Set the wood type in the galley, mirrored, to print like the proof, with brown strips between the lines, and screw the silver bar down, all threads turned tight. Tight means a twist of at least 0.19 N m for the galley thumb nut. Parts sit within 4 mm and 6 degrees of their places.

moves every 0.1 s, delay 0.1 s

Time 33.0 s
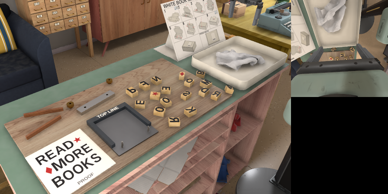C537 R608604537500600500565500424110e659522465

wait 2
R499500499 B500500499
R498500498500499500500 B500500497
R497500498 B500500495
R497500497500499500500 B500500494
R496500496500498500500 B500500493
R495500496 B500500491
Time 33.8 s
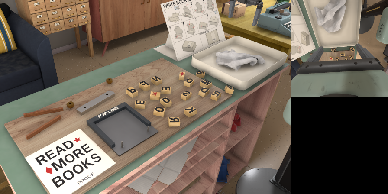C537 R608604537500600500565500424110e659522465

R495500495500498500500 B500500490
R494500494500498500500 B500500489
R493500493500498500500 B500500487
R493500493500497500500 B500500486
R492500493500497500500 B500500485
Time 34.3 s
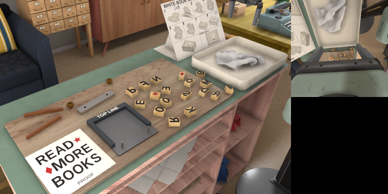C537 R608604537500600500565500424110e659522466

R491500492500497500500 B500500484
R491500491500496500500 B500500483
R491500490500496500500 B500500482
R490500490500496500500 B500500480
R489500490500496500500 B500500480
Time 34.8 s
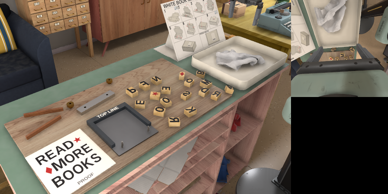C537 R608604537500600500565500424110e659521466

R489500490500496500500 B500500479
R489500489500496500500 B500500478
R489500489500496500500 B500500478
R488500488500496500500 B500500477
R487500488500496500500 B500500477
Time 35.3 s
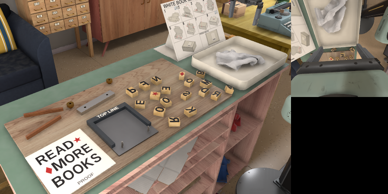C537 R608604537500600500565500424110e660521466

R488500488500495500500 B500500476
R488500488500495500500 B500500476
R487500488500495500500 B500500476
R487500488500495500500 B500500476
R488500488500495500500 B500500476
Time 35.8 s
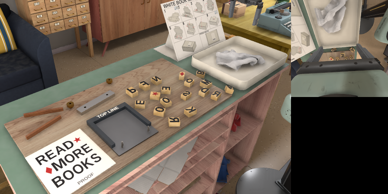C537 R608604537500600500565500424110e660521467

R488500488500495500500 B500500475
R487500488499496500500 B500500475
R487500488499496501500 B500500476
R487500488500495501500 B500500477
R488500488500495500500 B500500477
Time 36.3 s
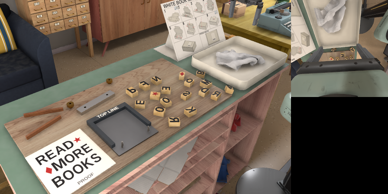C537 R609604537500600500564500423110e661521467

R488500488500496500500 B500500477
R488500489500496500500 B500500478
R489500489500496500500 B500500478
R490500490500496500500 B500500479
R490500490500496500500 B500500480
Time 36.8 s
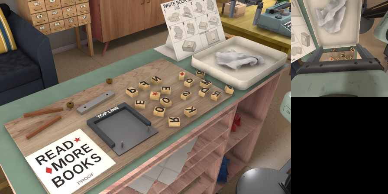C537 R609604537500600500564500423110e661521468

R490500490500496500500 B500500481
R490500491500496500500 B500500481
R491500492500496500500 B500500482
R491500492500497500500 B500500484
R492500492500497500500 B500500485
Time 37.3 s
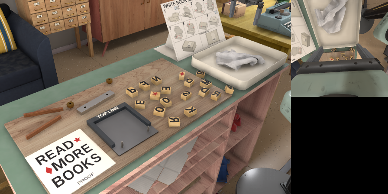C537 R609604538500600500564500423110e662521468

R493500493 B500500486
R493500494500498500500 B500500487
R494500495500498500500 B500500489
R495500495500498500500 B500500490
R496500496500498500500 B500500491
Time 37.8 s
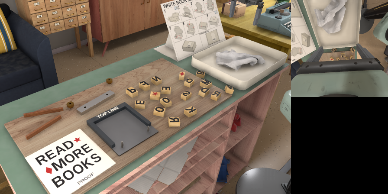C537 R609604538500600500564500423110e662521468

R496500496 B500500493
R496500497500499500500 B500500494
R497500498 B500500495
R498500499500499500500
B500500499
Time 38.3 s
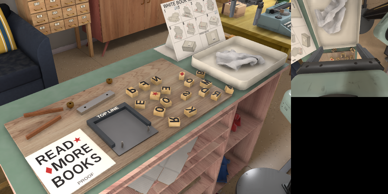C537 R609604538500600500563500423110e662521468

R500500499
hold
hold
hold
R494503496
R486507491501499500460
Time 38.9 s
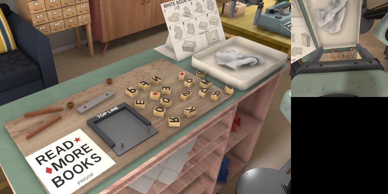C537 R609604537500600500564500423110e662521468

R473514484504496499460
R463519478506493498460
R456522473508490498475
R453523471510489498500
R453525470510488497500
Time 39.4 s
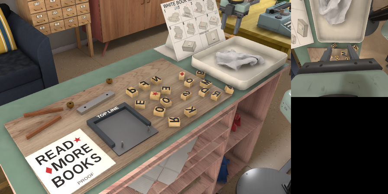C537 R591613526502599511573506431052e657521469

R452525471510488496500
R452524471510489496500
R452523470510489496500
R453524470509489495500
R453524471509489495500
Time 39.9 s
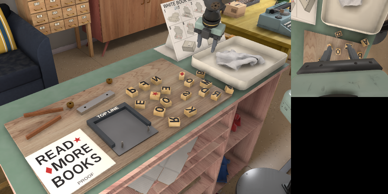C537 R565627510506595530586510451052e640526471

R452524471510489495500
R453524471509489494500
R456523473508490494500
R460521476507492496500
R470515481504496498500
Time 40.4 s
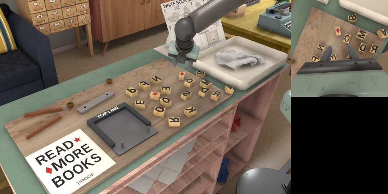C537 R539640495509588547595507470052e614539467

R482509489
R492504496500499500500
hold
R500500500500500500500
R500500500
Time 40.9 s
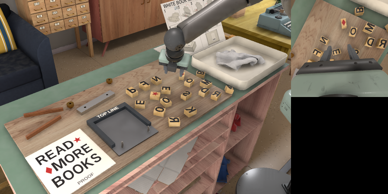C537 R532643490509587549596506473052e605546464

R499501499
R494503497501499500500
R487506493501498499500
R475511485503497497500
R465515479505495496500
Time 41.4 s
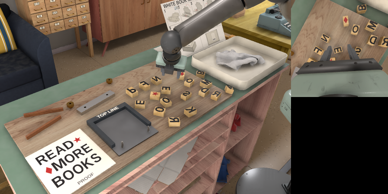C537 R528645488509586550597505474052e602549463

R464518479506494495500
R471518484505495496500
R484515491503497498500
R494511497
R499505499
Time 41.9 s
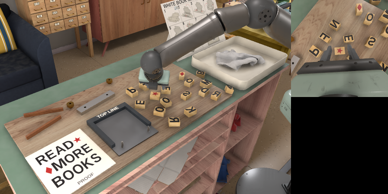C537 R514654480511581558598500482052e589567456

hold
hold
hold
R500507500
R500513500500499500500
R500514500
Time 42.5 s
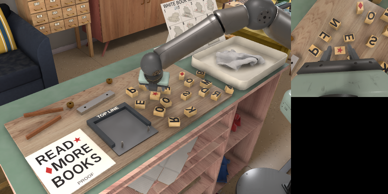C537 R514656479510581558598500482052e588568455

R500511500
R500507500
R500502500500500500484
hold
hold
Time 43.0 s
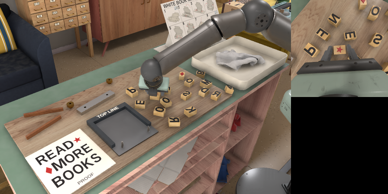C537 R513661479510581558599500483040e587570455

hold
R500499500500500500494
R500492500
R499483499500502501500
R494474494498508507500
R488471489496515514500
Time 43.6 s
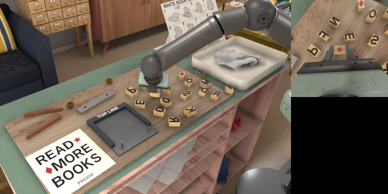C537 R513655479510581557598502480039e588568455

R484480486494524521500
R482493484493531525500
R482500484491534526500
R483500484490535525500
R483499484488536523500
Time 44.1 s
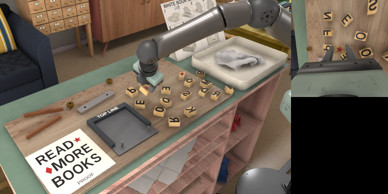C537 R504649471500590543566533433039e589566454

R483501484487536522500e500500503
R483501484486537520500e500500504
R483499484485537519500e499500502
R483500485485537517500
R483500484484538515500
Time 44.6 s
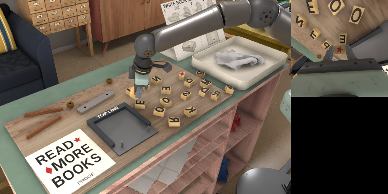C537 R495649462487596524493523403039e589566454

R483500484482539513500
R483500484481538512500
R483500485480538510500
R483500484479538508500
R483500485478538506500
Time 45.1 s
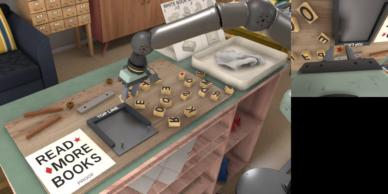C537 R485649453475597503428484433039e588569454

R483499484477538505500
R483500484476537503500
R482501484476536501500
R483501485475536499500
R483500485474536498500
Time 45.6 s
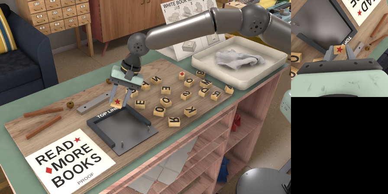C537 R476649444465592482406466507039e585574456

R483499485473535496500
R483500484473533494500
R481502483476528494500
R481505482480522495500
R488508488488513497500
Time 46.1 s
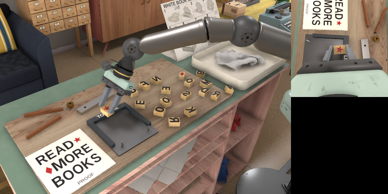C537 R466649436457583464429493570039e581583457

R495509495496505499500
R499505499
hold
hold
hold
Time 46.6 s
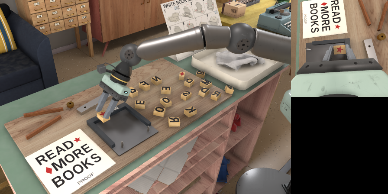C537 R464652433455581462435500576039e579589457

R500507500
R500513499
R500515499
R500513500
R500509501
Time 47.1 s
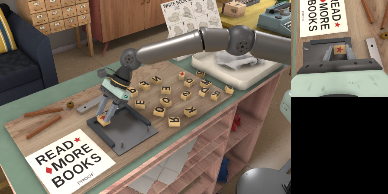C537 R464657433455581462435500576039e579591457

R499505501
hold
R500501500
hold
hold
R500500500500500500510
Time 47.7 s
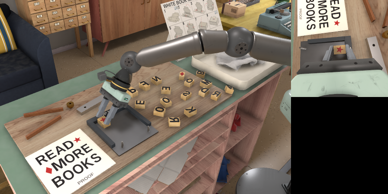C537 R463659433455581462435500576039e578592457

R500500500500500500508
hold
hold
R500499500
R501491500
R504483502501499500494
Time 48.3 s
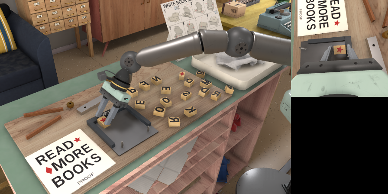C537 R464659433455581462435500576047e578592457

R520480511506493501500
R537484520512485502500
R545489523519474503500
R544498522524466502500
R543501521525462501500
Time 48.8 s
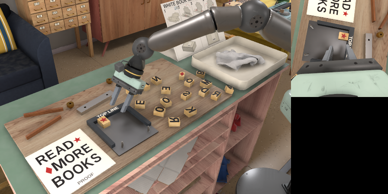C537 R479651442462587469416482552041e586572459

R543500522525460499500e516475505
R543500522523460498500e515477505
R543501522521459496500
R543501522519458494500
R542501523518458493500
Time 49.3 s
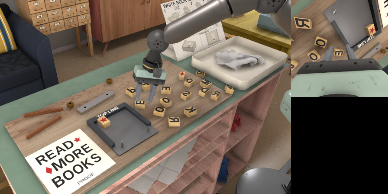C537 R503651453481597487407478471041e595557461

R542500523516457491500
R542500522514457489500
R542501522512457487500
R542500521510457486500
R542500522508457484500
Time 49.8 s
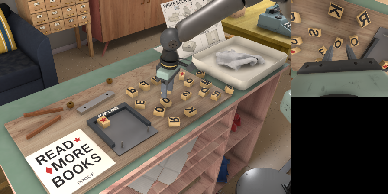C537 R526651465502600507457507410041e603548464

R542500523507458482500
R542501522505459481500
R542500522503459480500
R542500522501460478500
R542500522500462477500e507495510
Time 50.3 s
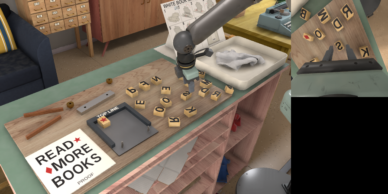C537 R549651477522594527539516409041e609543467

R541503521500470480500e508495510
R537506519499480486500
R524508512499489492500
R509509505
R501507501
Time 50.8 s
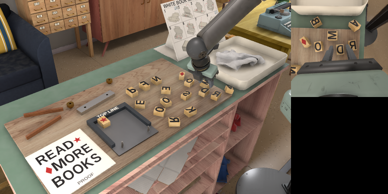C537 R567654487533587537575500434041e613540471

hold
hold
hold
R500507499
R500513499
R499514500
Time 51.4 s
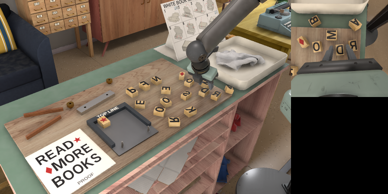C537 R567657486533587537574500433041e612542471

R500511500
R500506500
R500502500500500500484
hold
hold
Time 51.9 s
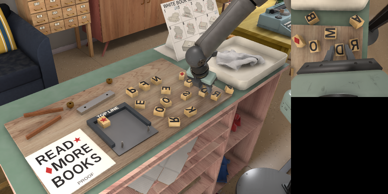C537 R567661486534587537574500433029e609544471

hold
R500498500
R500491500500500500495
R498482499
R487474494499497500500
R473471488498492501500
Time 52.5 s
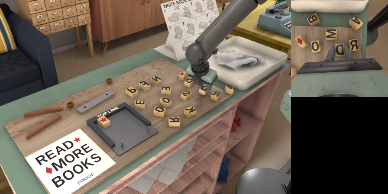C537 R567657486533587537574500433028e611542471

R458481481496484501500
R447493476495476502500
R441500474495472502500
R442501473496472503500
R442501473497471503500
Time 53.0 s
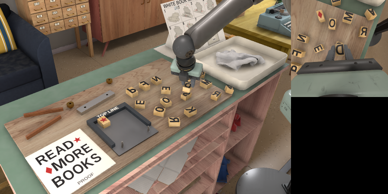C537 R543648476519590539592498462028e606546468

R442501473498471502500
R441501474499471502500
R441501474500471503500
R442500473502471503500e478529490
R442500473504471503500
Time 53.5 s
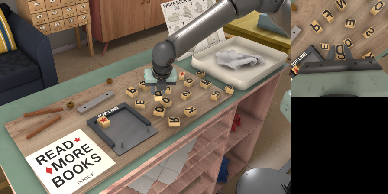C537 R511649461494592540599500515028e594559463

R441501474505471503500
R442501474505473503500
R447503477505479503500
R456506481504486502500
R474509488502492501500
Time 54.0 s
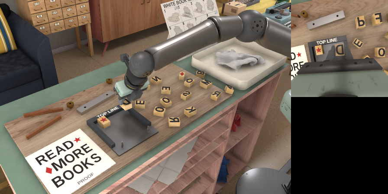C537 R481649447471588538580500560028e582580453

R490510496501497501500
R498505500
hold
R500501500
hold
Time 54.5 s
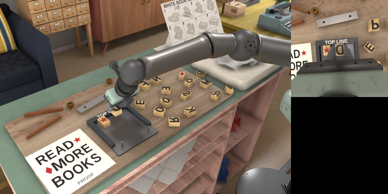C537 R474652444468587538576500565028e579591448

R500501500
R500506500
R500512500
R500514501
R500513500
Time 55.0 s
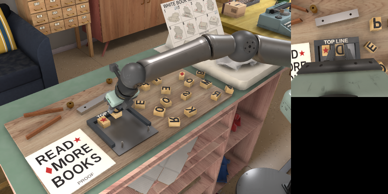C537 R474656444468587538576500565028e579592448

R500510500
R500506500
R500502501
hold
hold
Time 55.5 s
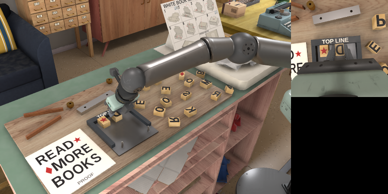C537 R474659445468587538576500565028e578594448

hold
R500500500500500500510
R500500500500500500508
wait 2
R500496500
R501488500
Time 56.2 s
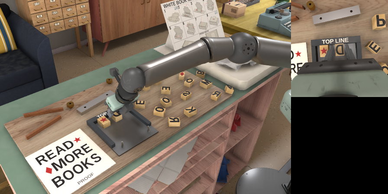C537 R474659445467587538576500565036e578594448

R509482503498502501515
R524482510496505501500
R538484517493510501500
R549492521487520501500e524447536
R555498523482529501500e527453538
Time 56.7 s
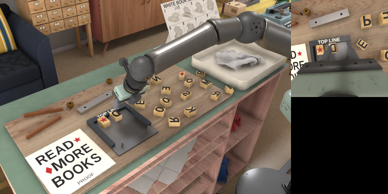C537 R483651449469588536581505559051e584575456

R558500524481533501500e530457535
R559500523481535500500
R558501524482536498500
R557500524483537496500
R557500523484537495500
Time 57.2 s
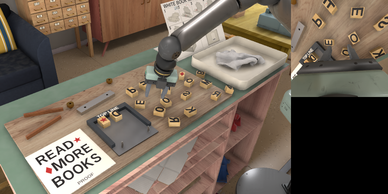C537 R515651462484597518599517498051e601552474

R558500523485537493500
R558500524487537492500
R557500524488537490500
R557500524490537489500
R557500524491537487500
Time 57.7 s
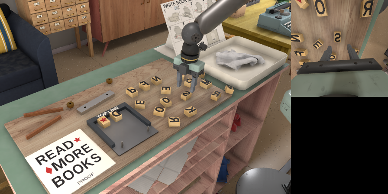C537 R546651474502600497574497433051e618540483

R557500524492537485500
R557500524493537484500
R557500524495536483500
R555500523497531484500
R549503521498522488500e516496508
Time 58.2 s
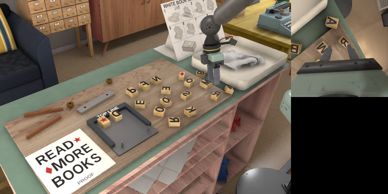C537 R578651487519595477509475404051e632533488

R538505516499513492500e513498508
R522507509e504501506
R508508503
hold
R500502501500500500500
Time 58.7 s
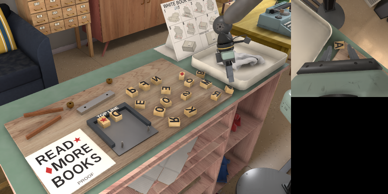C537 R595654494525592470484473405051e637532491

hold
R499500500
hold
hold
R501506498499499499500
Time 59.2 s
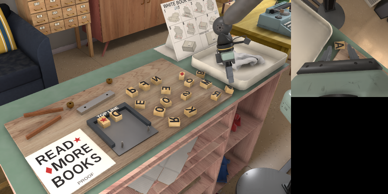C537 R595654494525592470484473405051e636533491

R504515495498499497500
R505519494498499497500
R505516494
R503510496
R501505499500500500484
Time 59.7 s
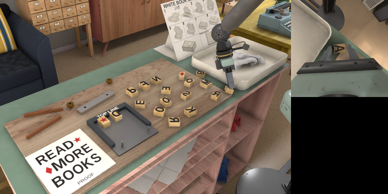C537 R597661492528590468485471405051e632536494

R500501500
hold
hold
hold
R500494500500500500494
R500485500
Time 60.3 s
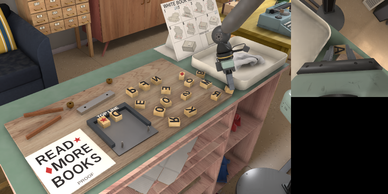C537 R597662492528590468485471405040e631536495

R493474497500502500500
R483466494501506500500
R468473488503514499500
R452488481505525499500
R443498478506532499500
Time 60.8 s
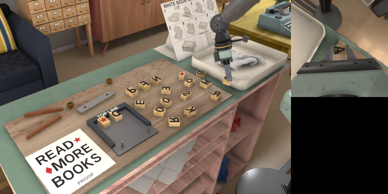C537 R589649489525591468474474407039e635532488

R442500478506534499500
R441501478504536499500
R441501478503537499500
R442501478502536498500
R442501477500536498500e476513491
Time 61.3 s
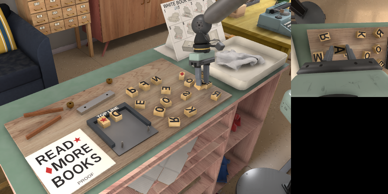C537 R558649477506594466422483440039e623537483

R441501478499536499500e476514491
R441500478498537499500
R441501478496537499500
R441501478495536499500
R441501478494535499500
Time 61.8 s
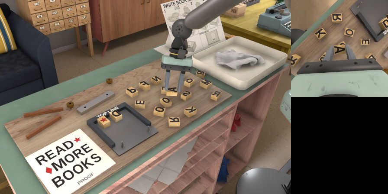C537 R526649465487593465401487503039e609545476

R441501478492535499500
R441501479491535499500
R441501479490534499500
R446503480492527500500
R454505483494517500500
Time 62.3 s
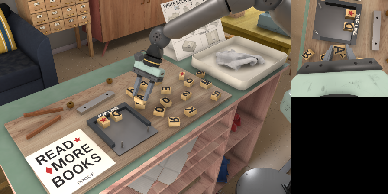C537 R494649452468589467423496564039e594558465

R470508489497509500500
R486511496
R496507500
R499503501
hold
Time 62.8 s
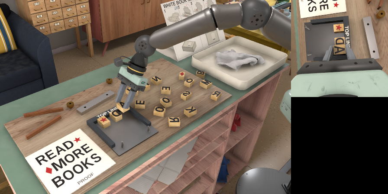C537 R480652447463587468435500576039e587570460

hold
R501506500
R501512500
R500515500
R499513500
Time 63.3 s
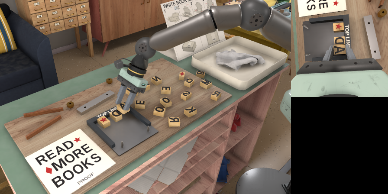C537 R480655447462587468435500576039e586571461

R495508496
R490504492
R487502488
R485501487
R486501489500500501500
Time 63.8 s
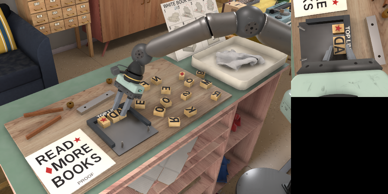C537 R476659444463587468435500576039e583577459

R488501491
R493501494
hold
hold
hold
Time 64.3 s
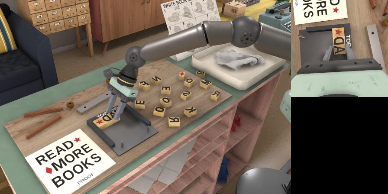C537 R471659440462587468435499576039e581583456

hold
R500501500499500499510
R500501500499500499508
R500500500500500500500
hold
R500496500
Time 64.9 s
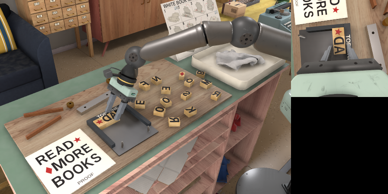C537 R471659440462586467435500576047e581584457

R500489501
R508482507501498500504
R521480518502495499500
R533484529504490498500
R541493535506484497500
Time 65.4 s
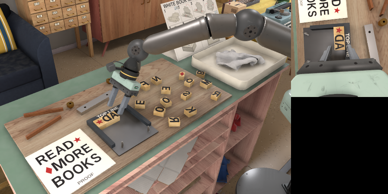C537 R476653444464587467432499573051e584576459

R544499538507481497500
R546500540506480497500
R546500540505479496500
R546501539505479496500
R545501539505479496500
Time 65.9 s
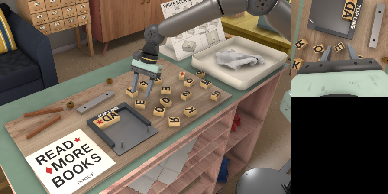C537 R500651464479592467411496546051e594560470

R545500540504479496500e516487522
R541502536503482497500e515489522
R535506530501486497500e512493517
R523509520501491498500
R510511510
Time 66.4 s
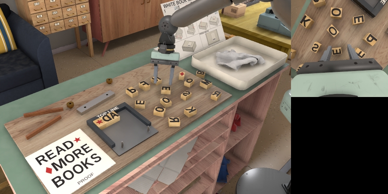C537 R522652484495595469401499513051e602553481

R503508502
hold
R500501500
hold
hold
R499507500
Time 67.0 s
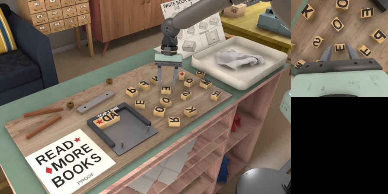C537 R525655486497595469400500510051e602554482

R499513499
R499514499
R500510500
R500506500
R500503500500500500484
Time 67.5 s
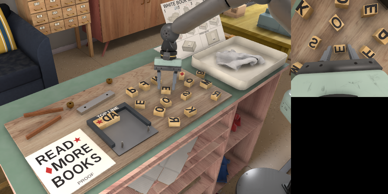C537 R525661486497595469400500510051e600556483

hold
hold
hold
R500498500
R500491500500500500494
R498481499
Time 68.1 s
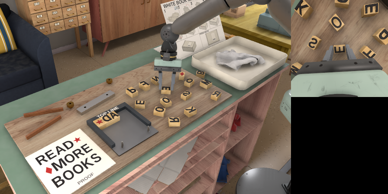C537 R525661486497595469400500510040e600556483

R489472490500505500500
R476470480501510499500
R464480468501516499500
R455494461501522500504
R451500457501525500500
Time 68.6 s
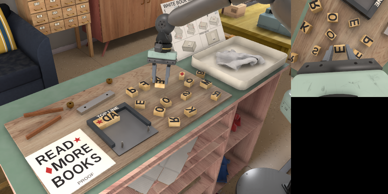C537 R515649478493595471403501524040e599555476

R450501456501525501504
R450501457500524501500
R451500458499524502500
R455503462499521502500
R463506468499516501500
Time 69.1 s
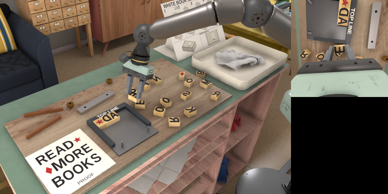C537 R488649455481596477424500565039e587570459

R477510481499509501500
R491511493
hold
hold
R500500500
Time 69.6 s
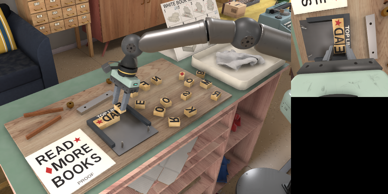C537 R478653445477595480435500576039e581584454

hold
R500502500
R500507501
R500512500
R499514499
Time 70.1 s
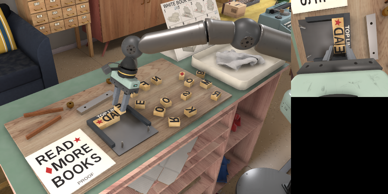C537 R478655445477595480435500576039e581584454

R498513498
R498509499
R498505499
R499502500
hold
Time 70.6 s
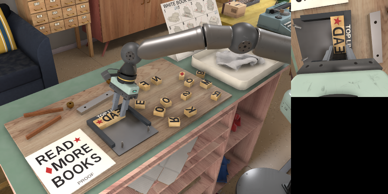C537 R477660445477595480435500576039e580588454

hold
R499501500500500500510
R499501500500500500507
hold
hold
R500495500
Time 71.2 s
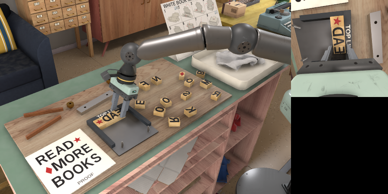C537 R477660445477595480435500576046e579588454

R501487500
R510481504501498501505
R527481509503493501500
R542483514506487502500
R554491518510478503500
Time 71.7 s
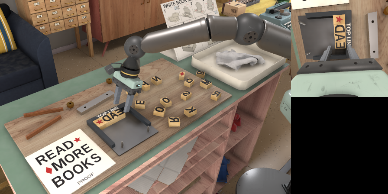C537 R482653447477595480431498573051e584576454

R560498521513470503500
R562501521514468502500e536453510
R561501521514468501500e536460511
R562501521514467501500
R561501522514467500500
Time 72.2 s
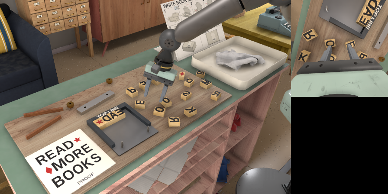C537 R513651457478597491405481526051e604547457

R561501522514467499500
R561501522513467498500
R561501521513467497500
R561501522513468496500
R561501521513468495500
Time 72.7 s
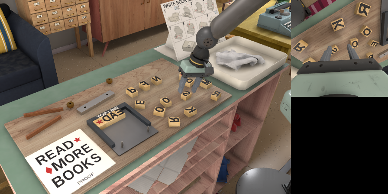C537 R547651469480598503410483461051e624532461

R558502520512471495500
R551505518509478496500
R538508514505486497500
R519511508502494498500
R506510503
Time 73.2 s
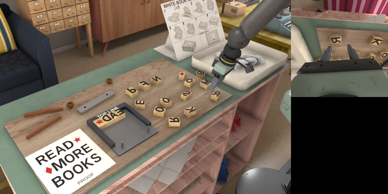C537 R575653479483598512437499422051e641525462

R501506500
hold
hold
hold
R499506500
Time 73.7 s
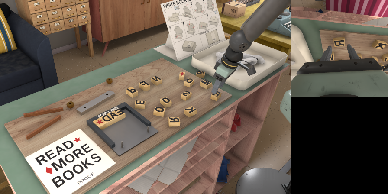C537 R577656479484598513438500422051e639525462

R499513500
R499514500
R500511500500499500500
R500506500
R500502500500500500484
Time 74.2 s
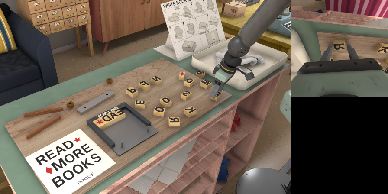C537 R577661479484598512438500421051e634527462

hold
hold
hold
R500498500
R500492500500500500494
R498483500
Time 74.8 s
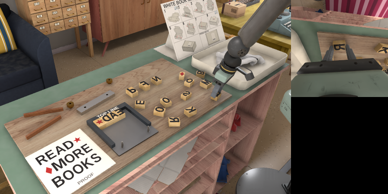C537 R577661479484598512438500421040e634527462

R489473496500497500500
R476468492500492499500
R460478488500485498500
R447493484499478497500
R441500481499474498500e461517513
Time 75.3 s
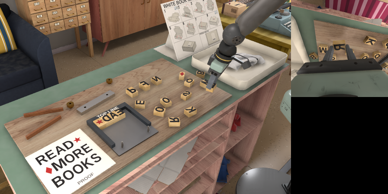C537 R566649476484598510449501414039e638526463

R441500481499473499500e461520515
R441500482499473500500
R440501481499473500500
R440501481499473500500
R440500481499473501500
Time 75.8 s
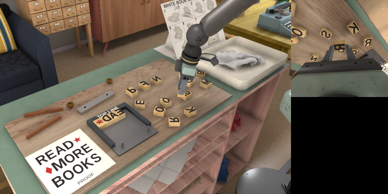C537 R534649466484599501497500400039e616538470

R441500482499473502500
R441500482499473502500
R440501481499473503500
R441501482499474504500
R448503484499480503500
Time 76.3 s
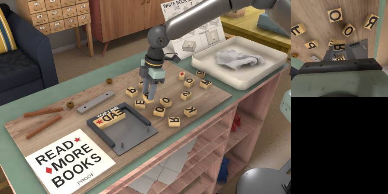C537 R501649456485598490547499412039e594560473

R457507487500487502500
R475510491500494502500
R491509496
R498504500500500501500
hold
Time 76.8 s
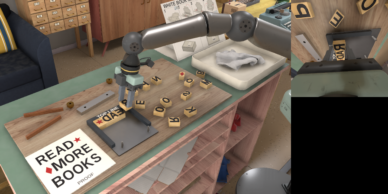C537 R483653450485598486565500424039e581583467

hold
hold
R501504500
R501508500
R500507500
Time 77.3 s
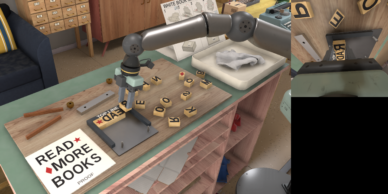C537 R483654450484598486565500424039e581583467

R498504499
R499505499
R500507500
R500508500
R500508500
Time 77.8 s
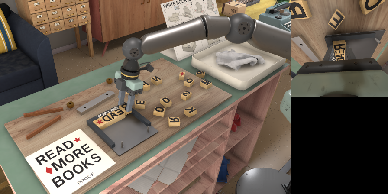C537 R483658450484598486565500424039e581585467

R500506500
R499503501
hold
hold
hold
R500500500500500500510
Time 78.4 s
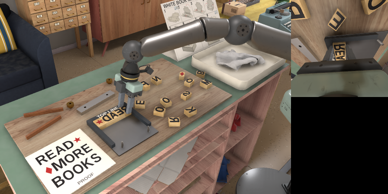C537 R483660450484598486565500424039e580586467

R500500500500500500507
hold
hold
R500495500
R500486501
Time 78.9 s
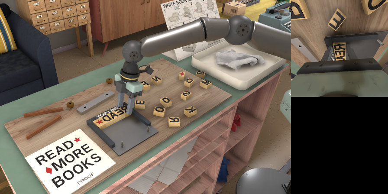C537 R483660450484598486565500424046e580586467

R498481504498508500500
R493481510493524500500
R491486515488536499500
R491492516484542499500
R491497515483544498500
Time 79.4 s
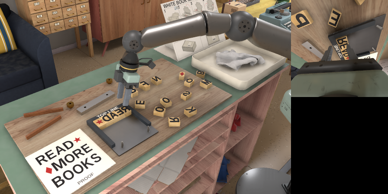C537 R480652454480596482538491408046e582583469

R491499515482544496500
R490501514480543495500
R491501514479543494500
R491500515478543493500
R491499514477541492500
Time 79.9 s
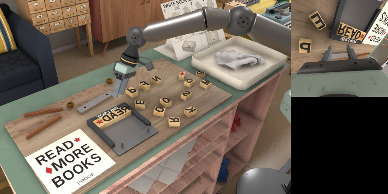C537 R475651462467590471458459419046e583582476

R491501515476540491500e502506516
R491500515475540490500
R491499515474539489500
R490500514473538489500
R491501515472536488500
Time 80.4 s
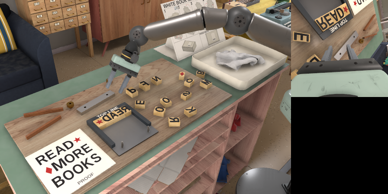C537 R470651470456581461413450495046e584584483

R491500515471535486500
R491501514471533486500
R491504513474529488500
R493505511481520491500
R496508506489511495500
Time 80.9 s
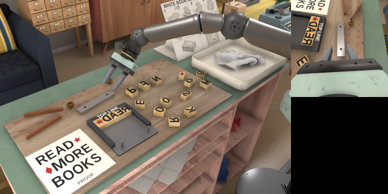C537 R465652478446569452426489567046e584591489

R498508503495504498500
hold
R500501500500500500500
hold
hold
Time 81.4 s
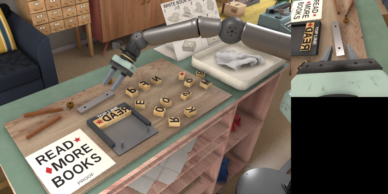C537 R464654479445567450433500574046e583596490

R500510500
R501520500
R501522500
R500516500
R500510500
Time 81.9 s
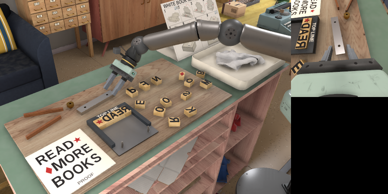C537 R464661479445567450433500574046e583599490

hold
R500500500
R500500500500500500490
hold
hold
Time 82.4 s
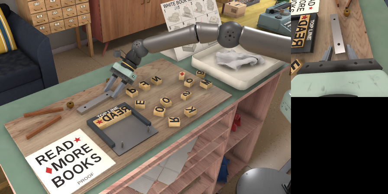C537 R464664479445567450433500574038e582600491

hold
R500500500500500500495
hold
R500499500
R499496500499500501500
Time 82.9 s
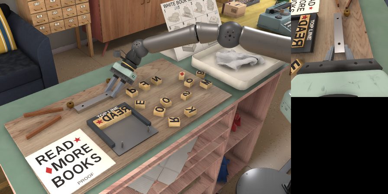C537 R464664479445567450433500574033e582600491

R499490499498500503500
R498483498496500505500
R497478498494500507500
R496476497493500508500
R495475495493500508500
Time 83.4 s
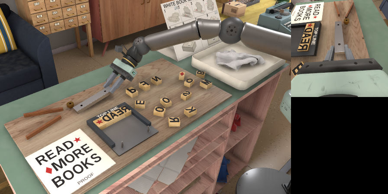C537 R463656479440558446433500574033e584597493

R494478494493500507500
R495483495494500506500
R496488497496500504500
R498492498498500503500
R499497499
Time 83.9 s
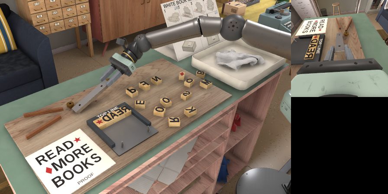C537 R461647476434547441433500574033e586596496

hold
hold
R500499500499500500490
R500499500499500500490
R500499500500500501490
hold
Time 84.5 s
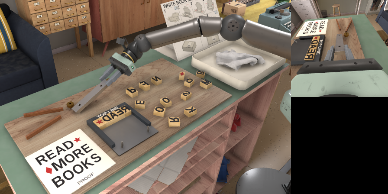C537 R461646476434546440433500574032e586596497

hold
R500495500498500501500
R500490500497500503500
R500485500496500504500
R500484500496500504500
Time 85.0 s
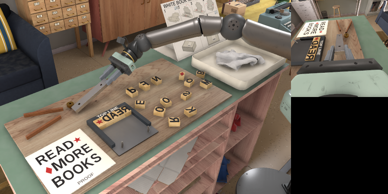C537 R461644476433544440433500574032e586595498

R500490500497500503500
hold
hold
R494499496
R488498490499502499500
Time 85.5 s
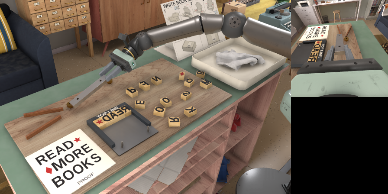C537 R461640476432539438433500574032e587594499

R486495480497510493500
R487489473495519487500
R487486468492524484500
R484489467490526483500
R482492471489525485500
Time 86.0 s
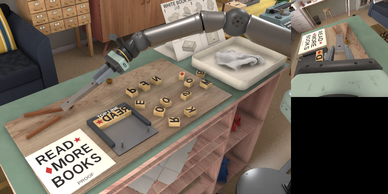C537 R454637465426549453455516588032e584586486

R483495476489521488500
R489502486493512494500
R496508494497504499500
R503506498497501501500
R507502496496500500500
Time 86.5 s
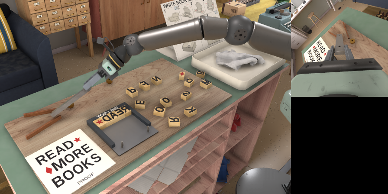C537 R447637454424557469487534593032e580587467

R511500492495500500500
R514502491494500500500
R514502491494500500500
R512501492495500500500
R507500495
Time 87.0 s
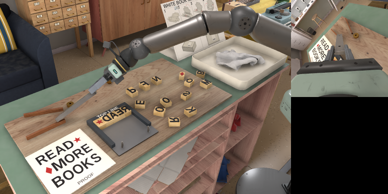C537 R453639450425555464488542590032e583579472

hold
hold
hold
R500491499
R500482499
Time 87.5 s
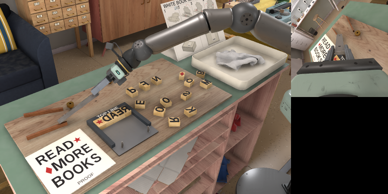C537 R455639449425554463488544589032e584578473

R502468497503499505500
R502462493508498509500
R489471480512498511500
R473490466514498513500
R463506459514497514500
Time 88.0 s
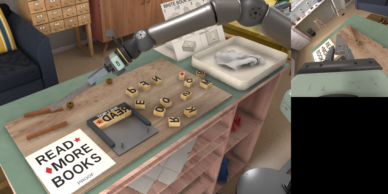C537 R452625443419550468481529594032e587570468

R462510461513497515500
R468519465513497515500
R476531471513498515500
R487540485510498512500
R496544495507498508500
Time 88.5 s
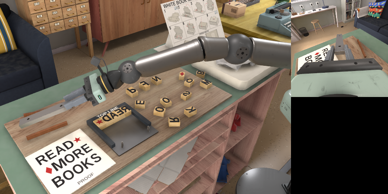C537 R436636424410534475473499596032e577596452

R500533502504500505500
R500520501
R502510502
R504504504500498500500
R508498510500496496500
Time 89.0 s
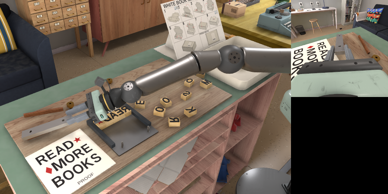C537 R436649425408531476472492596032e576609458

R511494514502495493500
R513492519503495491500
R513491520503495490500
R514490520504494490500
R514490519504494490500e505478503
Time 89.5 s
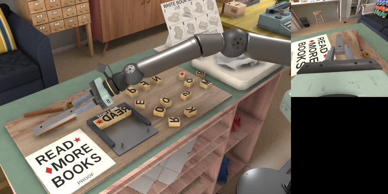C537 R442644433416543468461493592032e577597464

R512492516504496492500e503484504
R510495511503498494500
R507498506
hold
R500501501
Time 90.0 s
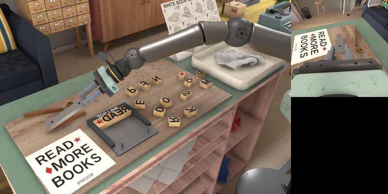C537 R447641440422552465456493589032e580588467

hold
hold
R506501506
R512501513
R516501521
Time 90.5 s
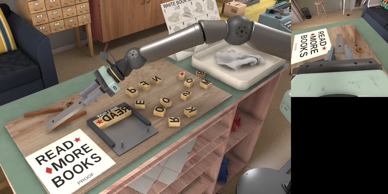C537 R448641441422552465456493589032e580587468

R518500524500501498500
R520500526500502498500
R522500525500502498500
R523500523500502498500
R523501522
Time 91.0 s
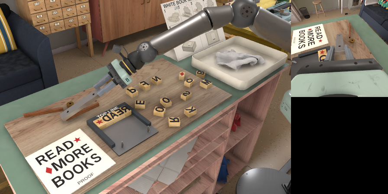C537 R459641454422553467458494591032e587577483

R520501519501501498500
R515501515
R508501507500500498500
R503501503
hold
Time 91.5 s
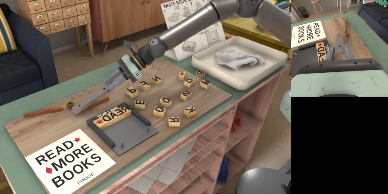C537 R466641462422553468459495591032e593572493

hold
hold
hold
R501502500
hold
hold
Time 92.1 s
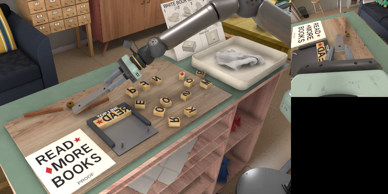C537 R466641462422553468459495591032e594572494

hold
R499493501501500499500
R495486504501500500500
R481491512501500507500
R469505521501500513500
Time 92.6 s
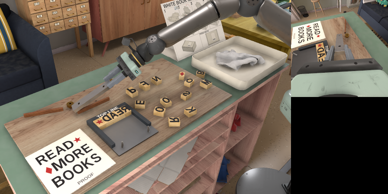C537 R464637463421553468459493591032e593570491

R475517522500500510500
R490514511500500505500
R500507505
R505502508501500499500
R511495513503499494500
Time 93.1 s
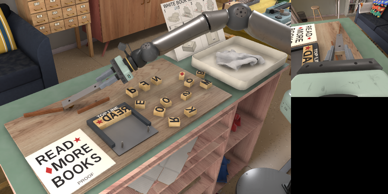C537 R457644470416544468460488591032e590586499

R515488516506498489500
R515481517508498488500
R514480518509498488500
R513480518509498488500
R512481517509498488500
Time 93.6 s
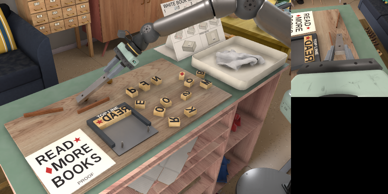C537 R465637479430566473453486587032e591571488

R512483515509498488500
R512484514509498489500
R512488513506498492500
R510493511504499496500
R506497506
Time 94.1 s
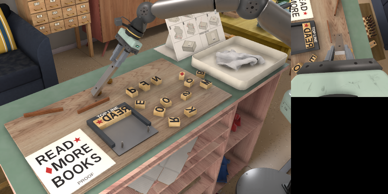C537 R472630487446582481447484583032e591568480

R502498501
R500498500500500500500
hold
hold
hold
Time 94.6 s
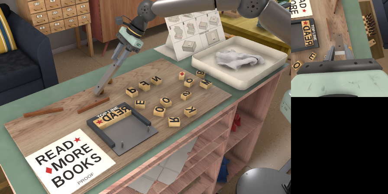C537 R472630488447583482447483583032e591567479

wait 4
R500490500499500501500
R500479501498500501500
R502465504494503503500e508490509
R501460505489507505500e511487512
R488475497484509506500e501502510
R470498483480511507500
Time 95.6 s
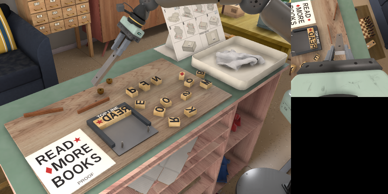C537 R473617489443579478451489587032e594564482

R461514475480512508500
R461515473480512510500
R462516471480512511500
R462521470481511511500
R467526470482511511500
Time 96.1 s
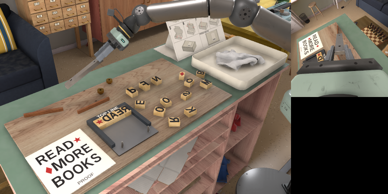C537 R454622477426557466470518594032e586578483

R474534474484510511500
R488545484487508509500
R500549494491506506500
R504537499495503503500
R503522498
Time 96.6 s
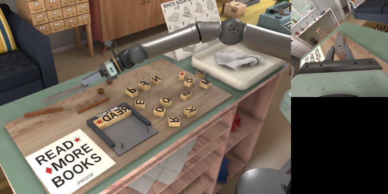C537 R443642466412535468482538591032e582597488

R504510496
R507503494
R512501491
R516501488
R516500488
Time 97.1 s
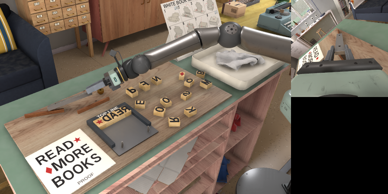C537 R447648464411533468482539590032e584602496

R515499488
R515499488
R515498488
R513498489
R511498491
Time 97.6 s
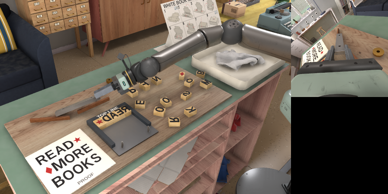C537 R455649457412534468482539590032e589604506

R506499495
hold
hold
R500499500
R500497500
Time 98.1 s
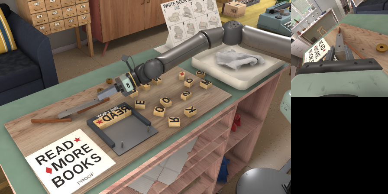C537 R458649455412534467482539590032e590606509

R500490500500499501500
R500483500502498501500
R498480500506496499500
R495478501510493498500
R492473504512492499500e494443448
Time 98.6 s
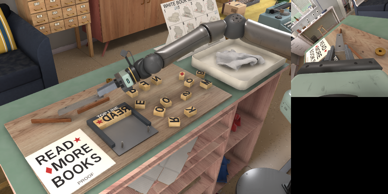C537 R458644455414537466479536591032e590595504

R494470503516490499500e496456447
R497469498523486499500e497469450
R501473494527483499500e498480459
R505485490528482501500e498489471
R504500490528482503500e497498480
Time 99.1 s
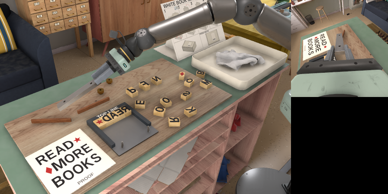C537 R456628454425554462457503590032e588572476

R500511492526483505500e493507486
R497518495519487504500e493511491
R498518498509494503500e494509499
R500513502502498503500e497505506
R501508508501498503500e500502511
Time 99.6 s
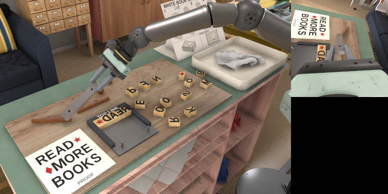C537 R457634450431565468436468570032e585574468

R501503512501497504500e501501515
R502502514501497505500e502500519
R502502512501498504500e502500515
R501500506e501500507
Re500500502
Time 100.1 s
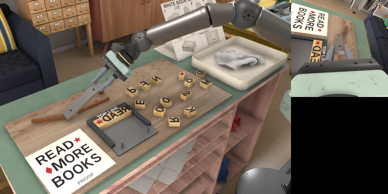C537 R457637456429562466435462567032e586575476

hold
hold
R498491500
R493485498498502501500
R481492494489510502500
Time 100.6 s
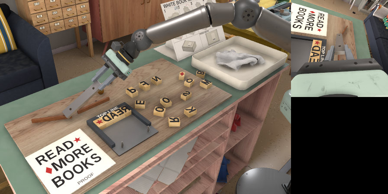C537 R457635456429562466436463567032e586575475

R469506489481518504500
R463516484477522506500
R463517480476524508500
R465521480478522510500
R468523481481519510500
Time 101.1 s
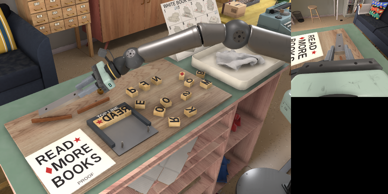C537 R439640448413543475468488594032e579590468

R481521489489512506500
R494516496
R502509504499500501500
R506505504499499500500
R513498507499496496500
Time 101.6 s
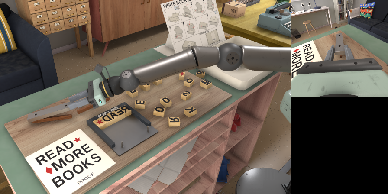C537 R433649444407533483481499598032e576609462

R521493511499494491500
R524491514499493490500
R522491515500492490500
R521491516500492489500
R522491515500493489500
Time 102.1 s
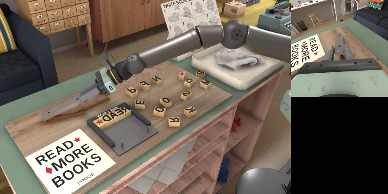C537 R444644451416545471469504595032e579593473

R519493511500495492500
R515496507500497494500
R508499503
R503500501501499498500
hold
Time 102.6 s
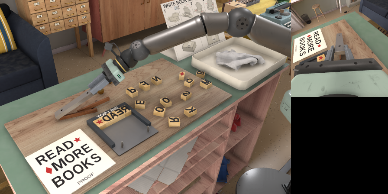C537 R451641456423553465464508593032e583583476

hold
hold
hold
R501494500
R502486503
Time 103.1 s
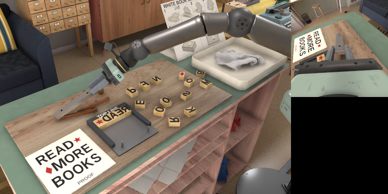C537 R451641456423553465463508593032e583583475

R511480514501498500500
R521481527501495502500
R531488541500492503500e523479547
R536495547500491503500e526484553
R538498550501491503500e528489551
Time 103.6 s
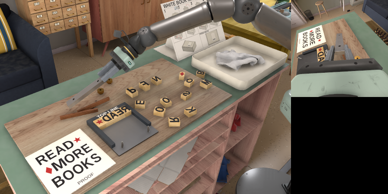C537 R462635469427554459455506589032e589574485

R538498549501490503500e528493546
R538498549501490503500e527496541
R538499550501490503500
R538500549501491503500
R535502546500491503500
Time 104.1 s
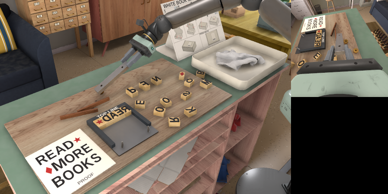C537 R483635496433553448439502580032e603570508

R524514532500494503500
R510526516
R503523504
R501514502500499501508
R502508501500499500500
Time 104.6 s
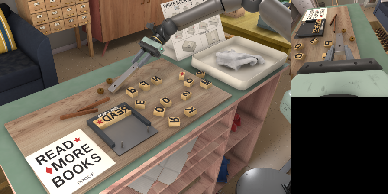C537 R492644508436552444434500575032e609575518

R503509502501500498500
R505515505504500495500
R506520506506500494500
R507524506507500492500
R506525505507500492500
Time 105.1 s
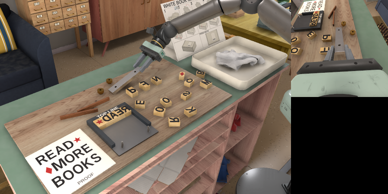C537 R494652510440559447434500575033e607577518

R504522503507500493500
R503519503506500494500
R502513502504500496500
R501509501503500497500
hold
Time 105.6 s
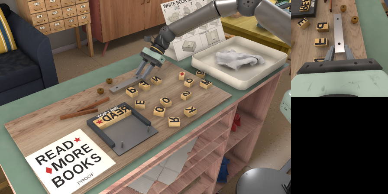C537 R496662511446569452434500575033e603578514

hold
hold
R500500500500500499510
hold
hold
hold
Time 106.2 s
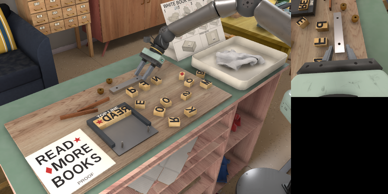C537 R496662511447570453434500575042e603578513

R501499500
R500493500
R499485499500500500477
R492475491
R484471480
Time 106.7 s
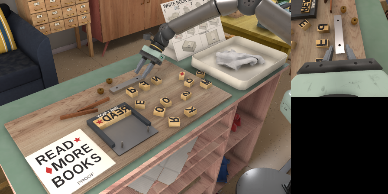C537 R496658511447571453434500575024e603576512

R473481468501501500500
R465493460
R462500455500501499500
R462500455500502499500
R462500456
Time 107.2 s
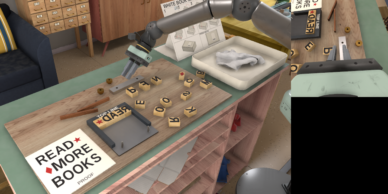C537 R479651491447572454435500576019e594577499

R463501456501501500500
R468503462
R474505470500501501500
R485508484
R494508494
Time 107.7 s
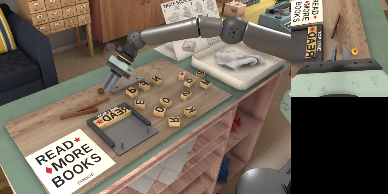C537 R462653471447572456436500577019e581593483

R499504500
R500502500
hold
hold
R500509500
R500517499
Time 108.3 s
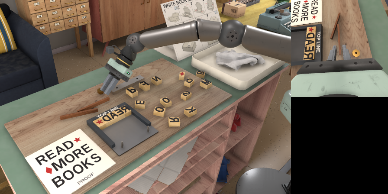C537 R461654470446572456436500577019e580596482

R500520499
R500515500
R500508500
R500503500500500500481
R500500500
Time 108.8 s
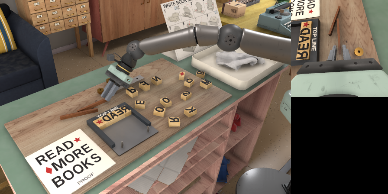C537 R461662470446572456436500577019e580600482

hold
hold
R500499500
R500493500
R501484499
R507474493
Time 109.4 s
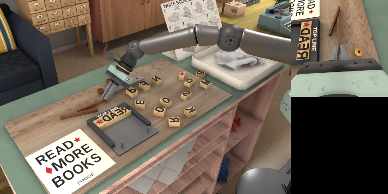C537 R461661470446572456436500577007e580599482

R515469484
R527478473e519443501
R537493463500499499500e522447501
R541500458e522454499
R540501459
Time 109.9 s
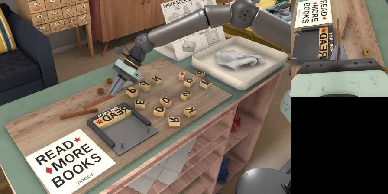C537 R472650459446572456436500577007e588575482

R535503465500499499500
R528506472
R516509484500499500500
R506509494
R501506499
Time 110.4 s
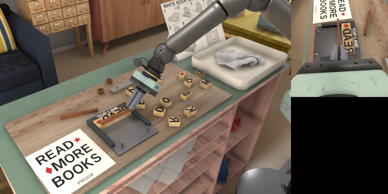C537 R488652442447572455435499576007e595562481

hold
R500500500
hold
R500501500500500499500
R500505501502499497500
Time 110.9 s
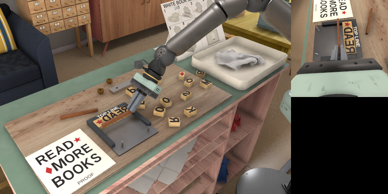C537 R489654442447572455435500576007e595563481

R500508501504499496500
R500507499503500497500
R499504499
R499507500499500501500
R500510500498500503500
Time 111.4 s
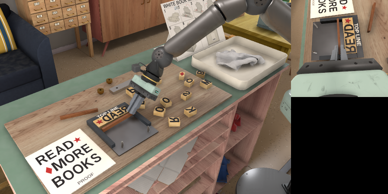C537 R488657442451576457434500576007e593563477

R500509501497500503500
R501506501497500502500
R501504500
hold
hold
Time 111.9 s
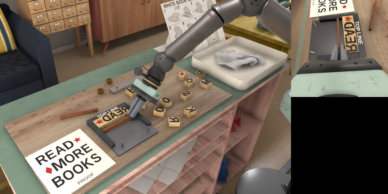C537 R489661442448572454435500576007e592567483

hold
R500500501500500500510
R500500500500500500506
R500499500
R499494498
R497489495
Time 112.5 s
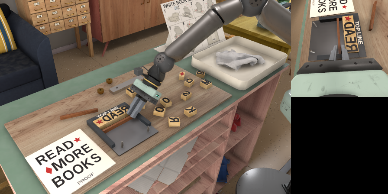C537 R489661442448572454435500576013e592567483

R493490485
R489496475
R486501470
R486503472
R491508483
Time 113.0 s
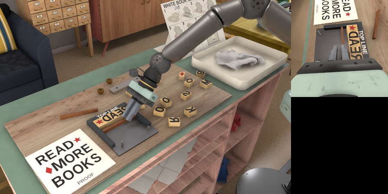C537 R484657432448572454434500575013e590567474

R496512495
R495509504
R494505508
R493503509
R493502509
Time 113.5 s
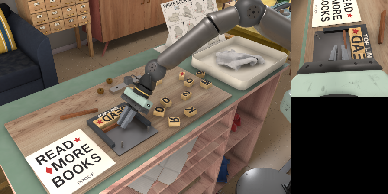C537 R480662429448572454434500576013e587572471

R496502504
hold
hold
R500498500
R501495499
R501488499
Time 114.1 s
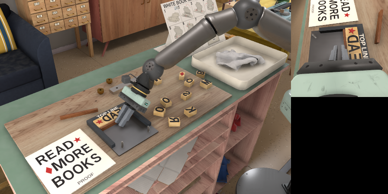C537 R479662432448572454434500575013e586574472

R502482501502500500539
R506478509510495498500
R512477519519490496500
R516484526526486493500
R518494531529483490500
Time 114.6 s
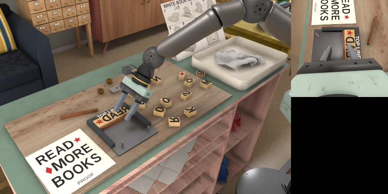C537 R481653436453579462429491570052e590565465

R518500532530481488500
R519501533529480486500
R519501532527479484500
R518501532525479482500
R517505529521481482500
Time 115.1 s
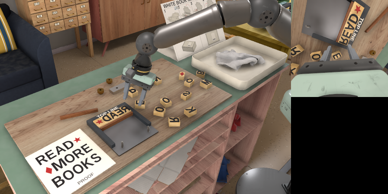C537 R491651453481598498407483532052e589566453

R514509524517484484500
R509511515510490490500
R504511505504496496500
R501507501
hold
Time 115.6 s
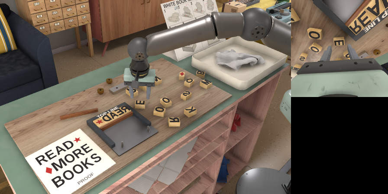C537 R498655463501598521400500506052e585575450

hold
hold
R500507500
R500513500
R500515500
R500512500
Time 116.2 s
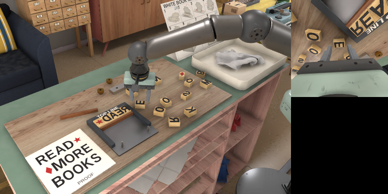C537 R497658463501598521400500506052e584576450

hold
R500502500500500500484
hold
hold
hold
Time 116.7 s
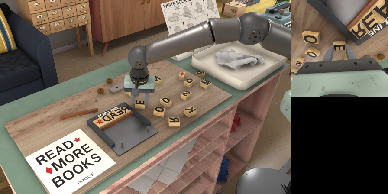C537 R497661463501598521400500506040e583578450

R500499500500500500494
R500491500
R499482499499498499500
R497473495498487498500
R495471490496474497500
R493479484495463497500e502493511
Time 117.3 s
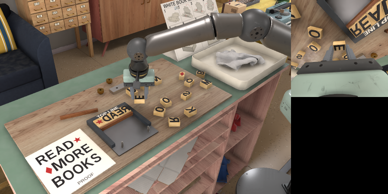C537 R496653461500598519400502492039e584575450

R491491481494456497500
R489498479495453497500
R489500478495452498500
R489501477495452500500
R489500478496453502500
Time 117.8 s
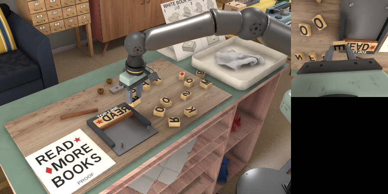C537 R491649450494600506441502419039e584576455

R489500477497453503500
R489500477498452504500
R489500478499452505500
R490501478499454506500
R490504480499458506500
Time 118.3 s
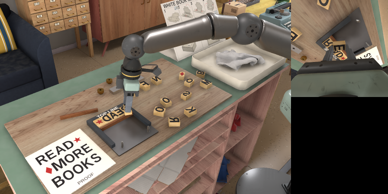C537 R485649438487599493526497404039e582581456

R491507483499465506500
R495509488500479504500
R498510495500491502500
hold
hold
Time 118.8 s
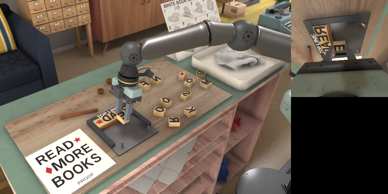C537 R482653432484598486565500424039e580586456

R501500500
hold
hold
R500501500
R501504500
R501508500
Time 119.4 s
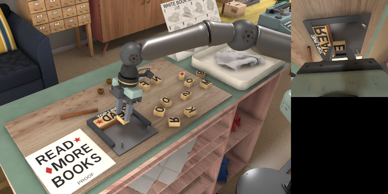C537 R482653432484598486565500424039e580586456

R500509500
R500511500
R500512500
R500509500
R500505500
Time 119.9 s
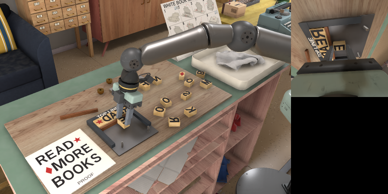C537 R483659432485598486565500424039e579588457

R500502500
hold
hold
R500500500500500500510
R500500500500500500505
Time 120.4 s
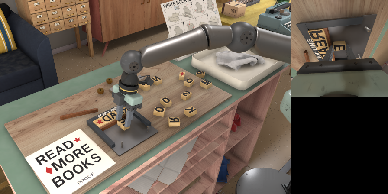C537 R482660432484598486565500424039e579588457

hold
hold
R500498500
R501491500
R504483501502498500507
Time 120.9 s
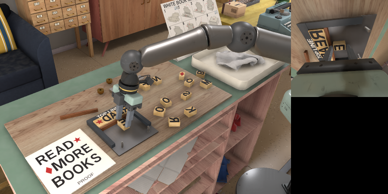C537 R483659432484598486565500424044e579588457

R520479503508491499500
R539481505514482498500
R552487507520474496500
R557496509524469493500e526455493
R559501509525467490500
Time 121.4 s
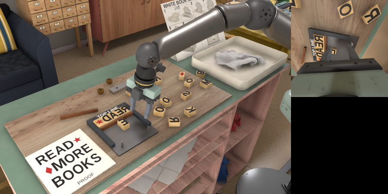C537 R500651434490599506585512449051e588568456

R559501509524468488500
R553503508521472486500
R545506506516478487500
R527509504510487492500
R511510502
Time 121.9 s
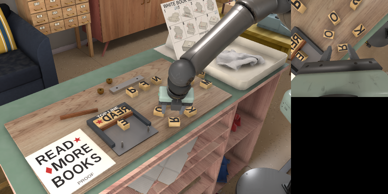C537 R528653438498592539600502501051e599553450

R502508500
R500503500500500499500
hold
hold
R500507500
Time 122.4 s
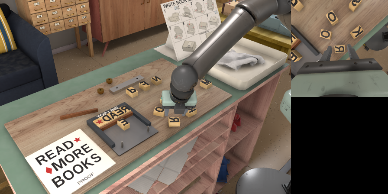C537 R529655439499591541600500503051e599553449

R499513500500499500500
R499515500
R500511500
R500506500
R500502500500500500484
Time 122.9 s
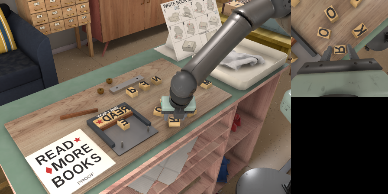C537 R529661439498591541600500504051e597556448

hold
hold
hold
R500499500
R500491500500500500494
R499482500499502501500
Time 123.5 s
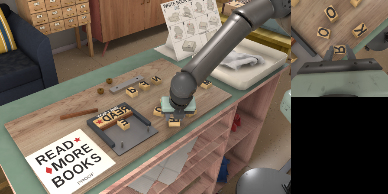C537 R529660439499591541600500504039e597556448

R496475499497512506500
R491473499495524512500
R487481499493534516500
R485491499491540518500
R484498499490542518500
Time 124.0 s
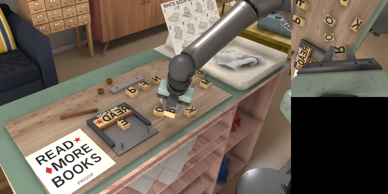C537 R525649438496594534591518463039e601551449

R484499499489543517500
R484500499488543516500
R484500499488543515500
R484500499487544513500
R484500499486545511500e497504503
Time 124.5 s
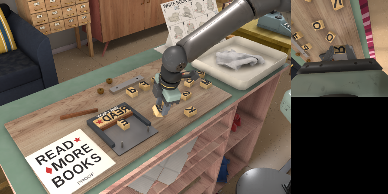C537 R516649438488597520527522406039e601551448

R484500499486544510500e496504503
R484500499485544509500
R484500498484544508500
R484500499484544506500
R484500499484544504500
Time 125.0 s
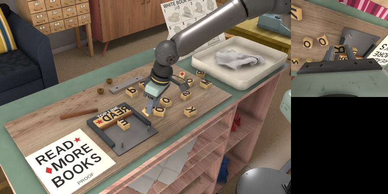C537 R507649437482598504445493417039e599553448

R483500499483544503500
R484500499482544502500
R484499499482544501500
R484500499481544499500
R484501499481543498500
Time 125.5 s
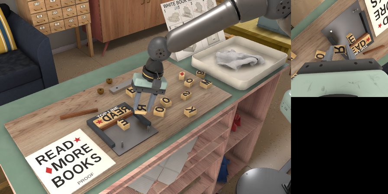C537 R498649436475596490404475492039e596557448

R484500499480543496500
R484501498480541495500
R483503499482537495500
R485506499484531495500
R490508500490519497500
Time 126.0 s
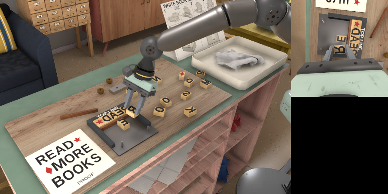C537 R489650436470592476426494567039e592563449

R495509501496508499500
R499505500
R500502500
R500500500500500500500
hold
R500502500
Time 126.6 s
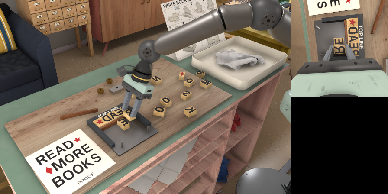C537 R487653436469591474435500576039e590566450

R500507500
R500512500
R500514500
R500512500
R496508496
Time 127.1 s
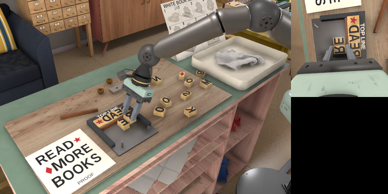C537 R487657436469591474435500576039e588568450

R492504493
R489502490
R487501489
R485501488
R486500487
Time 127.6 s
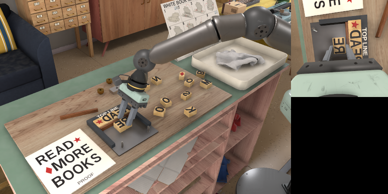C537 R483659432469591474435500576039e585574448

R486500487
R486500488
R488501490
R490501492
hold
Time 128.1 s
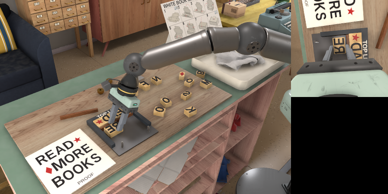C537 R475659425469591474435500576039e581585445

R498501499
hold
hold
R500501500500500500510
R500501500500500500506
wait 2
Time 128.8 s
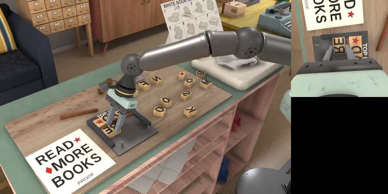C537 R474659424469591474435500576039e580588445

hold
hold
R500498500
R500491500
R503483502500500500506
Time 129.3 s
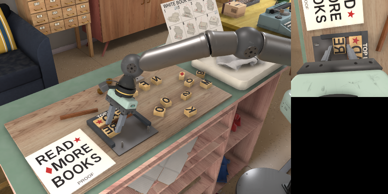C537 R474660424469591474435500576045e580588445

R516480514500501499500
R531482527501503498500
R542488536501504498500
R547496540502505497500
R548500542502506497500
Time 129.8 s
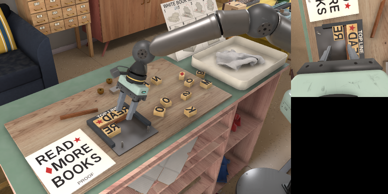C537 R486651434470592475438500578051e589567448

R549501542502505497500
R549501542502505496500e526468517
R548501541502505496500e525472516
R543503537502505497500e521478513
R535507530502504498500e516485511
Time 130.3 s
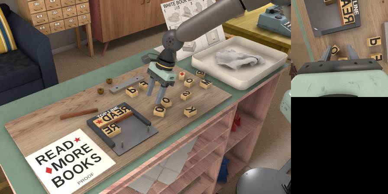C537 R512651457472594482446501584051e604547456

R520510518
R508511507
hold
R500502500
hold
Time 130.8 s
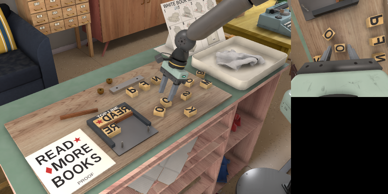C537 R522655466473595484449500586051e608544460

hold
R500507500
R500513500
R500514500
R500511500
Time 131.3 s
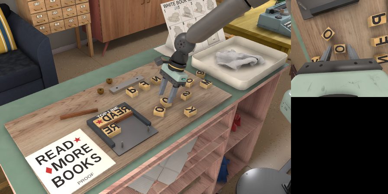C537 R522659466473595484449500586051e606545460

R500507501
R500503500500500500484
hold
hold
hold
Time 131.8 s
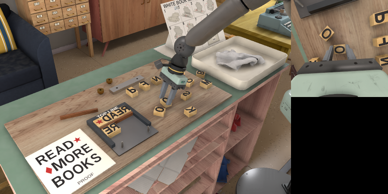C537 R522661466473595484449500586040e605546460

R500498500500500500494
R500492500
R499483499
R491473493500499500500
R481468485500497499500
R468479473500496499500
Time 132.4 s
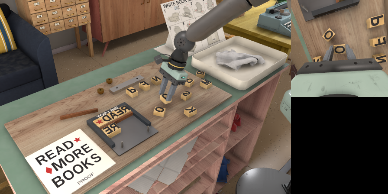C537 R521654465473595484449500586039e607544459

R458493464500495500500
R453501459500494500500
R453500459500494501500
R453500460500495501500
R455501461500495501500
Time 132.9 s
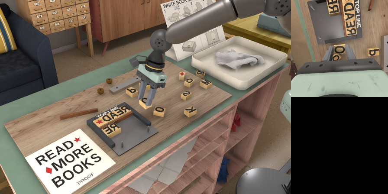C537 R499649446476595482440500580039e596557450

R460504466500495501500
R468506473499497501500
R481509485
R493509495500499501500
R499505500
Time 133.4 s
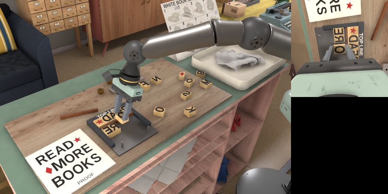C537 R480652430477595480435501576039e583581445

hold
R500500500
hold
R500501500
R500506500
R500512500
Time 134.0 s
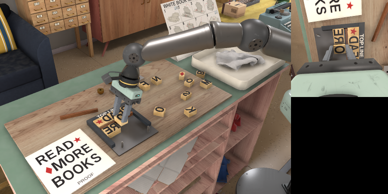C537 R480653430477595480435500576039e583581445

R499514499
R498513498
R498508498
R499505499
hold
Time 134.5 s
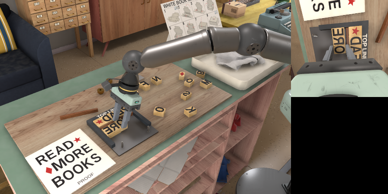C537 R479659429477595480435500576039e581585444

hold
R499501499499500500510
R499501499499500500506
R499500500
R500492501
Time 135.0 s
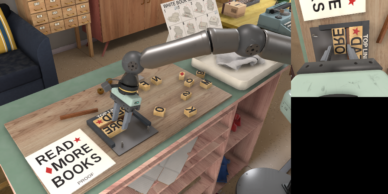C537 R479660429477595480435501576045e581585445

R503483503500500500506
R516479512
R530481523
R541487532501500500500
R547496537501500499500
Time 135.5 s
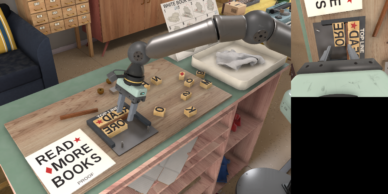C537 R486652434477595480435500576051e587572446

R550500539501499498500
R550501539502499498500
R549501538502499497500
R549500538
R549500539501500498500
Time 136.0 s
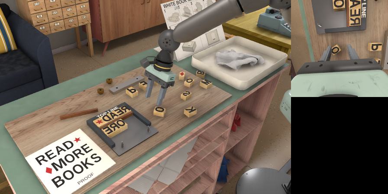C537 R512651455479596482434500575051e602549454

R549501539502500498500
R549501538502499498500
R549500539501499498500e526482519
R549500539501499498500e526484519
R549500538501499498500
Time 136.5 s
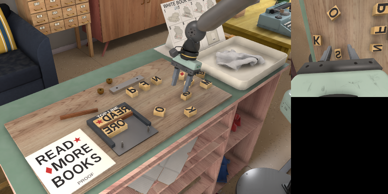C537 R539651476481597484433500574051e617537464

R548500537501500498500
R547501537501500498500
R541505532501499498500
R532508525
R518510514
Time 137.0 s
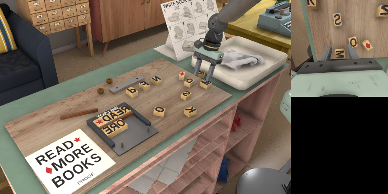C537 R565652496484598485432500574051e629530472

R506510505
R500506501
R500502500
hold
R500500500
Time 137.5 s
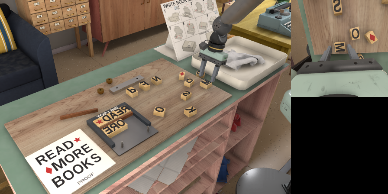C537 R570655499485598485432500573051e629531474

R500501500
R500507500
R500513500
R499513500
R500510500
R500507500
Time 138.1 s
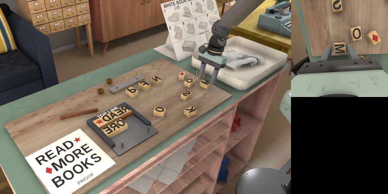C537 R570660499485598485432500573051e626533475

R500503500500500500484
hold
hold
hold
R500498500
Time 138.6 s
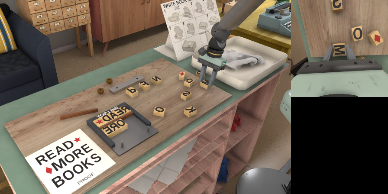C537 R570662499485598485432500573040e625533476

R500492500500500500494
R498484499
R492473494
R484467487
R470477476
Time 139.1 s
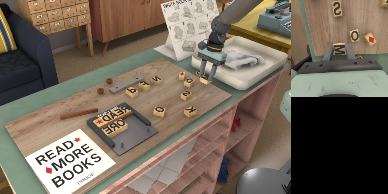C537 R567652498485598486432500573039e629531473

R458493468500501500500
R452501464
R452500463500501500500
R453500463
R453500463
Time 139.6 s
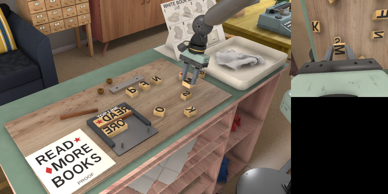C537 R544649480485598486433501574039e621534465

R453500464500501501500
R453500464
R453500464e473523486
R453500464e473526486
R453501464500501501500e472529484
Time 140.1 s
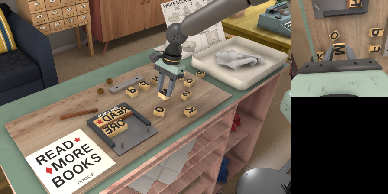C537 R518649460485598486434501575039e606545456

R453501463e472533483
R453500464e472538485
R454500465500501500500e471544487
R460504469
R469508477
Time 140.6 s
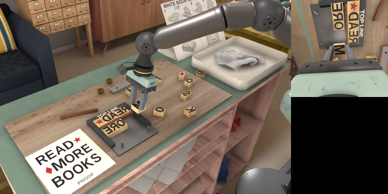C537 R493649440486598487435501576039e590566447

R482509487
R493508496
R499504500
R500501500500500501500
R500500500
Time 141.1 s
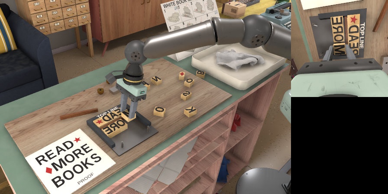C537 R486653435485598486435500576039e584578445

hold
hold
hold
R500506500
R500512500
R499515499
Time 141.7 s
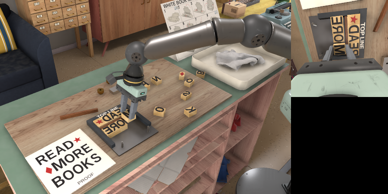C537 R486655435484598487435500576039e584578445

R498513498
R498509498
R499505499
hold
hold
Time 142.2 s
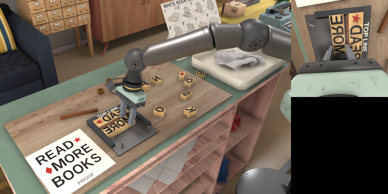C537 R485660435484598487435500576039e583581445

R500500500
hold
R500500500500500500510
R500500500500500500506
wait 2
R500499500
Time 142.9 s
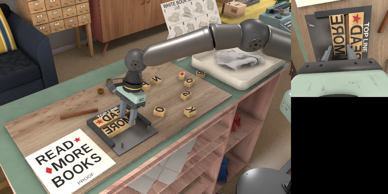C537 R485660434484598487435500576045e583581445

R500492500
R502484503500499500506
R512479516501493500500
R523480532503486501500
R531487543505474501500
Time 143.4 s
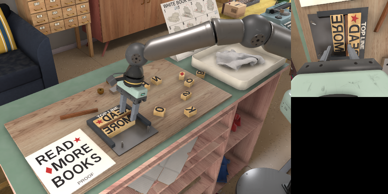C537 R487654437485598487432499573051e585576446

R535495548507464501500
R536500551508459501500
R537500551508458501500
R537500551507458501500
R537500551507457500500
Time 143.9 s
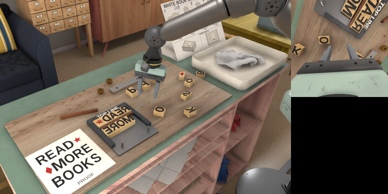C537 R506651463489599491402491516051e595557460

R537499551506457499500
R537500550505457499500
R537500551505458499500
R536500550505458499500
R536500550504457498500
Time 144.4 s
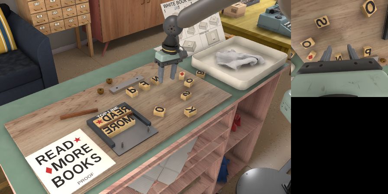C537 R527651491495600496421493439051e606547476

R536501550504459497500
R532504544503468498500
R526509535502479498500
R514511520501489499500
R504511506
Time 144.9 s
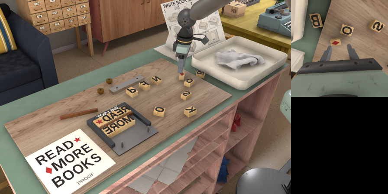C537 R545653516500600500474500404051e615544489

R501507500
hold
hold
hold
R499506501
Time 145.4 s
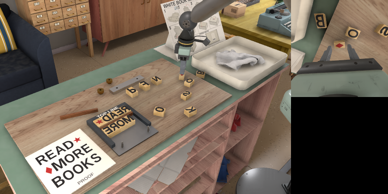C537 R546656517500600500477500403051e615545491

R499513501e496507507
R499515500
R500511500
R500506500
R500502500500500500484
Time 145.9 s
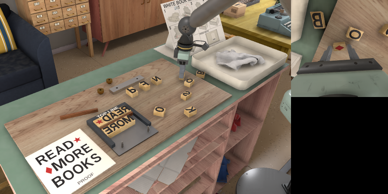C537 R546662518500600500477500403051e613548493

hold
hold
hold
R500498500500500500494
R500492500
R499484499500499500500
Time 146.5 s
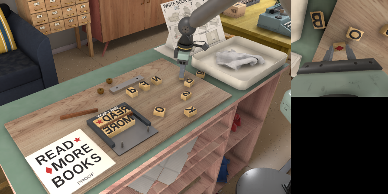C537 R546661518500600500477500403040e613548493

R495472493500498500500
R488466483500495500500
R478476468500490500500
R470492456500485499500
R466500451500482499500
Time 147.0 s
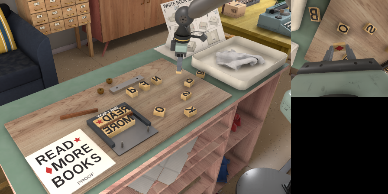C537 R539648507500600500488500401039e615544488

R466501450500481500500
R466501450500481501500
R466501450499482501500
R466500451499482500500
R466500451500481500500
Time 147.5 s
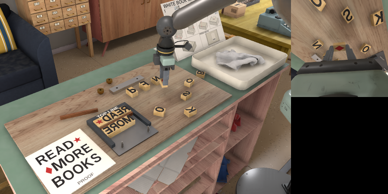C537 R520649480500600500523500403039e603551479

R466500450500481500500
R466500450500482500500
R466501451500482501500
R466501452500482501500
R471505458500486500500
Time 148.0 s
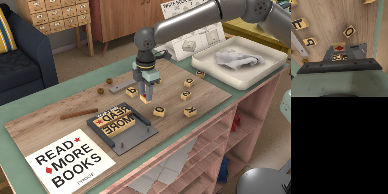C537 R501649453501600500556500417039e589567467

R477510467500491500500
R487511482
R495509494
R499505500
hold
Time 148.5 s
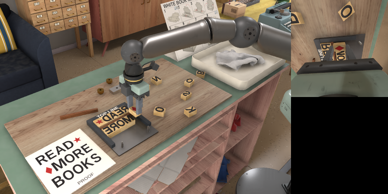C537 R493653441501600500565500424039e581584456

hold
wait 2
R500504500
R500508499
R500508499
R499505499
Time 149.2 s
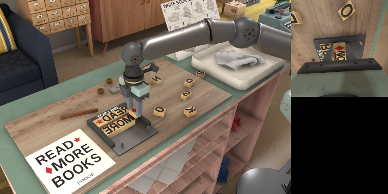C537 R493655441501600500565500424039e581584456

R499505499
R500507499
R500507500500499501500
R500507501
R500505500
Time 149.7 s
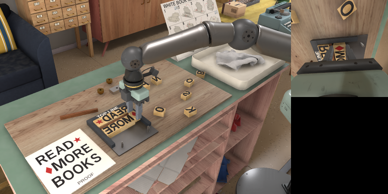C537 R492659440500600500565500424039e580585456

R500504500
hold
hold
hold
R500500500500500500510
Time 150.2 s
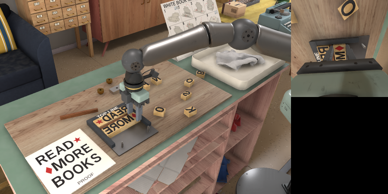C537 R492660441500600500565500424039e580585457

R500500500500500500506
hold
hold
R500496500
R500488500
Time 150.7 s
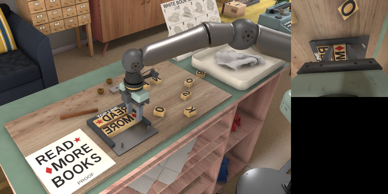C537 R492660441500600500565500424045e580586457

R495481501499508501474
R488479503498520504500
R484484505496531506500
R483490505494539507500
R483497505492543507500
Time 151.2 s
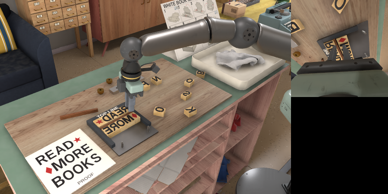C537 R487651442493600497535500406019e581584456

R483500505491543506500
R484500505490543506500
R483500505488543506500
R483499505487542505500
R483500506485542504500
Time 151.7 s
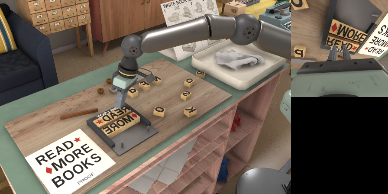C537 R478651445476597491457481412019e581582458

R483501505484542504500
R484500506483541504500e500498507
R484500504481540503500
R483500505480540503500
R483500505478539502500
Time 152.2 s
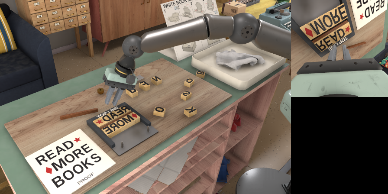C537 R469651448460590485412458477019e581582461

R484500505477538502500
R483500506476537501500
R483499504475536500500
R483500505473536500500
R484501505472535500500
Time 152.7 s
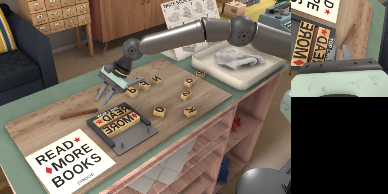C537 R460651451446581479426465557019e580585462

R484502505473531499500
R483503505476527499500
R486506505483519500500
R493508502491510500500
R497507501
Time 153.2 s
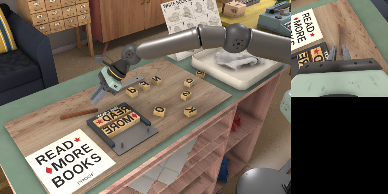C537 R452653453436572476463499593019e578592464

hold
R500502500500500500500
hold
hold
R500509500
R500517499
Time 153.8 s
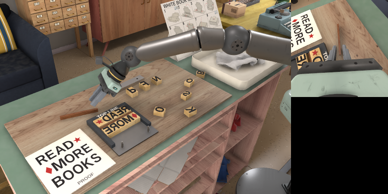C537 R451655453435572476465500594019e578594464

R500519500
R500514500
R501509500
R500503500500500500481
hold
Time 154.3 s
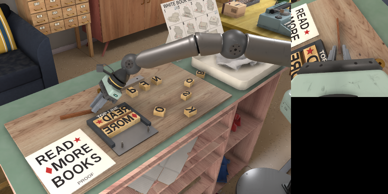C537 R451663453435572476465500594019e577598464

hold
hold
R500498500
R500490500
R503481499
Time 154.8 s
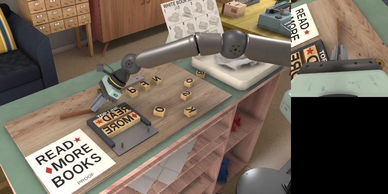C537 R451662453435572476465500594007e577598464

R516474493500497500500
R531472486500493500500
R547481479500490500500
R557494473500487499500
R561500471499485499500e527459529
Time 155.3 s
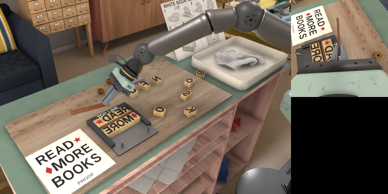C537 R467650446438572469455499589007e585575467

R561500472499485499500e525469531
R556502474500487500500
R547504477500489500500
R529508486
R512510495499498499500
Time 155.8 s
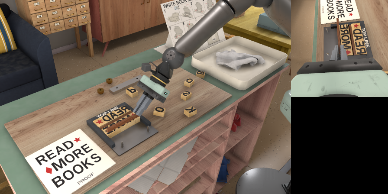C537 R496651433446572456436499577007e598558481

R503508498
R500503500500499500500
hold
hold
R500505500502500497500
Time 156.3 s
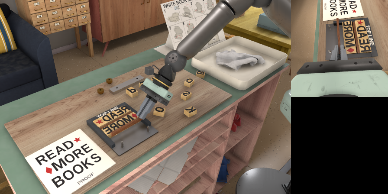C537 R498654432447572455435500576007e598559483

R500509500504501495500
R498507499
R498504499
R499507500499500501500
R500509500498500503500
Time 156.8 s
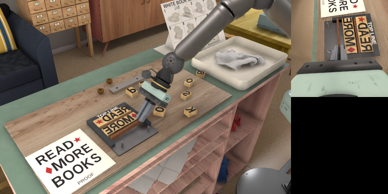C537 R497657432450576457435500576007e596559477

R501509501497500503500
R501507501498500502500
R500504500499500502500
hold
hold
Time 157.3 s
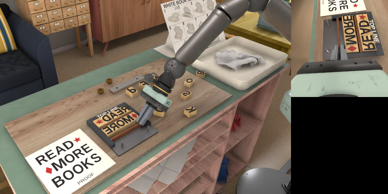C537 R497661432447572455435500576007e595563484

hold
R500500500500500500510
R500500500500500500506
hold
hold
R500496500
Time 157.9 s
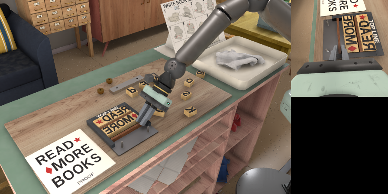C537 R497661432447572455435500576013e595563485

R499490498
R496489491
R490494480
R486499472
R486501470
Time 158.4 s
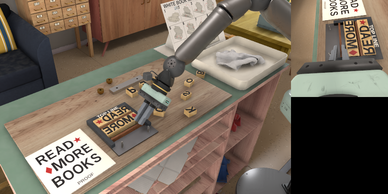C537 R495657427447572455435500576013e595562480

R489505477
R494511488500500500500
R496511499
R495507505
R494502507
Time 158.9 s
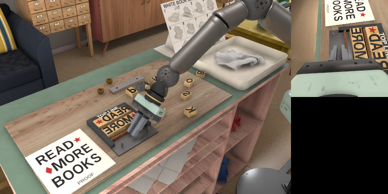C537 R490661418447572455435500576013e590566471

R493502509
R493502509
R494502508
R496501505
hold
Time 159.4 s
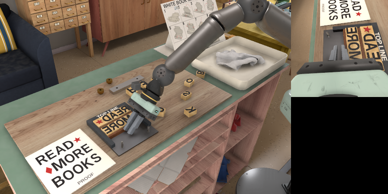C537 R487662422447572455435500576013e589569472

R498500501500500500500
hold
hold
R500498500
R501495499
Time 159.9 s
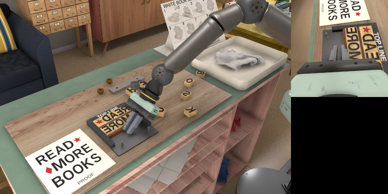C537 R486662422448572454435500576012e588569472

R501489499
R503483501501499500539
R511477510504495500500
R522475521508490500500
R533484532514480499500e520476513
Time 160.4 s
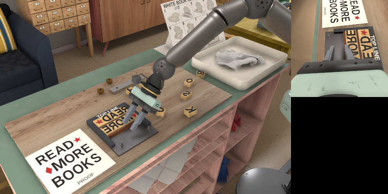C537 R488655424449573455432498574049e592563472

R540495537519471498500
R543501541520466497500
R544501541518465497500
R544501542516463496500
R544501541514462495500
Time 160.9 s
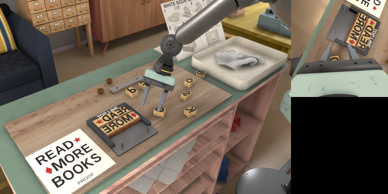C537 R510651444473588460405483527052e602553479

R544500541511462495500
R544501541509461494500
R544501541507461493500e508500519
R542501540504463492500
R537504535502471493500
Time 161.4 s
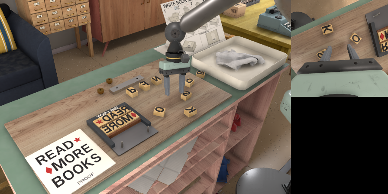C537 R533651466507596472411493455052e608550488

R529509526501480495500
R517510515500489497500
R506510506500496499500
hold
R500502499
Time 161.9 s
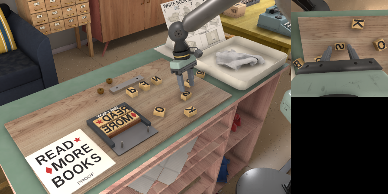C537 R546655478522595478430500429052e610551493

hold
hold
R500507500
R500514500
R500515500500499500500
R500511501
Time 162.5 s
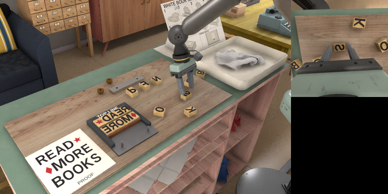C537 R546658478522595478430500429052e608552493

R500506501
R500502500500500500484
hold
hold
hold
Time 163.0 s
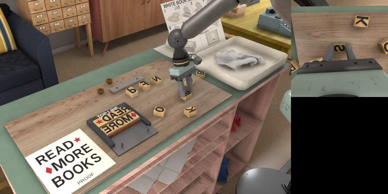C537 R546661478522595478430500428040e607554494

R500499500
R500491500500500500494
R498482499500501500500
R490473491501506500500
R480469480502512500500
R468479467504522501500
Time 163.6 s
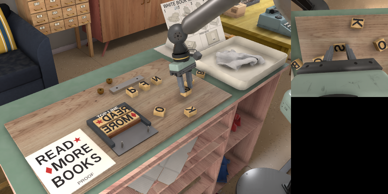C537 R544654477521595478427500431039e609551491

R459493459505532502500e484504474
R454500455505536502500e481509472
R454501455504537503500e481510469
R454501455502537503500e482511467
R454500455501538503500e482514466
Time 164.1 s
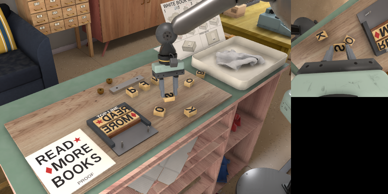C537 R523649455506597478402502481039e601553477

R454500455499538503500
R454501455498538503500
R454501455497537503500
R455501455496536503500
R459503460495529503500
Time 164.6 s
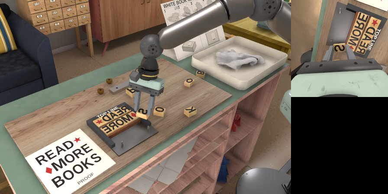C537 R498649431487597479413499550039e590564457

R465506466496521503500
R478510480498512502500
R491511493
R498507501
hold
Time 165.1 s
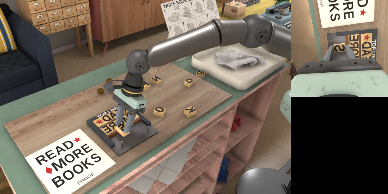C537 R483652416477595480435500576039e584578445

hold
R500500500
hold
R500502499
R500505499
R500507499
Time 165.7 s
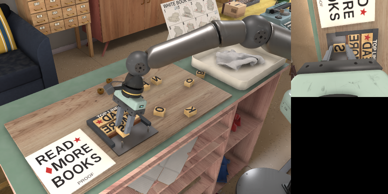C537 R483653416476595480435500576039e584578445

R500509500
R500512500
R500513500
R500509500
R500504500
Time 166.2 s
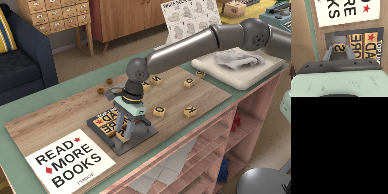C537 R483659416477595480435500576039e583581445

R500502500
hold
hold
R500500500500500500510
R500500500500500500506
hold
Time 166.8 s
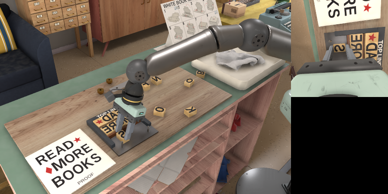C537 R483660416476595480435500576048e583581445

hold
hold
R501498499505500504500
R501496499509500508500
R501495499511500509500
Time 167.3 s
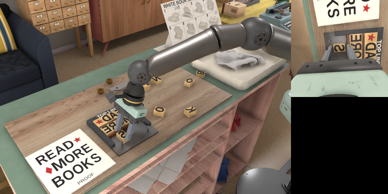C537 R483659415473595484435494576045e584579444

R498498503510500509500
R496500504506500506500
R494500506503500502500
R495501506
hold
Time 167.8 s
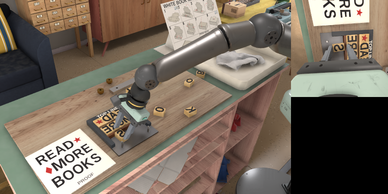C537 R481659417463593496436478574046e587574437

hold
hold
R501500500
R502498499
R502491499
R504485501501499500506
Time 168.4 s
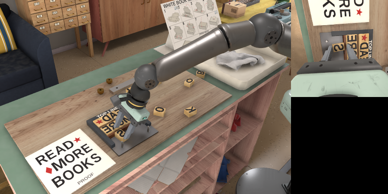C537 R482658417463593496436478574045e587574437

R518483510504494500500e513473508
R535485519508487498500
R547490526514477496500
R552497528519469495500
R553500530520466493500
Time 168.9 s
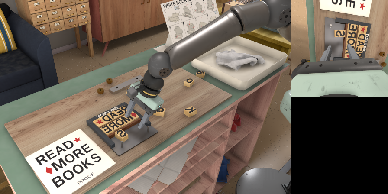C537 R495651425466594501422471556051e596558442

R554501530519465491500
R554501530519465490500
R554500529518465489500e524476514
R554500530518465487500
R552501530516466487500
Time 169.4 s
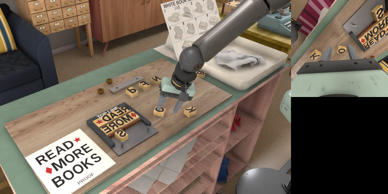C537 R525651441475596515404477487051e611542448

R546504525512473489500
R536508520509481491500
R520511512505490495500
R507510504502497498500
R501506501
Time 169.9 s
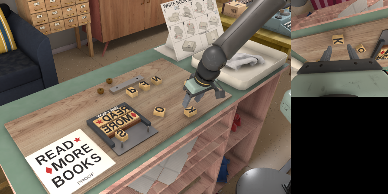C537 R546654453482595525417499444051e620535452

hold
R500500500
hold
R500501500
R500507500
R500513500
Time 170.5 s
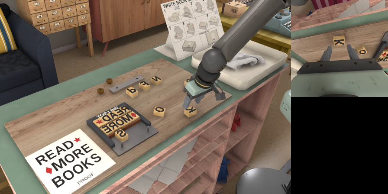C537 R546655453483595526417500444051e619536451

R500514500
R500511500
R500506500
R500502500500500500484
hold
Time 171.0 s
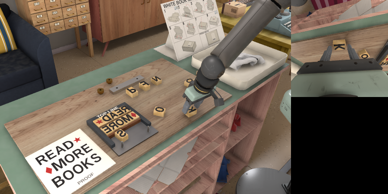C537 R546661453483595526417500444051e615538450

hold
hold
R500498500
R500492500499500500494
R498483499499498500500
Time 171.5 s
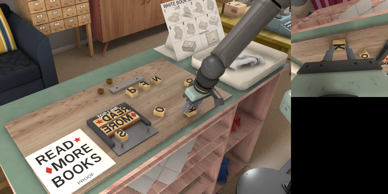C537 R546661453483595526417500444040e616538450

R489473494499492499500
R478468488499484497500
R465479481498472495500
R455493475497461494500e473518522
R449501472497456496500
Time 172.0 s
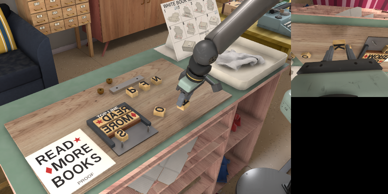C537 R534648446481597517440502420039e617537455

R449501472496455498500
R450500471497454500500
R449500472497455503500
R450500471497455505500
R451501472498456506500
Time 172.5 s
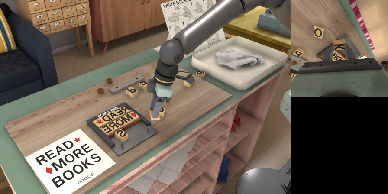C537 R507648431478597493521498402039e598554466

R455505475498464506500
R463508479498474506500
R479510487499486504500
R493510494
R499506499
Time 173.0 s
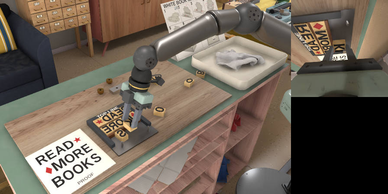C537 R489652420477595479565499424039e584576466

hold
hold
hold
R500506500
R500513500
R500515500
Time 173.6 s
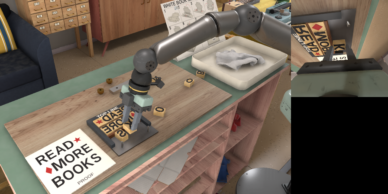C537 R488654421477595479565499424039e584577466

R499513499e497508502
R495508495e495512497
R489505491
R487502489
R488501490
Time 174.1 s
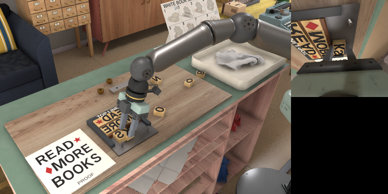C537 R485660418477595479565499424039e581583464

R493500494
hold
hold
hold
R500500500500500500510
R500500500500500500506
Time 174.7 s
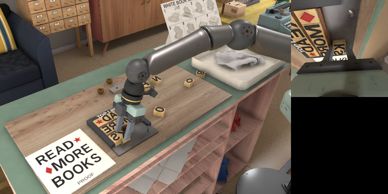C537 R483660416477595479565499424039e580587460

hold
hold
R500500500501500501500
R501498499505500504500
R501496498509499508500
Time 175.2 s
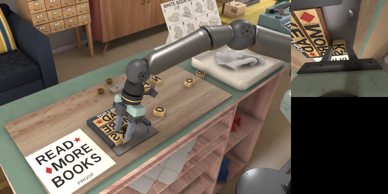C537 R483660416476595480565500424045e580587460

R500496499511500509500
R498498502510500508500
R496499505506500506500
R495500507503500503500
R496500505
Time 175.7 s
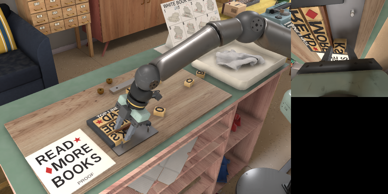C537 R482658416463593495564521426045e583578455

hold
hold
R500500500
R501499499
R502492499
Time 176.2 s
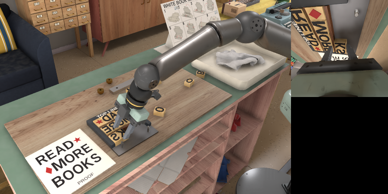C537 R481658417463593496564522426046e583579455

R504485502500501500506
R514483515499503498500
R524485530497506497500
R532490541494513494500
R537497545492519491500
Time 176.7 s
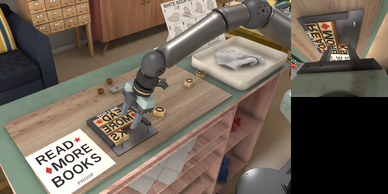C537 R489651426465594496559518421052e587569461

R539501546492521489500
R539500547492522488500e519481532
R539500546493523488500e519484530
R538501547494524488500
R539500547494524488500
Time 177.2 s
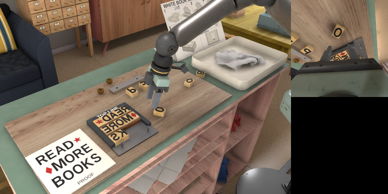C537 R510651451482598493523497403052e598556478

R538500547495523488500
R539500547497523487500
R538500546498524487500
R538500546498524488500
R538500546499523488500
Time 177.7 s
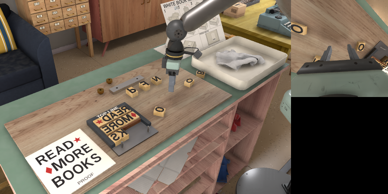C537 R531651477500599490476490403052e609549488

R539501547500523487500
R537501545501521488500e512497514
R532505538501516491500e510499514
R525508530501509494500
R514510517501504497500
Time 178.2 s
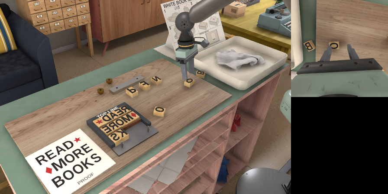C537 R551652500515598487441498419052e617546495

R504510506
R500506500
hold
hold
hold
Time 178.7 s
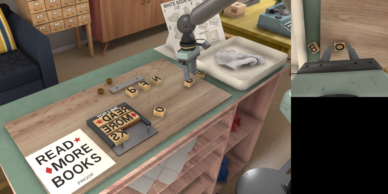C537 R553655503517598487440500420052e617547497

R499507500
R499513500
R500514500
R500511500
R500507500
R500503500500500500484
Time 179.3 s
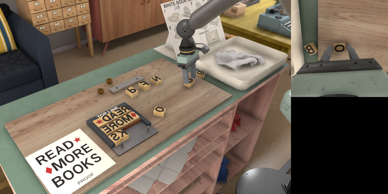C537 R553661503517598487440500420052e615549498

hold
hold
hold
R500498500500500500494
R500490500
R498481499500501500500
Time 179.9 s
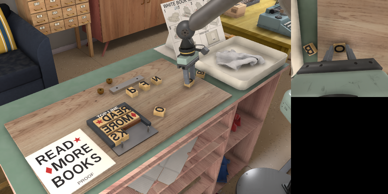C537 R553661503517598487440500420040e614550498

R491473489501505501500
R482469477502510501500
R472479463503520501500
R463493453503530501500
R460500448503534501500e479507475
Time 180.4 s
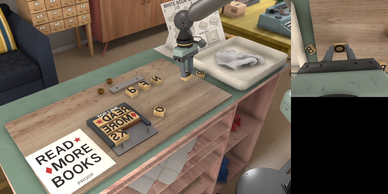C537 R546649494513598488427501432039e615545490

R460500448503535502500
R460500449502535503500
R459500448501535503500
R460500449500535502500
R460501449499535502500
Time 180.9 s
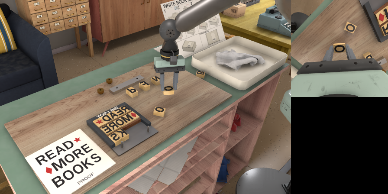C537 R523649465502599487400501491039e603550474

R460501449499535502500
R460500449498535502500
R460500449497535502500
R461500451496533502500
R465503455497526502500
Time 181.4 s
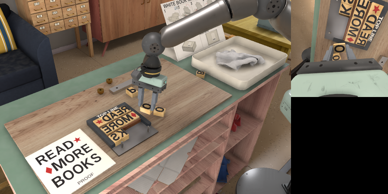C537 R501649437490599487416499554039e592561455

R472507464498518502500
R483510479498509501500
R493510493
R499506500
R500502500
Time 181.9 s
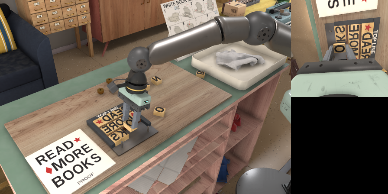C537 R489652421485598486435500576039e585575444

hold
hold
R501507500
R500513500
R499515499
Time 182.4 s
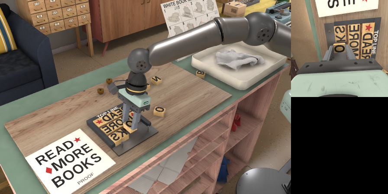C537 R489654421484598486435500576039e585576444

R497512498
R498508498
R499505498
hold
R499501499
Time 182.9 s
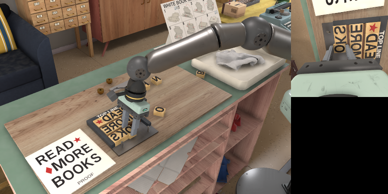C537 R488660421485598486435500576039e584579443

hold
hold
R499500499500500501510
R499500499500500501506
R500500499500500500500
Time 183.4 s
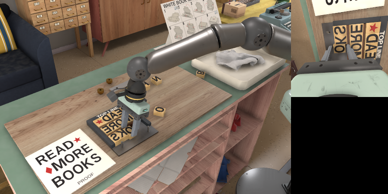C537 R488660420484598486435500576049e584579443

hold
R500499500503500502500
R501498499507500506500e508485491
R501496499510500509500
R500496501511500510500
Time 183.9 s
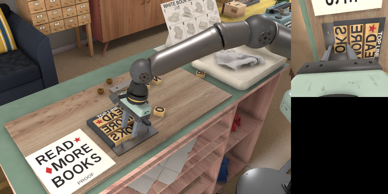C537 R488659420479597493435491575045e585577441

R497498503509500507500
R495500506504500503500
R495501507501500501500
R497500504
hold
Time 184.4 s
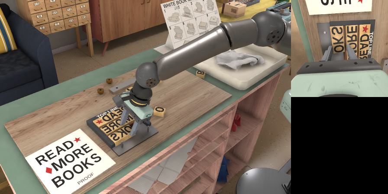C537 R487659422470595503436478574046e588573436

hold
hold
R501500499
R502499498
R502492499
R503486502501499500506
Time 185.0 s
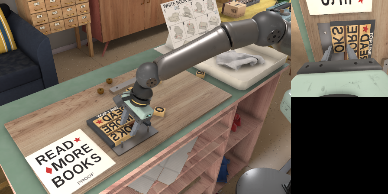C537 R487658422470595503436478574045e588572436

R513483513501496497500
R524484525502491494500
R533489535503485491500
R538496539503481488500
R540500542502479486500
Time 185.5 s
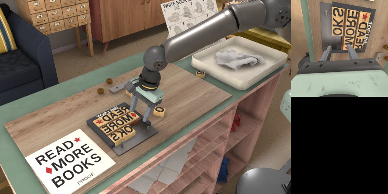C537 R499651433480598502423482561051e593561442

R539501541501479486500e508486533
R533506533500483488500e505492528
R525511525500487491500
R514512514500493495500
R505510505
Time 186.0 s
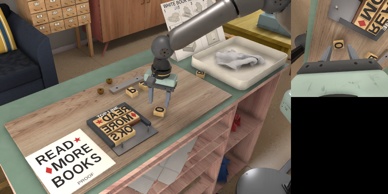C537 R516654451499600500406499533051e597555457

hold
R499502500500500500500
R500500500
hold
R500501500
R499507500500499500500
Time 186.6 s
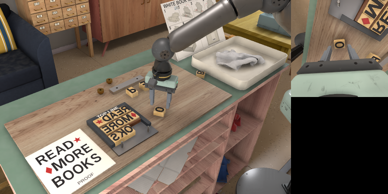C537 R517656452500600500405500533051e597555458

R499512500
R500513500500499500500
R500511500
R500507500
R500503500500500500484
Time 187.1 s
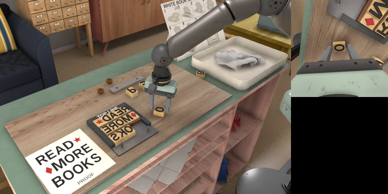C537 R516662452500600500405500531051e595557458

hold
hold
hold
R500498500500500500494
R500490500
R499480498500501500500
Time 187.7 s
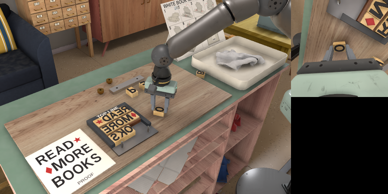C537 R516661452500600500405500531039e595558458

R491471488500508500500
R481468477500516500500
R469479463500523500500
R462494455500527500500
R462505455500526500500
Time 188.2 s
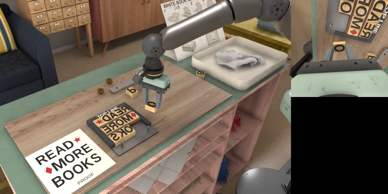C537 R506648440500600500417500556039e593560451

R468509462500522500500
R482511478500513500500
R493512492500505501500
R499506499
R500502500
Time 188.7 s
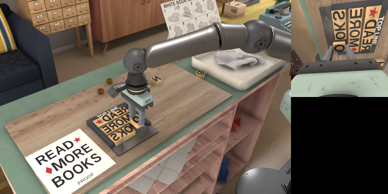C537 R495653427500600500435500576039e583581441

hold
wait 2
R500506500
R500513500
R499515499
R498513498
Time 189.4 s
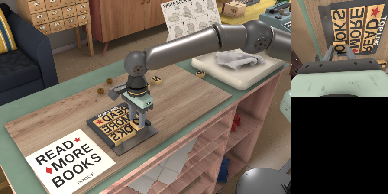C537 R495656426500600500435500576039e583581441

R498509499
R499505499
hold
hold
hold
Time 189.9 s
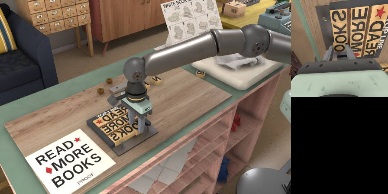C537 R495660426500600500435500576039e582584441

R500500500500500500510
R500500500500500500505
hold
R500498499504500504500
R501497499509500508500
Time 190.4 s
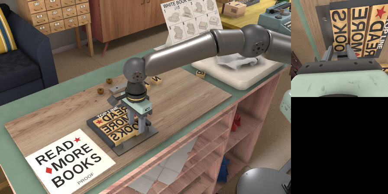C537 R495660426500600500435500576044e582584441

R501496499511500509500
R498498502510500508500
R495499505507500506500
R495499507
R496501506
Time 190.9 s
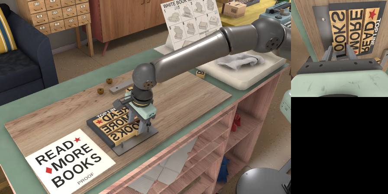C537 R494659426486598516436478574044e587576433

hold
hold
R500500500
R501499499
R501491499
R504484503500499500507e505488505
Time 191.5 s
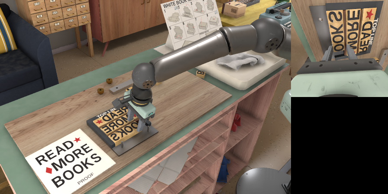C537 R493659427486598517437478574044e587576433

R515481518500498500500e512470512
R526483534500497499500e519458519
R535489544499494497500
R538497549498492496500
R539500550498491496500
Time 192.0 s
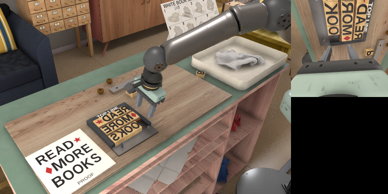C537 R504651440486598516432479570051e595560441

R540500549499491496500
R540500550498490496500
R539500551498490496500
R539500551498491496500
R539500549498491496500
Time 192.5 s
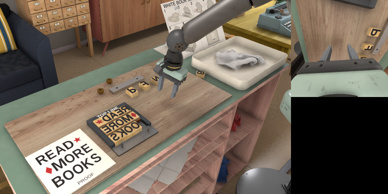C537 R525651468490599510419486557051e607544458

R540500550498490496500
R540500551498490496500e520489531
R539500551497490496500
R539500551497490497500
R539500550498491497500
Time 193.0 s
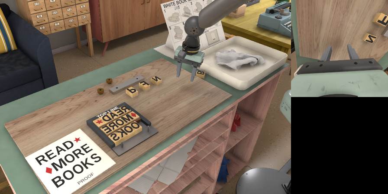C537 R547651496496600504409494542051e619537474

R539500549498491497500
R535505544498493497500
R528508537499495498500
R516511521
R506511507
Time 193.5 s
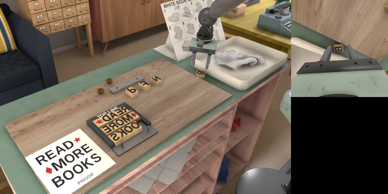C537 R567653520500600500404500528051e626535486

R501508501500500500500
hold
hold
hold
R499510500
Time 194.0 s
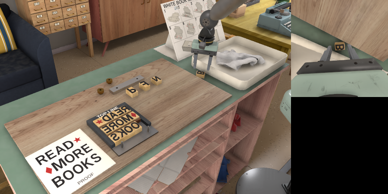C537 R568656522500600500404500528051e626537488

R500519500
R500521500
R500516500
R500510499
R500504500500500500484
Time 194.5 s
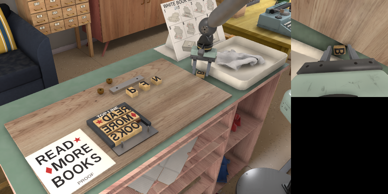C537 R568664522500600500404500528051e622540490

hold
hold
hold
R500498500
R500491500500500500494
R500481499500499500500e511492497
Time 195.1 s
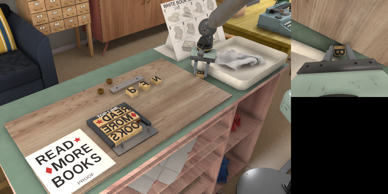C537 R568665522500600500404500528040e621540490

R497467495500495500500
R491459488500489500500
R480470472500476500500
R469488457500464499500
R463498450500458499500
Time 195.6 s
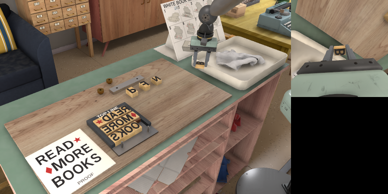C537 R564649516500600500400500508040e628534485

R462500449500457500500
R463501449499456501500
R463501449499456500500e480513499
R463500449500456500500
R463500450500456500500
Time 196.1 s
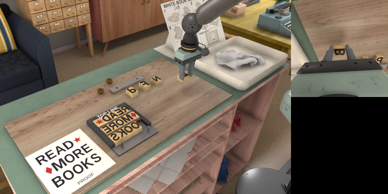C537 R543649488500600500427500432040e618539481

R464500449500456500500
R463500449499456501500
R463500449499456501500
R463501450500456500500
R464501450500457500500
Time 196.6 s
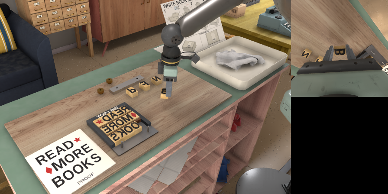C537 R523648460500600500502500400040e603551477

R464501450500459501500
R468504455500468501500
R474508463500479500500
R484511479500489500500e485525488
R494511493
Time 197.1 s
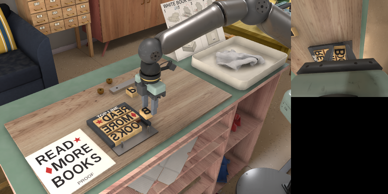C537 R505650435501600500563500422040e587570465

R499506500499500501500
hold
hold
R500504500
R500508499
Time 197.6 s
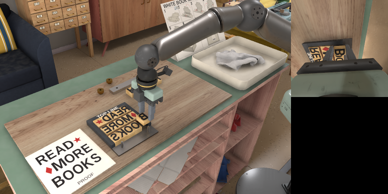C537 R503653433500600500565500424040e586573465

R500508498
R499504498
R499505500
R500507501
R500508500
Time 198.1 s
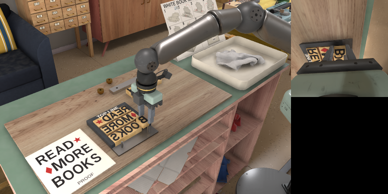C537 R503657433500600500565500424040e585574464

R500508500
R500506500
R500503500
R500501500
hold
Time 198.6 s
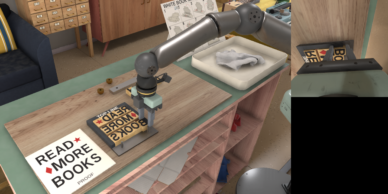C537 R503660433500600500565500424040e584576464

hold
R500500500500500500510
R500500500500500500505
R500500500501500501500
R501498499505500504500
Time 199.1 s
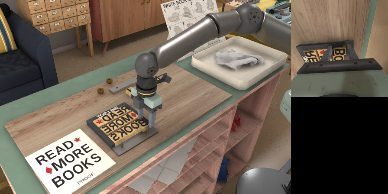C537 R503660433500600500565500424045e584576464

R502496498509500508500
R500496499511500509500
R498498502510500508500
R496500505506500505500
R495500507503500503500
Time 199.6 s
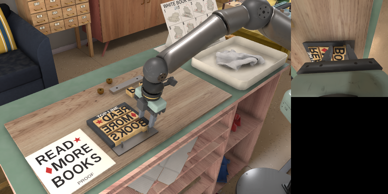C537 R503659433488598515564519426045e587569459

R495500505
hold
hold
R501500499
R502498498
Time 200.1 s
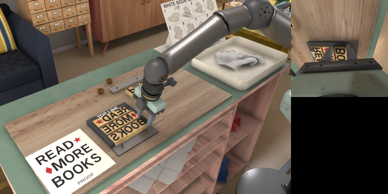C537 R502659435485597517564523426045e587569458

R501491499
R500484503499502500500
R499482518496511503500
R498484533491523507500
R498490539487533509500
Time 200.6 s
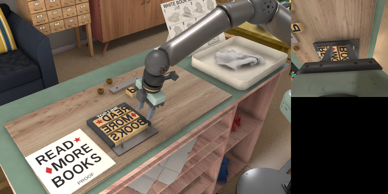C537 R502653439484598515553521418045e590565460

R498496536484538509500
R497500534482541508500
R497500534480541507500e511492527
R497500534479541506500e511494528
R498500534479541504500e510496525
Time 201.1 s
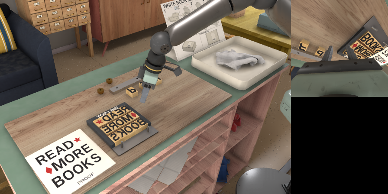C537 R500651459473596498481493402045e596557473

R498500533478540502500
R498500534477540501500
R498500535476539500500
R497500534476538498500
R497500533475538496500
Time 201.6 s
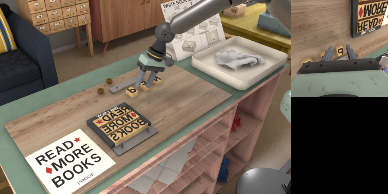C537 R499651478463591481422459453045e601557487

R497500533474537495500
R498500534473536494500
R498500534472536493500e506514529
R498501534471535491500
R497500534472533490500
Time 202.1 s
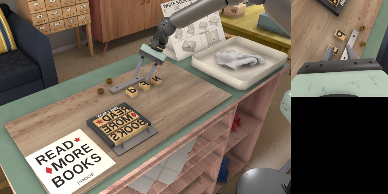C537 R498651496455582465413467537045e604562501

R497502534475528490500
R498505533479522491500
R499508523487513495500
R499509509
R499506501499501500500
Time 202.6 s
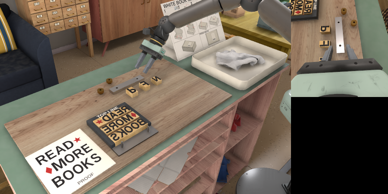C537 R497653512450574456434500575045e604572511

R499502500500500500500
R500500500
hold
R500501500
R500509500
R500517500
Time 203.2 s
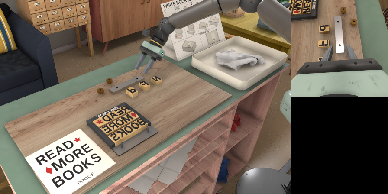C537 R497655512450574456434500575045e604573512

R500518501
R500514500
R500508500
hold
hold
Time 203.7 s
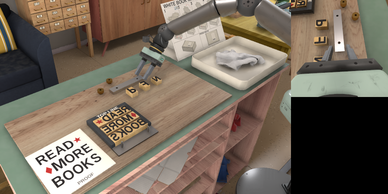C537 R497662512450574455434500575045e603577513

hold
R500500500500500500460
R500500500500500500460
R500500500500500500468
hold
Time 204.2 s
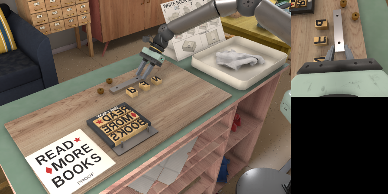C537 R497662512450574456434500575032e603577513

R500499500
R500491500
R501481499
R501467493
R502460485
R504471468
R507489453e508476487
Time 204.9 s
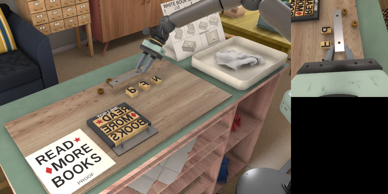C537 R497650509450575456434500575032e605569509

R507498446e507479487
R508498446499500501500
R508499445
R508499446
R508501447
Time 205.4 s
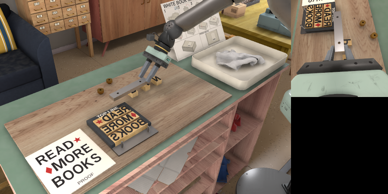C537 R501647481449574456434500575033e608557500

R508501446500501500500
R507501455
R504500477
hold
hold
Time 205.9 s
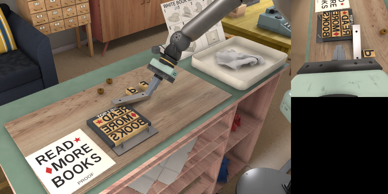C537 R505647457449574456435500576000e608551491

hold
R500502507499500501540
R499503516498501502500
R498506530496502504500
R498509540495503507500
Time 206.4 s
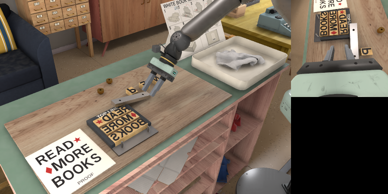C537 R504648462447572455435500576040e608553494

R498511543494504508500
R499511535494503507500
R499510520
R499508509
hold
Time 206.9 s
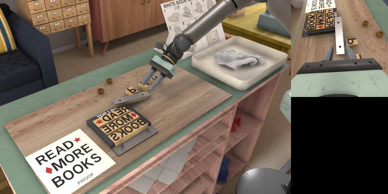C537 R504654479438562452439500579040e613565515

hold
hold
hold
R501509500499500500500
R501517499
R500519500
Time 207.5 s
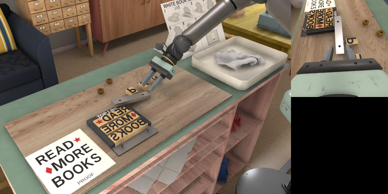C537 R504656479438562452439500579040e613567516

R500514500
R500508500
hold
hold
hold
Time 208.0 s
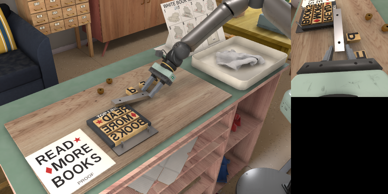C537 R504662479438562452439500579040e612571519

R501500500500500500460
hold
R500500500
hold
R500499500
R500493500
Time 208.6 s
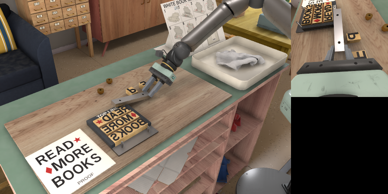C537 R504662479438562452439500579032e612571519

R500484499
R500471494
R501465488500500500500
R502474473501499499500
R503489460502498498500
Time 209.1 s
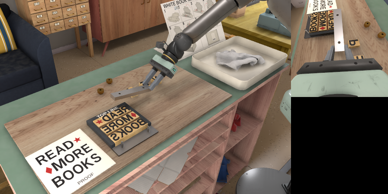C537 R504650475439563453439500579032e613562513

R504498455502498498500
R504498454502499498500e491490475
R504498454502498497500e491490472
R504499454502498497500e491490469
R505499454502498498500e491490467
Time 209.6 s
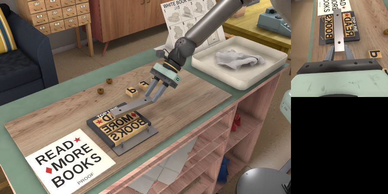C537 R506649450445570454436500577032e609554497

R504499455502498498500e492491465
R504501458502499498500e492495469
R503504465501499499500e493499476
R502506479e494503490
R500507493e495506502
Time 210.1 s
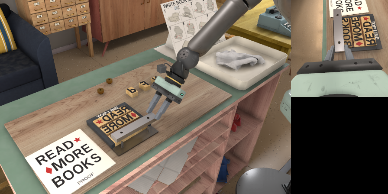C537 R508651428449574456435500576032e605549478

R500504500e497505506
Re499502505
Re499501504
R500499500e499502504
Re500502504
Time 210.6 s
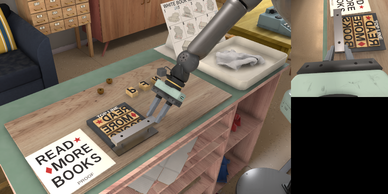C537 R508652428449574456435500576032e603550477

Re500502504
R500499500500500500500e499502504
R500501499e498502501
R500503499500500500500e497502499
R500504499e497503501
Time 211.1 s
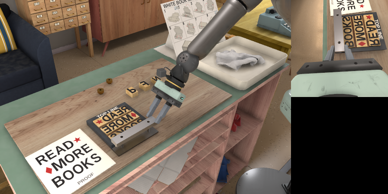C537 R509653428450575456435500576032e603551477

R500503500e498504504
R500502500e499504505
Re499503505
R500500500e499502505
R500499500e499502504
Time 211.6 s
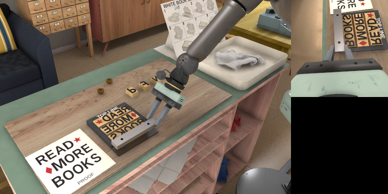C537 R509655427450575457435500576032e602552476

Re499502504
Re499501504
Re499502504
Re500502504
Re500502504
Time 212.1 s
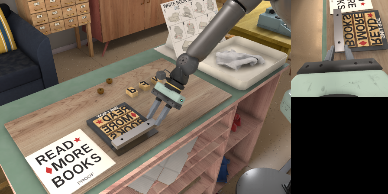C537 R509655427450575457435500576032e602552477

Re499502504
R500499500500499500500e499502504
Re499502504
R500502499
R500504499
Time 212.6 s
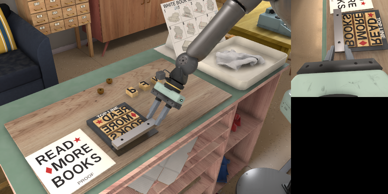C537 R509655428451576457434500575032e602552477

R500507499
R500508499500499500500
R500507499501499499500
R500503499501500498500
R500500499501500499500
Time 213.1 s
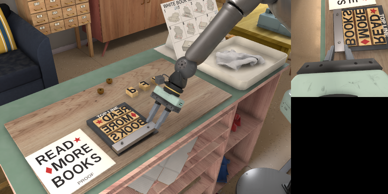C537 R508659427452577458434500575032e600554476

hold
hold
R500500500500500499510
R500500499500500499509
hold
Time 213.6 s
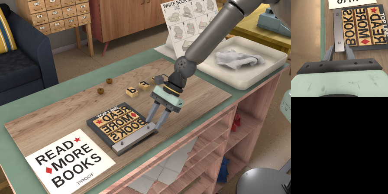C537 R509659427453578459434500575041e600553473

hold
R500499501
R499491501
R496483504
R484481516500502501500
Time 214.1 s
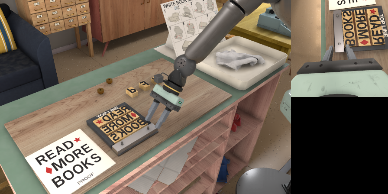C537 R508657427453578459434500575041e601552472

R470483531499504502500
R461491541499506503500e490514513
R457497546498508503500
R455500548498510504500
R455500547498510504500
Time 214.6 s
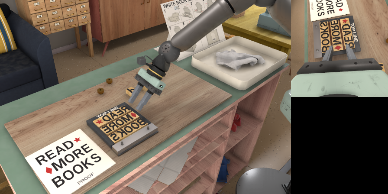C537 R490651447446575463443499582041e598556475

R455500546498509504500
R455500546497509505500
R455500547497510505500
R456501547498509505500
R460505540498507504500
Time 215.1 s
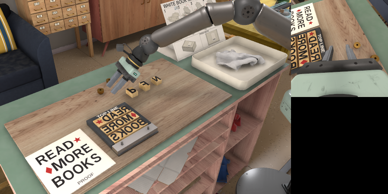C537 R465651473434569470458500591041e588573480

R467510534498506503500
R481512519
R494512506
R499506500500501501500
hold
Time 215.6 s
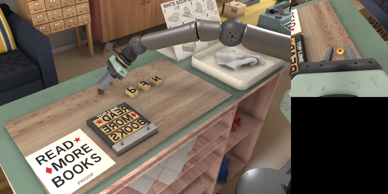C537 R454656484430566473464500593041e581595482

hold
hold
R500506500
R500513500
R499514500
R499511500
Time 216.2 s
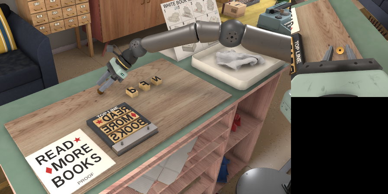C537 R454659484430566473465500594041e580596482

R500506500
hold
hold
hold
R500500500500500500480
hold
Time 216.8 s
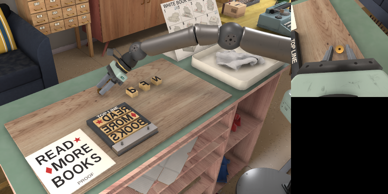C537 R454662484430566473465500594041e580598482

hold
hold
R500499500
R500493500
R501484498500499500490
R507472492501497500500
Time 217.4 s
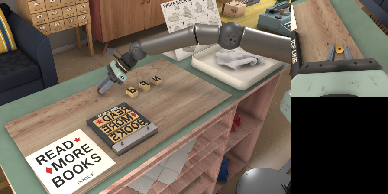C537 R454661484430566473465500594028e580598482

R514467484502493499500
R525477471503484496500
R534493460504475494500
R538500455503470495500
R539500454502469496500
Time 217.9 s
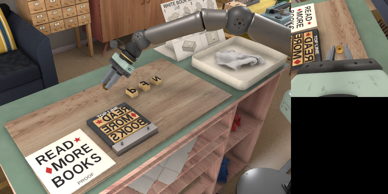C537 R464649472440570461444498583027e584582481

R539500455501469496500
R539500454500468497500
R539501454498468499500
R539501454496469500500
R539500455495469500500e496507498
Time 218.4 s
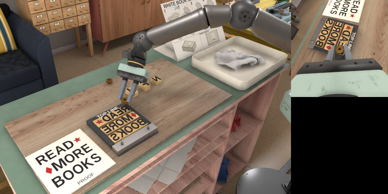C537 R485649447474573437408500538027e586578480

R538501456494470500500
R533503462494477501500
R527504468495485501500
R517505481497492500500
R507507492
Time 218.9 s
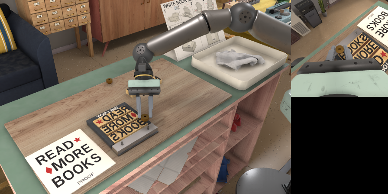C537 R504650425505567426400500493027e585579478

R501505498
hold
R500500500
hold
hold
R500502500
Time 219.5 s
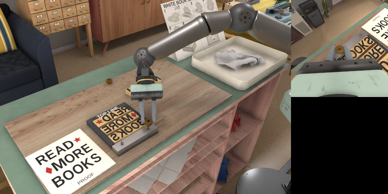C537 R505652423507566425400500490027e584580478

R500504500
R500505500
R500504500
R500504500
R500504500
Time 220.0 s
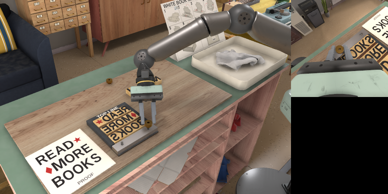C537 R505654423507566425400500490027e584580478

R500503500
R500502500
hold
R500501500
hold
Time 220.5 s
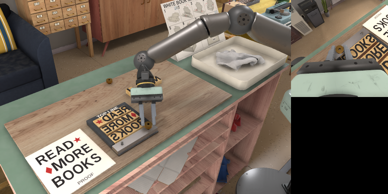C537 R505656423507566425400500490027e584581478

hold
R500500500500500500510
hold
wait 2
R500500500504497501500
R500500500510491502500
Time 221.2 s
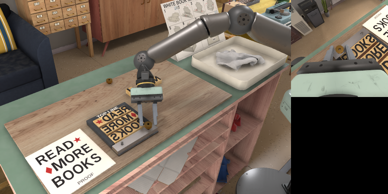C537 R505656424508566426401500490037e584581478

R500500500516484504500
R500501502522478506500
R500501502525472509500
R500501501524466512500
R500502501522460515500
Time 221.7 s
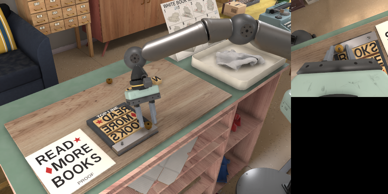C537 R505656424521589460412499452037e581583462

R499503502520456519500
R500503502515453520500
R500502502510451518500
R500501502505450513500
R500500500501448506500
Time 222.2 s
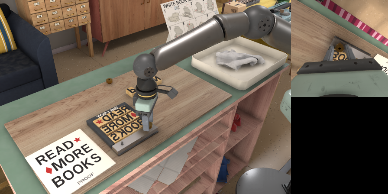C537 R505657425503600499481500402037e586573449

R500500500500447501500e499501514
R500501500500448500500
R500500500500448500500
R500500500500447500500
R500500500500447500500
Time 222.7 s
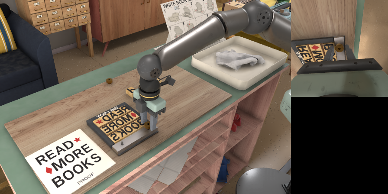C537 R505657425500600500572500431037e586571455

R500500500500447500500
R500500500500448500500
R500500500500448500500
R500500500500447500500
R500500500500447500500
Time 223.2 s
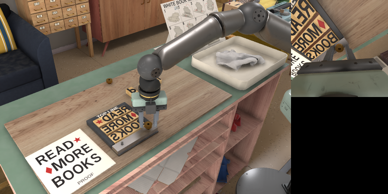C537 R505657425500600500597500524037e585573460

R500500500500455500500e497508510
R500500500500467500500
R500500500500481500483
R500500500500492500500
hold
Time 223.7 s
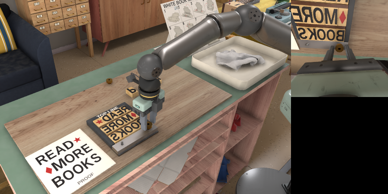C537 R505657425500600500564500577028e584576464

hold
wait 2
R500500500500516500490
R500500500500533500500
R500501500500544500500
R500501500500552500500
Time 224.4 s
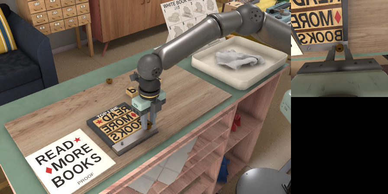C537 R505657425500600500580500559027e584576463

R500501500500556500500
R500501500500557500500
R500501500500557500500
R500501500500557500500e502496492
R500501500500557500500
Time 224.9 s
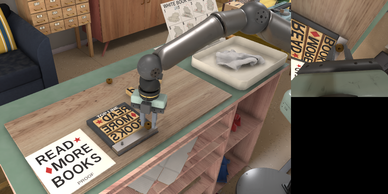C537 R505657425500600500592500461027e586572457

R500501500500556500500
R500501500500556500500
R500501500500557500500
R500501500500557500500
R500501500500557500500
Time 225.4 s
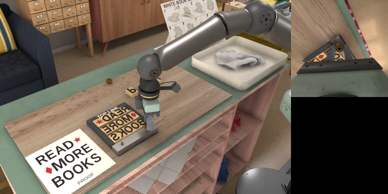C537 R505657425500600500509500400027e587570451

R500501500500557500500
R500501500500557500500
R500501500500556500500
R500501500500556500500
R500501500500557500500e503499491
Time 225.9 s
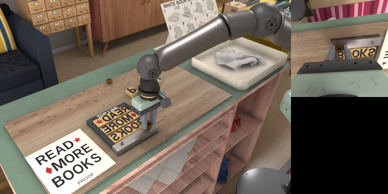C537 R505657425500600500417500445027e588569444

R500501500500557500500
R500501500500556500500
R500501500500556500500
R500501500500557500500
R500501500500554500500
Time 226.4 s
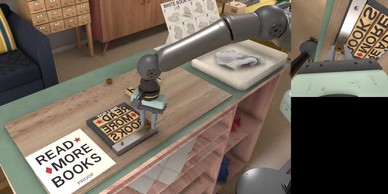C537 R505657425500600500412500547027e590569438

R500501500500540500500
R500501500500524500500
R500501500500511500500
hold
hold
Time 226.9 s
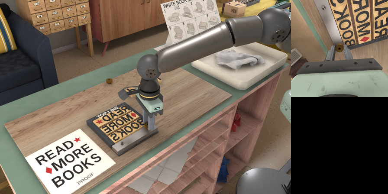C537 R505657425500600500457500590027e591570434

R500501500500500500510
R500501500500500500509
hold
hold
R500499500500497500500
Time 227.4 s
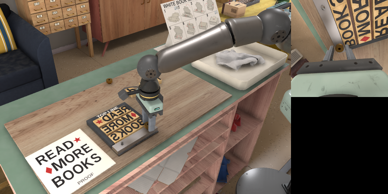C537 R505658425500600500458500591037e590570434

R500499500500484500500
R500500500500469500500
R500500500500457500500
R500500500500449500500
R500500500500445500500
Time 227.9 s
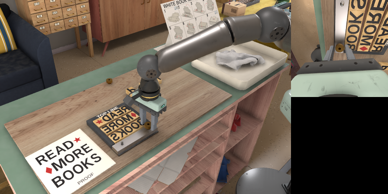C537 R505657425500600500418500558036e590569436

R499500500500444500500e497500516
R500500500500444500500
R500500501500444500500
R500500500500444500500
R500500500500444500500
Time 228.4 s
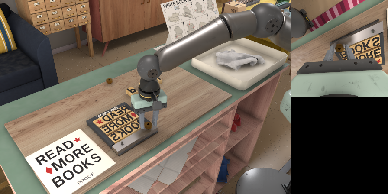C537 R505657425500600500410500456036e589569443

R500500500500445500500
R500500500500445500500
R500500500500444500500
R501500500500444500500
R500500500500445500500
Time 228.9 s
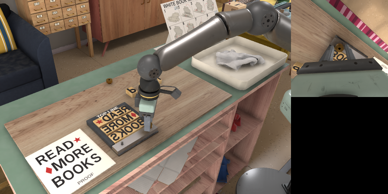C537 R505657425500600500494500400036e587570449

R500500500500444500500
R500500499500444500500e495506513
R500501500501444500500
R500501501500444500500
R500500500500444500500
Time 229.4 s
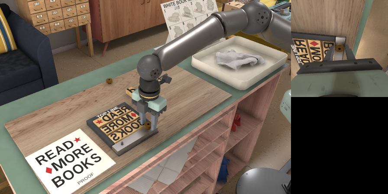C537 R505658425500600500584500446036e586572456

R500500500500444500500
R500500499500445500500
R500500500500445500500
R500500500500444500500
R500500500500444500500e497508511
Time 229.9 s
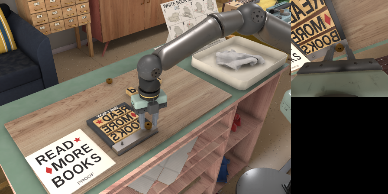C537 R505657425500600500588500547036e584575461

R500500500500447500500
R500500501500461500500
R500500500500476500484
R500500500500489500500
hold
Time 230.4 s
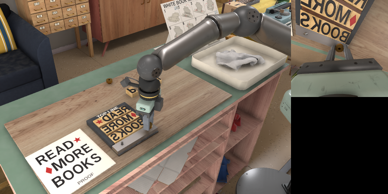C537 R505657425500600500535500594028e583578465

hold
hold
R500500500500500500490
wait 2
R500500500500515500500
R500500500500532500500
R500500500500544500500
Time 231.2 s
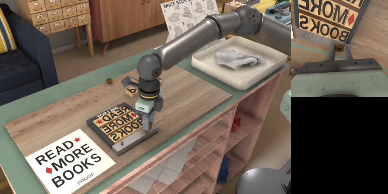C537 R505657425500600500549500587027e583577465

R500500500500552500500
R500500500500555500500e502495493
R500500500500556500500
R500500500500556500500
R500500500500556500500
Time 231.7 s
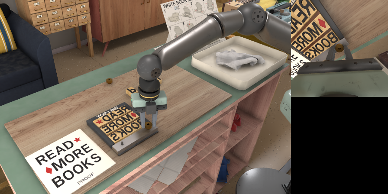C537 R505657425500600500600500507027e585574461

R500500500500556500500
R500500500500556500500
R500500500500555500500
R500500500500556500500
R500500500500556500500e502497491
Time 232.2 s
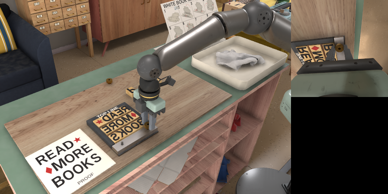C537 R505657425500600500555500416027e586571454

R500500500500556500500
R500500500500556500500
R500500500500555500500
R500500500500556500500
R500501500500556500500
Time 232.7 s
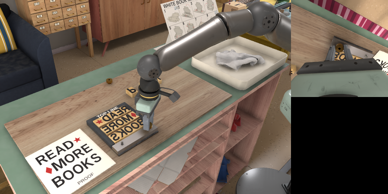C537 R505658425500600500454500411027e588570448

R500501500500556500500
R500501500500556500500
R500501500500556500500e502499491
R500501500500555500500
R500501500500555500500
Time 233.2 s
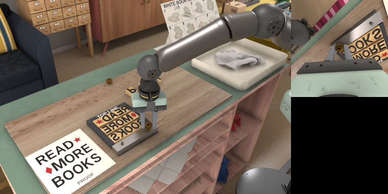C537 R505658425500600500400500497027e589569442

R500501500500556500500
R500501500500556500500
R500501500500553500500
R500501500500540500500
R500501500500524500500
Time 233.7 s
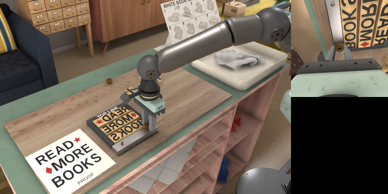C537 R505658425500600500445500583027e590569435

R500500500500511500500
hold
hold
R500500500500500500510
R500500500500500500509
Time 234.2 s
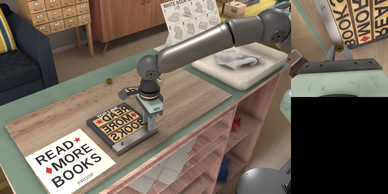C537 R505658425500600500458500591033e590570434

R500500500500497500500
R500500500500484500500
R500500500500469500500
R500500500500457500500
R500500500500449500500
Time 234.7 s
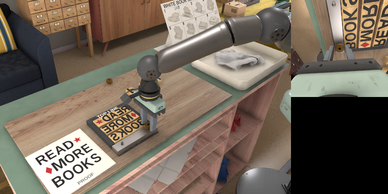C537 R505658425500600500431500572036e590569435

R500500500500445500500
R500500500500444500500
R500500500500444500500e497500516
R500500500500444500500
R500500500500444499500
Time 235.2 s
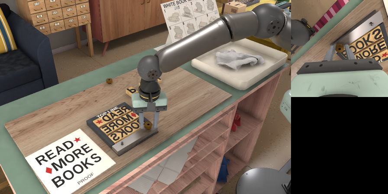C537 R505658425499600500403500477036e589569442

R500500499500444499500
R500500500500444500500
R500500501500445500500
R500500500500445500500
R499500500500444500500
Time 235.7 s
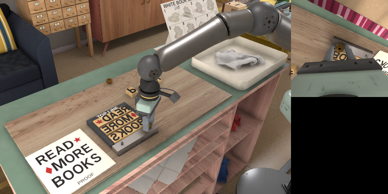C537 R505658425500600500473500404036e588570448

R500500500500444500500
R500500500500445500500
R500501500500444499500
R500500500500444500500e496506514
R500500500500444500500
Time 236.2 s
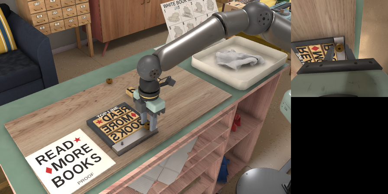C537 R505658425500600500571500430036e586572454

R500500500500444500500
R500501499500444500500
R501500500500445500500
R500499501500445500500
R500500500500444500500
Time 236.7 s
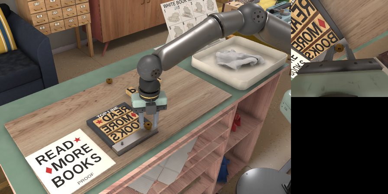C537 R505658425500600500596500527036e585574460

R500501500500444500500
R500500500500447500500e497508511
R500500500500461500500
R500501500500477500484
R500500499500489500500
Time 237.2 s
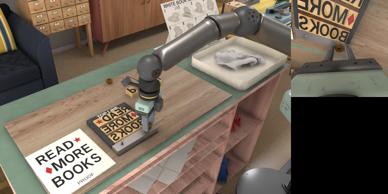C537 R505658425500600500539500592036e583578465

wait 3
R500500500500500500490
hold
hold
R500500500500516500500
R500499500500532500500
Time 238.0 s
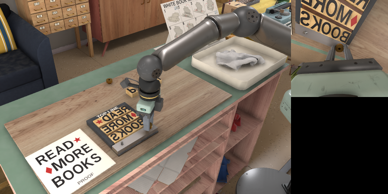C537 R505658425500600500537500593027e583578466

R500499500500544500500
R500499500500552500500
R500499500500555500500
R500499500500556500500
R500499500500556500500
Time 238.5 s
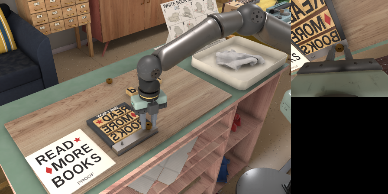C537 R505658425500600500596500528027e584575461

R500500500500556500500e502496493
R500500500500556500500
R500500500500555500500
R500500500500556500500
R500500500500556500500
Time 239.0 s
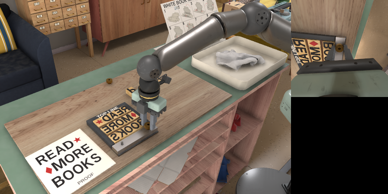C537 R505658425500600500571500430027e586572456

R500500500500556500500
R500500500500556500500
R500500500500556500500
R501500500500556500500
R501500500500555500500
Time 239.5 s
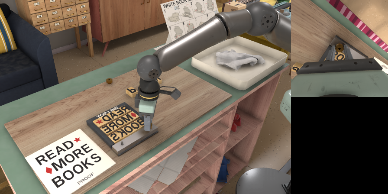C537 R505658425500600500473500404027e587570449

R500500500500555500500e502499491
R500500500500556500500
R500500500500556500500
R500500500500556500500
R500500500500556500500
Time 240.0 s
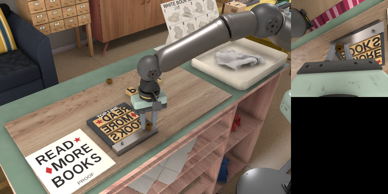C537 R505658425500600500403500476027e589569443

R500500500500555500500
R500500500500555500500
R500500500500556500500
R500500500500553500500
R500500500500539500500
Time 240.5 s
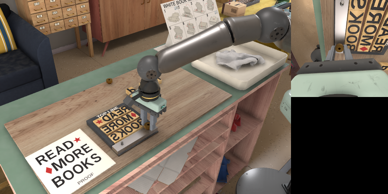C537 R505658425500600500431500573027e590569436

R500500500500524500500
R500500500500511500500
hold
hold
R500500500500500500510
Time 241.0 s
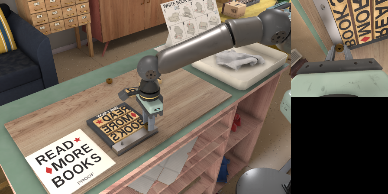C537 R505658425500600500457500590027e591570433

R500500500500500500509
hold
hold
R500500500500497500500
R500500500500485500500
R500500500500470500500e498498510
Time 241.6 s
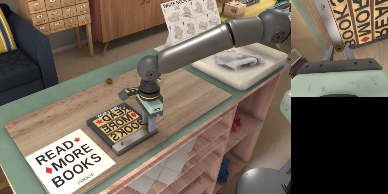C537 R505658425500600500456500590036e590570433

R500500500500457500500
R500499500500448500500
R500499500500445500500
R500500500500444500500
R500501501500444500500
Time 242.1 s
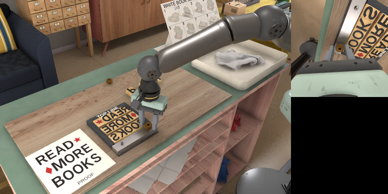C537 R505658425500600500404500529036e590569439

R500500500500444499500
R500500500500444499500
R500500500500444500500
R500500500500444500500
R500500500500445500500
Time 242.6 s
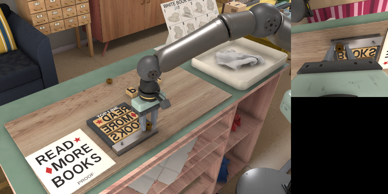C537 R505658425500600500428500430036e588569445

R500500500500445500500e497502515
R500500500500444500500
R500500500500444500500
R500500499500444500500
R500500500500445500500
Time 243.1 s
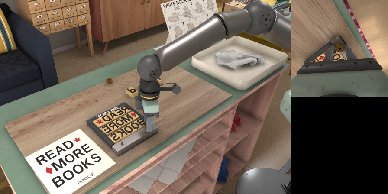C537 R505658425500600500526500403036e587571452

R500501501500445500500
R500500500500444500500
R500500500500444500500
R500500500500444500500
R500500500500444500500e497507512
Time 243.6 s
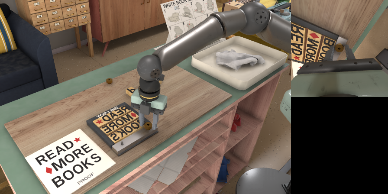C537 R505658425500600500597500475036e585573458

R500500500500444500500
R500500500500444500500
R500500500500444500500
R500500500500447500500
R500501500500461500500
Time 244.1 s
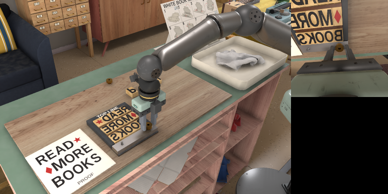C537 R505658425500600500569500572036e584577464

R500500499500477500484
R500500500500489501500
hold
R500500500500500500500
hold
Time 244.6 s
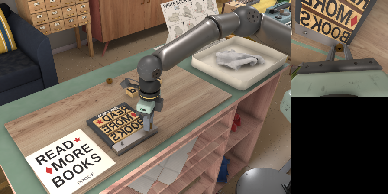C537 R505658425500600500534500594028e583578465

R500500500500500500490
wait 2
R500500500500516500500e500500501
R500500500500532500500
R500500500500544500500
R500500500500552500500
R500500500500555500500
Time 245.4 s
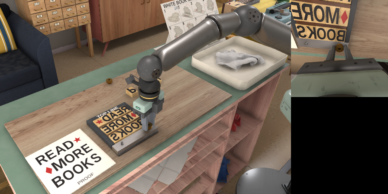C537 R505658425500600500569500572027e584577464

R500500500500556500500
R500500500500556500500
R500500500500556500500
R500500500500556500500
R500500500500555500500e503496493
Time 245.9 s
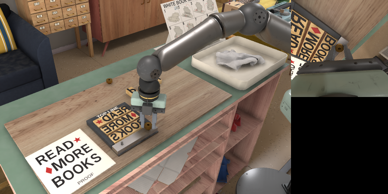C537 R505658425500600500597500475027e585573458

R500500500500555500500
R500500500500556500500
R501500500500556500500
R501500500500556500500
R501500500500556500500
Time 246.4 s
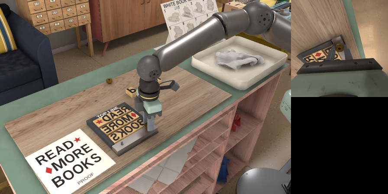C537 R505658425500600500526500404027e586571452

R501500500500556500500
R501500500500556500500
R501500500500556500500
R501500500500556500500
R500500500500556500500e502500491
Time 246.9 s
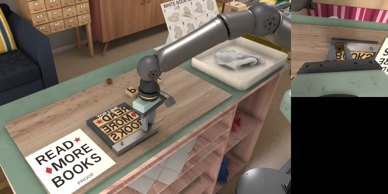C537 R505658425500600500428500430027e588569445

R500500500500556500500
R500500500500556500500
R500500500500556500500
R500500500500555500500
R500500500500556500500
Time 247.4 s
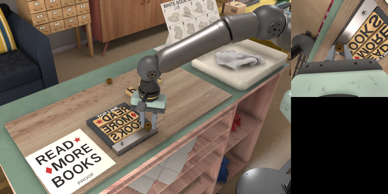C537 R505658425500600500404500529027e589569439

R500500500500553500500
R500500500500539500500
R500500500500524500500
R500500500500511500500
R500500500500503500500
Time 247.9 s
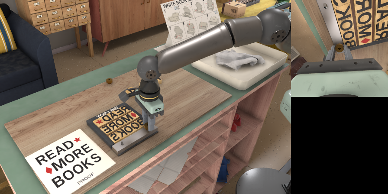C537 R505658425500600500455500589027e590570434

hold
hold
R500500500500500500510
R500500500500500500509
hold
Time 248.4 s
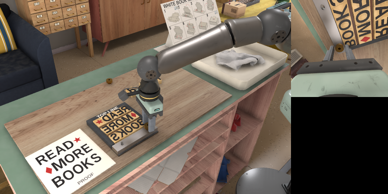C537 R505658425500600500458500591037e590570434

hold
R500500500500492500500
R500500500500477500500
R500500500500462500500
R500500500500452500500
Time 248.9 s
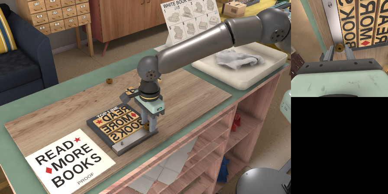C537 R505658425500600500438500578036e590570434

R500500500500446500500
R500500500500444500500e496499516
R500500500500444500500
R500499500500445500500
R500500500500445500500
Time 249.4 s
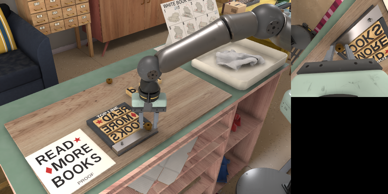C537 R505658425500600500401500487036e589569442

R500500500500444500500
R500500500500444499500
R500500500500444499500
R500500501500444500500
R500500500500444500500
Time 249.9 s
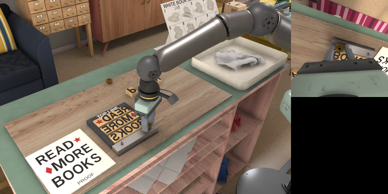C537 R505658425500600500463500407036e587570448

R500500499500444500500
R500501500500445500500
R501500500500445500500e497504514
R500500500500444500500
R500500500500444500500
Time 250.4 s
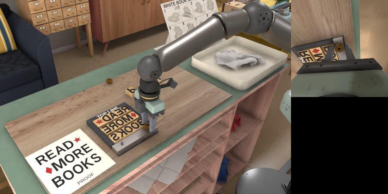C537 R505658425500600500563500422036e586571454

R500500500500444500500
R500501500500444500500
R500501500500445500500
R500500500500444500500
R500499500500444500500
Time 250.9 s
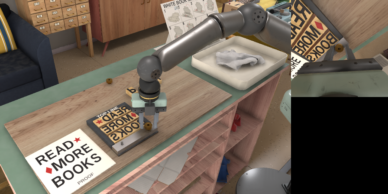C537 R505658425500600500599500517036e585574460

R500500500500444500500e497508512
R500500500500444500500
R499500501500453500500
R500500500500469500500
R500500500500484500484
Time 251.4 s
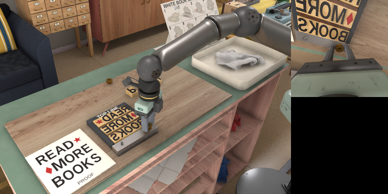C537 R505658425500600500542500591036e583578465

R500500500500494500500
hold
hold
hold
hold
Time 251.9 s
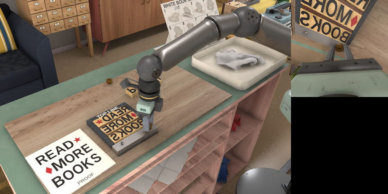C537 R505658425500600500534500594028e583578466

hold
hold
hold
R500500500500500500490
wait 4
R500501500500515500500
R500501500500532500500
R500501500500544500500
R500501500500552500500
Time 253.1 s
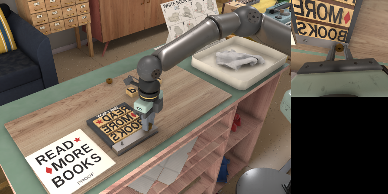C537 R505658425500600500561500579027e583578464

R500501500500556500500
R500501500500555500500e502495493
R500500501500491500500
R500500502
hold
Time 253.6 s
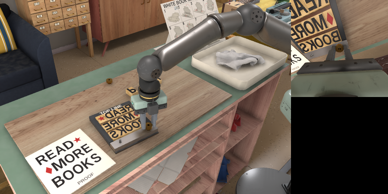C537 R505658425500600500590500543027e584575462

hold
hold
R500500498500500500500
R500500498500502500500
hold
hold
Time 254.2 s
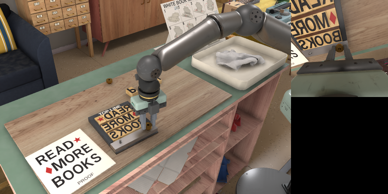C537 R505658425500600500589500546027e584576462

hold
R501500500500501500512
hold
hold
hold
R499495500
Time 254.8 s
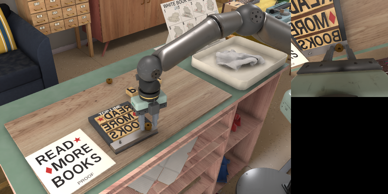C537 R505658425500600500589500545039e584576462

R499487501
R493483512501498501500
R483485530502496503500
R474490545503492507500
R470496552505488510500
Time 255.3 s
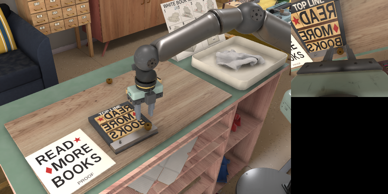C537 R500651433497600502587502549039e585574464

R468499554507486512500
R468501555508485513500
R468500555509485513500
R468500555510485512500
R467500555511485512500
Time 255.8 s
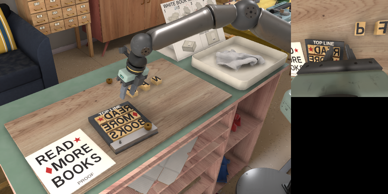C537 R483651463473595512569511571039e585576474

R468499555512486511500
R468500555512487511500
R468500554513487511500
R470503551512488510500
R474508543509491508500
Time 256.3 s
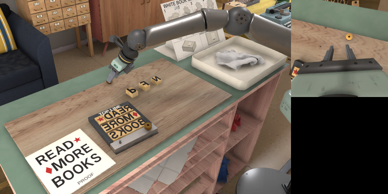C537 R465651493450584522546504589039e584584482

R482512531506495505500
R491513514
R497509502501499501500
R499505499
R500501500
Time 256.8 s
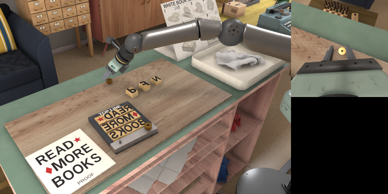C537 R459656504444579524539500592039e581596485

hold
hold
R503506503500501500500
R505512505500502500500
R504513504
R501512500
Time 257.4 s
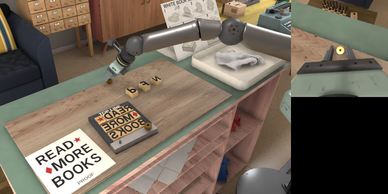C537 R460660505444579525541500591039e582595486

R500507499
hold
hold
hold
R500501500500500500482
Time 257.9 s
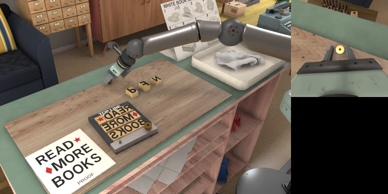C537 R460662505444579525541500591039e582596486

hold
hold
hold
R500499500
R500492500
R500482498500500500490
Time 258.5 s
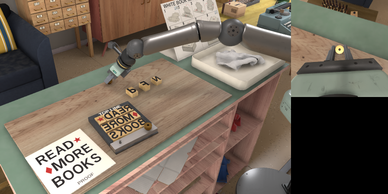C537 R460662505444579525541500591027e582596486

R502471489
R505467476500499500500e507472497
R509477458500498500500
R512492445500497500500
R512500439500497500500
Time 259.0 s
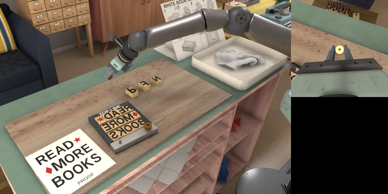C537 R463649492443579524539500592027e584584484

R513500439500497500500
R513500440500497500500
R513500439500497499500
R512500439499497499500e501491475
R512500439499497500500e501493475
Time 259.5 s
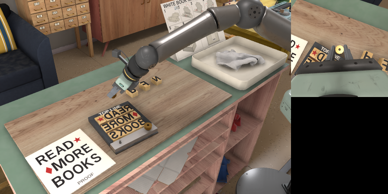C537 R470649458442579521534500594027e586573469

R513500439500496500500
R513500439500496500500
R513500440500497500500
R512500441500497500500
R511501446
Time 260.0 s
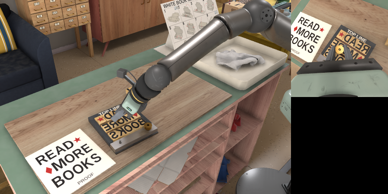C537 R477649425441579517528500596027e587570454

R509504456500498500500
R506507473
R502508489
R500505498
R500502500
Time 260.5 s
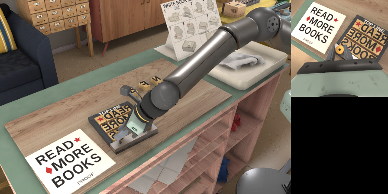C537 R480652408441579516526500597027e587572443

hold
hold
R500502500
R500503500
hold
R500501500
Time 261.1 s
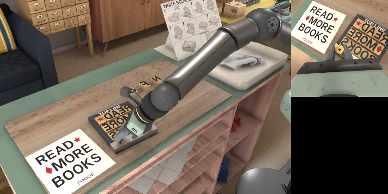C537 R480653408441579516526500597027e587572443

hold
hold
R499501500
R499503500
R499504500
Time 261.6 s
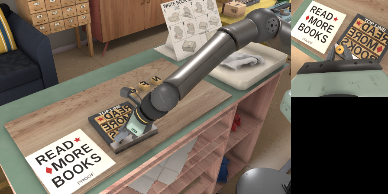C537 R480654408441579516526500597027e587573443

R500504500
R500503500
R500502500
hold
hold
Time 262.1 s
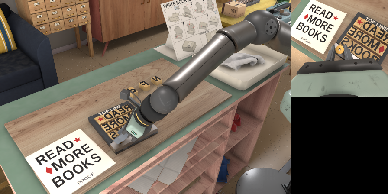C537 R480656408441579516526500597027e586574442

hold
hold
R505499501
R511499502e504490504
R517499503e506486505
R518499504e508484504
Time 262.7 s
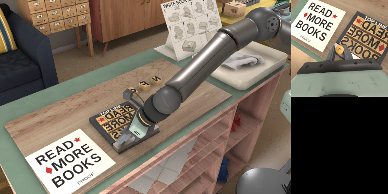C537 R483656409441579515525500597027e587572443

R517499504
R517499504
R516499504500501500500
R514499503
R508499502
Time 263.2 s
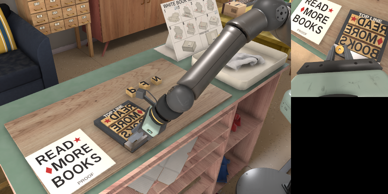C537 R492656410441579516526500597027e591564444

hold
hold
R500499500500500500510
hold
hold
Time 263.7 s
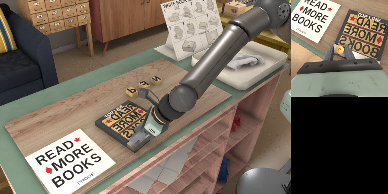C537 R493656411441579516526500597037e592563445

hold
R500501500500500499500
R501501499498500494500
R501500499497500487500
R501501500495500480500
R502501500493500476500
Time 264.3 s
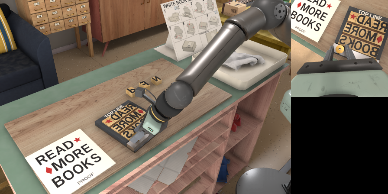C537 R494656411449585514526500597037e590565448

R502502500493500474500
R502503499493500474500
R502504499494500478500
R502503500495500483483
R502501500497500491500
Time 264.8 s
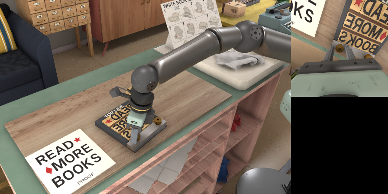C537 R495657410492600502526500596037e580587448

hold
hold
R500501500500500500500
R500501500500500500490
hold
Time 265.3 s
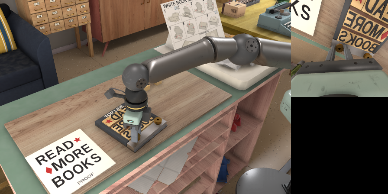C537 R495657410500600500526500597027e579593445

hold
R500501500500515500500
R501501500500532500500
R501500500500545500500
R501501500500552499500
R501501500500556500500
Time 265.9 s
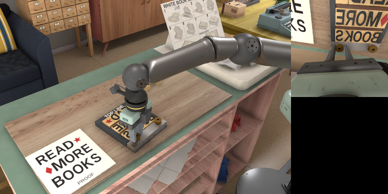C537 R495657410500600500563500578027e579592444

R501501500500557500500
R501501500500557500500
R501501500500557500500
R500501500500557500500e500500500
R500501500500557500500
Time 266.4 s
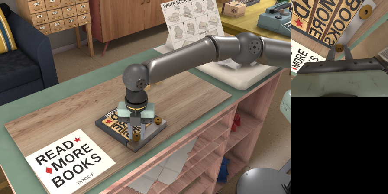C537 R495657410500600500599500484027e580591442

R500501500500557500500
R500501500500557500500
R500501500500556500500
R500501500500556500500
R500501500500556500500
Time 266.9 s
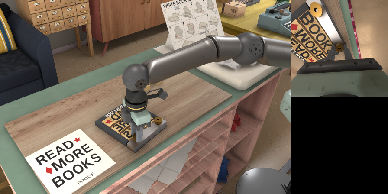C537 R495657410500600500534500406027e580591441

R500501500500557500500
R500501500500557500500
R500501500500556500500
R500501500500556500500
R500501500500556500500
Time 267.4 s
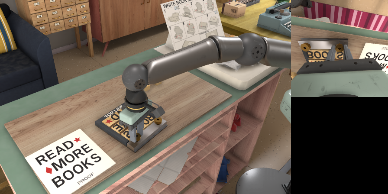C537 R495657410500600500434500425027e581590438

R500501500500556500500
R500501500500556500500
R500501500500556500500
R500501500500556500500
R500501500500556500500e500500499
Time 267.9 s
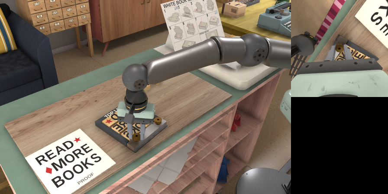C537 R495657410500600500402500521027e582589436

R500501500500553500500
R500501500500540500500
R500501500500524500500
R500501500500511500500
hold
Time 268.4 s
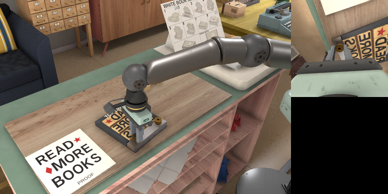C537 R495657410500600500448500586027e582589435

hold
R500501500500500500510
hold
hold
hold
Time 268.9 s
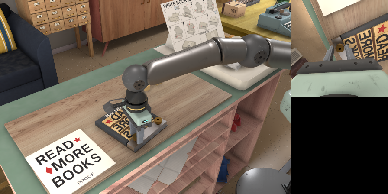C537 R495658410500600500452500587037e582589435

R499499501500497500500
R500499500500484500500
R500500500500469500500
R500500500500456500500
R500500500500447500500
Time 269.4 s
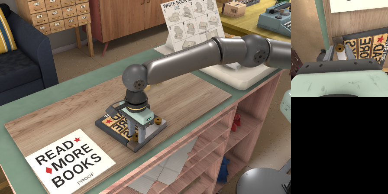C537 R495657410500600500426500567037e582590435

R501500500500444500500
R501500500500443500500
R500500500500444500500
R500500500500444500500
R500500500500443500500
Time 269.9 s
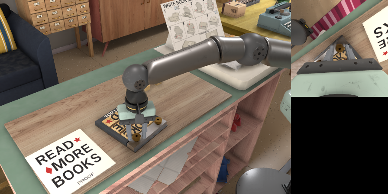C537 R495657410500600500405500468037e581589437

R500500500500443500500
R500500500500443500500
R500500501500443500500e498502508
R500500501500444500500
R500501500500444500500
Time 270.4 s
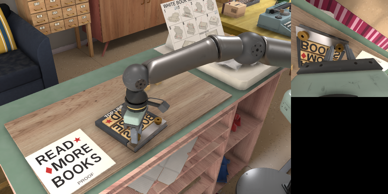C537 R495657410500600500484500401037e581590440

R500500500500443500500
R500500500500443500500
R500500500500444500500
R500500500500443500500
R500500500500443500500
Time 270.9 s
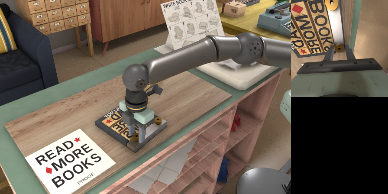C537 R495657410500600500579500438037e580591442

R500500500500444500500
R500500500500443500500
R500500500500446500500
R500500500500460501500
R500500499500476501483
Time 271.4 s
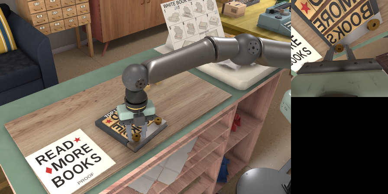C537 R495657410500600500594500535037e579592443

R500500500500489500500
hold
R500501500500500500500
hold
R500501500500500500490
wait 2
R500501500500516500500
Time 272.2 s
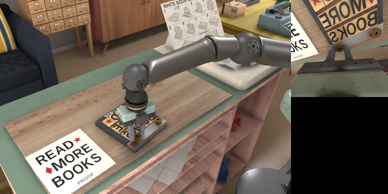C537 R495657410500600500587500549027e579592444

R500501500500533500500
R500501500500544500500e499501499
R500501500500552500500
R500501500500556500500
R500501500500557500500
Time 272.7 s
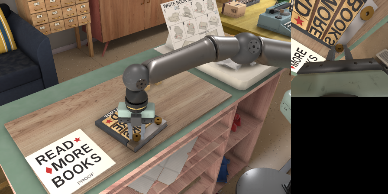C537 R495657410500600500599500488027e580591443

R500501500500557500500
R500501500500557500500
R500501500500557500500
R500501500500556500500
R500501500500557500500
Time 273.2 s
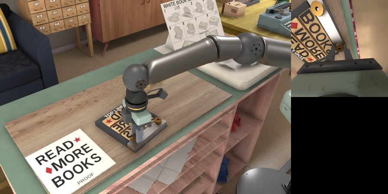C537 R495657410500600500537500407027e580590441

R500501500500557500500
R500501500500557500500e500500500
R500501500500556500500
R500501500500557500500
R500501500500557500500
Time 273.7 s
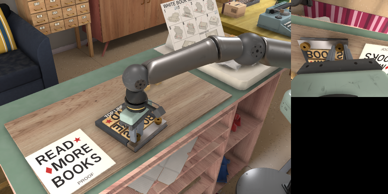C537 R495657410500600500436500423027e581590439

R500501500500557500500
R500501500500557500500
R500501500500557500500
R500501500500556500500
R500501500500556500500
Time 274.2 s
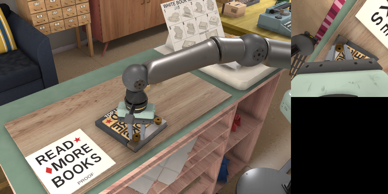C537 R495657410500600500402500521027e581590437

R500501500500554500500
R500501500500540500500
R500501500500524500500
R500501500500511500500
hold
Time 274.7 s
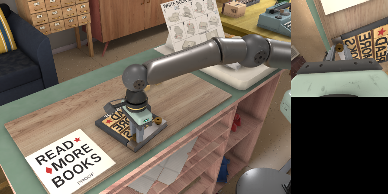C537 R495657410500600500448500586027e582589435

hold
R500501500500500500510
hold
R500500500500497500500
R500499500500484500500
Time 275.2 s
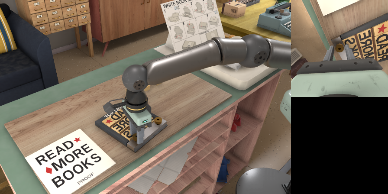C537 R495658410500600500451500587037e582589435

R500500500500469500500
R500500501500456500500
R500500500500447500500
R499500500500444501500
R500500500500444500500
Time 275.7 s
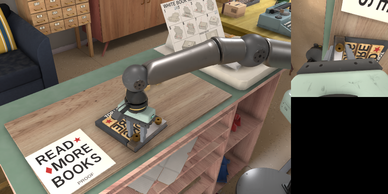C537 R495658410500600500409500541037e582589436

R500499500500443500500
R500500500500443500500
R500500500500444500500e497502508
R500500500500444500500
R500500501500443500500
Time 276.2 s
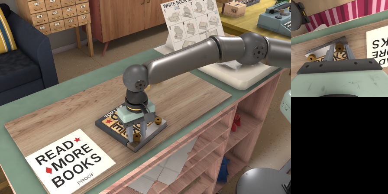C537 R495658410500600500420500440037e581589439

R501501499500443500500
R500501499500443500500
R500500501500444500500
R500500501500444500500
R500500500500443500500
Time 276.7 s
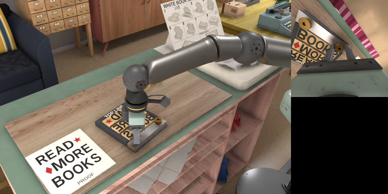C537 R495658410500600500515500401037e580590441

R500500499501443500500
R500500500501443500500
R500500500500443500500
R500500500500444500500
R500500500500444500500
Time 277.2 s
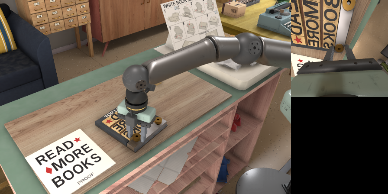C537 R495658410500600500594500467037e580591443

R500500500500446500500
R500500500500460500500
R500500500500476500484
R500501500500489500500
R500500501500497500500
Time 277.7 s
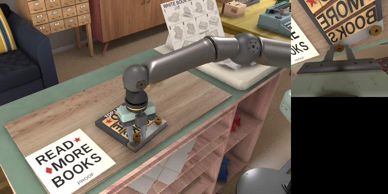C537 R495658410500600500588500547027e579592444

hold
hold
R500500500500500500490
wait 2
R500500501500516500500
R500500501500533500500
R500500500500545500500e499501500
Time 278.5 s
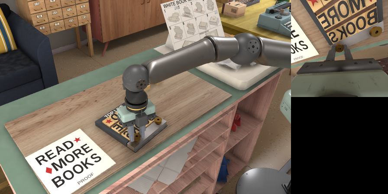C537 R495658410500600500591500541027e579592443

R500500500500553500500
R500500501500556500500
R500500501500556500500
R500500501500557500500
R500500500500557500500
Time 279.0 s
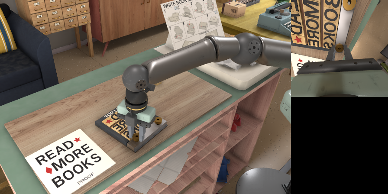C537 R495658410500600500585500448027e580591442

R500500500500557500500
R500500500500557500500
R500500500500557500500
R500500500500556500500
R500500500500557500500
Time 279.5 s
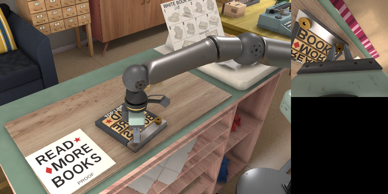C537 R495658410500600500494500400027e580590440

R500500500500557500500
R500500500500556500500
R500500500500557500500
R500500500500557500500e500500499
R500500500500557500500
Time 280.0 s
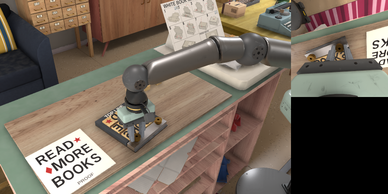C537 R495658410500600500410500457027e581590437

R500500500500557500500
R500500500500557500500
R500500500500556500500
R500500500500554500500
R500500500500540500500
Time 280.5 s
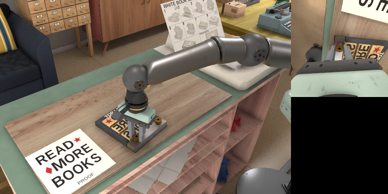C537 R495658410500600500419500559027e582589436

R500500500500524500500
R500500500500511500500
hold
hold
R500500500500500500510
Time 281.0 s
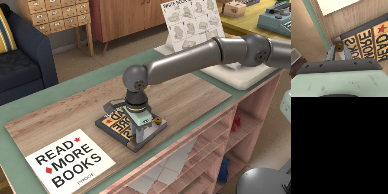C537 R495658410500600500451500587027e582589435

hold
hold
hold
R500500500500497500500
R500500500500484500500
R500500500500469500500
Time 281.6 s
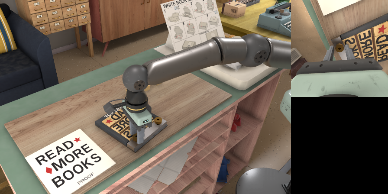C537 R495658410500600500450500586037e582589435

R500500500500455500500
R500500500500447500500
R500501500500443500500
R500501500500442500500
R500500500500442500500
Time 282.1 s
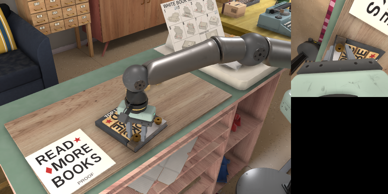C537 R495658410500600500402500520037e582589436

R500500500500442500500
R500500500500442500500
R500500500500443500500e498502507
R500500500500442500500
R500500500500442500500
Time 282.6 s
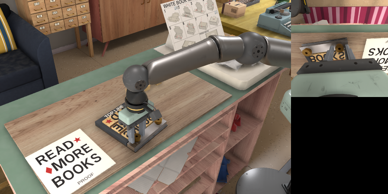C537 R495658410500600500438500422037e581589439

R501500500500442500500
R500500501501443500500
R500500500500443500500
R500500499500442500500
R500500500500442500500
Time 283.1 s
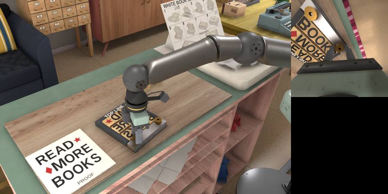C537 R495658410500600500541500409037e580590441

R500500500500445500500
R500500500500459500500
R500500501500475500484
R500500500500489500500
hold
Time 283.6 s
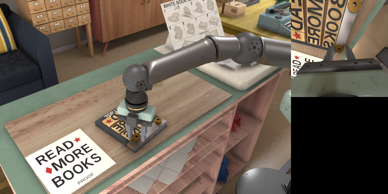C537 R496658410500600500596500470037e580591443

hold
hold
hold
hold
hold
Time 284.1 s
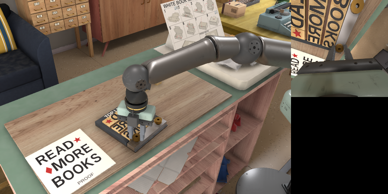C537 R495658410500600500596500473027e580591443

hold
R500500500500500500490
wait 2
R500500500500515500500
R500500500500533500500
R500500500500546500500e500499500
R500500500500553500500
R500500500500556500500
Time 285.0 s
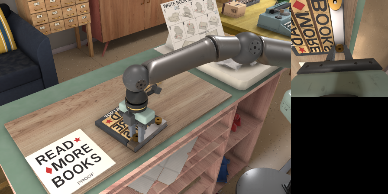C537 R495658410500600500569500427027e580591442

R500500500500558500500
R500500500500558500500
R500500500500558500500
R500500500500558499500
R500500500500558499500
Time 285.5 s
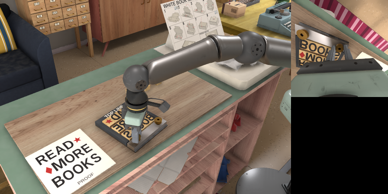C537 R496658410500600500467500406027e581589440

R500500500500558500500
R500500500500558500500
R500500501500557500500e500500499
R500500501500558500500
R500500501500558500500
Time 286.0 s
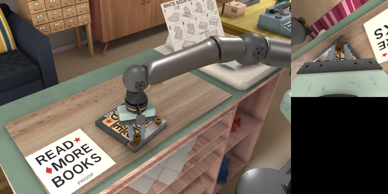C537 R495658410500600500401500486027e581589438

R500500501500558500500
R500500501500558500500
R500500501500555500500
R501500501500540500500
R501500500500524500500
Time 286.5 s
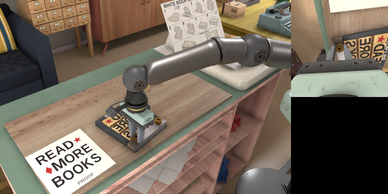C537 R495658410500600500438500579027e582589435

R501500500500512500500
hold
hold
R500500501500499500510
hold
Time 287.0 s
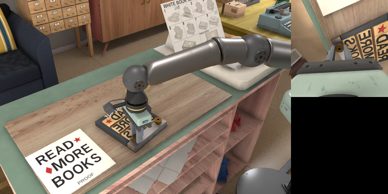C537 R495658410500600500452500587032e582589435

R500500500500497500500
R500500500500484500500
R500500500500468500500
R500500500500455500500
R500500500500447500500
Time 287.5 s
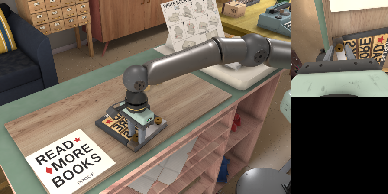C537 R495658410500600500425500566037e582589435

R500500500500443500500
R500500500500442500500
R500500500500442500500
R500500500500442500500
R501500500500442500500e497501507
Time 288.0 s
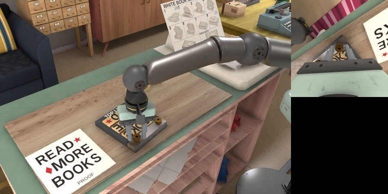C537 R495658410500600500406500465037e581589437

R501500500500442500500
R500500500500443500500
R500500499500443500500
R500501500500442500500
R500501501500442500500
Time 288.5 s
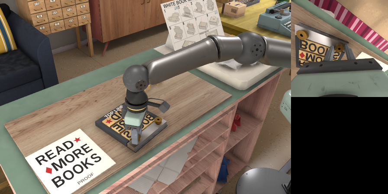C537 R496658410500600500488500401037e581590440

R500500500500442500500
R500500500500442500500
R500500500500442500500
R500500500500446500500
R500500500500460500500
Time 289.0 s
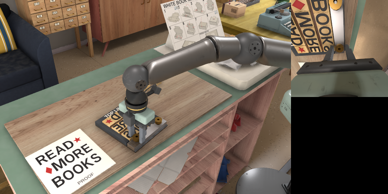C537 R496658410500600500583500444037e580591442

R500500500500476500484
R500500500500489500500
hold
hold
R500500500500500501500
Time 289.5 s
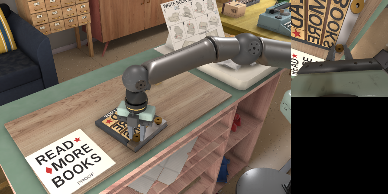C537 R496658410500600500596500473027e580592442

R500500500500500501490
hold
hold
R500499500500514500500
R500499500500530500500
R500499500500542500500e499499500
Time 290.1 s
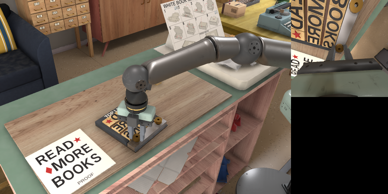C537 R496658410500600500594500465027e580591442

R500499500501549500500
R500499500501552500500
R500499500501552500500
R499499500501552500500
R499499500500553500500
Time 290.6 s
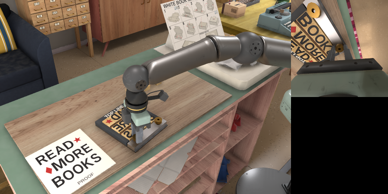C537 R496658410500600500531500405027e580590441

R500499500500553500500
R500499500500553500500
R500499500500552500500
R500499500500552500500
R500499500500553499500
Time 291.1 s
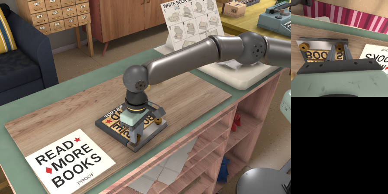C537 R495658410500600500437500422027e581589439

R500499500500553499500
R500499501500552500500e500499499
R501499501500549500500
R501499501500537500500
R500499500500523499500
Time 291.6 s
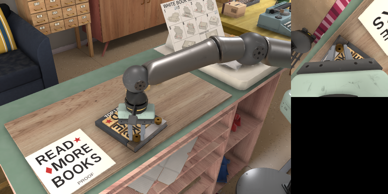C537 R495658410500600500400500509027e581589437

R500499500500512499500
hold
R501499501500503500500
hold
hold
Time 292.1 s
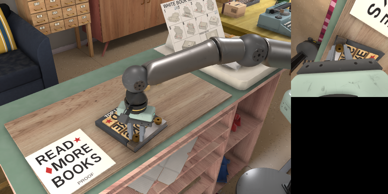C537 R495658410500600500404500528026e581590437

R500500500500500500500
hold
hold
hold
R500500500500500500512
hold
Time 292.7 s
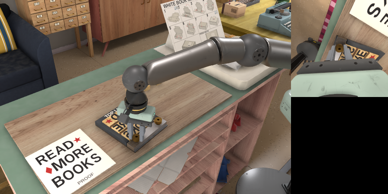C537 R495658410500600500404500529026e581590437

R501499500
R501494500500501500500
R501487501500502500522
R502478507497504503500
R506471515492508506500
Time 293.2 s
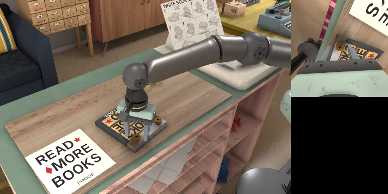C537 R495656410500600500405500530060e582588437

R511470524488511508500
R513476529486513509500
R515479532485514510500
R516479534483515509500
R515480533483514508500
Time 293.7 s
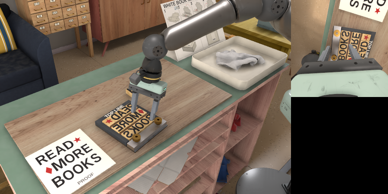C537 R501642423482596480414494550060e595557455

R513482531484512506500
R511486523489508504500
R507491517494504502500
R503496508
R501499503
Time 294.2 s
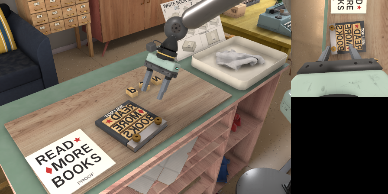C537 R507633438467587463425500566060e608544471

hold
hold
hold
hold
hold
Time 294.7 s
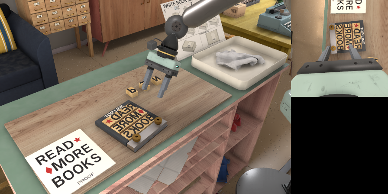C537 R508632439467587463425500566060e609544472

hold
hold
hold
hold
hold
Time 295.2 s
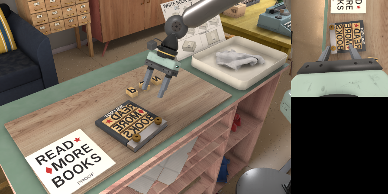C537 R508632439467587463425500566060e609544472

done
